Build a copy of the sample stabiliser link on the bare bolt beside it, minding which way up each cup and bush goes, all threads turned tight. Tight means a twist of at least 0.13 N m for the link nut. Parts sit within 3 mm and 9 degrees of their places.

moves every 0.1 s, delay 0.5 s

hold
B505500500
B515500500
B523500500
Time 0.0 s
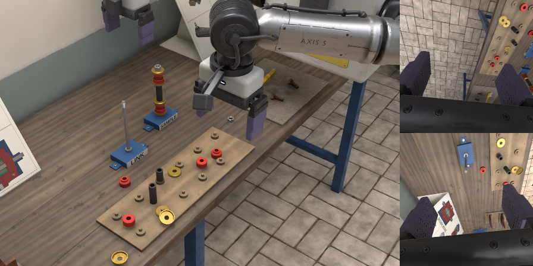C539 R459649525500600500578500438094e441616603 L512642435500600500422500562094e592609443

B522500500
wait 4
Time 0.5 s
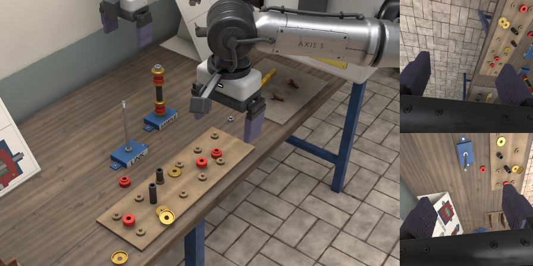C539 R457649522500600500578500438094e440616602 L510643433500600500422500562094e590609441

hold
hold
hold
hold
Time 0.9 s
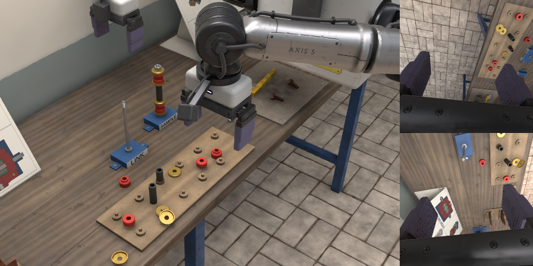C539 R454649519500600500578500438094e437616597 L507643429500600500422500562094e587609437

hold
L506500495
L514500489
L524500482
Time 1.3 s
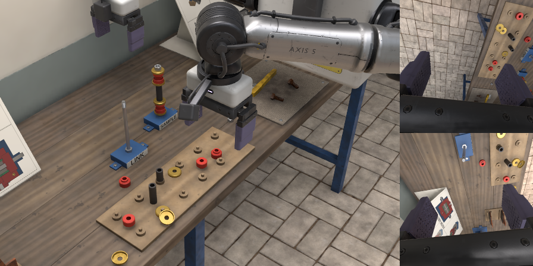C539 R454649519500600500578500438094e437616597 L507643429500600500422500562094e587609437

L530500477
L533500474
L532500474e528502493
L526500479e522500496
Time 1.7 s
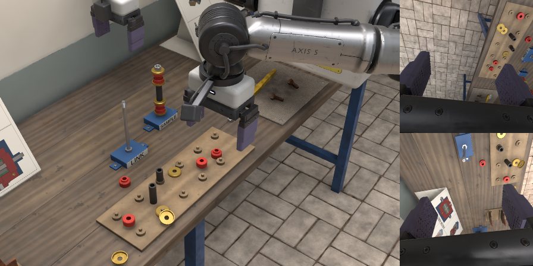C539 R454649518500600500578500438094e437616597 L508643427500600500422500562094e588609436

L518500485
L509500492
L503500498
hold
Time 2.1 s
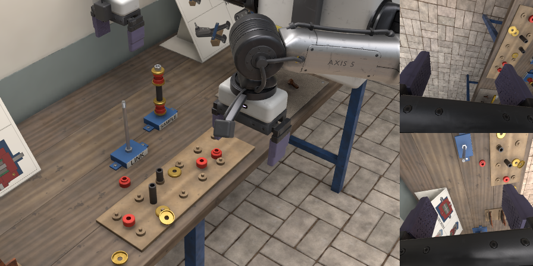C539 R454649518500600500578500438094e437616597 L521642418500600500422500562094e598611432

hold
hold
R501500499
R503500497499501498500
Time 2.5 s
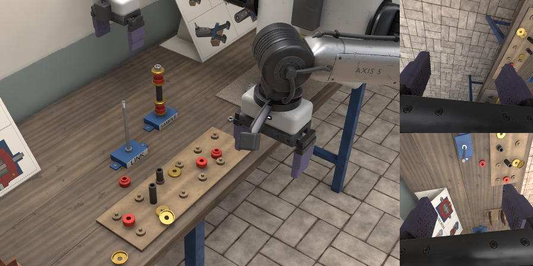C539 R454649518500600500578500438094e437616597 L527642412500600500422500562094e605611431

R506501495498501496500
R510501492497502495500e500498498
R513500489496503493500e501496497
R517500487495503491500e501496496
R520500484494504489500e501497494
R523498482494506487500e501497493
R526496479493507485500e501497492
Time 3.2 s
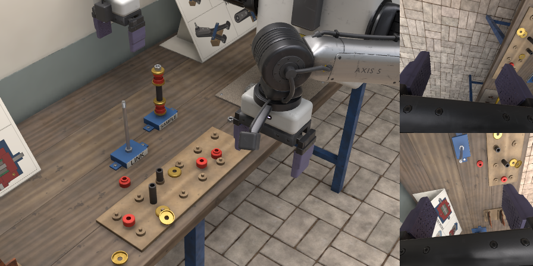C539 R456649517503600498578496437094e437616596 L527642413500600500422500562094e605611431

R529494477493508483500e501496492
R531492475493510481500e501496491
R532489473493512479500e501496490
R532486471494514477500e502495490
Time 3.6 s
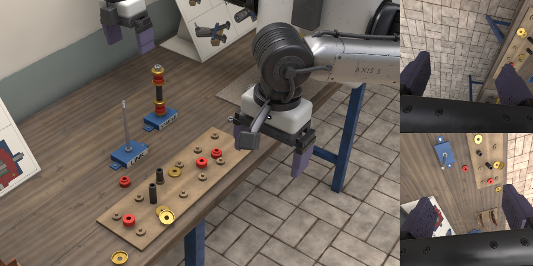C539 R462649512514599491574483434094e437615595 L527642413500600500422500562094e605611431

R531483470495515475500e502495489
R529480467495518473500e502496489
R526477465496520471500e503494488
R522475463498522470500e503495487
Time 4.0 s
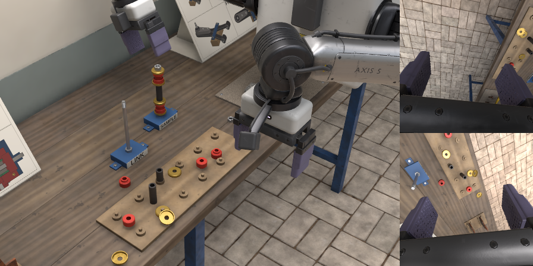C539 R474647502536591479558461429094e437613591 L527642413500600500422500562094e605611431

R517473462499523470500e504494486
R511474461500525469500e504494486
R504475460502527468500e504494486
R497478459503528467500e505494485
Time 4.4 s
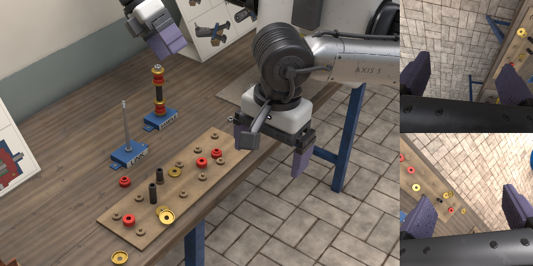C539 R488639488560569459518439423094e439610584 L527642413500600500422500562094e605611431

R489482460504530467500e506494484
R482486461505531467500e506494485
R475492464506533468500
R469499468508534469500
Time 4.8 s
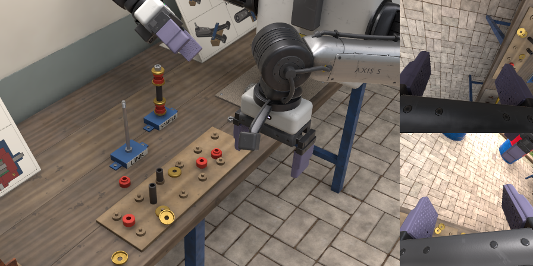C539 R494629474567543440471440425094e440608580 L527643413500600500422500562094e605611431

R466505472508535469500
R464511477508536470500
R466516482509536472500
R473518488510535473500
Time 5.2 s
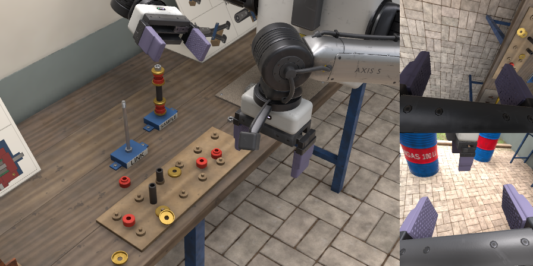C539 R489621455547517413416477450094e443605572 L527643413500600500422500562094e605611431

R483520492511534474500
R490524497512533476500e517490474
R494530504514533477500
R494537512515534479500
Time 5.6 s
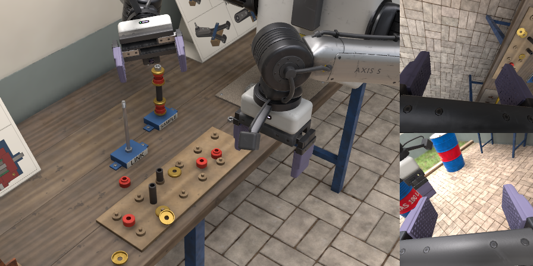C539 R477623445511515402402517491094e445603566 L527642413500600500422500562094e605611431

R493540519516535481500
R494542526516535483500e515497479
R497539532516535486500e515496480
R500534535517534490500e514498481
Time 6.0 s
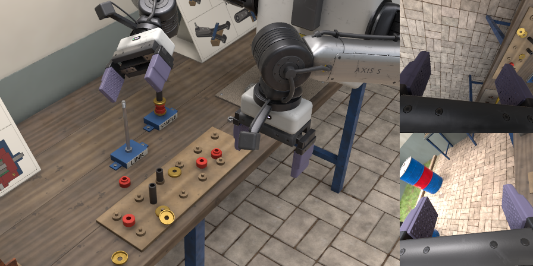C539 R468633441469537412427550547094e453598554 L527642413500600500422500562094e605611431

R503529536517532492500e513500482
R507523536516530495500e513500484
R509518536516527497500e512500485
R511513533516524498500
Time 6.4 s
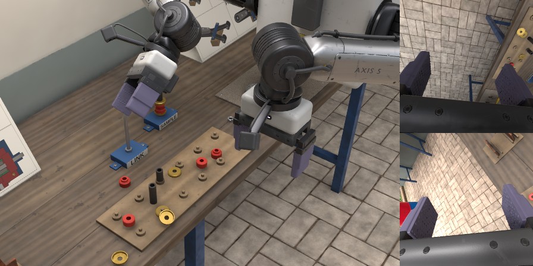C539 R466650450447565446475549583094e459597546 L527643412500600500422500562094e605611431

R511509530515522500500
R511505527513519501500
R511503524512516501500
R510501521511514501500
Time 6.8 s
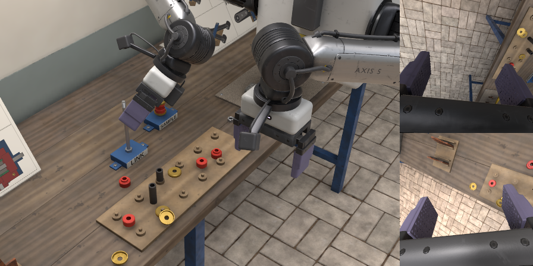C539 R467661465439578489520529594094e464597539 L527643413500600500422500562094e605611431

R509500516509511502500
R508499512507508502500
R506498509506506501500
R503499506504504500500
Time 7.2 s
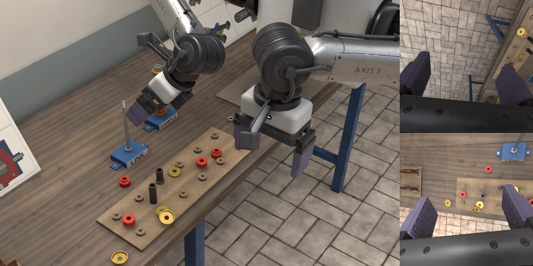C539 R471664476440578519545513588094e467597535 L527642413500600500422500562094e605611431

R501499503502502500500
R501500501
hold
hold
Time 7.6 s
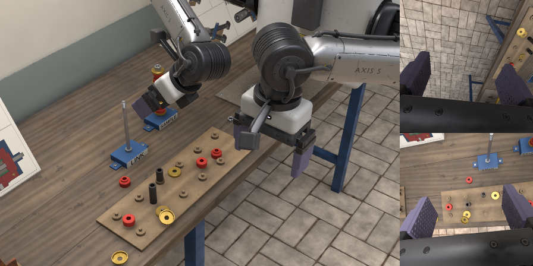C539 R475664483443572539559503581094e469598533 L527642413500600500422500562094e605611431

hold
R500511495502501502460
R501523490504501503460e510515480
R502535485507501504460e514525471
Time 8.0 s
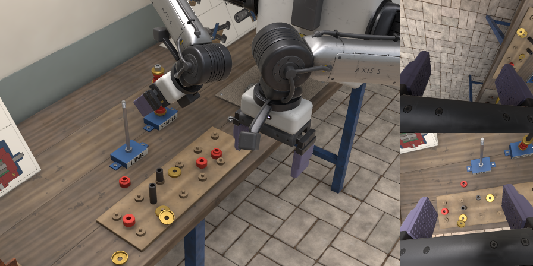C539 R476664485445571544562500578094e469598532 L527642413500600500422500562094e605611431

R502540482508502505460e516533467
R501544481509502506467e518541465
R502545480508502506500e520543468
R502544481508502506500e522546470
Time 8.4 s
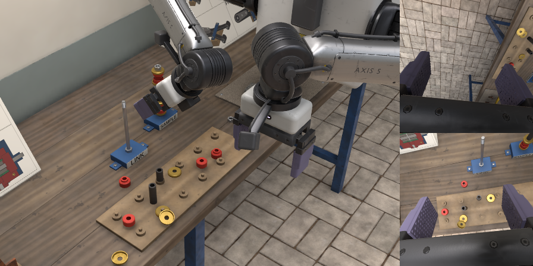C539 R476667484444569546563499578093e470599531 L527643413500600500422500562094e605611431

R502545481508502505500e524549473
R502545481508501505500e527551476
R502544481508501505500e528557479
R502539483508501505500e527557485 Le500499500
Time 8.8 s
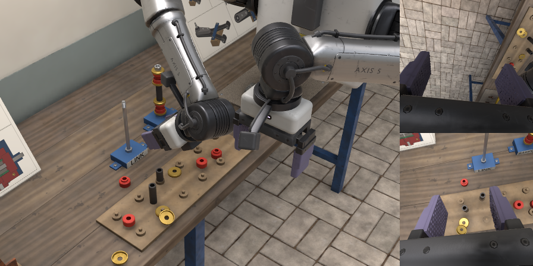C539 R477686475440557556565494575053e479617514 L527642413500600500422500562094e605611431

R501533485506501505500e529551489
R500524490504501504500e527537492
R500515493503500502500e521523496
R499508496e511512498
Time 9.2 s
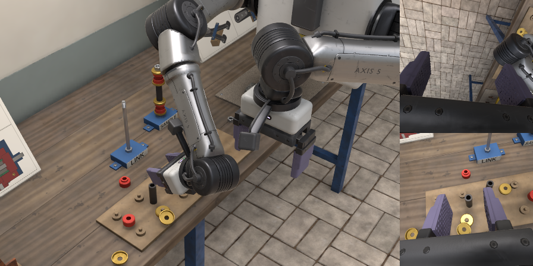C539 R478702468438547563568490573047e487633506 L527643413500600500422500562094e605611431

R499503498
hold
hold
R500512500
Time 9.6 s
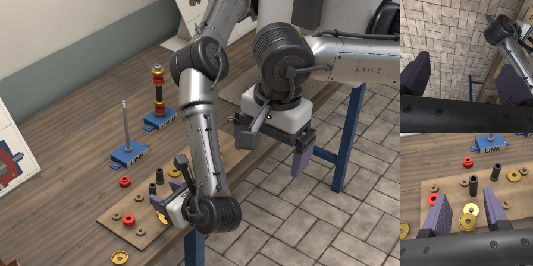C539 R478715463438537569570488570047e498654501 L527642413500600500422500562094e605611431

R500523500
R501525501
R501519500
R500512499
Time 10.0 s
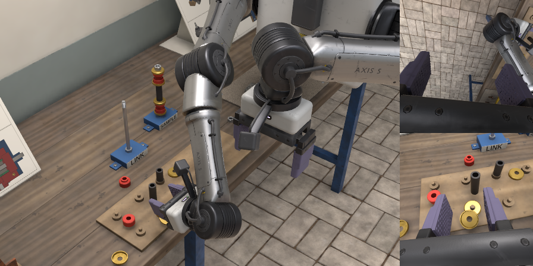C539 R478716462437537568570488571047e501657500 L527642413500600500422500562094e605611431

R500507500
hold
hold
hold
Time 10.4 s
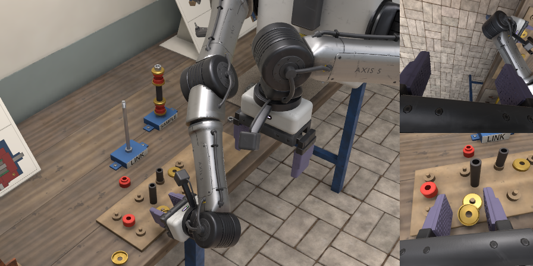C539 R478724462437537569570488570047e504665501 L527643413500600500422500562094e605611431

R499500499500500500481
hold
R500500500
hold
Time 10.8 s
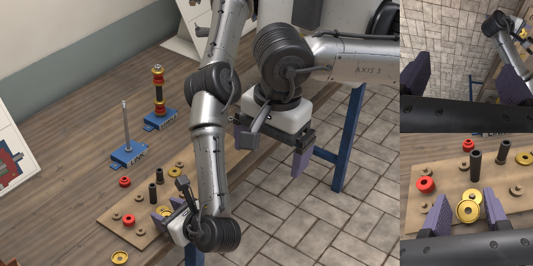C539 R478727462437537568570488571047e506669501 L527642413500600500422500562094e605611431

hold
hold
R500497500
R500491501500500500493
R499481503499500500504
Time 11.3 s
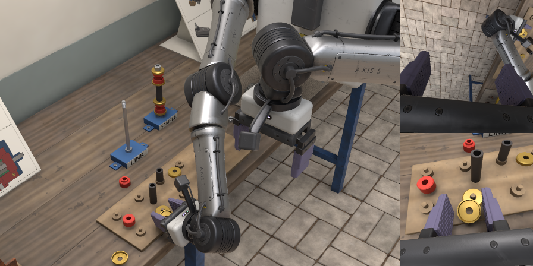C539 R478727462437537568570488571035e506670501 L527643413500600500422500562094e605611431

R497471507498501499500
R492467515497501498500
R488471526496501497500e451451515
R485476535494500496500 L500500500
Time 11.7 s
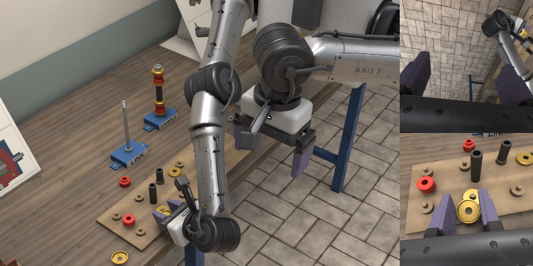C539 R478726462437537568570488571034e505667501 L527643413500600500422500562094e605611431

R484477540492500496500
R483476542492501495500
R483476542492501495500
R482476542492501495500e461462539
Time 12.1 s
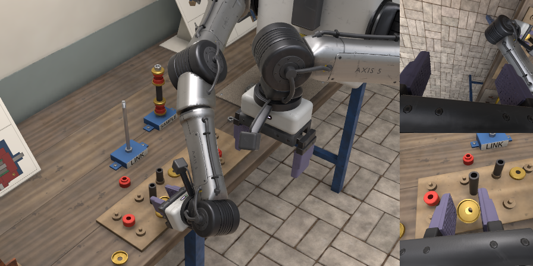C539 R477716465437539567570489571034e495653502 L527642412500600500422500562094e605611431

R482477542493501495500e465464542
R483477542493501495500e468467545
R483476542492501495500
R483477541492500496500
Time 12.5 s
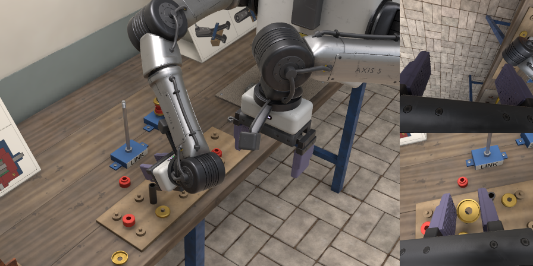C539 R470706481440550562569493572034e474634513 L527643412500600500422500562094e606611431

R484480537494500496500
R488484530495500497500
R492488520496501498500
R495493512498501498500
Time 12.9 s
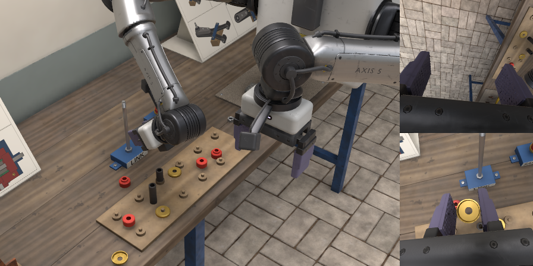C539 R463696498444560556569496573034e459619530 L527642412500600500422500562094e605611431

R497497506499500499500
hold
R500499501
R500499500
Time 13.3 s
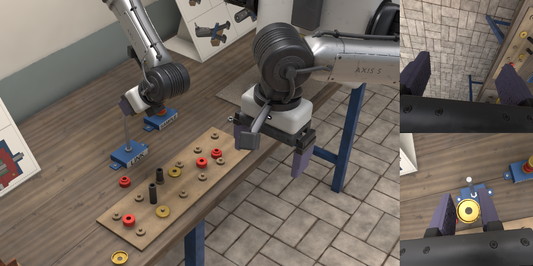C539 R456687515447569549568500573034e448609553 L527642412500600500422500562094e605611431

hold
hold
R493501506
R486501511e495498514
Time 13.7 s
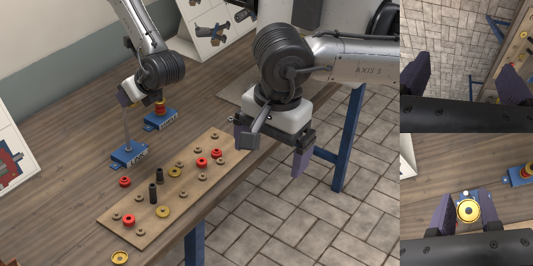C539 R455686517448571548568501573034e447609555 L527642412500600500422500562094e605611431

R485501512
R490502508
R496505504
R499507501
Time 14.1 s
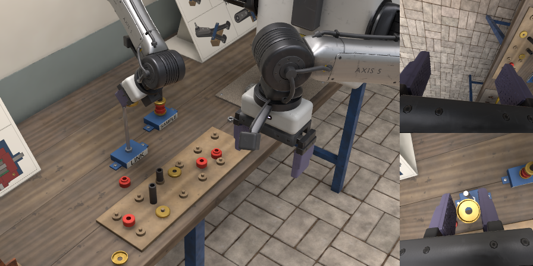C539 R455685518448571548568501573034e446609556 L527642412500600500422500562094e605611431

R500510500
R500514500
R500523500
R500532500
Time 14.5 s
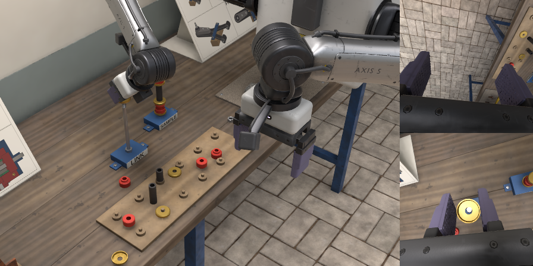C539 R450686522448571548569501573034e445608561 L527642412500600500422500562094e605611431

R500536500e493530491
R500537500e492534493
R500537500
R500537500e495532494
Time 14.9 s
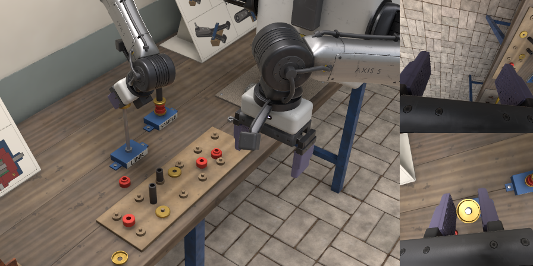C539 R450691522448571548569501573034e444611559 L527642412500600500422500562094e605611431

R500537500e495536496
R500535501
R500524500
R500512500500500500513
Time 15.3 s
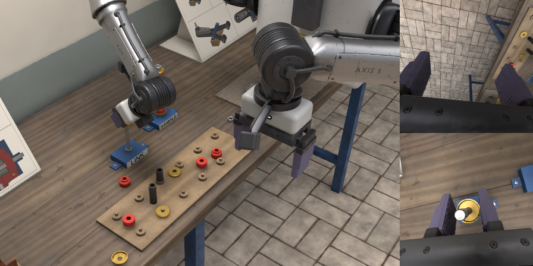C539 R450708522448571548569500573034e441625555 L527642412500600500422500562094e605611431

hold
R500501500
hold
hold
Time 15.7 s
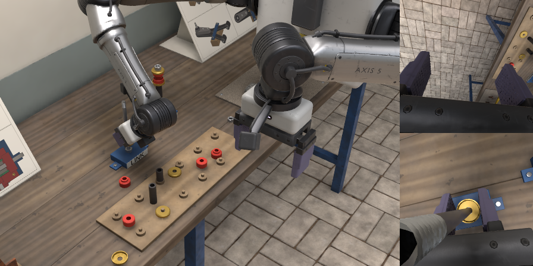C539 R450721522448571548569500573034e440636553 L527642412500600500422500562094e605611431

hold
hold
hold
R507498494
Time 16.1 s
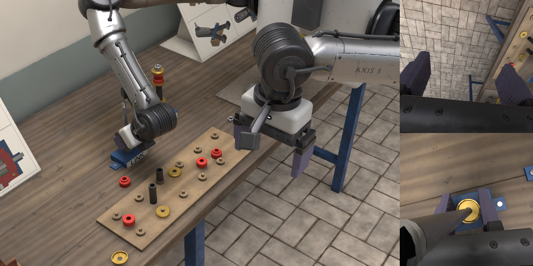C539 R450723522448571549569500573036e440638552 L527642412500600500422500562094e605611431

R516495487500500500493
R527493480
R536492479
R545494489
R551495500e516501474
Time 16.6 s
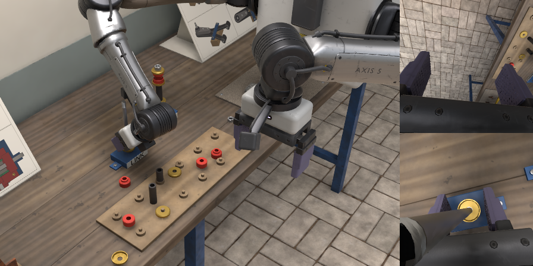C539 R450723522448571549569500573047e440638552 L527642412500600500422500562094e605611431

R554497507
R554497507
R554497507
R552497508
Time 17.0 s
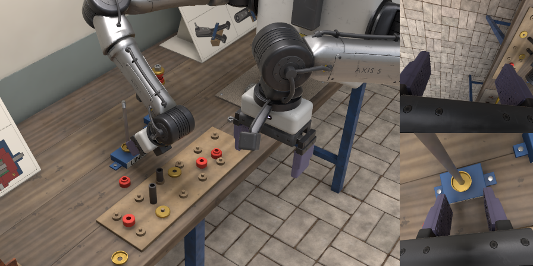C539 R463720514448571548569500573043e444639544 L527642412500600500422500562094e605611431

R547498507
R540498506
R529498504
R518499503
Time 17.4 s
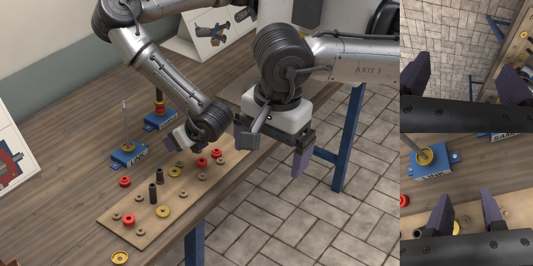C539 R488718516448571548568501573040e453641530 L527643412500600500422500562094e606610431

R509500501
R503500501
R501500500
hold
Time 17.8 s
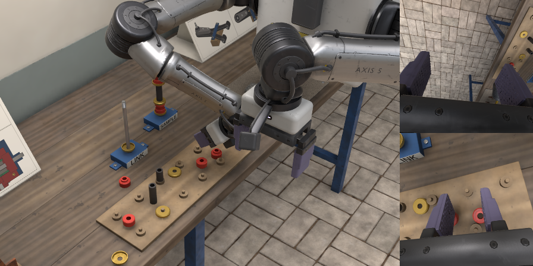C539 R505717519448571548568500573040e462645521 L527642412500600500422500562094e606610431

hold
R500511500
R499522500500500499500e503513498
R500524501e505515497
R500518500
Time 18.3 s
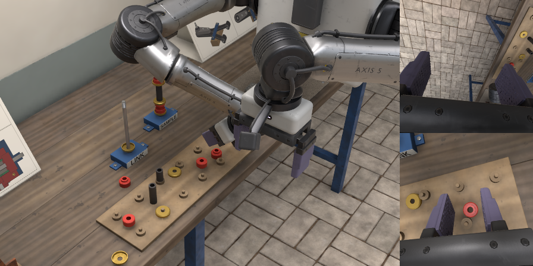C539 R507717519448571548569500573040e463646520 L527642412500600500422500562094e606610431

R500512500
R500507500
R500503500
hold
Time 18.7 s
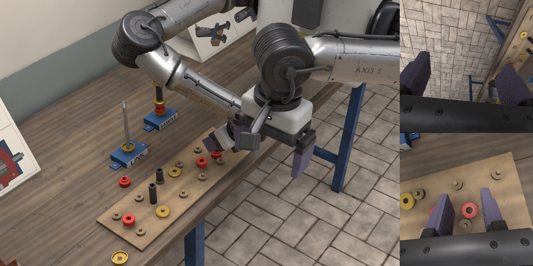C539 R507724519449571549569500573040e464650519 L527643412500600500422500562094e606611431

hold
R500500500500500500481
hold
hold
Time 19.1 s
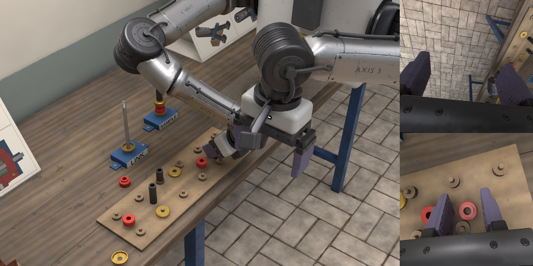C539 R507728519449571549569500573040e465652519 L527642412500600500422500562094e605611431

hold
hold
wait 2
R500500500500500500493
R500497500
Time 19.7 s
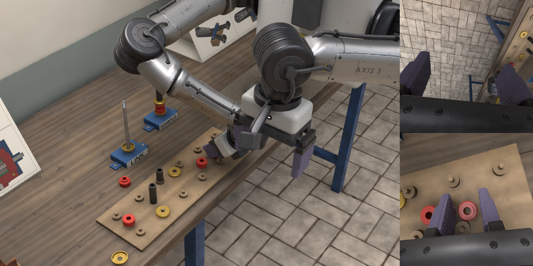C539 R507728519449571549569500573027e465653519 L527642412500600500422500562094e605611431

R500491500500500500504
R498482500
R494472500
R485468499
R472469499
R462472499e477468526
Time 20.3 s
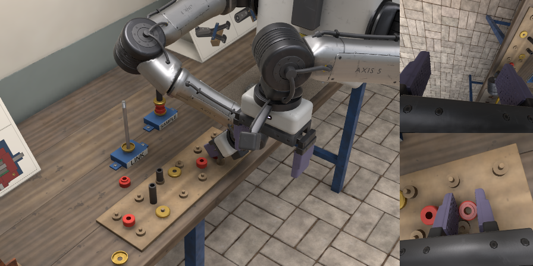C539 R507727519449571548569500573027e465652519 L527642412500600500422500562094e605611431

R459473499e483458525
R459474499e486459526
R460474498
R459474499
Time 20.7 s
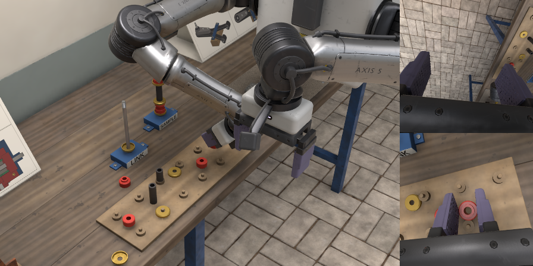C539 R505717519449571548569500573027e461645522 L527642412500600500422500562094e606611431

R459474499
R459474499
R459474498
R462476499
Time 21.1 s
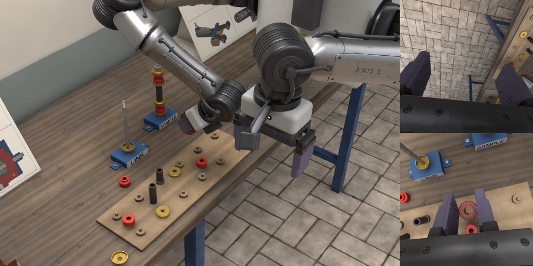C539 R486704519449571549569499573027e451626536 L527642412500600500422500562094e605611431

R467479499
R474484499
R482489499
R490493500e500493506
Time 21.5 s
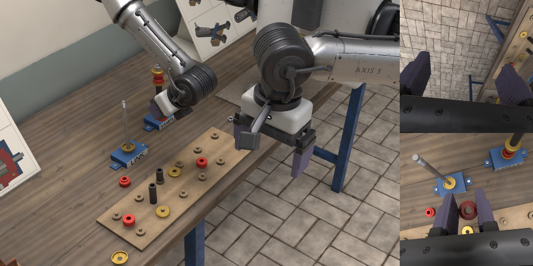C539 R469693518449571549569499573027e445619551 L527642412500600500422500562094e605611431

R496497500
R499499499
hold
hold
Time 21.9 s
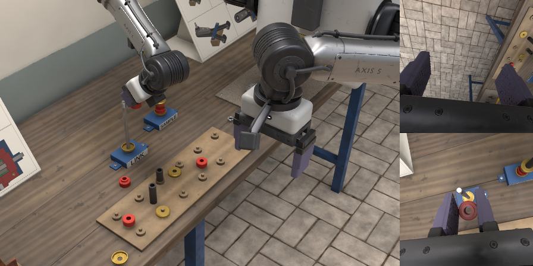C539 R456685518449571549569499573027e442615559 L527642412500600500422500562094e605611431

hold
R495500506
R490500511
R489501511
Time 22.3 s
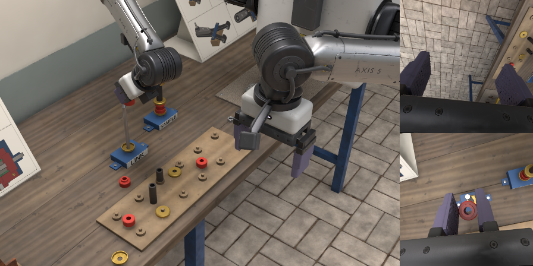C539 R454684518449571548569500573027e443614559 L527642412500600500422500562094e605611431

R492502507
R497505503
R499507501
R500510500
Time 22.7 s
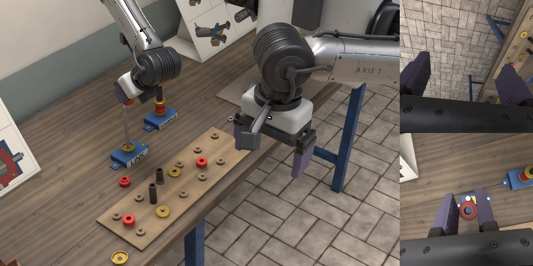C539 R453684519449571548569500573027e442614560 L527642412500600500422500562094e605611431

R500514500
R500524500
R500533500
R501538500e499520486
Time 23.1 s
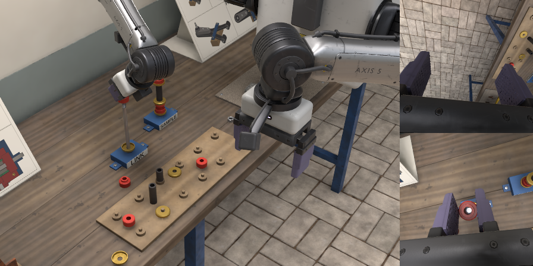C539 R450686522449571549569500573027e441615564 L527642412500600500422500562094e605611431

R500539500
R500538500
R500539500
R500538500
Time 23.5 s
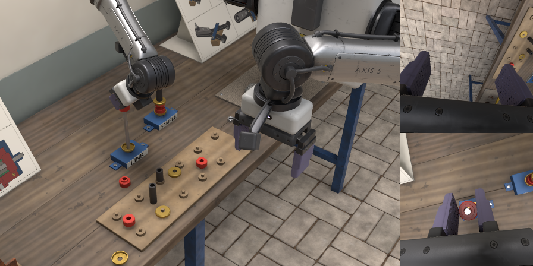C539 R450695522449571549569500573027e440621561 L527642412500600500422500562094e605611431

R500536500
R500525500
R500512500500500500513
R500503500
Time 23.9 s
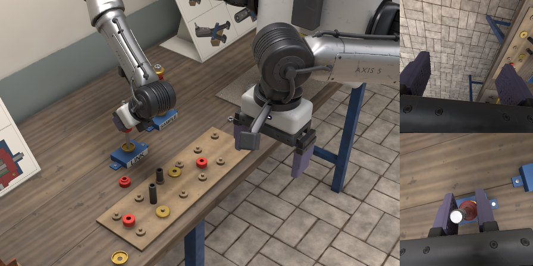C539 R450712522449571549569500573027e439631556 L527642412500600500422500562094e605611431

R500501500
hold
hold
hold
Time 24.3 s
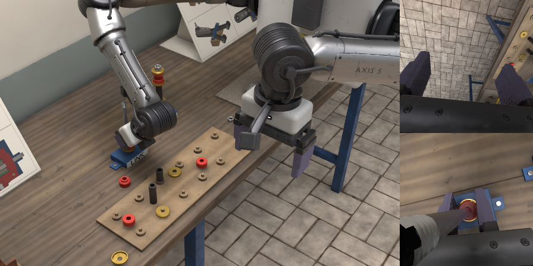C539 R450722522449571549569500573027e440638553 L527642412500600500422500562094e605611431

hold
hold
R506498495
R513496489e507497486
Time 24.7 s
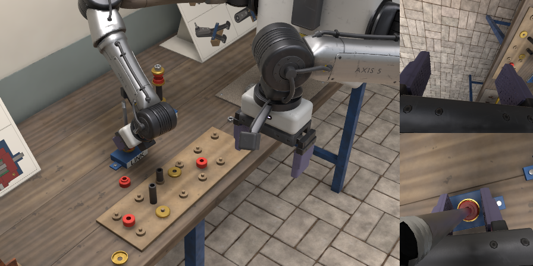C539 R450723522449571549569499573040e440638553 L527642412500600500422500562094e605611431

R521494482e512497477
R528493478
R536494482
R541496488
R544496493
R545497495
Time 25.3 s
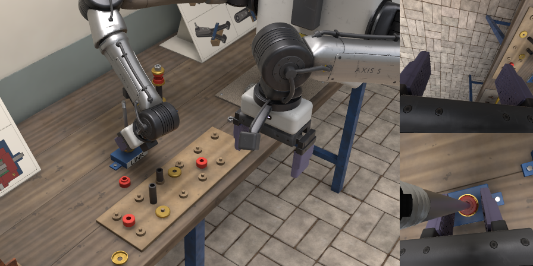C539 R452722520449571549569499573040e441638550 L527643413500600500422500562094e605611431

R546497496
R545497497e521504474
R540498497500500500500
R533499497
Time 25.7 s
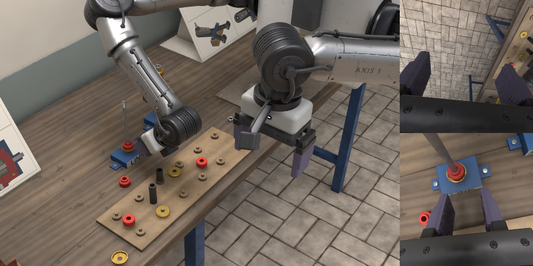C539 R467719512449571549569500573040e447638539 L527642412500600500422500562094e605611431

R524499498
R515498499
R507499500
R503500500
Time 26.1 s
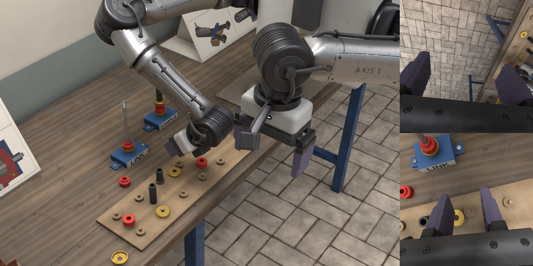C539 R486718510449571549569500573040e455640529 L527642412500600500422500562094e605611431

hold
hold
hold
R500511499
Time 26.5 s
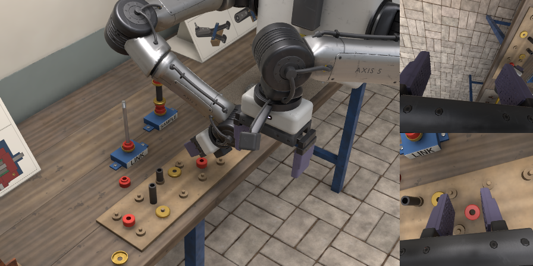C539 R497717509449571549569500573040e460642523 L527642412500600500422500562094e605611431

R500522499500500501500
R500524500
R500518500
R500512500
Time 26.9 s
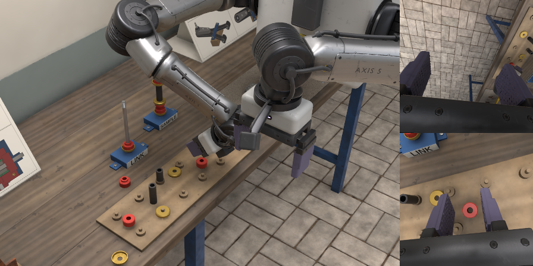C539 R498717509449571549569500573040e461642522 L527642412500600500422500562094e605611431

R500507500
R500503500
hold
R500500500500500500481
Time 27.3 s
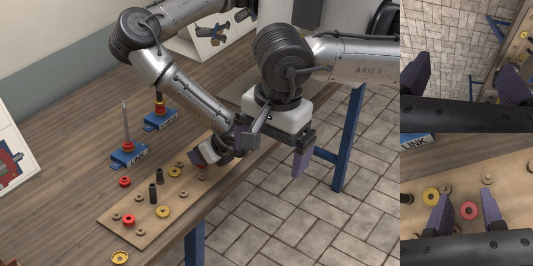C539 R498726509448570549569500573040e462648521 L527642412500600500422500562094e605611431

hold
hold
hold
hold
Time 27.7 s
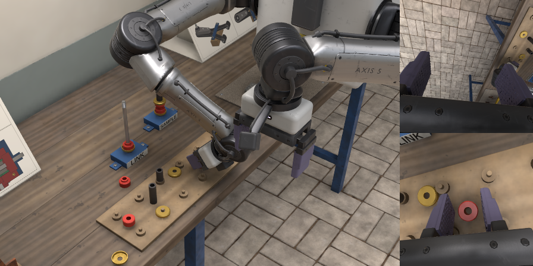C539 R498728509448570549569500573040e463650521 L527642412500600500422500562094e605611431

hold
R500499500500500500493
R500494500500500500504
R499487500
R496476501
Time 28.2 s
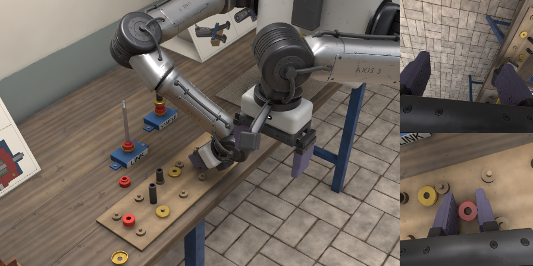C539 R498728509448570549569500573027e463650521 L527642412500600500422500562094e605611431

R491467502e491473509
R479464504e483467518
R467467506500500500500
R461469508
R460469508
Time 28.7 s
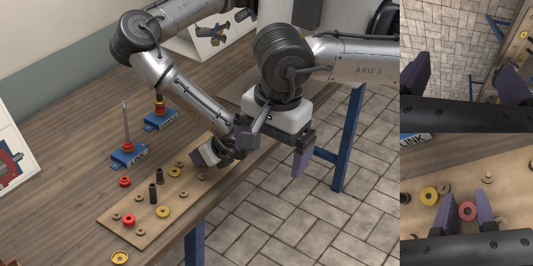C539 R497724509448570549569500573027e461646522 L527642412500600500422500562094e605611431

R461469507
R461469507
R461469508
R461470508
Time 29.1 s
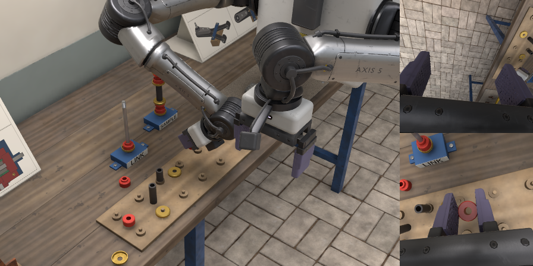C539 R489711511448571548569500573027e456636528 L527642412500600500422500562094e606610431

R466473507e491481531
R472477505e494483526
R480484504
R486489503
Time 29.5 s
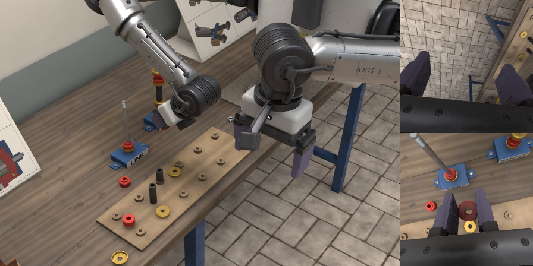C539 R471696514448571548569500573027e445623547 L527642412500600500422500562094e606611431

R493494501
R497498500
hold
hold
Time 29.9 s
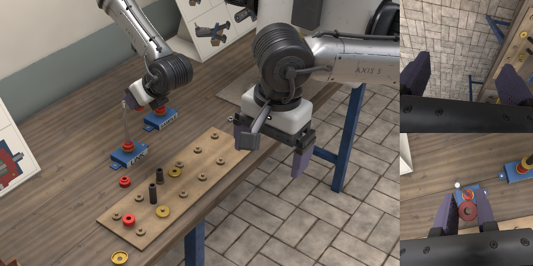C539 R458686517448571548569500573027e442618556 L527643412500600500422500562094e606611431

R494500505
R489501510
R489502510
R493503507
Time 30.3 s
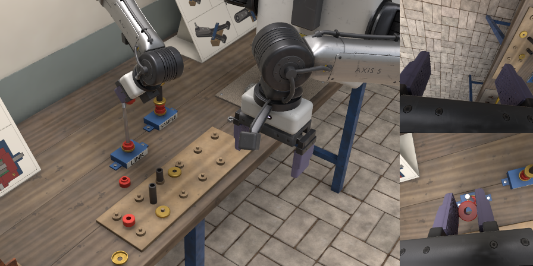C539 R454683518448570548569500573027e442616560 L527642412500600500422500562094e605611431

R497505503
R499507501
R500510500
R500515500
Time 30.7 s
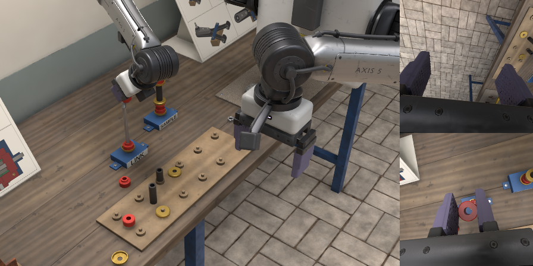C539 R451684520448571548569500573027e441617563 L527642412500600500422500562094e605611431

R500526500
R500537500
R500543500e500522485
R501543500
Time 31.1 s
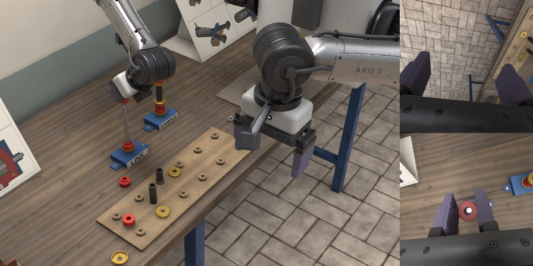C539 R450687522448571548569500573027e439619564 L527642412500600500422500562094e605611431

R501543500
R500541500
R500528500
R500513500499500500513
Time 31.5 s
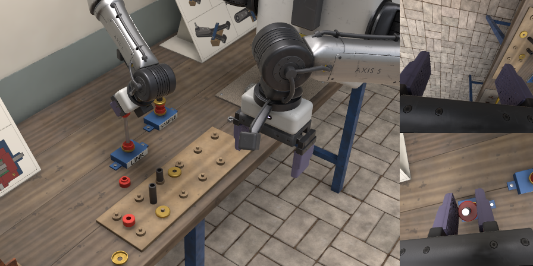C539 R450698522448570549569500573027e439624561 L527642412500600500422500562094e605611431

hold
R500501500
hold
hold
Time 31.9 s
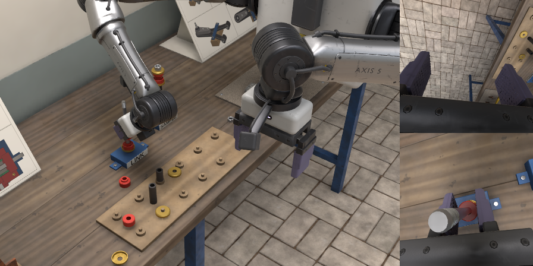C539 R450716522448570549569500573027e439635556 L527642412500600500422500562094e605611431

hold
hold
hold
R506498494
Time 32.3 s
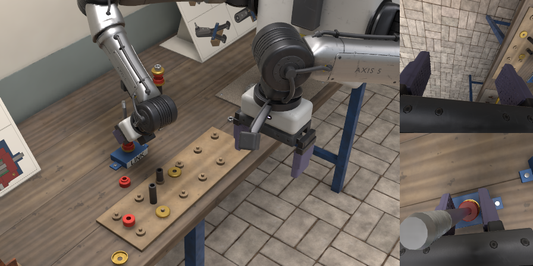C539 R450718522448571548569501573039e439637555 L527642412500600500422500562094e605611431

R513496487
R520493479
R524490473501500500507e514496472
R523487466e517494469
R520485461e519495469
R517484459e520497470
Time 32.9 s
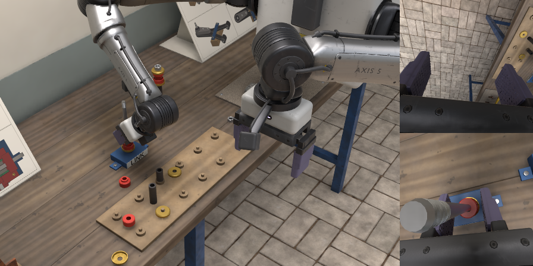C539 R453717519448571548569501573040e440637552 L527643413500600500422500562094e605611431

R516486458e521497471
R516494457e523503470
R516502456e526510468
R516511458e527515470
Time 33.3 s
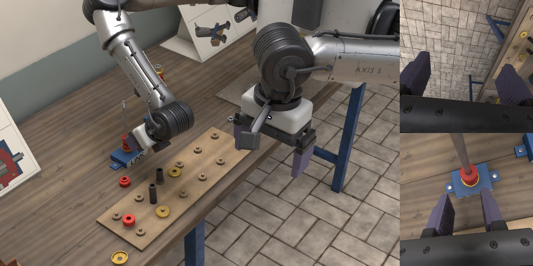C539 R462712505448570549569500573044e447636540 L527643412500600500422500562094e605611431

R515517460499499499500e528519471
R512520465e527521474
R510517471e524518479
R507513479e519512484
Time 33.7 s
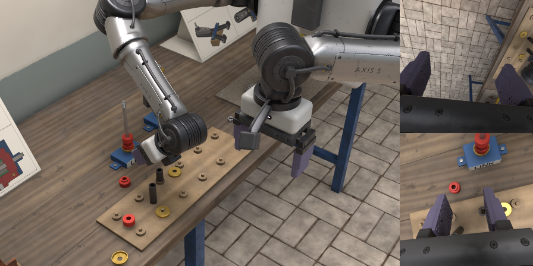C539 R469709487448570549569500572047e457637527 L527642412500600500422500562094e605611431

R504509487e512508492
R501504494
R500502498
R500501499
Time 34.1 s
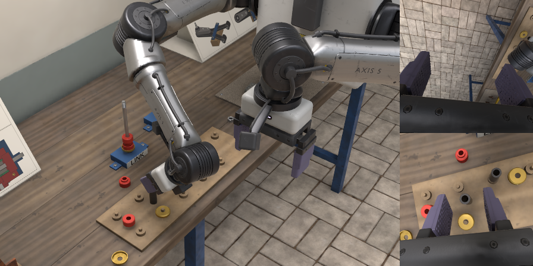C539 R474715472449571549569500573047e468645516 L527642412500600500422500562094e605611431

hold
hold
hold
R499511501
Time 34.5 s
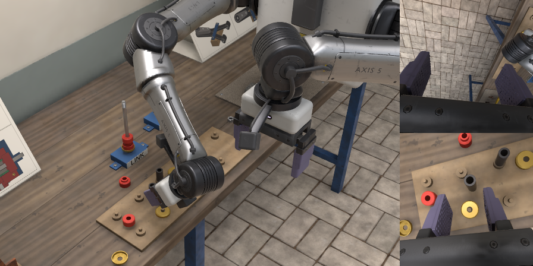C539 R475718469449571548568500573047e471647513 L527642412500600500422500562094e605611431

R498522501500501501500
R499525501
R500519500
R500512500
R499507500
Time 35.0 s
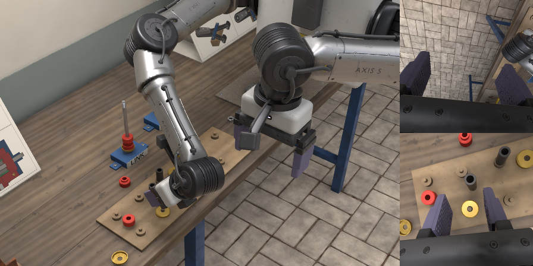C539 R476718469449571548568500573047e472647513 L527642412500600500422500562094e605611431

hold
hold
R501500500500500500481
hold
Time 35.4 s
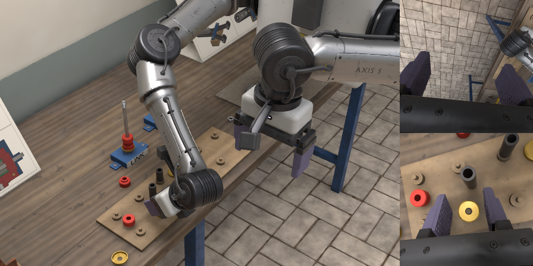C539 R475727469449571549569500572047e473654513 L527642412500600500422500562094e605611431

hold
hold
hold
hold
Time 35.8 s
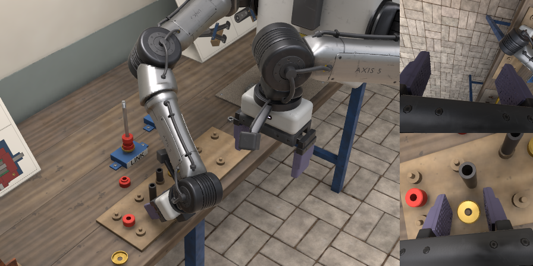C539 R475728469448571549569501572047e474655513 L527642412500600500422500562094e605611431

R500499500500500500493
R500494500500500500504
R499487500
R498476502
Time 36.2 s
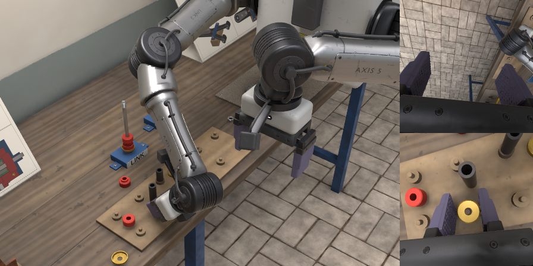C539 R475728469448571549569501572034e474655512 L527642412500600500422500562094e605611431

R497467506e489473506
R494463515
R490463525
R487464531
R486464532e477463526
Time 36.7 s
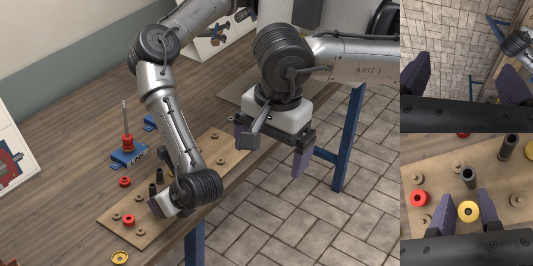C539 R475725469448571549569501572033e473653513 L527642412500600500422500562094e605611431

R486466533e483458525
R486468534e482463529
R485471537e480471533
R483475540
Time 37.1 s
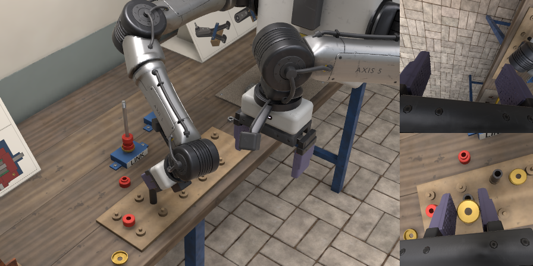C539 R472710476448571548569501573034e465641518 L527642412500600500422500562094e606611431

R483480542
R483483542
R484487538
R486491533501500500500
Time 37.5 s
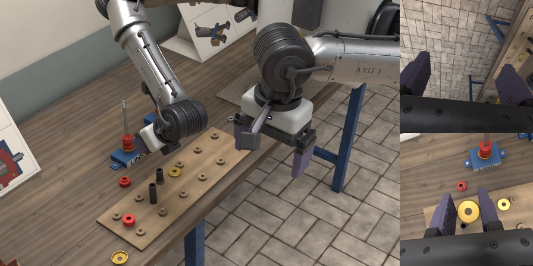C539 R465694493448571548569501573034e454623533 L527642412500600500422500562094e605611431

R490495524
R494497515
R497498507
R498499503
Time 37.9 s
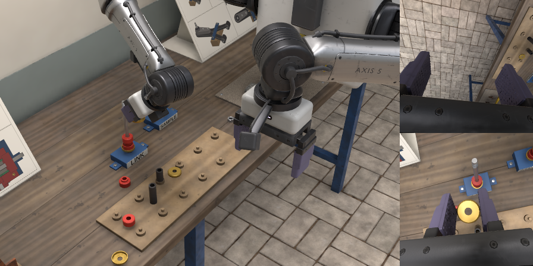C539 R458687510448571548569501573034e446617550 L527642412500600500422500562094e605611431

hold
hold
hold
R493501506e498497507
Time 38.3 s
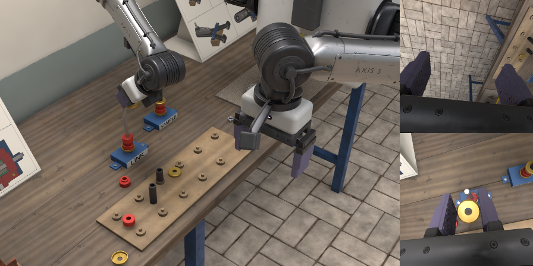C539 R455685517448571549569500573034e443616557 L527642412500600500422500562094e605611431

R487501512
R486502512
R491503508
R496505504
R499507501
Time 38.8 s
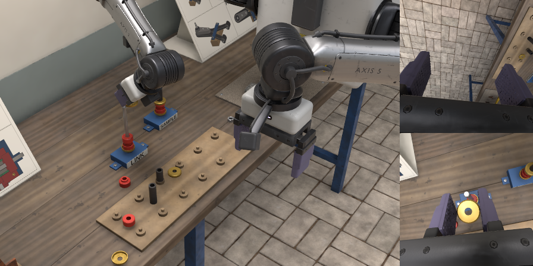C539 R455685517448570549569500573034e443616558 L527642412500600500422500562094e605611431

R500510500
R500514500
R500523500
R500532500
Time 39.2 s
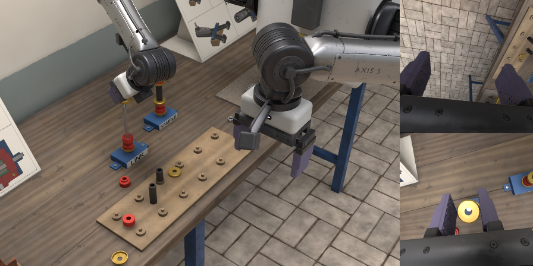C539 R450686522448571549569500573034e441616563 L527643412500600500422500562094e605611431

R501537500
R501538500e500521487
R500538500e501519487
R500535500
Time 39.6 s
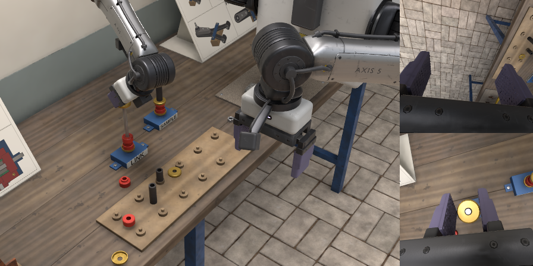C539 R450691522448570549569500573034e440620561 L527642412500600500422500562094e605611431

R500524500
R500512500500500500513
hold
R500501500
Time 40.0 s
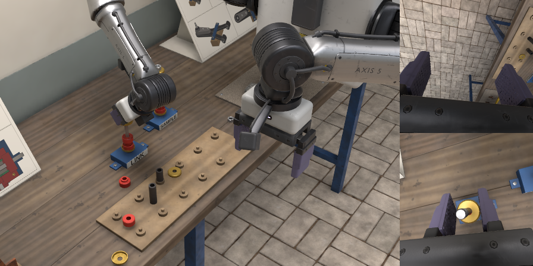C539 R450707522448570549569500573034e440629556 L527643412500600500422500562094e605611431

hold
hold
hold
hold
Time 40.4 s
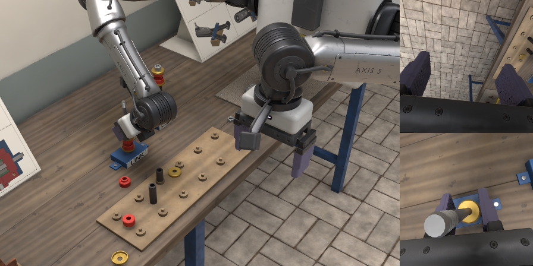C539 R450715522448570549569500573034e440633554 L527642412500600500422500562094e605611431

hold
R507498494
R515496486500500500483
R523493474
R526492466
R523493457
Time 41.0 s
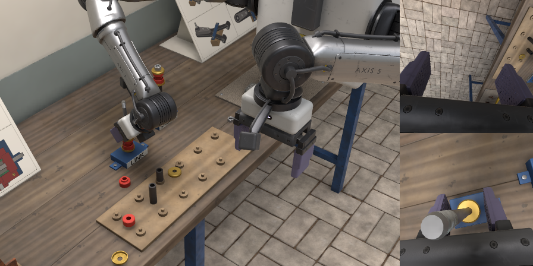C539 R450715522448570549569500573047e440633554 L527642412500600500422500562094e605611431

R519495451e524503462
R516496448e526503463
R515496449499500499500e527505465
R513497455
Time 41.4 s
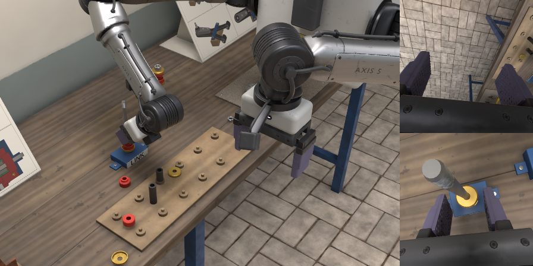C539 R455714516448570549569500573047e442633548 L527643412500600500422500562094e605611431

R510498463
R507499473500499500500
R505499482
R502499491
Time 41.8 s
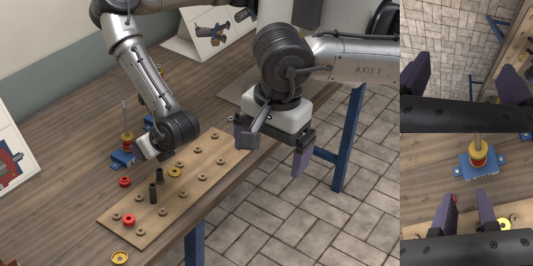C539 R464711497448570549569500572030e452635532 L527642412500600500422500562094e605611431

R500500497
hold
R500500500
hold
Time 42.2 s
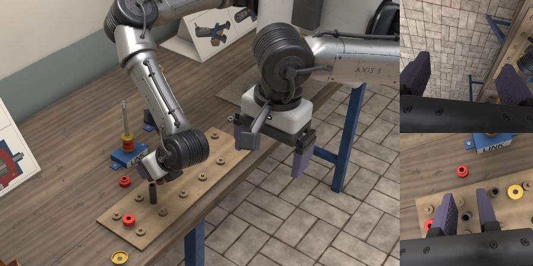C539 R469710480449571549569500572030e461638522 L527642412500600500422500562094e605611431

hold
R499511500
R499522500
R500525500500500501500
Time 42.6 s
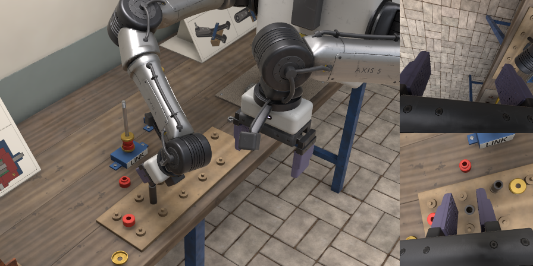C539 R469710478449571549569500573030e463638520 L527642412500600500422500562094e605611431

R500519500
R500512500
R499506500
R499503500
R500501500
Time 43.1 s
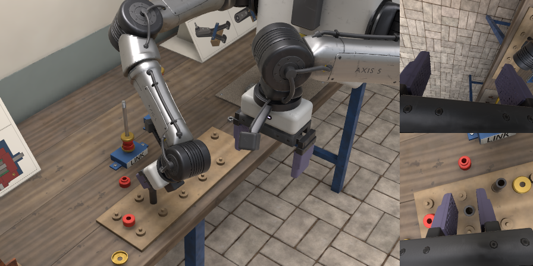C539 R469717478449571549569500573030e464643519 L527642412500600500422500562094e605611431

hold
R500499500500500500480
hold
R500500500
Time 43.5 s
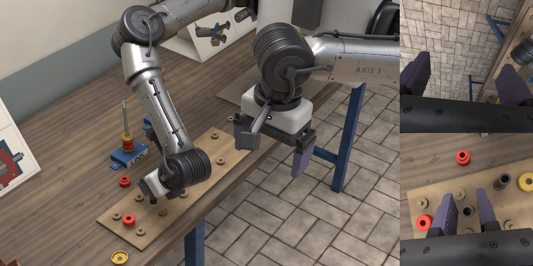C539 R469720478448570549569500573030e464645519 L527642412500600500422500562094e605611431

hold
hold
hold
R500499500
R500494500
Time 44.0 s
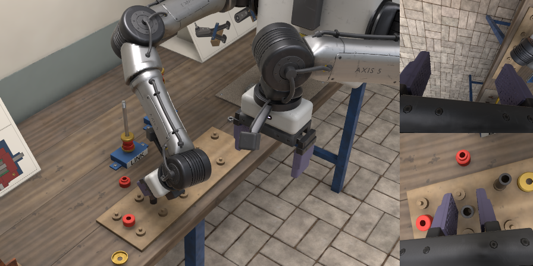C539 R469720478448570549569500573029e464645519 L527642412500600500422500562094e605611431

R499487501e498486503
R497476507
R494468515
R491466526
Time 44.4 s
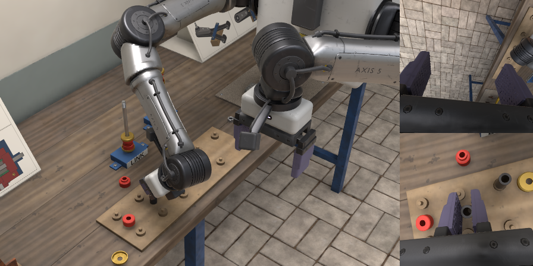C539 R469720478448570549569500573016e464645519 L527642412500600500422500562094e605611431

R488468533
R488468536
R488468536e480473533
R487468536e482472535
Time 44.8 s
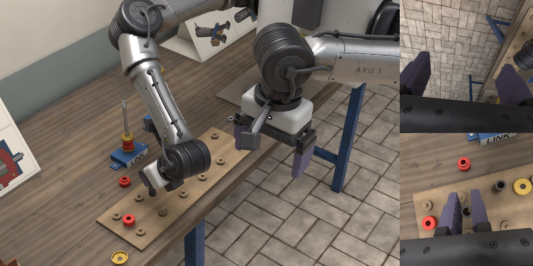C539 R468711481448571548568501573016e461638522 L527642412500600500422500562094e606611431

R487468536e483474537
R487468536e484477539
R488470535e486479540
R489473532e489482537
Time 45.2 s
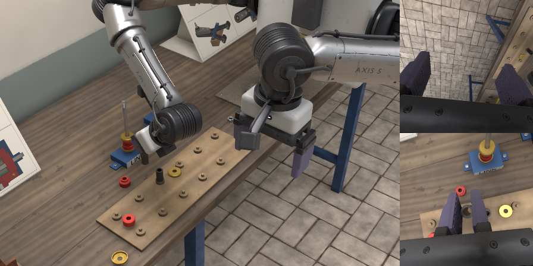C539 R463698495448571548568501573016e452626536 L527643412500600500422500562094e606611431

R491477527e492485532
R493483519e497486522
R496489512e500487514
R498494506e503489506
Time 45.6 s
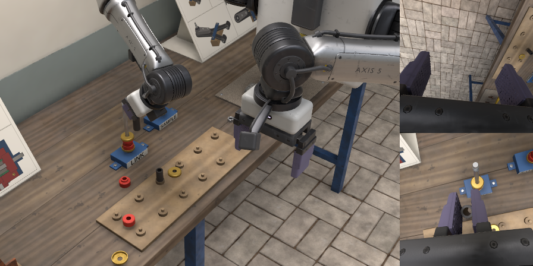C539 R458686509448571548568501573016e446618548 L527642412500600500422500562094e606611431

Re503491502
R500499500
hold
hold
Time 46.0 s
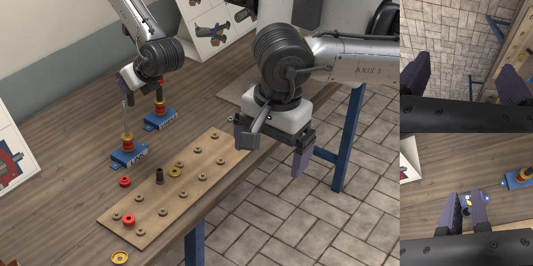C539 R455678519448571548569500573016e443612561 L527643413500600500422500562094e605611431

R494501503
R488501505
R488501506
R491502504
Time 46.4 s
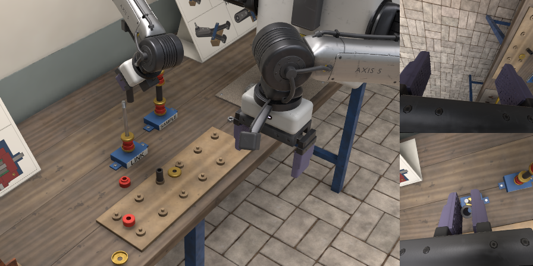C539 R454677520448570549569500573016e444608562 L527642412500600500422500562094e605611431

R496505502
R499507500
R500510500
R500513500e500504495
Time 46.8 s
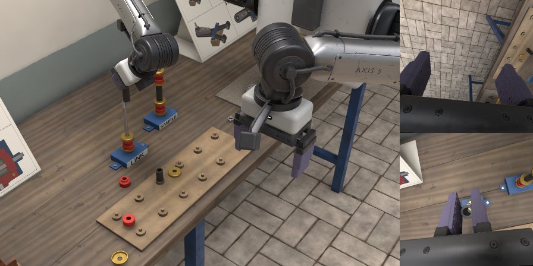C539 R451677521448570549569500573016e443609565 L527642412500600500422500562094e605611431

R500522500e499509492
R500530499e497515489
R501535500e496519489
R501535500e497519489
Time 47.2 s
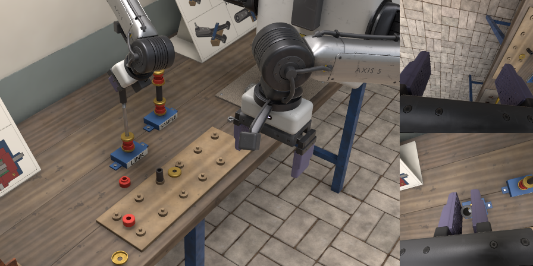C539 R450679522448570549569500573016e442610566 L527642412500600500422500562094e605611431

R500535500e497520490
R500532500499500499504e498518491
R500522500e499513494
R500511500500500500518
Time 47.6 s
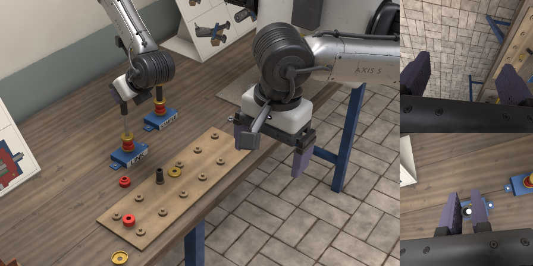C539 R450691522448570549569500573016e441616561 L527642412500600500422500562094e605611431

hold
hold
R500500500
hold
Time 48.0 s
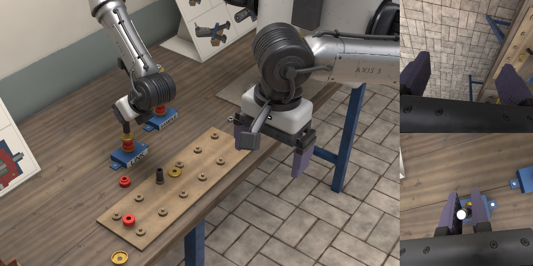C539 R450704522449571548569500573016e440624557 L527642412500600500422500562094e605611431

hold
hold
hold
R507498494
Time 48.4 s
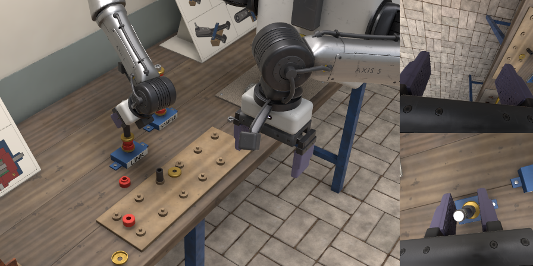C539 R450705522448571548569500573034e440624556 L527642412500600500422500562094e605611431

R514496486500500500513
R520494475500499500500
R522495467500498500500
R514501459500495500500
R504508453500492500500
R498512449500490500500e519511467
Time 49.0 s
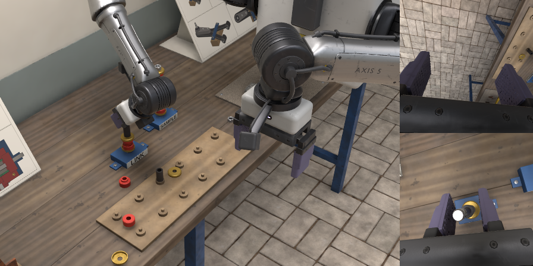C539 R451705521449571549569500573034e441624556 L527643413500600500422500562094e605611431

R496513449500489500500e520511469
R495513449499489500500e521513470
R495513449499490500500e521516472
R495513449499490500500e523517472
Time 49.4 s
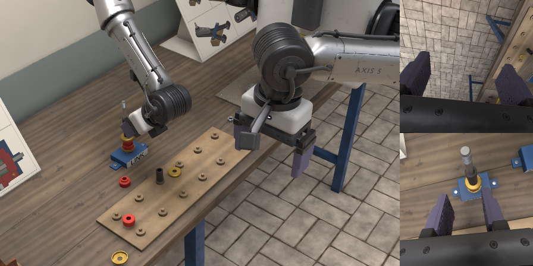C539 R458703508447571547566500575047e447625544 L527642412500600500422500562094e605611431

R495513449500489500500
R495513449500489500500
R495513449499489500500
R495512449499489500500e526532479 Le500499500
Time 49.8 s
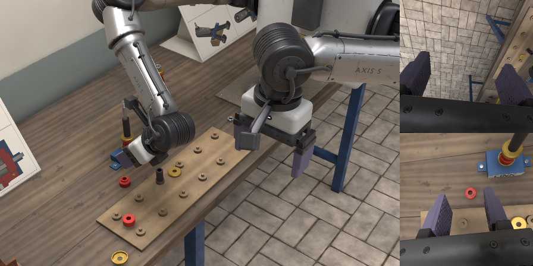C539 R457709484440571538553500585047e457633527 L527643412500600500422500562094e605611431

R495512450499489500500
R496512455499491500500
R496510461499492501500e534532483
R497507472500494501500
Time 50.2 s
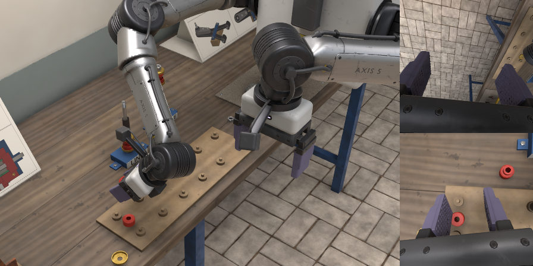C539 R455715463436571529541499591047e468642516 L527642412500600500422500562094e605611431

R497505483500496500500
R498502491499497500500
R498500496
hold
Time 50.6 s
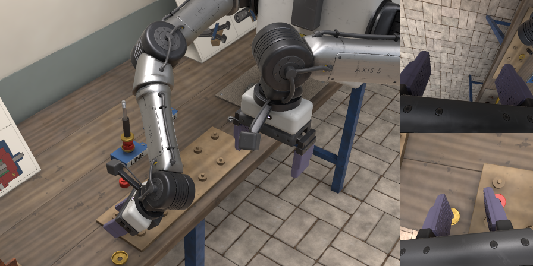C539 R454719443433571520528500596047e482656508 L527642412500600500422500562094e605611431

hold
hold
R500513500500500501500
R499524500
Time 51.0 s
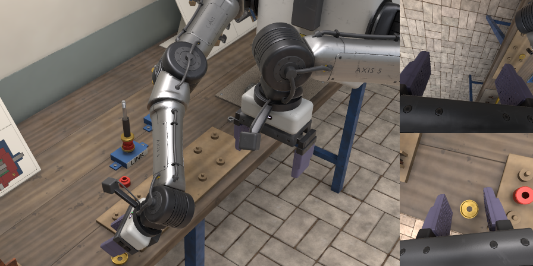C539 R453721436432572516523500597047e488660505 L527642412500600500422500562094e605611431

R501526500501500501500
R501519500
R501512500
R499507500
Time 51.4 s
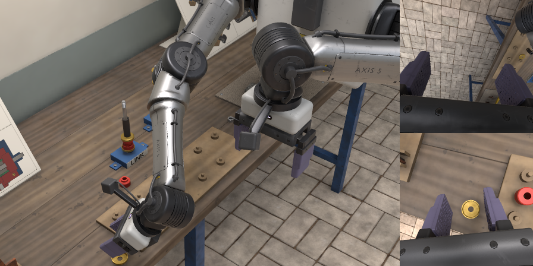C539 R453721436432571516523500597047e488660505 L527642412500600500422500562094e605611431

hold
hold
hold
R500500500500500500480
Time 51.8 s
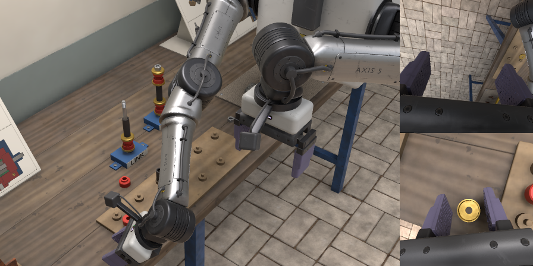C539 R453731436431570517523500597047e496670504 L527642412500600500422500562094e605611431

hold
hold
hold
hold
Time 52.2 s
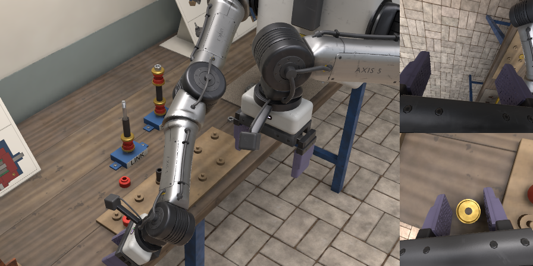C539 R453732436431570516523500597047e498672504 L527642412500600500422500562094e605611431

hold
R500497500
R500491500500500500494
R499481502
R499471507
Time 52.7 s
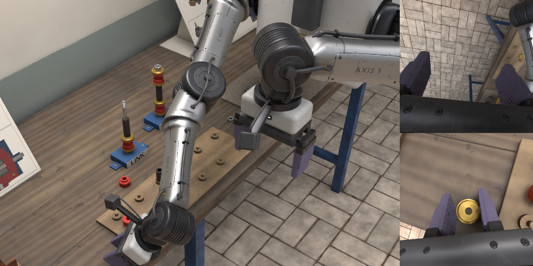C539 R453732436431570516523500597033e498672504 L527642412500600500422500562094e605611431

R500468517e450463517
R500474529e448466523
R501480538
R501481543
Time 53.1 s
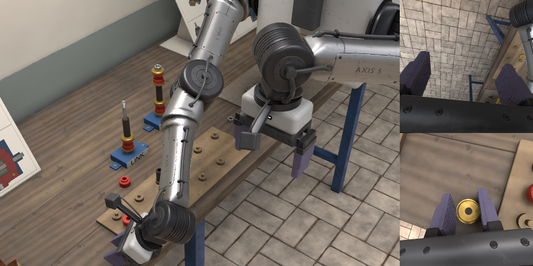C539 R453730436431570516523500597033e492667505 L527642412500600500422500562094e605611431

R502480546
R501479548
R501479548e469473532
R501479548
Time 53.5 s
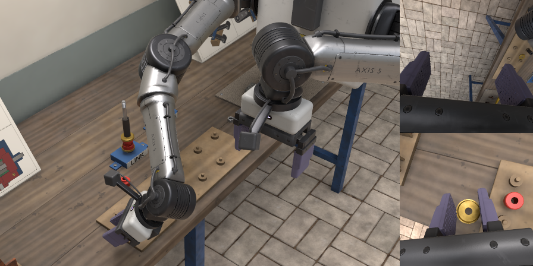C539 R453718445430570516523500597033e472653513 L527642412500600500422500562094e605611431

R502479548
R502480548
R502479548
R501479548
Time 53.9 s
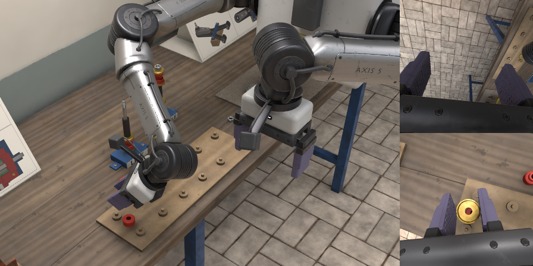C539 R454710464431570516522501597033e456641527 L527642412500600500422500562094e605611431

R501479548
R501479548e485481538
R502479547e492472533
R502482542e494473531
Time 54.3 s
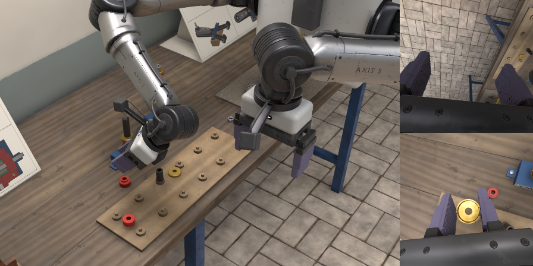C539 R455701484431570516523501597033e446633541 L527642412500600500422500562094e606611431

R501485535e495483528
R501489526e495493522
R500493517e497495515
R500496508
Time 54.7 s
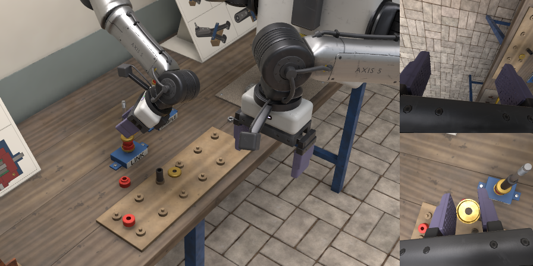C539 R455692504431570516523501597033e440625557 L527643412500600500422500562094e606611431

R500498503
hold
hold
R491501502
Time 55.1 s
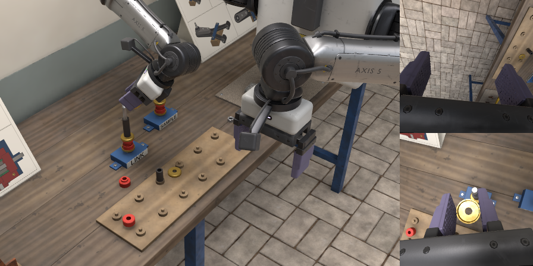C539 R456686517431570516523500597033e439620566 L527642413500600500422500562094e605611431

R482502504
R482502505
R488502503
R495504501
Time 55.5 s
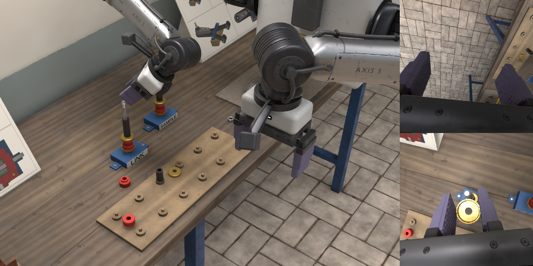C539 R456685519431570516523500597033e439619567 L527642412500600500422500562094e605611431

R498507500
R500510500
R500514500
R500524500
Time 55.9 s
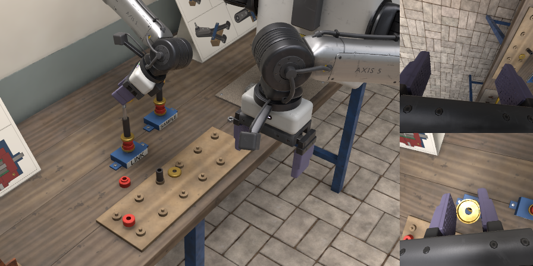C539 R450686520431570517523500597033e437620572 L527642413500600500422500562094e605611431

R500531500
R500524500
R500512500500499500514
R500504500
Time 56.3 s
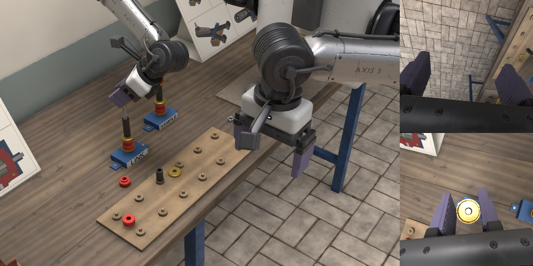C539 R449689520431570517523500597033e436623571 L527642412500600500422500562094e605611431

hold
hold
hold
R500500500
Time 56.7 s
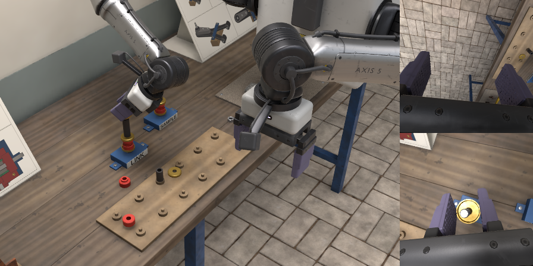C539 R449700520431570517523500597033e436628569 L527642412500600500422500562094e605611431

hold
hold
R509498498
R519495494500501500493
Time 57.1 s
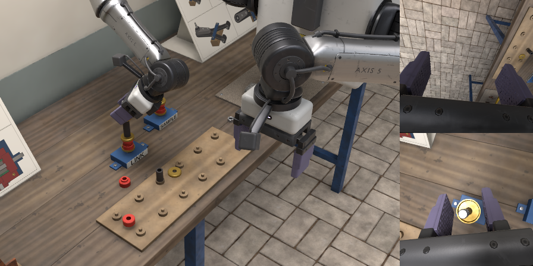C539 R449700520431570516522500597047e436629568 L527642412500600500422500562094e605611431

R526493485500503500500e509495471
R524494477500505500500e512496465
R507502467500509500500e512504466
R489513463500512499500e509512473
R482527466499512499500e509520474
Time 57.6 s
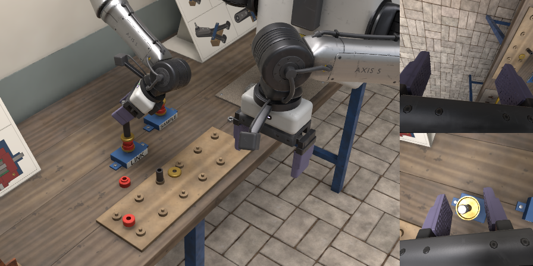C539 R453699519431570516523500597047e437628565 L527643413500600500422500562094e605611431

R485538472499509500500
R489540479500507500500
R491535484500505500500
R492525488499503500500
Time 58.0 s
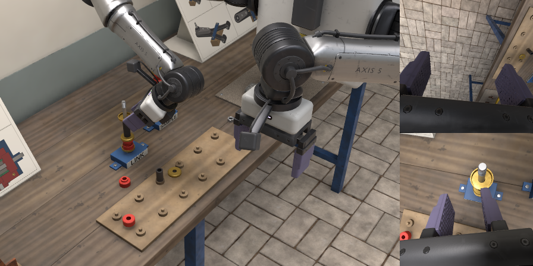C539 R457699509433570523532500595040e440628554 L527643412500600500422500562094e605611431

R495516492499502500500
R497508496
R499504498
R500502500500500500500
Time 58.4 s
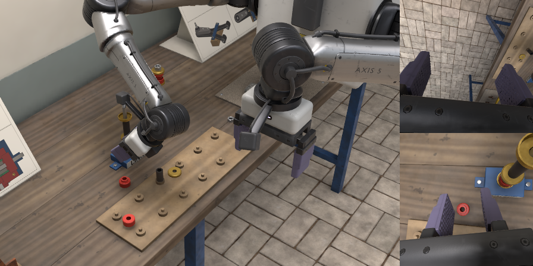C539 R451715497437571532545500589040e445641543 L527642412500600500422500562094e605611431

hold
R500500500
hold
R500501500
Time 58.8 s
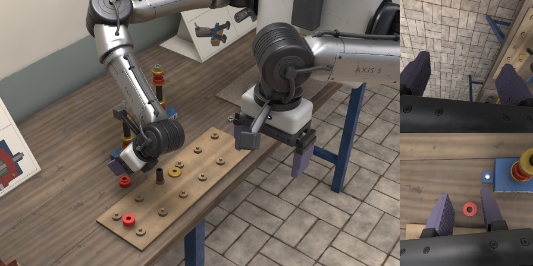C539 R450720495438571533547500588040e446644541 L527642412500600500422500562094e605611431

R499511500
R499521500
R499523500
R500518500
R500512500
R500507500
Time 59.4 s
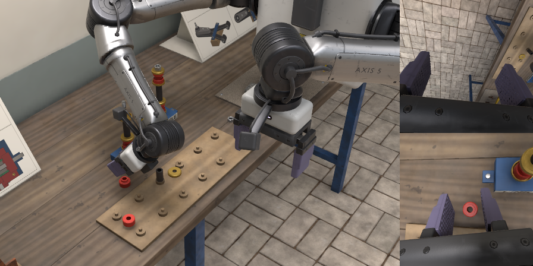C539 R450720495438571533547500588040e446645540 L527642412500600500422500562094e605611431

hold
hold
R499500500500500500480
hold
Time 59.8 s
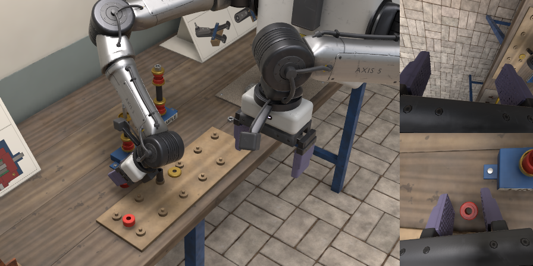C539 R449728495438571533547500588040e447650539 L527642412500600500422500562094e605611431

hold
hold
hold
hold
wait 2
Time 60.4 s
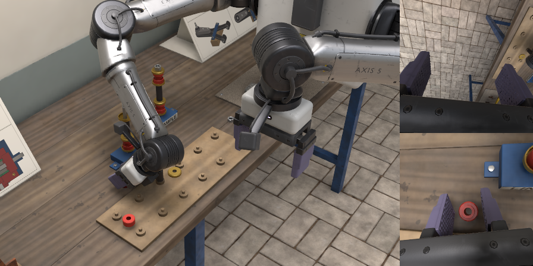C539 R449730495438571533547500588040e447651539 L527642412500600500422500562094e605611431

R500499500500500500492
R500493500
R500485500
R500473502e496481504
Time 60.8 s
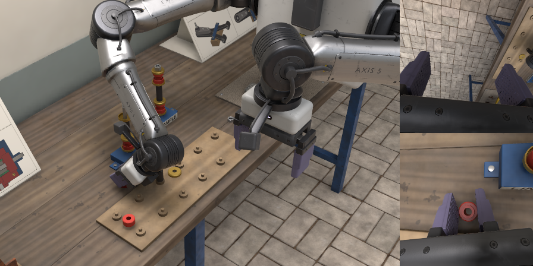C539 R449730495438571533547500588027e447651539 L527642412500600500422500562094e605611431

R501464504e495474508
R503455510e492469515
R504452516e492468518
R504451520
R504451521
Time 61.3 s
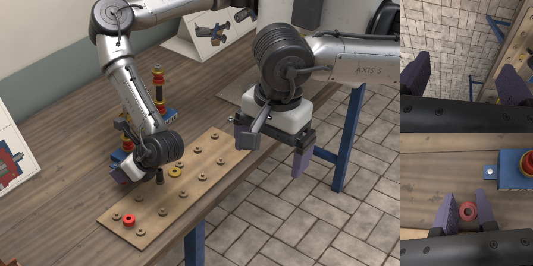C539 R449724495438571533547500588027e446647540 L527642412500600500422500562094e605611431

R504451520e497463522
R504453521e501458521
R505464525e500468522
R506478529e496482524
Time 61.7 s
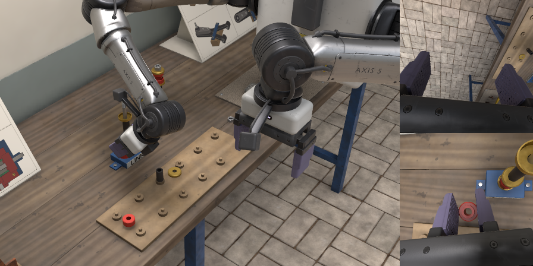C539 R451704501438571533547501588027e443634548 L527642412500600500422500562094e605611431

R505491525
R504498517
R502501509
R501500504
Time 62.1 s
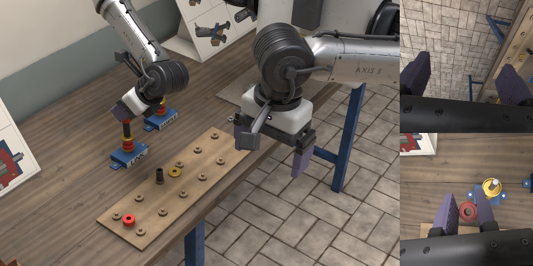C539 R453686510438571533547501588027e442619558 L527642412500600500422500562094e605611431

hold
hold
hold
R493501504
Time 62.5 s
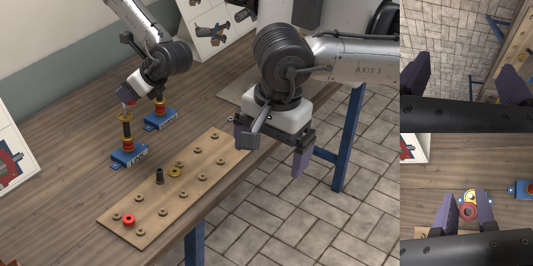C539 R454684518438571533547500588027e440617563 L527642412500600500422500562094e605611431

R486502507
R486502508
R491503505
R496505502
R499507500
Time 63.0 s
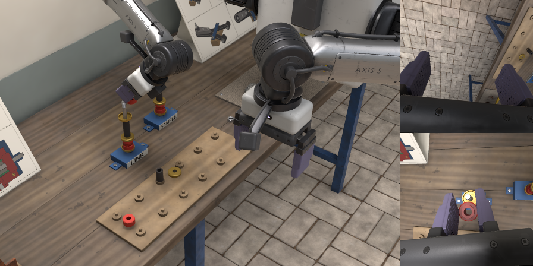C539 R455683518438571533547500588027e440617564 L527642412500600500422500562094e605611431

R500510500
R500514500
R500523500
R500529500
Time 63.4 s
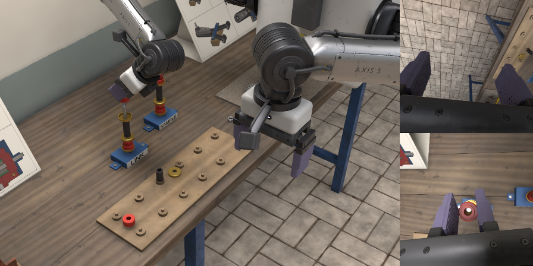C539 R450684521438571533547500588027e438618568 L527642413500600500422500562094e605611431

R500524500
R501512500500500500513
R500504500
hold
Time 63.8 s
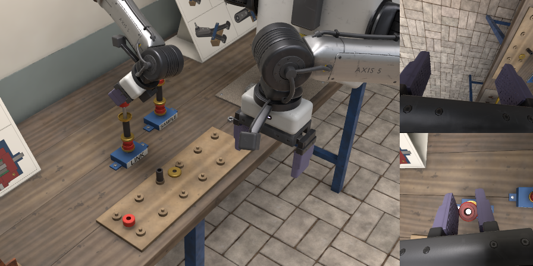C539 R449690521438571533547500588027e438622567 L527642412500600500422500562094e605611431

hold
hold
hold
hold
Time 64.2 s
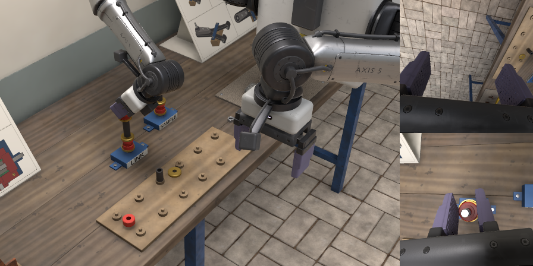C539 R449698521438571533547500588027e437626564 L527642412500600500422500562094e605611431

hold
R508498496e504496491
R517496490
R526495479
R528498470
R518507460
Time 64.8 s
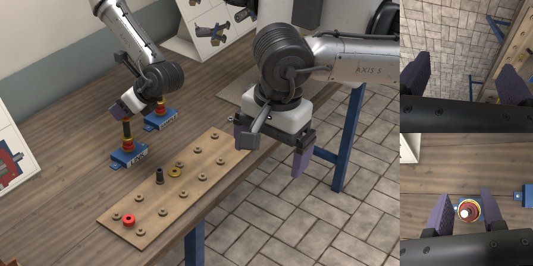C539 R449698521438571533547500588040e437626565 L527642412500600500422500562094e605611431

R504515454
R497519452
R496520451e519515465
R496521450
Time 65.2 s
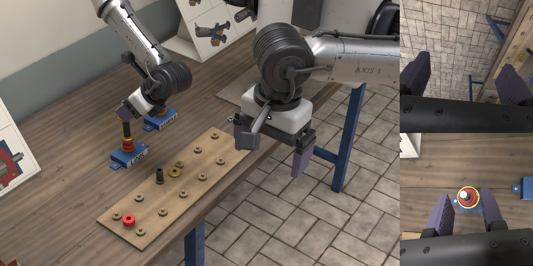C539 R457696515438571533547500588040e441626553 L527642413500600500422500562094e605611431

R495521449
R495521450
R495519452
R496517456
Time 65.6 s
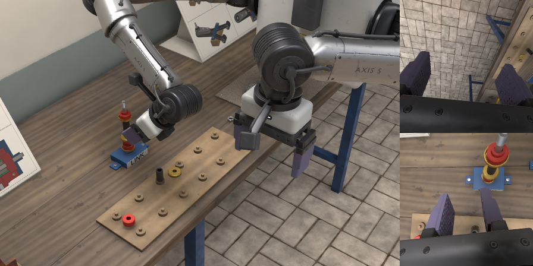C539 R459703496438571534548500588040e449632538 L527642412500600500422500562094e605611431

R496515463
R497511474
R497507483
R498504491
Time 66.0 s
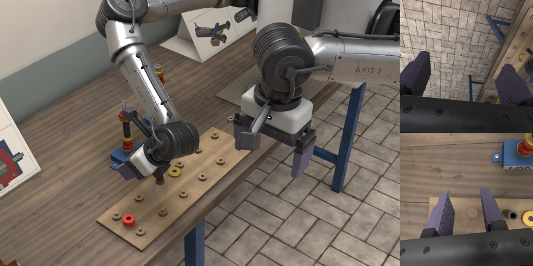C539 R458711475438571534548499588040e459641524 L527642412500600500422500562094e605611431

R498502496
hold
hold
hold
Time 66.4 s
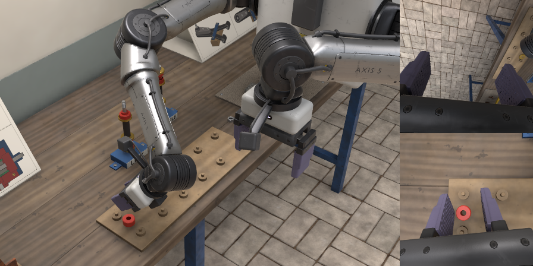C539 R457716462438571534548500588040e466647517 L527642412500600500422500562094e605611431

R500511500e504503497
R500521500e506511496
R500523500
R500518500
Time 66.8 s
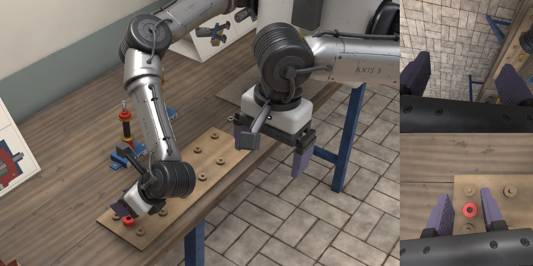C539 R456717460438571534547500588040e468649516 L527642412500600500422500562094e605611431

R499512500
R500507500
hold
hold
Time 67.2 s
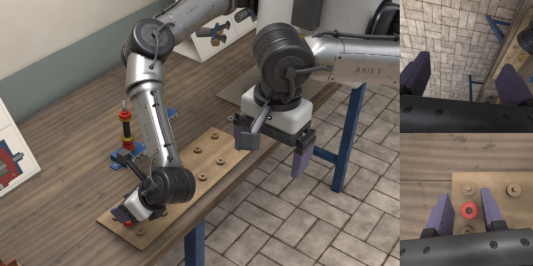C539 R456724460438571534547500588040e470653515 L527643412500600500422500562094e605611431

R500500500500500500480
hold
hold
hold
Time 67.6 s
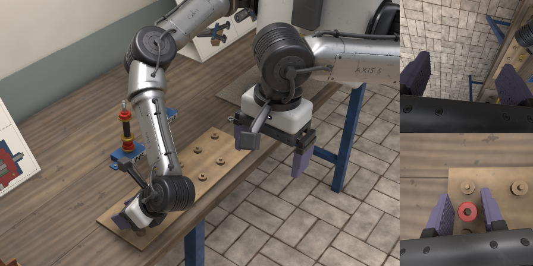C539 R456728460438571534547500588040e471655514 L527642412500600500422500562094e605611431

hold
hold
R500499500
R500494500500500500493
R500487500
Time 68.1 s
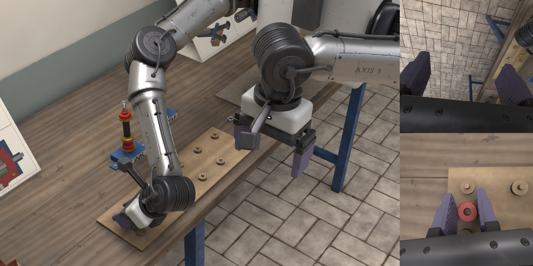C539 R456728460438571534547500588027e471655514 L527642412500600500422500562094e605611431

R500476504
R499467511
R498467525
R498471537e472468525
R499473545
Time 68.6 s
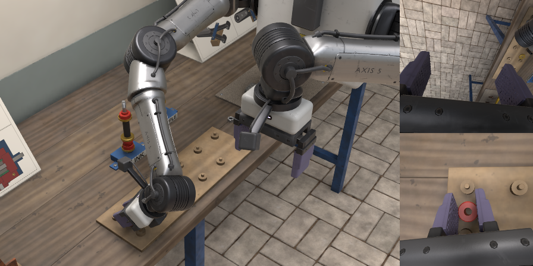C539 R456726460438571533547500588027e470654515 L527642412500600500422500562094e605611431

R499474546
R499475545
R499474545
R499474545
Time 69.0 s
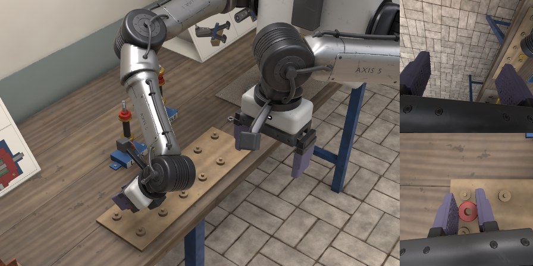C539 R456714467437571533547501588027e461642522 L527642412500600500422500562094e605611431

R498475545e482477537
R498475545e485477537
R499475545
R499477540
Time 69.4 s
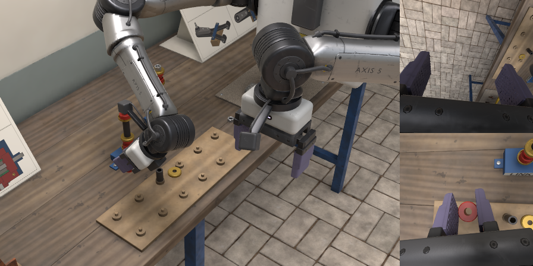C539 R455703486437571533547501588027e450631537 L527642412500600500422500562094e606611431

R499481533
R499487524e496487521
R500491515e500487512
R500495508e502488506
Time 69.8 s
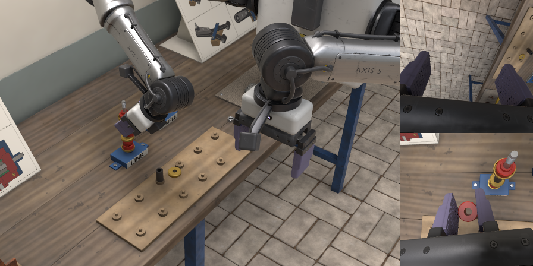C539 R455692504437571533547501588027e443622552 L527643412500600500422500562094e605611431

Re503491501
hold
hold
R492500504
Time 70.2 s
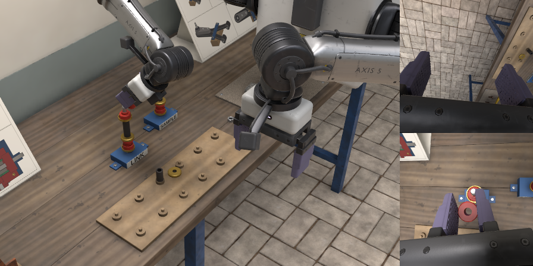C539 R455685516438571533547500588027e441618561 L527642413500600500422500562094e605611431

R486501507
R486501508
R490502505
R495504502
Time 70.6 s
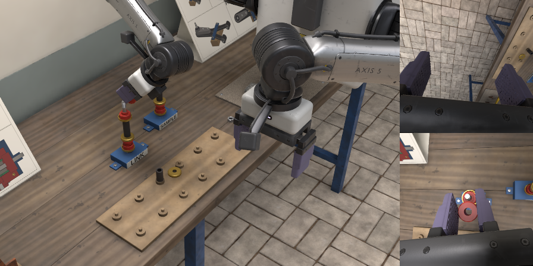C539 R455684518438571534547500588027e442614562 L527642412500600500422500562094e605611431

R499507500
R500510500
R500513500
R500514500
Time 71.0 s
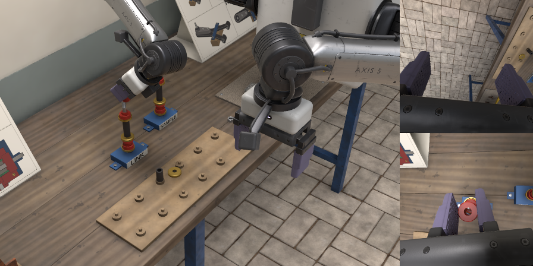C539 R450684521438571534548500588027e440615567 L527642413500600500422500562094e605611431

R501513500
R500509500
R500506500500500499513
R500504500
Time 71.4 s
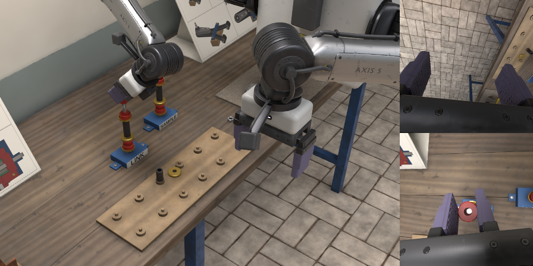C539 R449687521438571534547500588027e439617567 L527642412500600500422500562094e605611431

R500502500500500500500
hold
hold
hold
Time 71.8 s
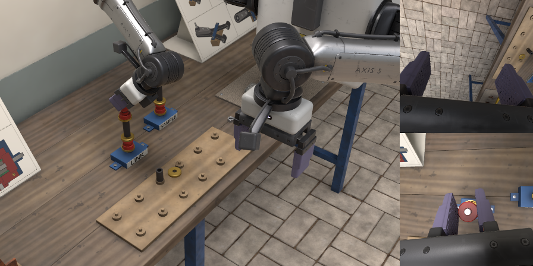C539 R449692521438570534547500588027e439620565 L527642412500600500422500562094e605611431

hold
hold
R508498496e504495492
R516496491500500500507
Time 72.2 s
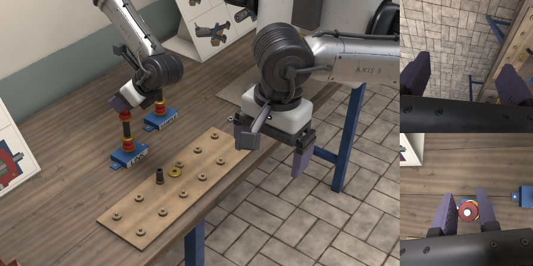C539 R449693521438571534548500588034e439620565 L527642412500600500422500562094e605611431

R526496485500499500500
R531498483500497500500
R527505484500489500500
R520513486500480500500
R515520487500475500500
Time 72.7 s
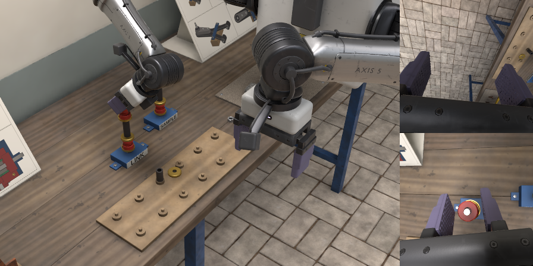C539 R450693521438571534548500588040e439620564 L527643413500600500422500562094e605611431

R515522487500474500500
R515522488500475499500e505507486
R515522487500475499500
R515522488499474500500
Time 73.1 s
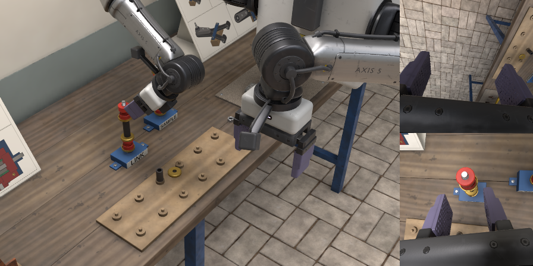C539 R461692514435571529541500591047e443619553 L527642412500600500422500562094e605611431

R516523488499474500500
R516522488500474500500e498521495
R516522488500475500500e492530502
R514520489500478499500e491530506
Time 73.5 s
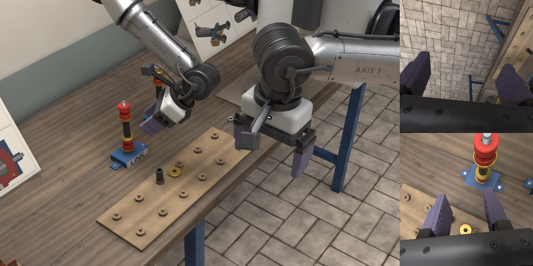C539 R468701509429571504506500600047e446623546 L527642412500600500422500562094e605611431

R512517491500482499500e492525507
R509512493500486500500e493519507
R506507496499491500500e497515505
R503503498499495500500e496510506
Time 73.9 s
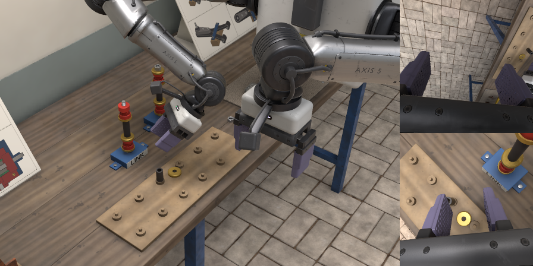C539 R475712503434571475464500593047e446632542 L527642412500600500422500562094e605611431

R501502499e495510507
hold
hold
hold
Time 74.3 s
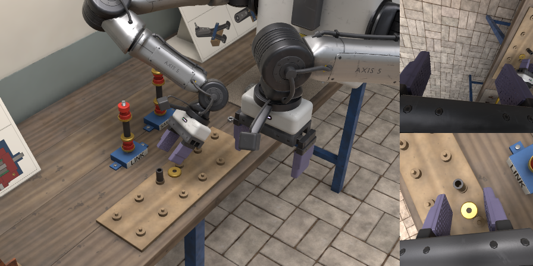C539 R480718499442571460442500582047e444641544 L527642412500600500422500562094e605611431

R499511500
R498522501e500523502
R499525501e499530505
R500519501e499524505
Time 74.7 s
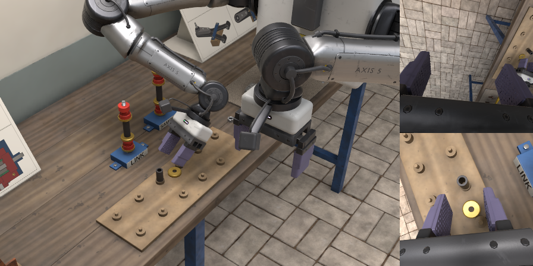C539 R481719499444571458440501580047e443644546 L527642412500600500422500562094e605611431

R500512500
R500506500
hold
R500501500
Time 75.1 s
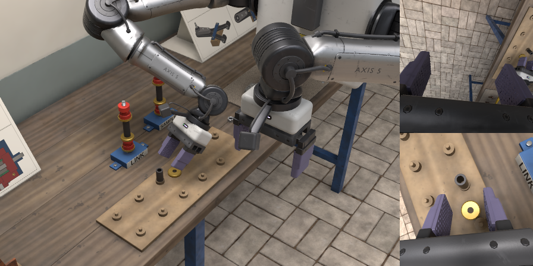C539 R480723499443571458440500580047e442648546 L527642412500600500422500562094e605610431

hold
R499500500501500500481
hold
hold
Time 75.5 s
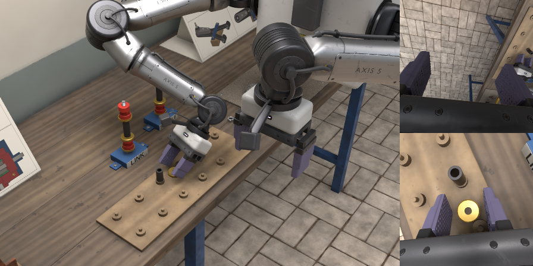C539 R480729499443571458440501580047e442655547 L527642412500600500422500562094e605611431

hold
hold
hold
R500497500
R500491500500500500493
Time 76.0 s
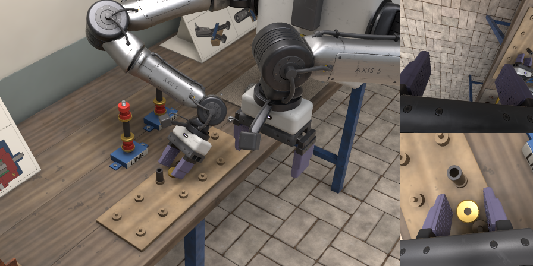C539 R480729499443571458440500580044e442654547 L527642412500600500422500562094e605611431

R499480501500500500504
R497469502500502500500
R491462507500505501500
R484459514500510501500
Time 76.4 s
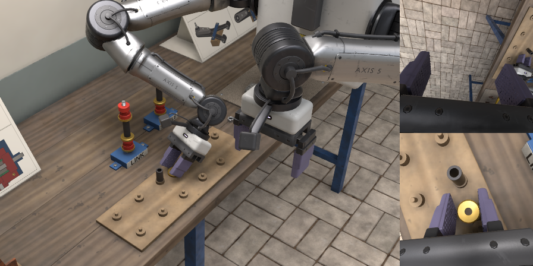C539 R480729499444571458440500580033e442654547 L527642412500600500422500562094e605611431

R478458519500514500500
R474458521500515500500
R473459523500516500500e492472533
R472462524500518500500
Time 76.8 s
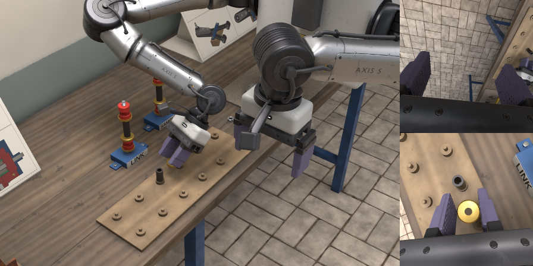C539 R478717500442571460443500582033e440646551 L527642412500600500422500562094e605611431

R472466524500518500500
R474472522500516501500
R480479517500513501500
R486486512500509500500
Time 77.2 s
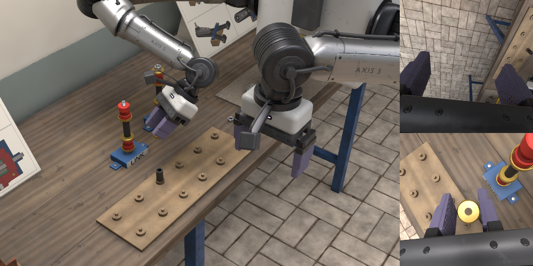C539 R470702508436571471458500591033e437638560 L527642412500600500422500562094e605611431

R492492507501506500500
R496496503
hold
R500500500
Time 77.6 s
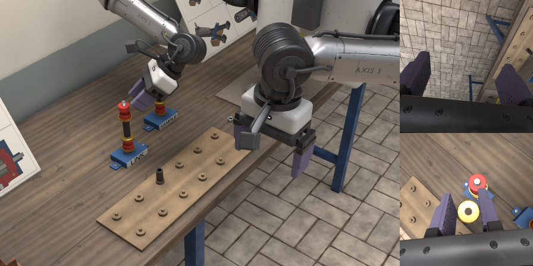C539 R458687518430571488483500599033e434629577 L527643413500600500422500562094e605611431

hold
hold
hold
R491500498
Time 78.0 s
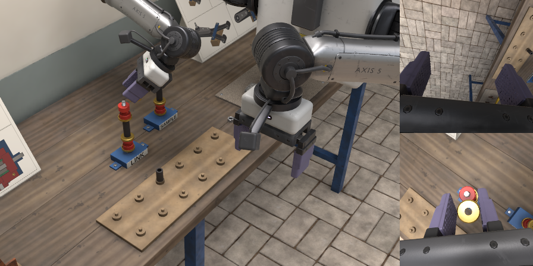C539 R456685520430571492489499599033e434628579 L527642412500600500422500562094e605611431

R482501497
R482502498
R488503499
R495505499
R498507499
R500508500
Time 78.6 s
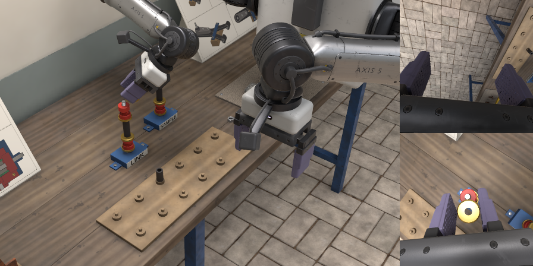C539 R452685519430571492488499599033e434628582 L527642412500600500422500562094e605611431

R500509500
R500508500
R500505500500500500514
R500503500
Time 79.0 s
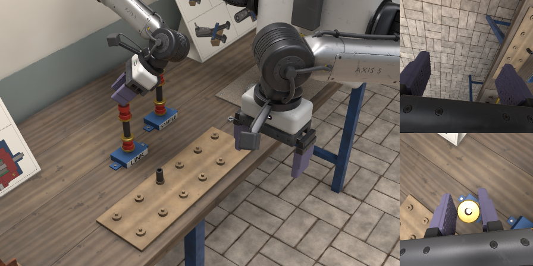C539 R449687519430571492488499599033e433629584 L527642412500600500422500562094e605611431

hold
hold
hold
hold
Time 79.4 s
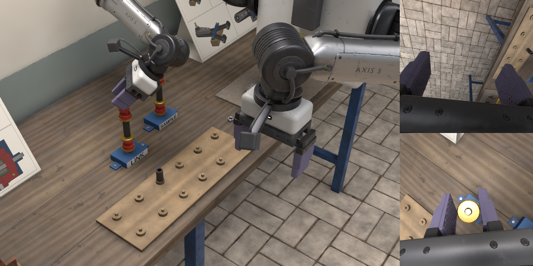C539 R449690519430571492488499599033e433631583 L527642412500600500422500562094e605611431

hold
hold
R510497501e502495492
R521495502
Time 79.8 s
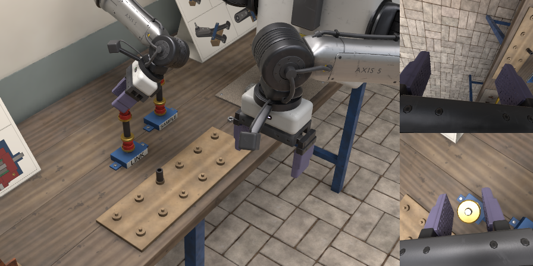C539 R449691519430571492488499599047e433632583 L527642412500600500422500562094e605611431

R531494500
R536494498e508489466
R535495492e512482458
R529497486e515480457
R521499486e514484466
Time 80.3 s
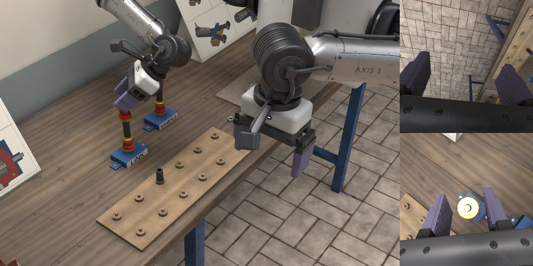C539 R452690519430571492488500599047e433631582 L527642413500600500422500562094e605611431

R513500490e511489478
R506500495e506493489
R503500498
R501500499
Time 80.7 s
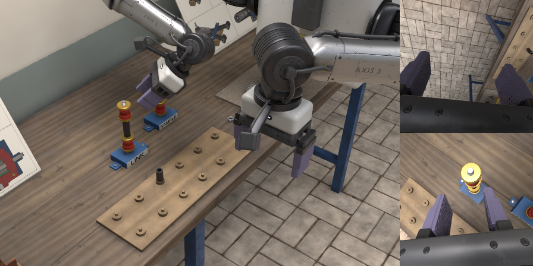C539 R467688516430571492488500599047e438624564 L527642412500600500422500562094e605610431

hold
hold
hold
B496500500
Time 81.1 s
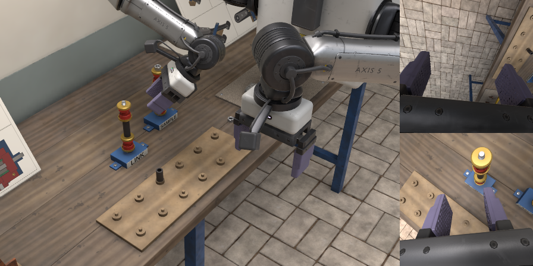C539 R471688514430571492488499599047e441621557 L527642413500600500422500562094e605611431

B486500500
B472500500
B457500500
B446500500
B440500500
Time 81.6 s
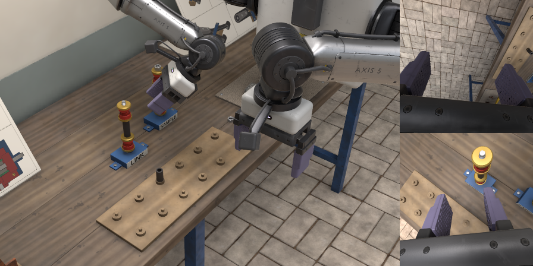C539 R471688513430571492488500599047e441621558 L527642413500600500422500562094e606611432

B440500500
B443499499
B451499499
B461500500
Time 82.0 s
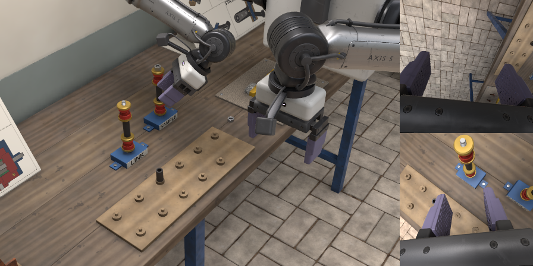C539 R479688523430571492488500599047e447621566 L535642422500600500422500562094e612611439

B476500500
B490500500
hold
hold
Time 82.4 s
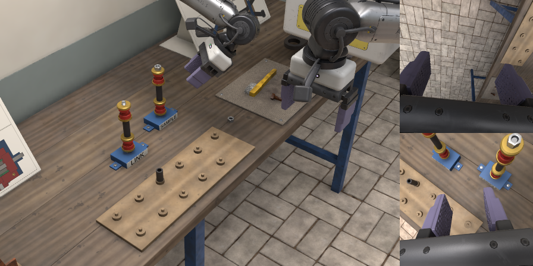C539 R494688544430571492489499599047e463621585 L551643443500600500422500562094e627611459

hold
hold
hold
hold
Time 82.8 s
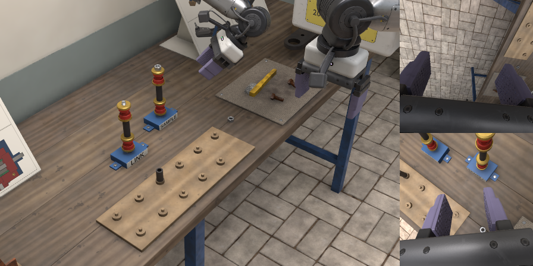C539 R500688551430571492488499599047e470621595 L556643450500600500422500562094e635611468

R500501500500499499483
R504507502502496496500
R509515504504492492500
R513523505507488487500
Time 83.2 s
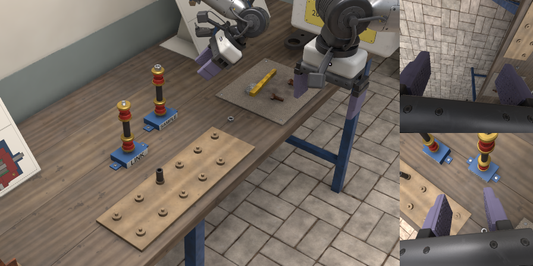C539 R500688550430571492489499599047e470621594 L556643449500600500422500562094e634611468

R516528506508485484500
R517531507509484482500
R518531507509484482500
R518531507508484482500
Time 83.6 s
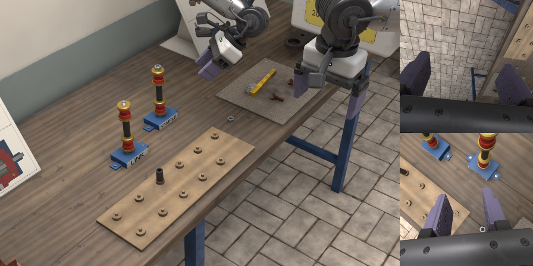C539 R501691551434575490483498598036e469623596 L556642449500600500422500562094e634611468

R518531507508484482500
R518531507509484482500
R518530507508484483500
R517527506507486484500
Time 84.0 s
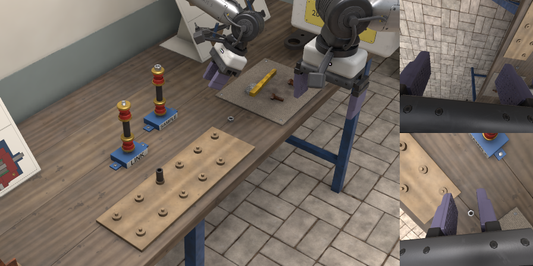C539 R507702553454588489463493593030e466628600 L556642449500600500422500562094e634611468

R515522505506488487500e499511500
R511516504505492490500
R507510503503495494500
R503505501501497497500
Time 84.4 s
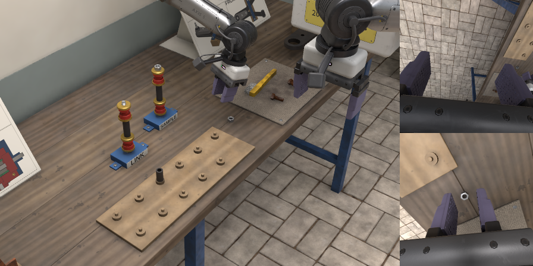C539 R516716557483598493438495578030e464638605 L556642449500600500422500562094e634611468

R501502501
R500501500
hold
hold
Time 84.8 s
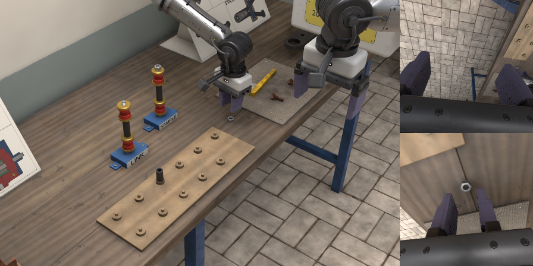C539 R520723558498600499429499570030e463642604 L556642449500600500422500562094e634611468

hold
hold
R500512500501499499500
R499523500
R499524501501499500500
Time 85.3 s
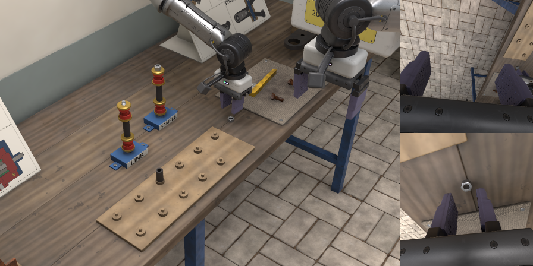C539 R521724558500600499427500569030e463643605 L556642449500600500422500562094e634611468

R500518501
R500512500
R500507500
hold
hold
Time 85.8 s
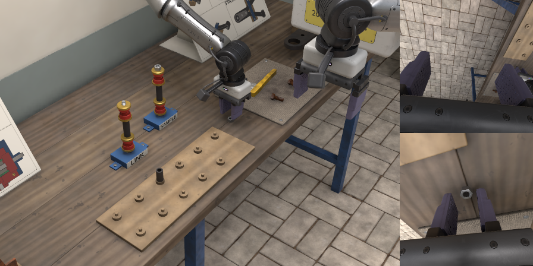C539 R521730558501600501427500568030e463646604 L556642449500600500422500562094e634611468

R500500500500500500479
hold
hold
hold
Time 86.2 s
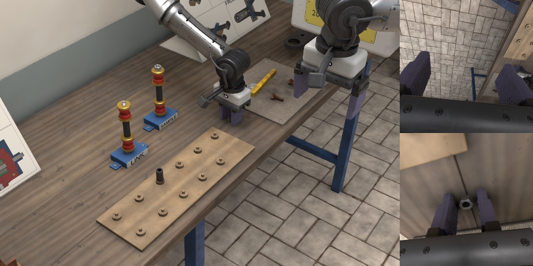C539 R521735559500600501426500567030e464650602 L556642449500600500422500562094e634611468

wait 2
R500499500
R500494500
R499486499
R495476497
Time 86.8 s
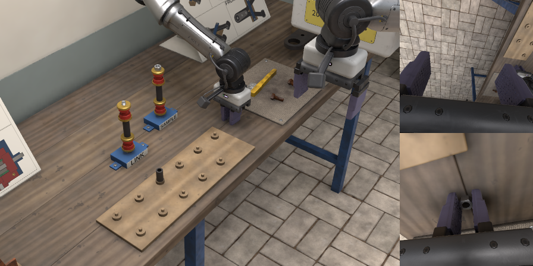C539 R521735559500600501426500567016e464650602 L556642449500600500422500562094e634611468

R490468494500499500500
R479468488500497500500
R468471482500496500500e498475515
R462474478500495500500e498478515
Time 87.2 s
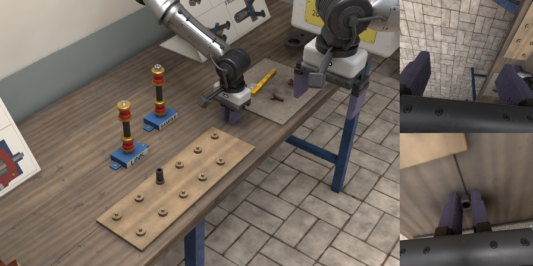C539 R521733559500600501426500567016e464648603 L556642449500600500422500562094e634611468

R461475477500495500500e499482512
R461475477500495500500e500485509
R461475477500495500500e501487505
R461475478500495500500e501488504
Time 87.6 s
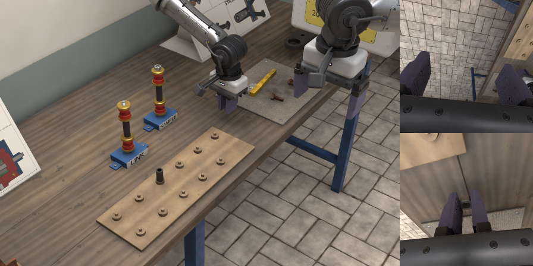C539 R516722556500600500425500566016e463641607 L556642449500600500422500562094e634611468

R461474478500495500500
R462474478500495500500
R462475477500495501500
R462476477500495501500
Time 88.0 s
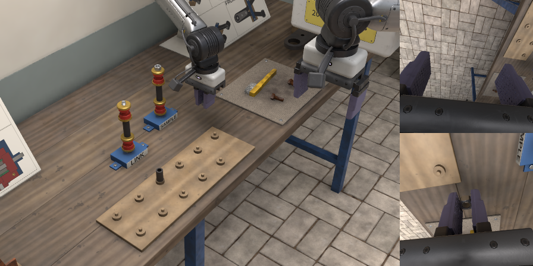C539 R498710545501600501420500560016e463632612 L556643449500600500422500562094e634611468

R461476478500495501500e504491489
R461476478499495500500
R461477478499495500500
R464485479500496500500
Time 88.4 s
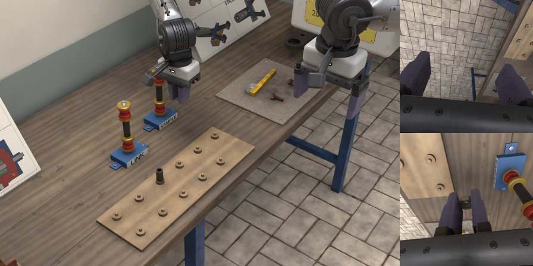C539 R484701537501600501416500554016e463629612 L556642449500600500422500562094e634611468

R469493481500497501500
R477499487500497501500
R485501492
R492501496
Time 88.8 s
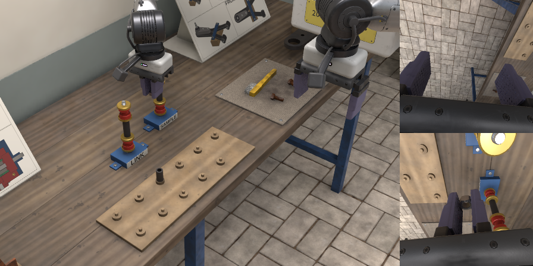C539 R467690528501600501412500548016e465626608 L556642449500600500422500562094e634611468

R497501498
hold
hold
R501504500500497500500e501497500
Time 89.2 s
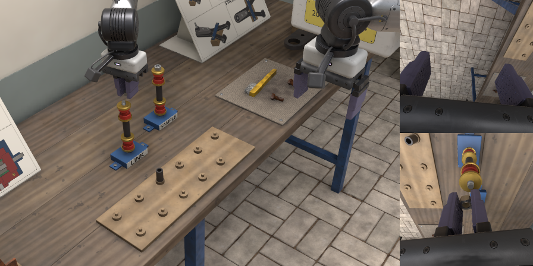C539 R454686520501600501410500543016e466628599 L556642449500600500422500562094e634611468

R501507501499495500500e500498501
R501507501499494500500e499502501
R500506501500494500500e499504501
R500505500500495500500
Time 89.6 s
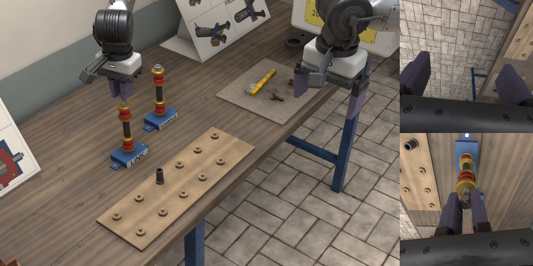C539 R452686519500600501410500543016e467629599 L556642449500600500422500562094e634611468

R500505499500497500500
R500504500
R500503500500501500500
R500502500500511501500
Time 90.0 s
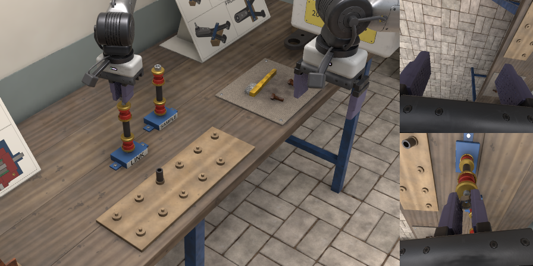C539 R453689520500600500407500536016e466629599 L556643449500600500422500562094e634611468

R500502500500524501500
R500502500500540500500e501497499
R500502500500551500500
R500502500500557500500e501496498
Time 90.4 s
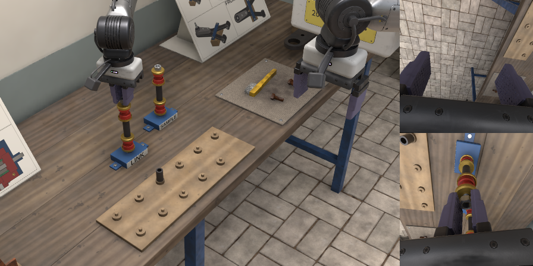C539 R452690520500600500406500533016e466630599 L556642449500600500422500562094e634611468

R500502500500558500500
R500502500500559500500e502493498
R500502500500559500500
R500502500500558500500e502494497
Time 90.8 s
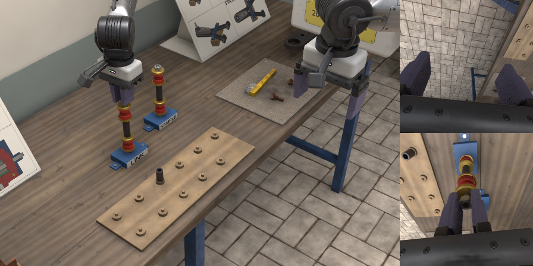C539 R452690520500600500427500568016e467629599 L556643449500600500422500562094e634611468

R500502500500558500500
R500502501500558500500e502494497
R500502501501558500500
R500502501501557500500e500501499
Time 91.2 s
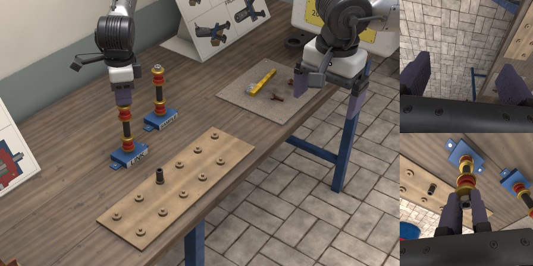C539 R453690519500600500502500600016e467626598 L556642449500600500422500562094e634611468

R500502501500557500500
R500502501500558500500
R500502501500558500500
R500502501500557500500
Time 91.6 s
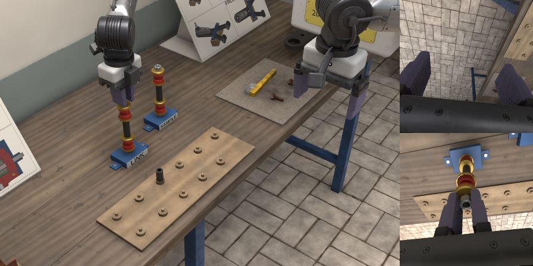C539 R453690519500600499568500573016e468625597 L556642449500600500422500562094e634611468

R501502501500558500500
R501502501500558500500
R501502501500558499500e498505501
R501502501500558499500
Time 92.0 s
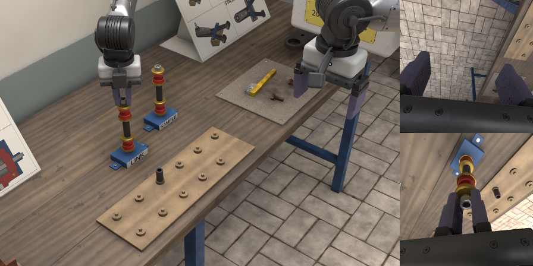C539 R452690519500600500600500499016e468624597 L556642449500600500422500562094e634611468

R501502501500557500500
R501502501500558500500
R501502500500558500500e500502500
R501502500500558500500
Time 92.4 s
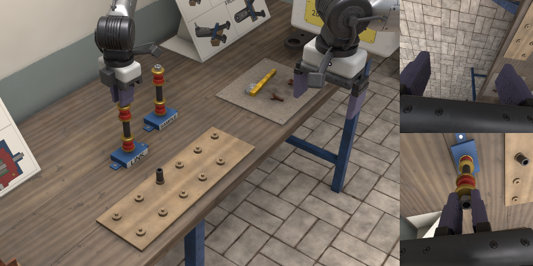C539 R452690519499600500558500419016e468624597 L556642449500600500422500562094e634611468

R501502500500558500500
R501502500500557500500e499502501
R501502500500555500500
R501502500500546500500
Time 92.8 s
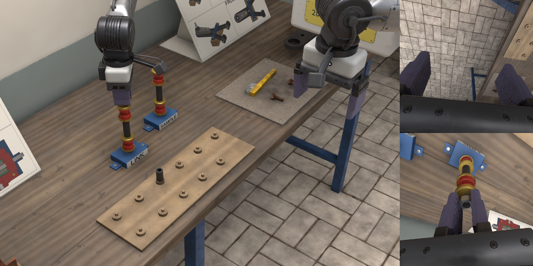C539 R452691519500600500479500402016e468624597 L556642449500600500422500562094e634611468

R501502500500534500500
R501502500500519500500
hold
hold
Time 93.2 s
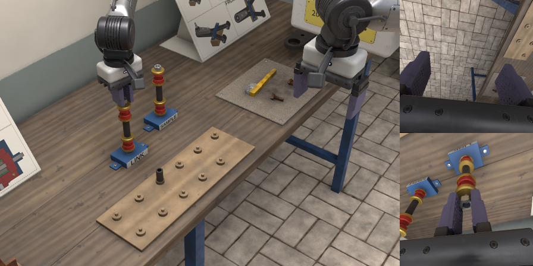C539 R452691520500600500419500441016e468624597 L556642449500600500422500562094e634611468

hold
R500502500500500500512
hold
hold
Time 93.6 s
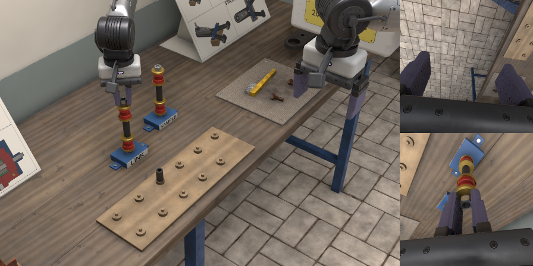C539 R452691520500600500401500488016e468624597 L556642449500600500422500562094e634611468

hold
hold
hold
R500500500500489500500e501498500
R501500500499470500500
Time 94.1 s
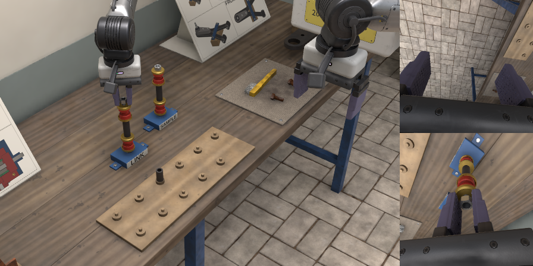C539 R452691520500600500401500489023e468624597 L556642449500600500422500562094e634611468

R501499499499454500500
R500500500500446500500e498506502
R500501500501443500500
R500500500500443500500
R500500500500443500500e498506502
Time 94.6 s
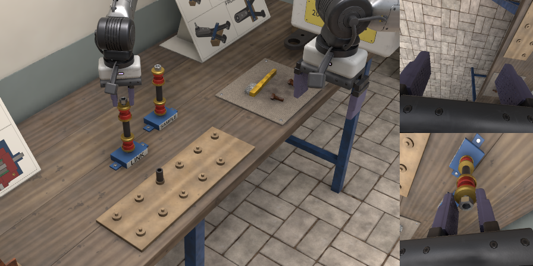C539 R452691520500600500402500478028e468624597 L556643449500600500422500562094e634611468

R500500500500443500500
R500500499500443500500e499504500
R499500500500443500500
R500500500500442500500
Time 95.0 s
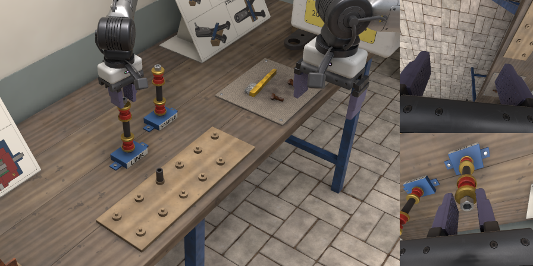C539 R453691519500600500438500422028e467626598 L556642449500600500422500562094e634611468

R500501501500442500500e499504501
R500500500500443500500
R500500499500443500500
R500500500500443500500e499504500
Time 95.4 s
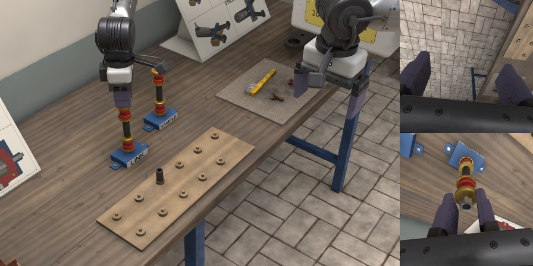C539 R453691519500600500526500403028e466629599 L556642449500600500422500562094e634610468

R500500500500443500500
R500499500500442500500
R500500500500443500500e499505500
R500500500500443500500
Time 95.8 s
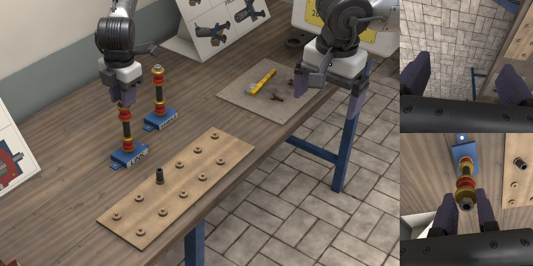C539 R452691519500600500584500446028e466631599 L556643449500600500422500562094e634611468

R500500500500442500500e500501501
R500501500499443500500
R500500500499443500500
R499500500500443500500e500502501
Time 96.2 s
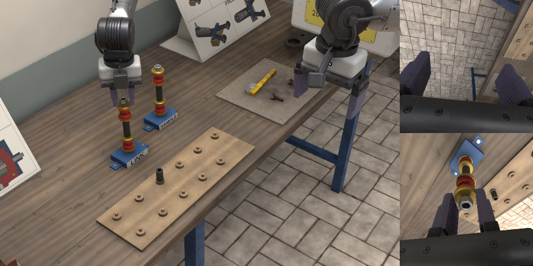C539 R452691519500600500597500526028e466633599 L556642449500600500422500562094e634611468

R500500500500442501500
R500500499500442500500
R500501500500443500500e500502500
R500500500500445500500
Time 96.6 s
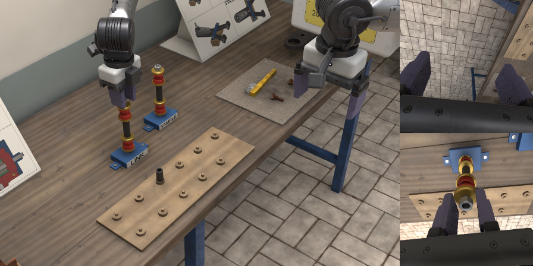C539 R453691519500600499537500593028e465635600 L556643449500600500422500562094e634611468

R500499500499447500500
R500500500500459500482
R500500500500478500500
R500500500500493500500
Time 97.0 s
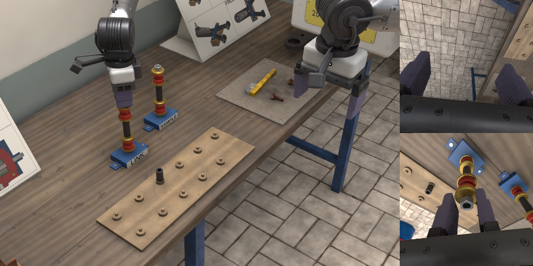C539 R452691519500600500465500594028e465636600 L556642449500600500422500562094e634611468

hold
hold
R500500500500500500500
hold
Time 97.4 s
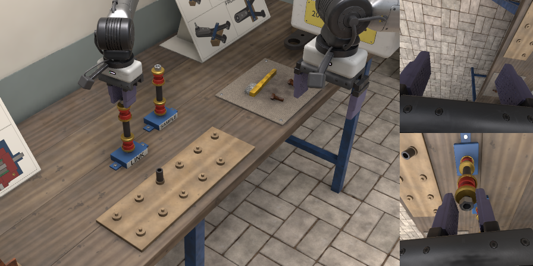C539 R452691519500600500411500546028e465637600 L556642449500600500422500562094e634611468

hold
hold
R500500500500519500500e500497498
R500500500500540500500
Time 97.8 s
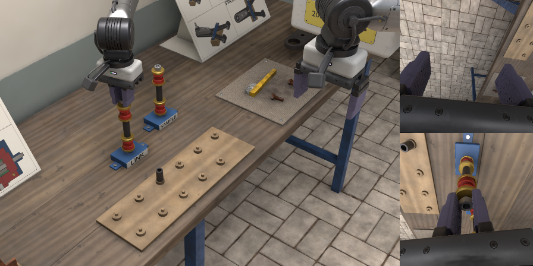C539 R452691519500600500409500541019e465638600 L556642449500600500422500562094e634611468

R500500500500552500500e501494500
R501500500500555500500
R501500500500557500500
R501500500500557500500e500497499
R501500500500557500500
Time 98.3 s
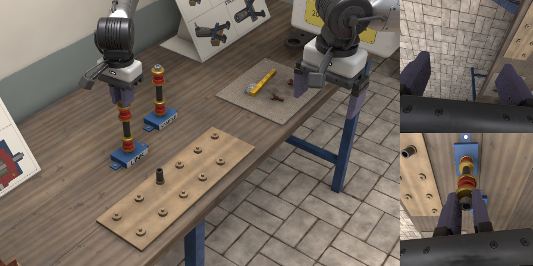C539 R452691519500600500417500557018e465637600 L556642449500600500422500562094e634611468

R501500500500558499500e501494500
R501500500500558499500
R501500500500557500500
R501500500500557500500e500498498
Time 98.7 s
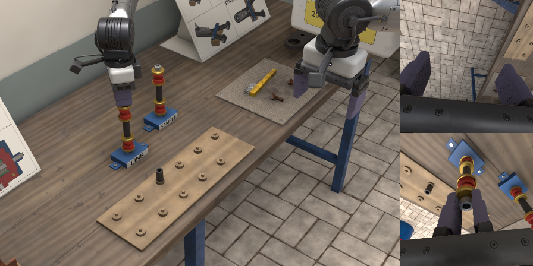C539 R452691519500600500483500599018e465636600 L556642449500600500422500562094e634611468

R501500500500558499500
R500500499500558499500e501496498
R500500499500557500500
R500500500500557500500e501495498
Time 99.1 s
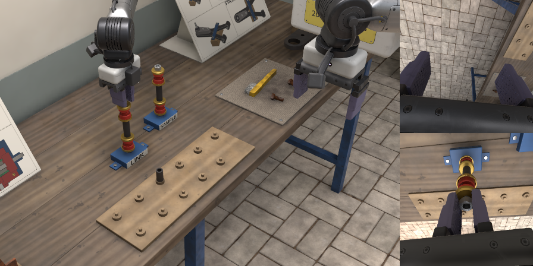C539 R452691519500600499562500578018e465634600 L556643449500600500422500562094e634611468

R500500500500558499500
R500500500500558500500e501495498
R500500499500558500500
R500500499500557500500e502493498
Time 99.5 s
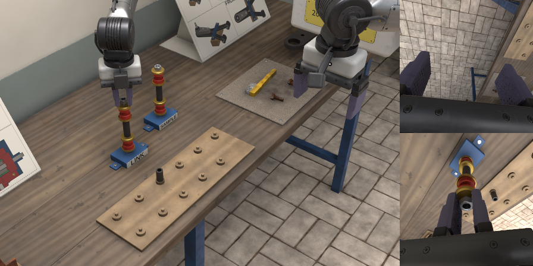C539 R452691519500600500600500497018e466633599 L556643449500600500422500562094e634611468

R500500500500557500500
R500500500500557500500e502493498
R500500500500558500500
R500500500500557499500
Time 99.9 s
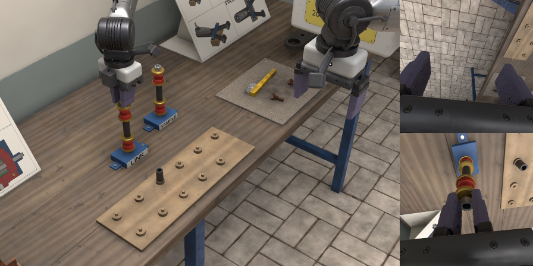C539 R452691519500600500572500430018e466631599 L556642449500600500422500562094e634611468

R500500500500557500500e502493498
R500500500500558500500
R500500500500558500500
R500500500500554500500e502494498
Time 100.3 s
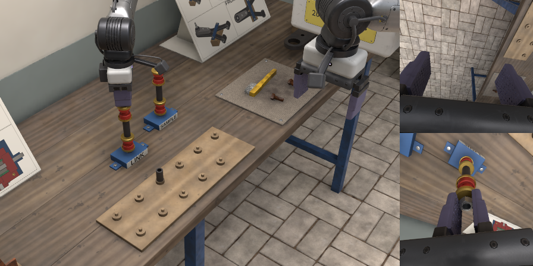C539 R452691519500600500487500401018e467628598 L556643449500600500422500562094e634611468

R500500500500548500510
R500500500500530500500
R500500500500513500500
R500500500500504500500
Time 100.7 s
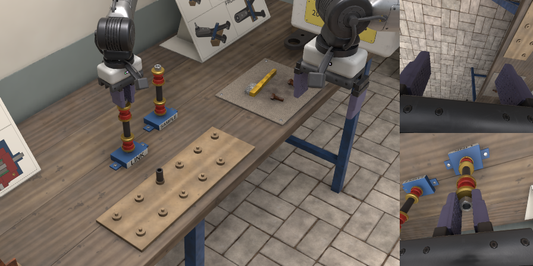C539 R452691519500600500424500435018e467626598 L556642449500600500422500562094e634611468

hold
hold
hold
hold
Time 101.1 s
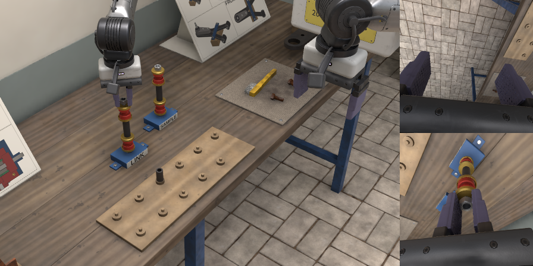C539 R452691519500600500401500487018e468624597 L556642449500600500422500562094e634611468

hold
R500500500500480500500e500500500
R500500500500459500500
R500500500500448500500
R500501500500445500500e498507502
R500500500500442500500
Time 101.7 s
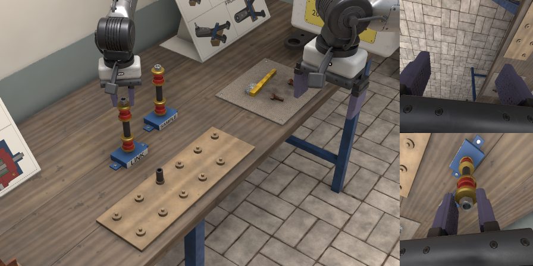C539 R452691519500600500401500488028e468624597 L556642449500600500422500562094e634611468

R500500500500443500500e499504501
R500500500500443500500
R500500500500443500500
R500500500500442500500e498506501
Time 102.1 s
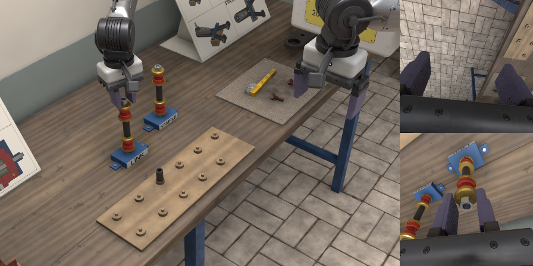C539 R452691519500600500431500428028e467627598 L556643449500600500422500562094e634611468

R500500500500443500500
R500500500500443500500e499504500
R500501500500443500500
R500500500500443500500e500502501
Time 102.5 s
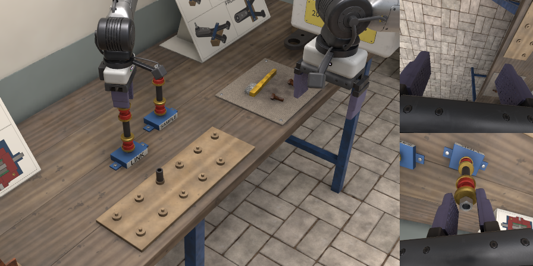C539 R452691519500600500497500400028e467628598 L556642449500600500422500562094e634611468

R500500500500443500500
R500499500500442500500
R500500500500442500500e499504501
R500500500500443500500
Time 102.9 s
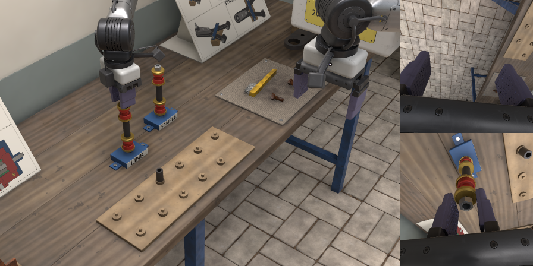C539 R452691519500600500579500438028e466631599 L556643449500600500422500562094e634611468

R500501500500443500500
R500501500500443500500e500502501
R500500500500443500500
R500499500499443500500
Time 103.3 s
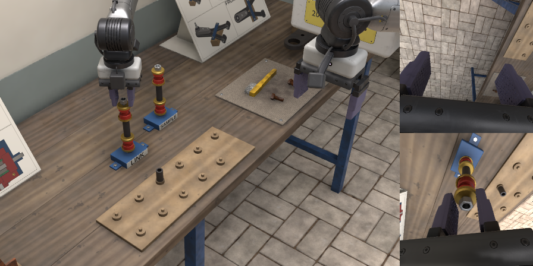C539 R452691519500600500599500517028e466633599 L556642449500600500422500562094e634611468

R500500500499443500500e499503502
R500500500500442500500
R500500500500442500500
R500500500500443500500e500502500
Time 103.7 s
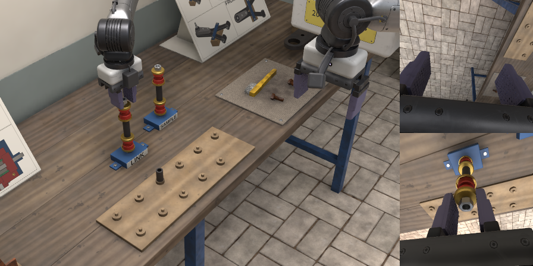C539 R453691519500600500554500584028e466634599 L556643449500600500422500562094e634611468

R500500500500444500500
R500500500500446500500
R500500500499451500481e499502501
R500500500499468500500
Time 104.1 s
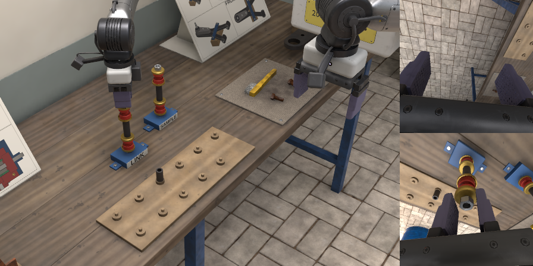C539 R452691519500600500483500599028e465635600 L556642449500600500422500562094e634611468

R500500500500486500500
hold
hold
hold
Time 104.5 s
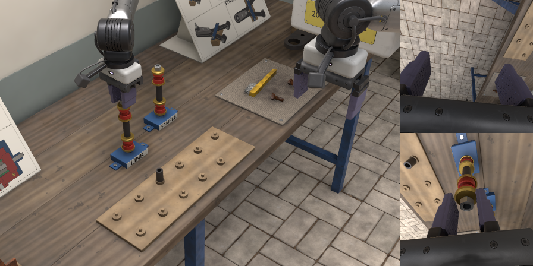C539 R452691519500600500418500557028e465637600 L556642449500600500422500562094e634611468

hold
R500500500500509500500
R500500500500520500500
R500500500500536500500
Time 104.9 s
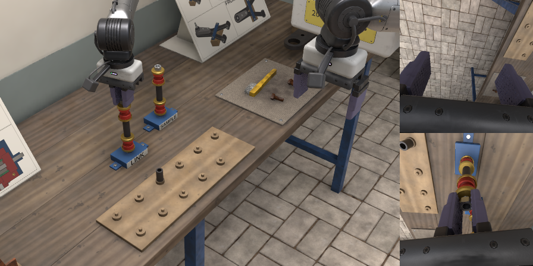C539 R452691519500600500408500539016e465637600 L556643449500600500422500562094e634611468

R500500500500549500500e500497499
R500500500500555500500
R500500500500557500500e501494500
R500500500500557500500
R500500500500558500500
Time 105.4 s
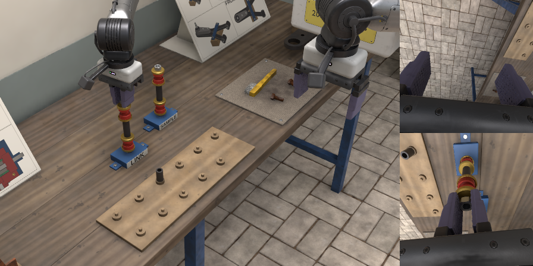C539 R452691519500600500417500556016e465637600 L556642449500600500422500562094e634611468

R500500500500558500500e500498499
R500500500500558500500
R500500500500558500500e501494498
R500500500500557499500
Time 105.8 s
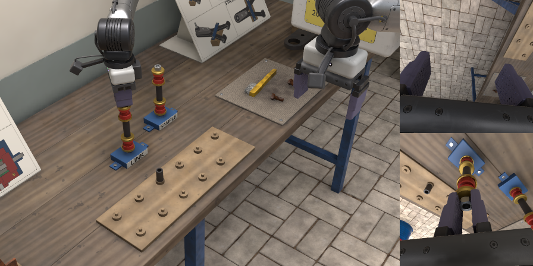C539 R452691519500600499482501598016e465636600 L556643449500600500422500562094e634611468

R500500500500557499500
R500500500500557500500e501495498
R500500500500558500500
R500500500500558499500
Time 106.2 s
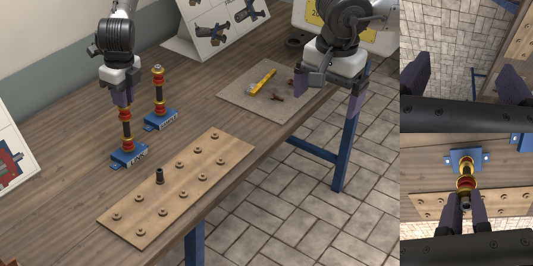C539 R452692519500600499562501579016e465635600 L556642449500600500422500562094e634611468

R500500500500557499500e501495498
R500500500500557500500
R500500500500557500500
R500500500500558499500e501496499
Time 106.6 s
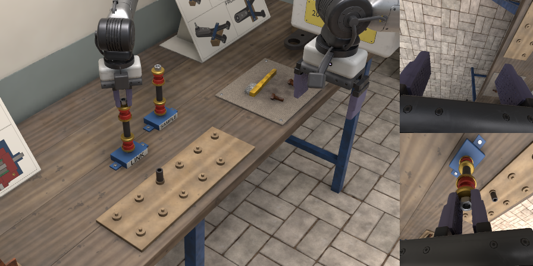C539 R452692519500600500600500508016e466633599 L556642449500600500422500562094e634611468

R500500500500558500500
R500500500500558500500e502493498
R500500500500557500500
R500500500500557500500
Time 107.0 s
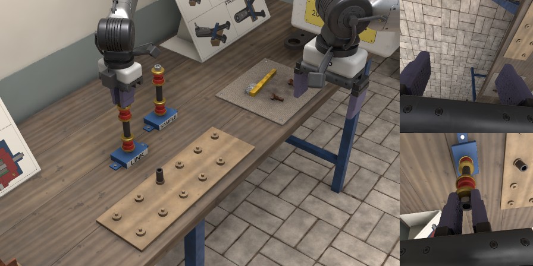C539 R452692519500600500573500431016e466631599 L556642449500600500422500562094e634611468

R500500500500557500500e502493498
R500500500500557500500
R500500500500558500500
R500500500500555500500e502494498
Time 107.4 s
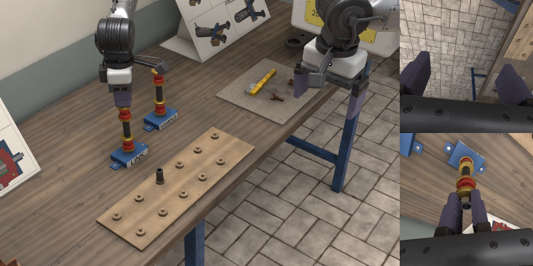C539 R452692519500600500498500400016e467629598 L556643449500600500422500562094e634611468

R500500500500543500500
R500500500500529500512
R500500500500516500500
R500500500500507500500
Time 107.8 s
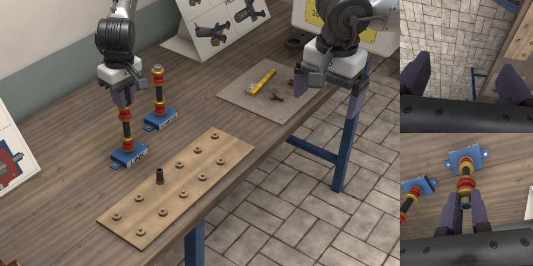C539 R452692519500600500418500443016e467626598 L556642449500600500422500562094e634611468

hold
hold
hold
hold
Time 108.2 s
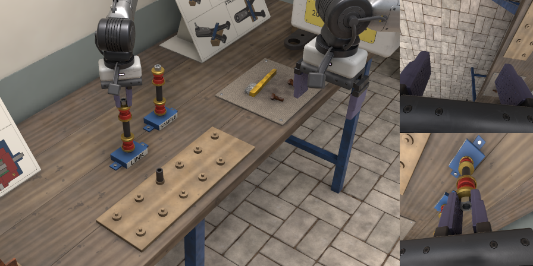C539 R452692519500600500401500486019e468625597 L556642449500600500422500562094e634611468

R500500500500483500500
R500500500500465500500e499502500
R500500500500452500500
R501499499500446500500
R500500500500444500500e498507501
R500500500500443500500
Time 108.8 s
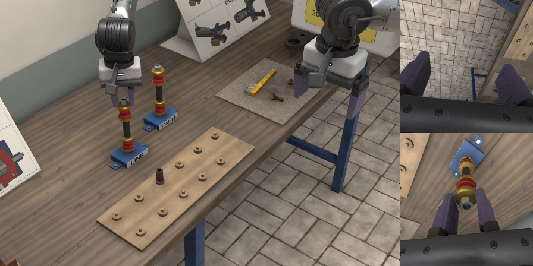C539 R452692519500600500401500486028e468625597 L556642449500600500422500562094e634611468

R500500500500443500500e499504501
R500500500500443500500
R500500500500442500500
R500501500500443500500e499504501
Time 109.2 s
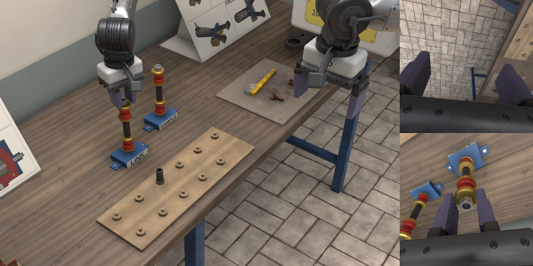C539 R452692519500600500427500432028e467627598 L556642449500600500422500562094e634610468

R500500500500443500500
R500499499500443500500
R500500500500443500500e499504501
R500501500500442500500
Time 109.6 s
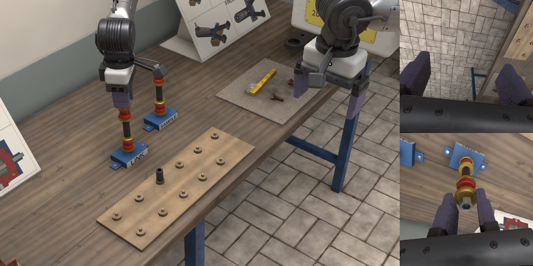C539 R452692519500600500512500401028e466630599 L556642449500600500422500562094e634611468

R500500500500442500500
R500500500500443500500e499505500
R500500500500443500500
R500500500500443500500e500502501
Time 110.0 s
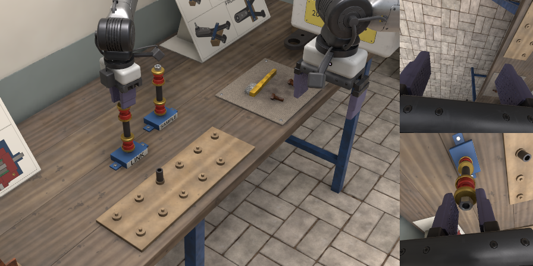C539 R452692519500600499575500434028e466631599 L556642449500600500422500562094e634611468

R500501501500443500500
R500500500500442500500
R499500500500443500500e500501501
R500500500499443500500
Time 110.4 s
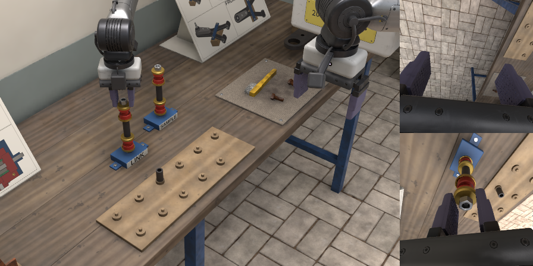C539 R453692519500600500598500521028e466634599 L556642449500600500422500562094e634610468

R500500500499443500500
R500500500500444500500e500502501
R500500500500448501500
R500499500500456500482
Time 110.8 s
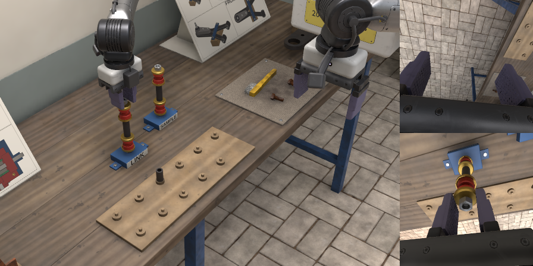C539 R453692519501600500550500587028e465635599 L556642449500600500422500562094e634611468

R500500500500473500500
R500500500500488500500
hold
R500500500500499500500
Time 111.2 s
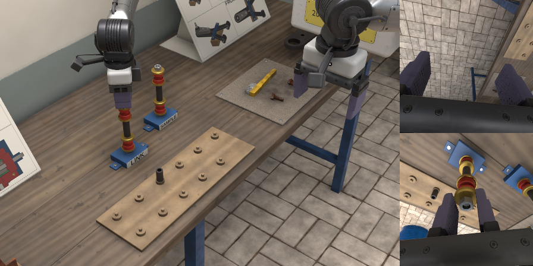C539 R452692519500600500471500596028e465636600 L556643449500600500422500562094e634611468

hold
hold
hold
R500500499499500500493
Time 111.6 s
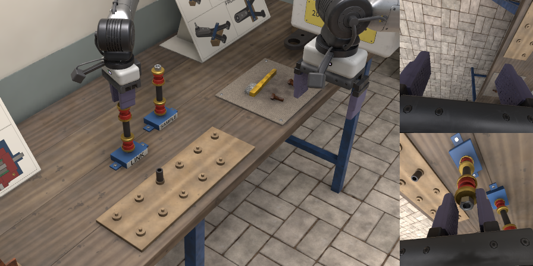C539 R453692519500600500440500580025e465637600 L556642449500600500422500562094e634611468

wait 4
R500500499500517500500
R500500499500536500500e501495500
R500500499500548500500
R500500500500554500500
R500500500500557500500e500498499
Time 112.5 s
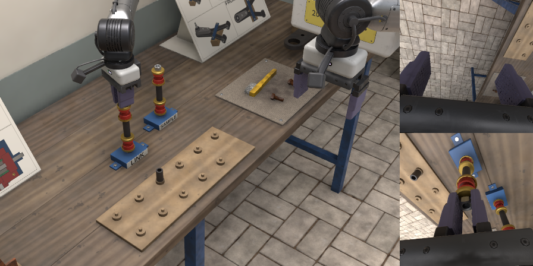C539 R452692519500600500440500580016e465637600 L556643449500600500422500562094e634611468

R500500500500558500500
R500500500500557500500e501494500
R500500500500557500500
R500500500500558500500
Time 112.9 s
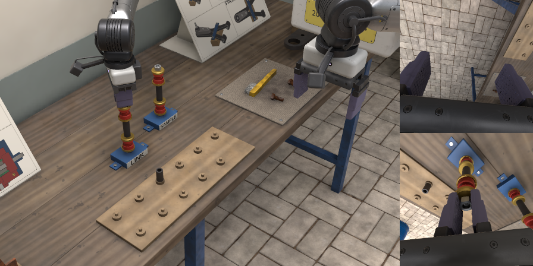C539 R452692519500600500478500598016e465636599 L556643449500600500422500562094e634611468

R500500500500558500500e501495499
R500500500500557500500
R500500500500557500500
R500500500500557500500e501496499
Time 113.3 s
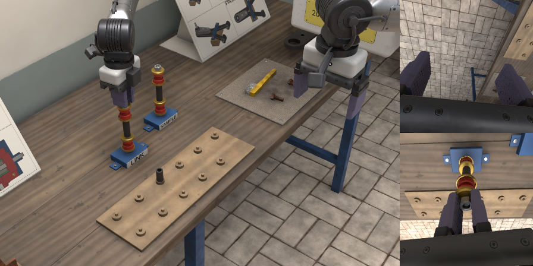C539 R452692519500600500557500582016e465635599 L556642449500600500422500562094e634611468

R500500500500557500500
R500500500500558500500
R501500500500557500500e501495499
R501500500500557500500
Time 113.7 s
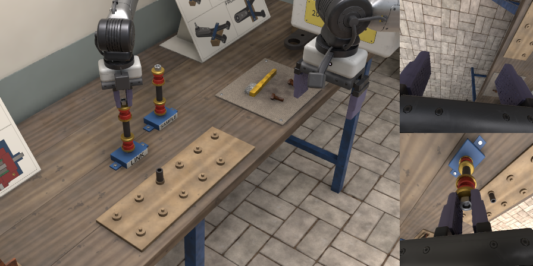C539 R452692519500600500600500502016e466633599 L556642449500600500422500562094e634611468

R501500500500557499500e502492498
R501500500500558499500
R501500500500558500500
R501500500500558500500e501495498
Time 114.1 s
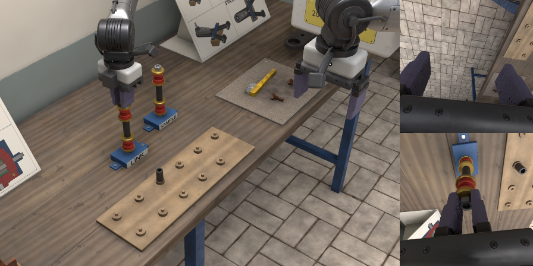C539 R452692519500600500576500435016e466632599 L556642449500600500422500562094e634611468

R501500500500557500500
R501500500500557500500e502493497
R501500500500556499500
R501500499500552499500
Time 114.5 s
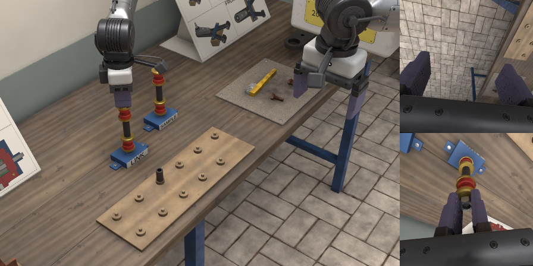C539 R452692519500600500503500400016e467629598 L556643449500600500422500562094e634611468

R501500499500544500512e502495497
R500500499500527500500
R500500499500512500500
hold
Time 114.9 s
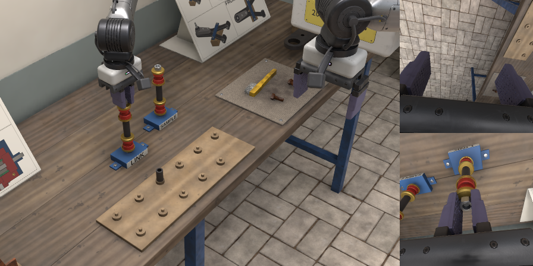C539 R452692519500600500421500439016e467626598 L556643449500600500422500562094e634611468

hold
R500500500
hold
hold
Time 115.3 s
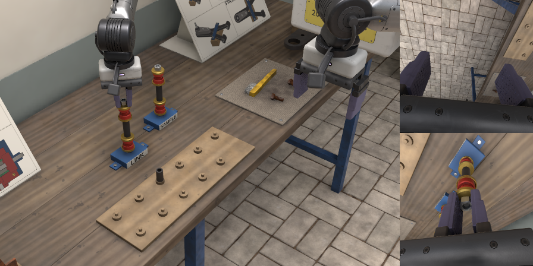C539 R452692520500600500401500487016e468625597 L556643449500600500422500562094e634611468

hold
R500500500500483500500
R500500500500465500500e499503501
R500500500500452500500
R500500500500446500500
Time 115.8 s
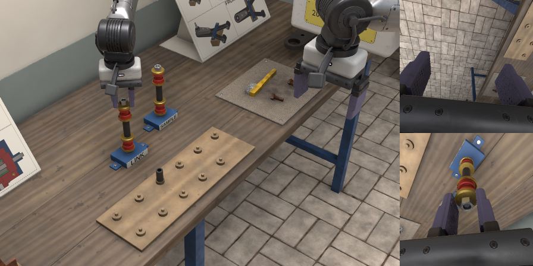C539 R452692519500600500401500488028e468625597 L556642449500600500422500562094e634611468

R500500500500443500500e498506501
R500500500500443500500
R500500500500443500500e499504501
R500501501500443500500
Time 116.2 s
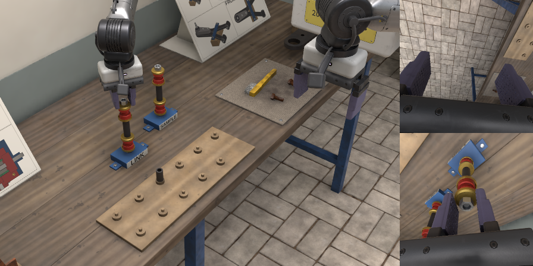C539 R452692519500600500415500448028e467626597 L556643449500600500422500562094e634611468

R500500500500443500500
R500500500500443500500e499504500
R500500500500442500500
R500500500500442500500
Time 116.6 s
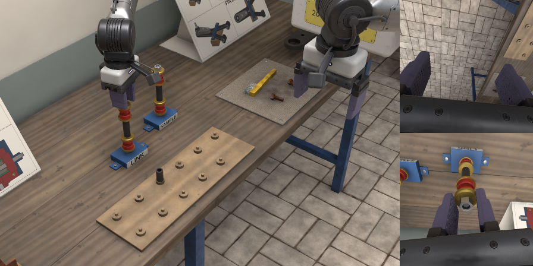C539 R452692519500600500481500402028e467629598 L556642449500600500422500562094e634611468

R500500500500443500500e499504500
R500500500500443500500
R500500499500443500500
R500501500500443500500e500502501
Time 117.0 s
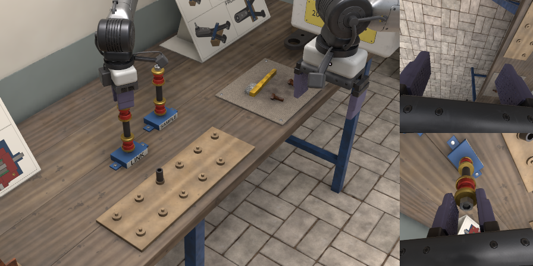C539 R452692519500600500551500414028e466631599 L556642449500600500422500562094e634611468

R500500500500443500500
R500499500500442500500
R500500500500443500500e499505500
R500500500499443500500
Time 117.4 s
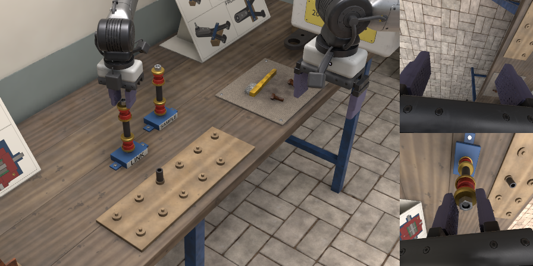C539 R452692519500600500600500490028e466634599 L556642449500600500422500562094e634611468

R500500500499443500500e499503500
R499501501500443501500
R500500500500442501500e500501500
R500500500500443500500
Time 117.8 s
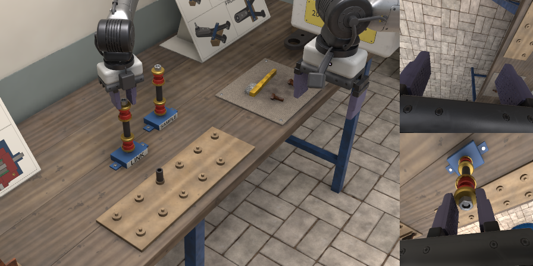C539 R452692519500600500580499559028e466634599 L556642449500600500422500562094e634611468

R500499500500449500500
R500500500500457500482e500500501
R500500500500472500500
R500500500500487500500
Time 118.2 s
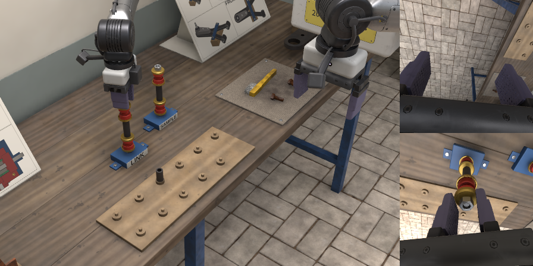C539 R452692519500600500510500599028e465636600 L556643449500600500422500562094e634611468

R500500500
hold
hold
hold
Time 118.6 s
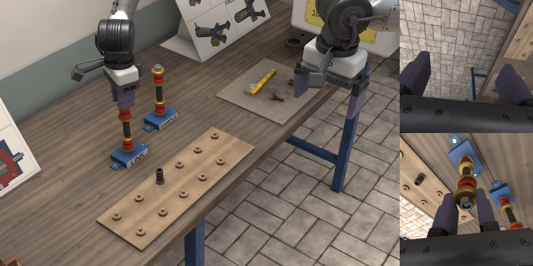C539 R452692519500600500445500583028e465637600 L556642449500600500422500562094e634611468

R500500500500500500493
hold
hold
R500500500500518500500
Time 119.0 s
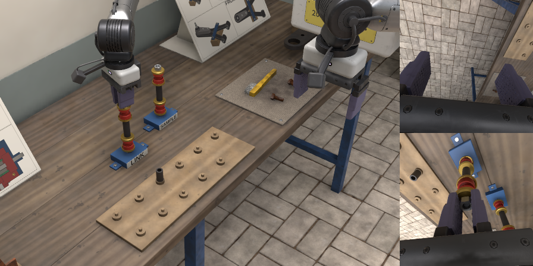C539 R452692519500600500440500580016e465637600 L556642449500600500422500562094e634611468

R500500500500536500500
R500500500500548500500
R500500500500553500500e501495500
R500500500500557500500
R500500500500557500500
R500500500500557500500e500497498
R500500500500557500500
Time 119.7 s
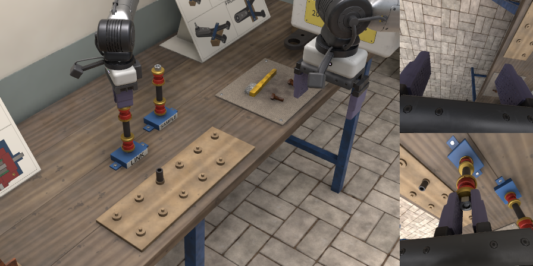C539 R452692519500600500469500595016e465637600 L556642449500600500422500562094e634611468

R500500500500558500500e501494499
R500500500500558500500
R500500500500557500500
R500500500500557500500e501495499
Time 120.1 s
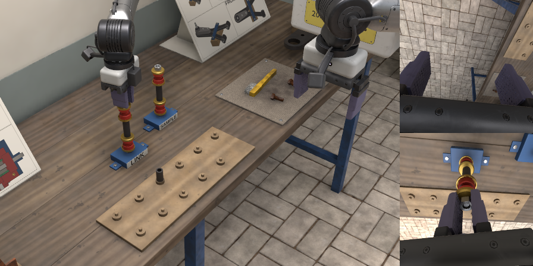C539 R452692519500600500548500588016e465636599 L556642449500600500422500562094e634611468

R500500500500557500500
R500500500500558500500
R500500500500558500500e501496499
R500500500500557500500
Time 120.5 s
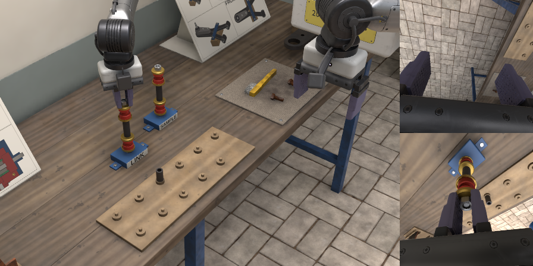C539 R452692519500600500599500512016e466634599 L556642449500600500422500562094e634611468

R500500500500557500500e501495498
R501500500500557500500
R501500500500557500500e502492497
R501500500500558500500
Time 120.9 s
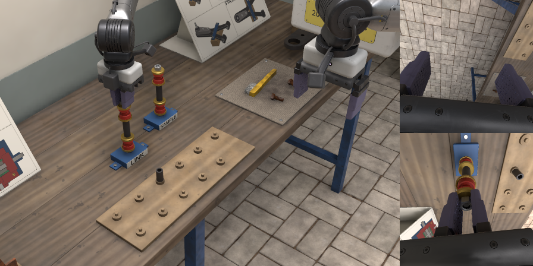C539 R452692519500600500582500443016e466633599 L556642449500600500422500562094e634611468

R501500500500558500500
R500500500500557500500e502494498
R500500500500557499500
R501500500500556500500
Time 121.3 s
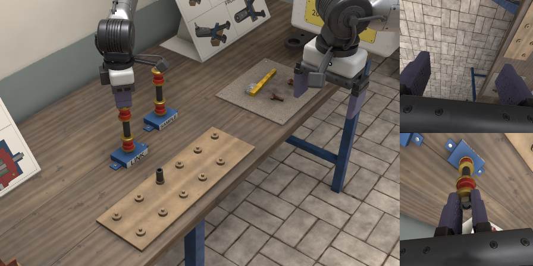C539 R452692519500600500503500400016e466630598 L556642449500600500422500562094e634611468

R500500500500552500500e502493498
R500500499500544500512
R500500499500527500500
R500500500500512500500
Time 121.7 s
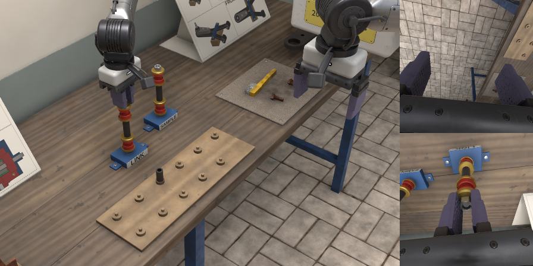C539 R452692519500600500435500424016e467628598 L556643449500600500422500562094e634611468

hold
R500500500
hold
hold
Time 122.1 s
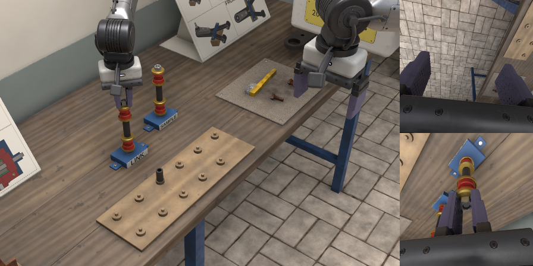C539 R452692519500600500402500483016e468625597 L556642449500600500422500562094e634611468

hold
hold
R500500500500483500500
R500500500500465500500
R500500500500452500500e499503502
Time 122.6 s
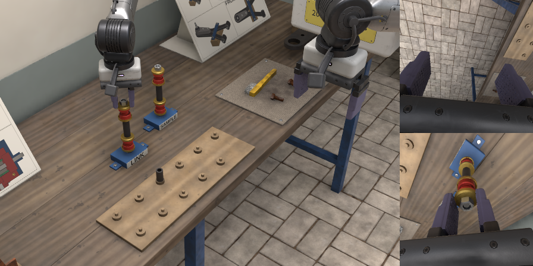C539 R452692519500600500401500488028e468625597 L556642449500600500422500562094e634611468

R500500500500446500500
R500500500500443500500
R500501500500443500500e498507502
R500500500500443500500
R500500500500443500500e499504502
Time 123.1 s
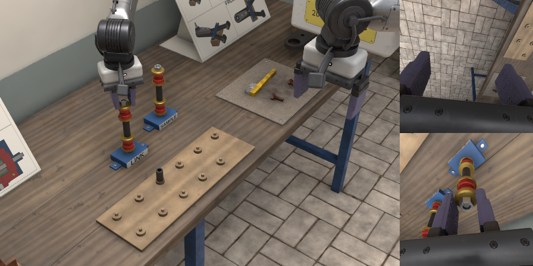C539 R452692519500600500410500457028e467627597 L556642449500600500422500562094e634611468

R500500500500443500500
R500500500500442500500
R500500500500442500500e499504501
R500500500500443500500
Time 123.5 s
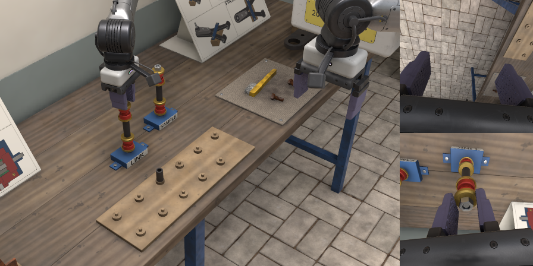C539 R452692519500600500481500402028e467629598 L556642449500600500422500562094e634611468

R500500500500443500500
R500501500500443500500e499505502
R500500500500443500500
R500500500500442500500e500501500
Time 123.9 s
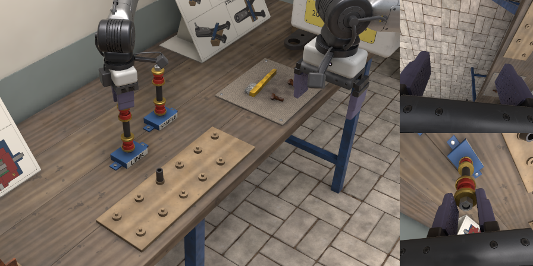C539 R452692519500600500560500420028e466632599 L556642449500600500422500562094e634611468

R500500500500442500500
R500499500500443500500
R500500500500443500500e500502501
R500500500500443500500
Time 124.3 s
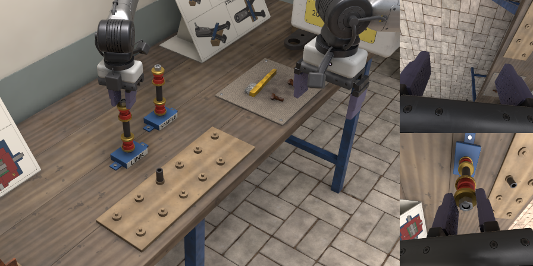C539 R452692519500600499598500480028e466633599 L556642449500600500422500562094e634611468

R500500500500443500500
R500500500500443500500e499505501
R500500500499443500500
R500500500499444500500e499502501
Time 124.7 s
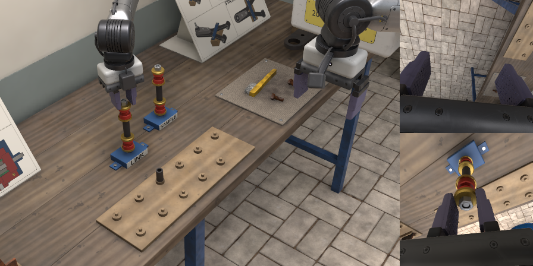C539 R452692519500600500574500567028e465635599 L556642449500600500422500562094e634611468

R500501501500449500500
R500500500500456500472
R500500500500472500500
R500500500500488500500
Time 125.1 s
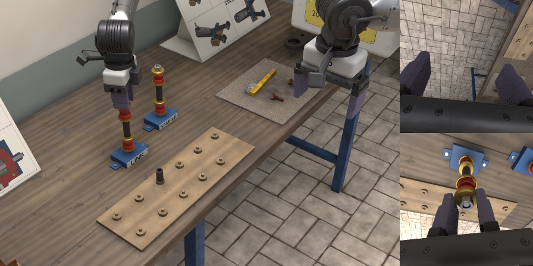C539 R453692519500600500510500599028e465636599 L556642449500600500422500562094e634611468

hold
hold
hold
hold
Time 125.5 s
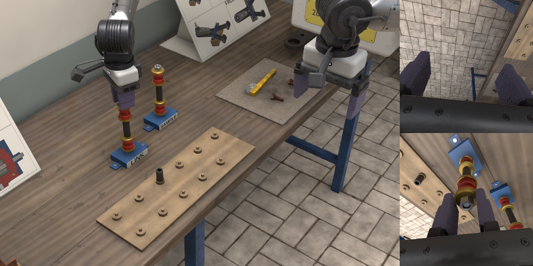C539 R453692519501600500444500583028e465638600 L556642449500600500422500562094e634610468

hold
hold
R500500499500516500500e501495499
R500500499500534500500
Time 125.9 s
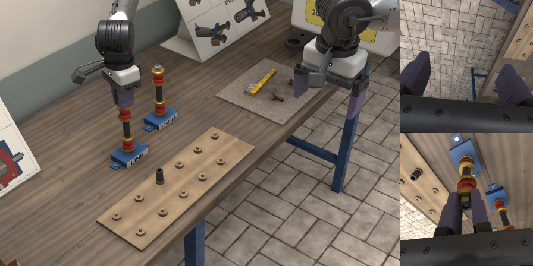C539 R452692519500600500440500580016e465638600 L556642449500600500422500562094e634610468

R500500499500547500500
R500500500500554500500e500498500
R500500500500557500500
R500500500500557500500e501494500
R500500500500557500500
R500500500500557500500
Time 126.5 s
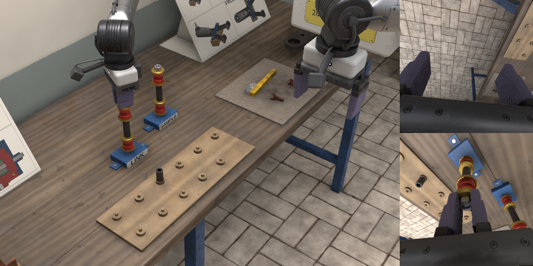C539 R452692519500600500460500592016e465637600 L556643449500600500422500562094e634611468

R500500500501557500500e501496499
R500500500501558500500
R500500500500558500500
R500500500500557500500e501495498
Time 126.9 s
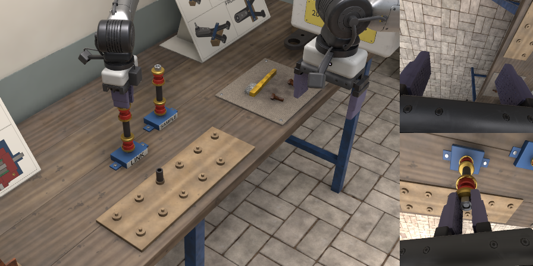C539 R452692519500600499548500588016e465635600 L556643449500600500422500562094e634611468

R500500500500557500500
R500500500500558500500
R500500500500557500500e501495499
R501500500500557500500
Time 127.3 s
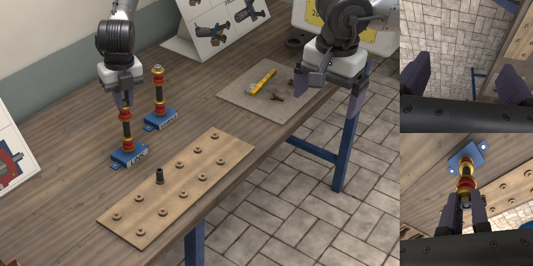C539 R452692519500600500594500533016e465634599 L556642449500600500422500562094e634611468

R501500500500558500500
R501500500500558499500e501496498
R501500500500557499500
R501500500500556500500e502493498
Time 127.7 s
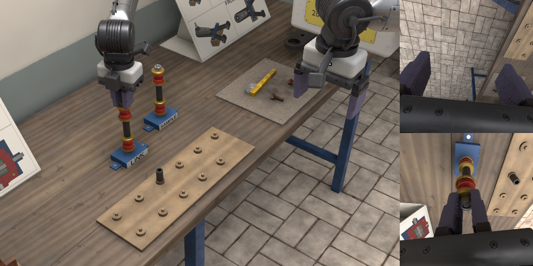C539 R452693519500600500583500444016e466632599 L556642449500600500422500562094e634611468

R501500500500551500500
R501500500500543500500
R501500500500525500500
R500500500500511500500
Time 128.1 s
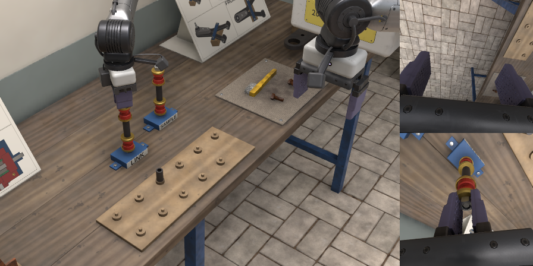C539 R452693519500600500524500403016e466631598 L556643449500600500422500562094e634611468

R500500500
hold
R500500500500502500523
hold
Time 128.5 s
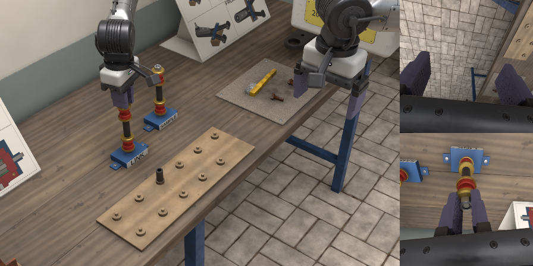C539 R452693519500600500454500411016e467629598 L556642449500600500422500562094e634611468

hold
hold
hold
hold
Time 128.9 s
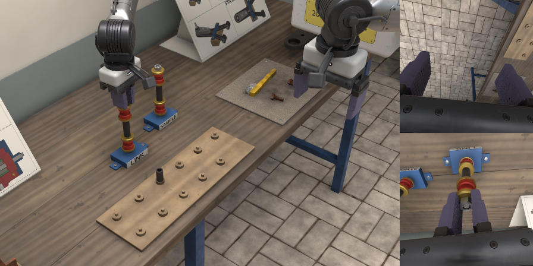C539 R452693519500600500447500415017e467629598 L556642449500600500422500562094e634611468

R500499500500500500530
R500493500
R500485500
R500473500e503484502
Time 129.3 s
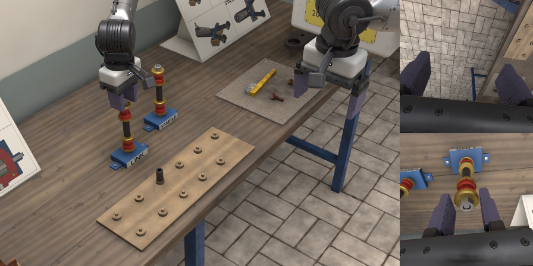C539 R452693519500600500446500416040e467629598 L556642449500600500422500562094e634611468

R500463500
R499458500
R499460500
R500469500
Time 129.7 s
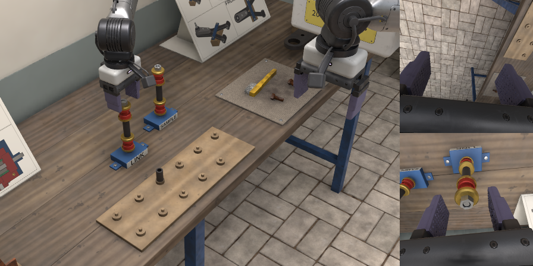C539 R453691519500600500446500416062e467628598 L556642449500600500422500562094e634611468

R501480500
R500491500
hold
hold
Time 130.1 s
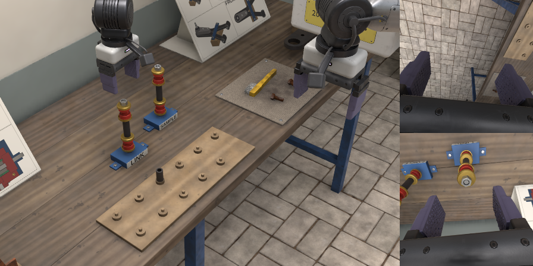C539 R452675520500600500446500416070e468622599 L556642449500600500422500562094e634611468

hold
hold
hold
hold
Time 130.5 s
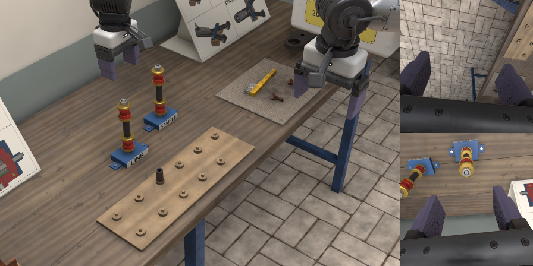C539 R452668519500600500446500416070e469618599 L556642449500600500422500562094e634611468

hold
hold
hold
hold
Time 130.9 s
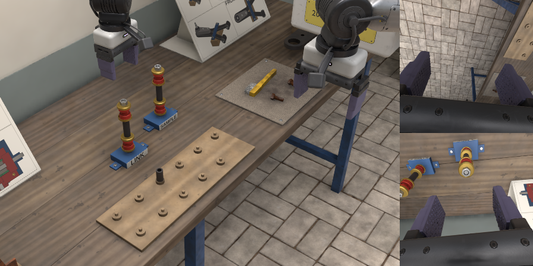C539 R452668519500600500446500416070e469618599 L556642449500600500422500562094e634611468

hold
hold
hold
hold
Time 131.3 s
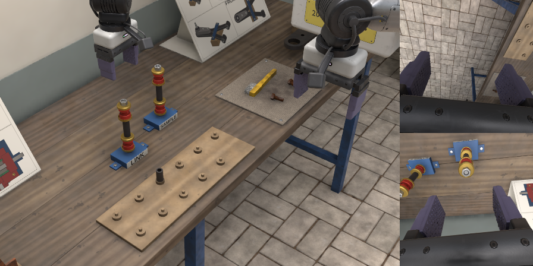C539 R452668519500600500446500416070e469618599 L556642449500600500422500562094e634611468

done
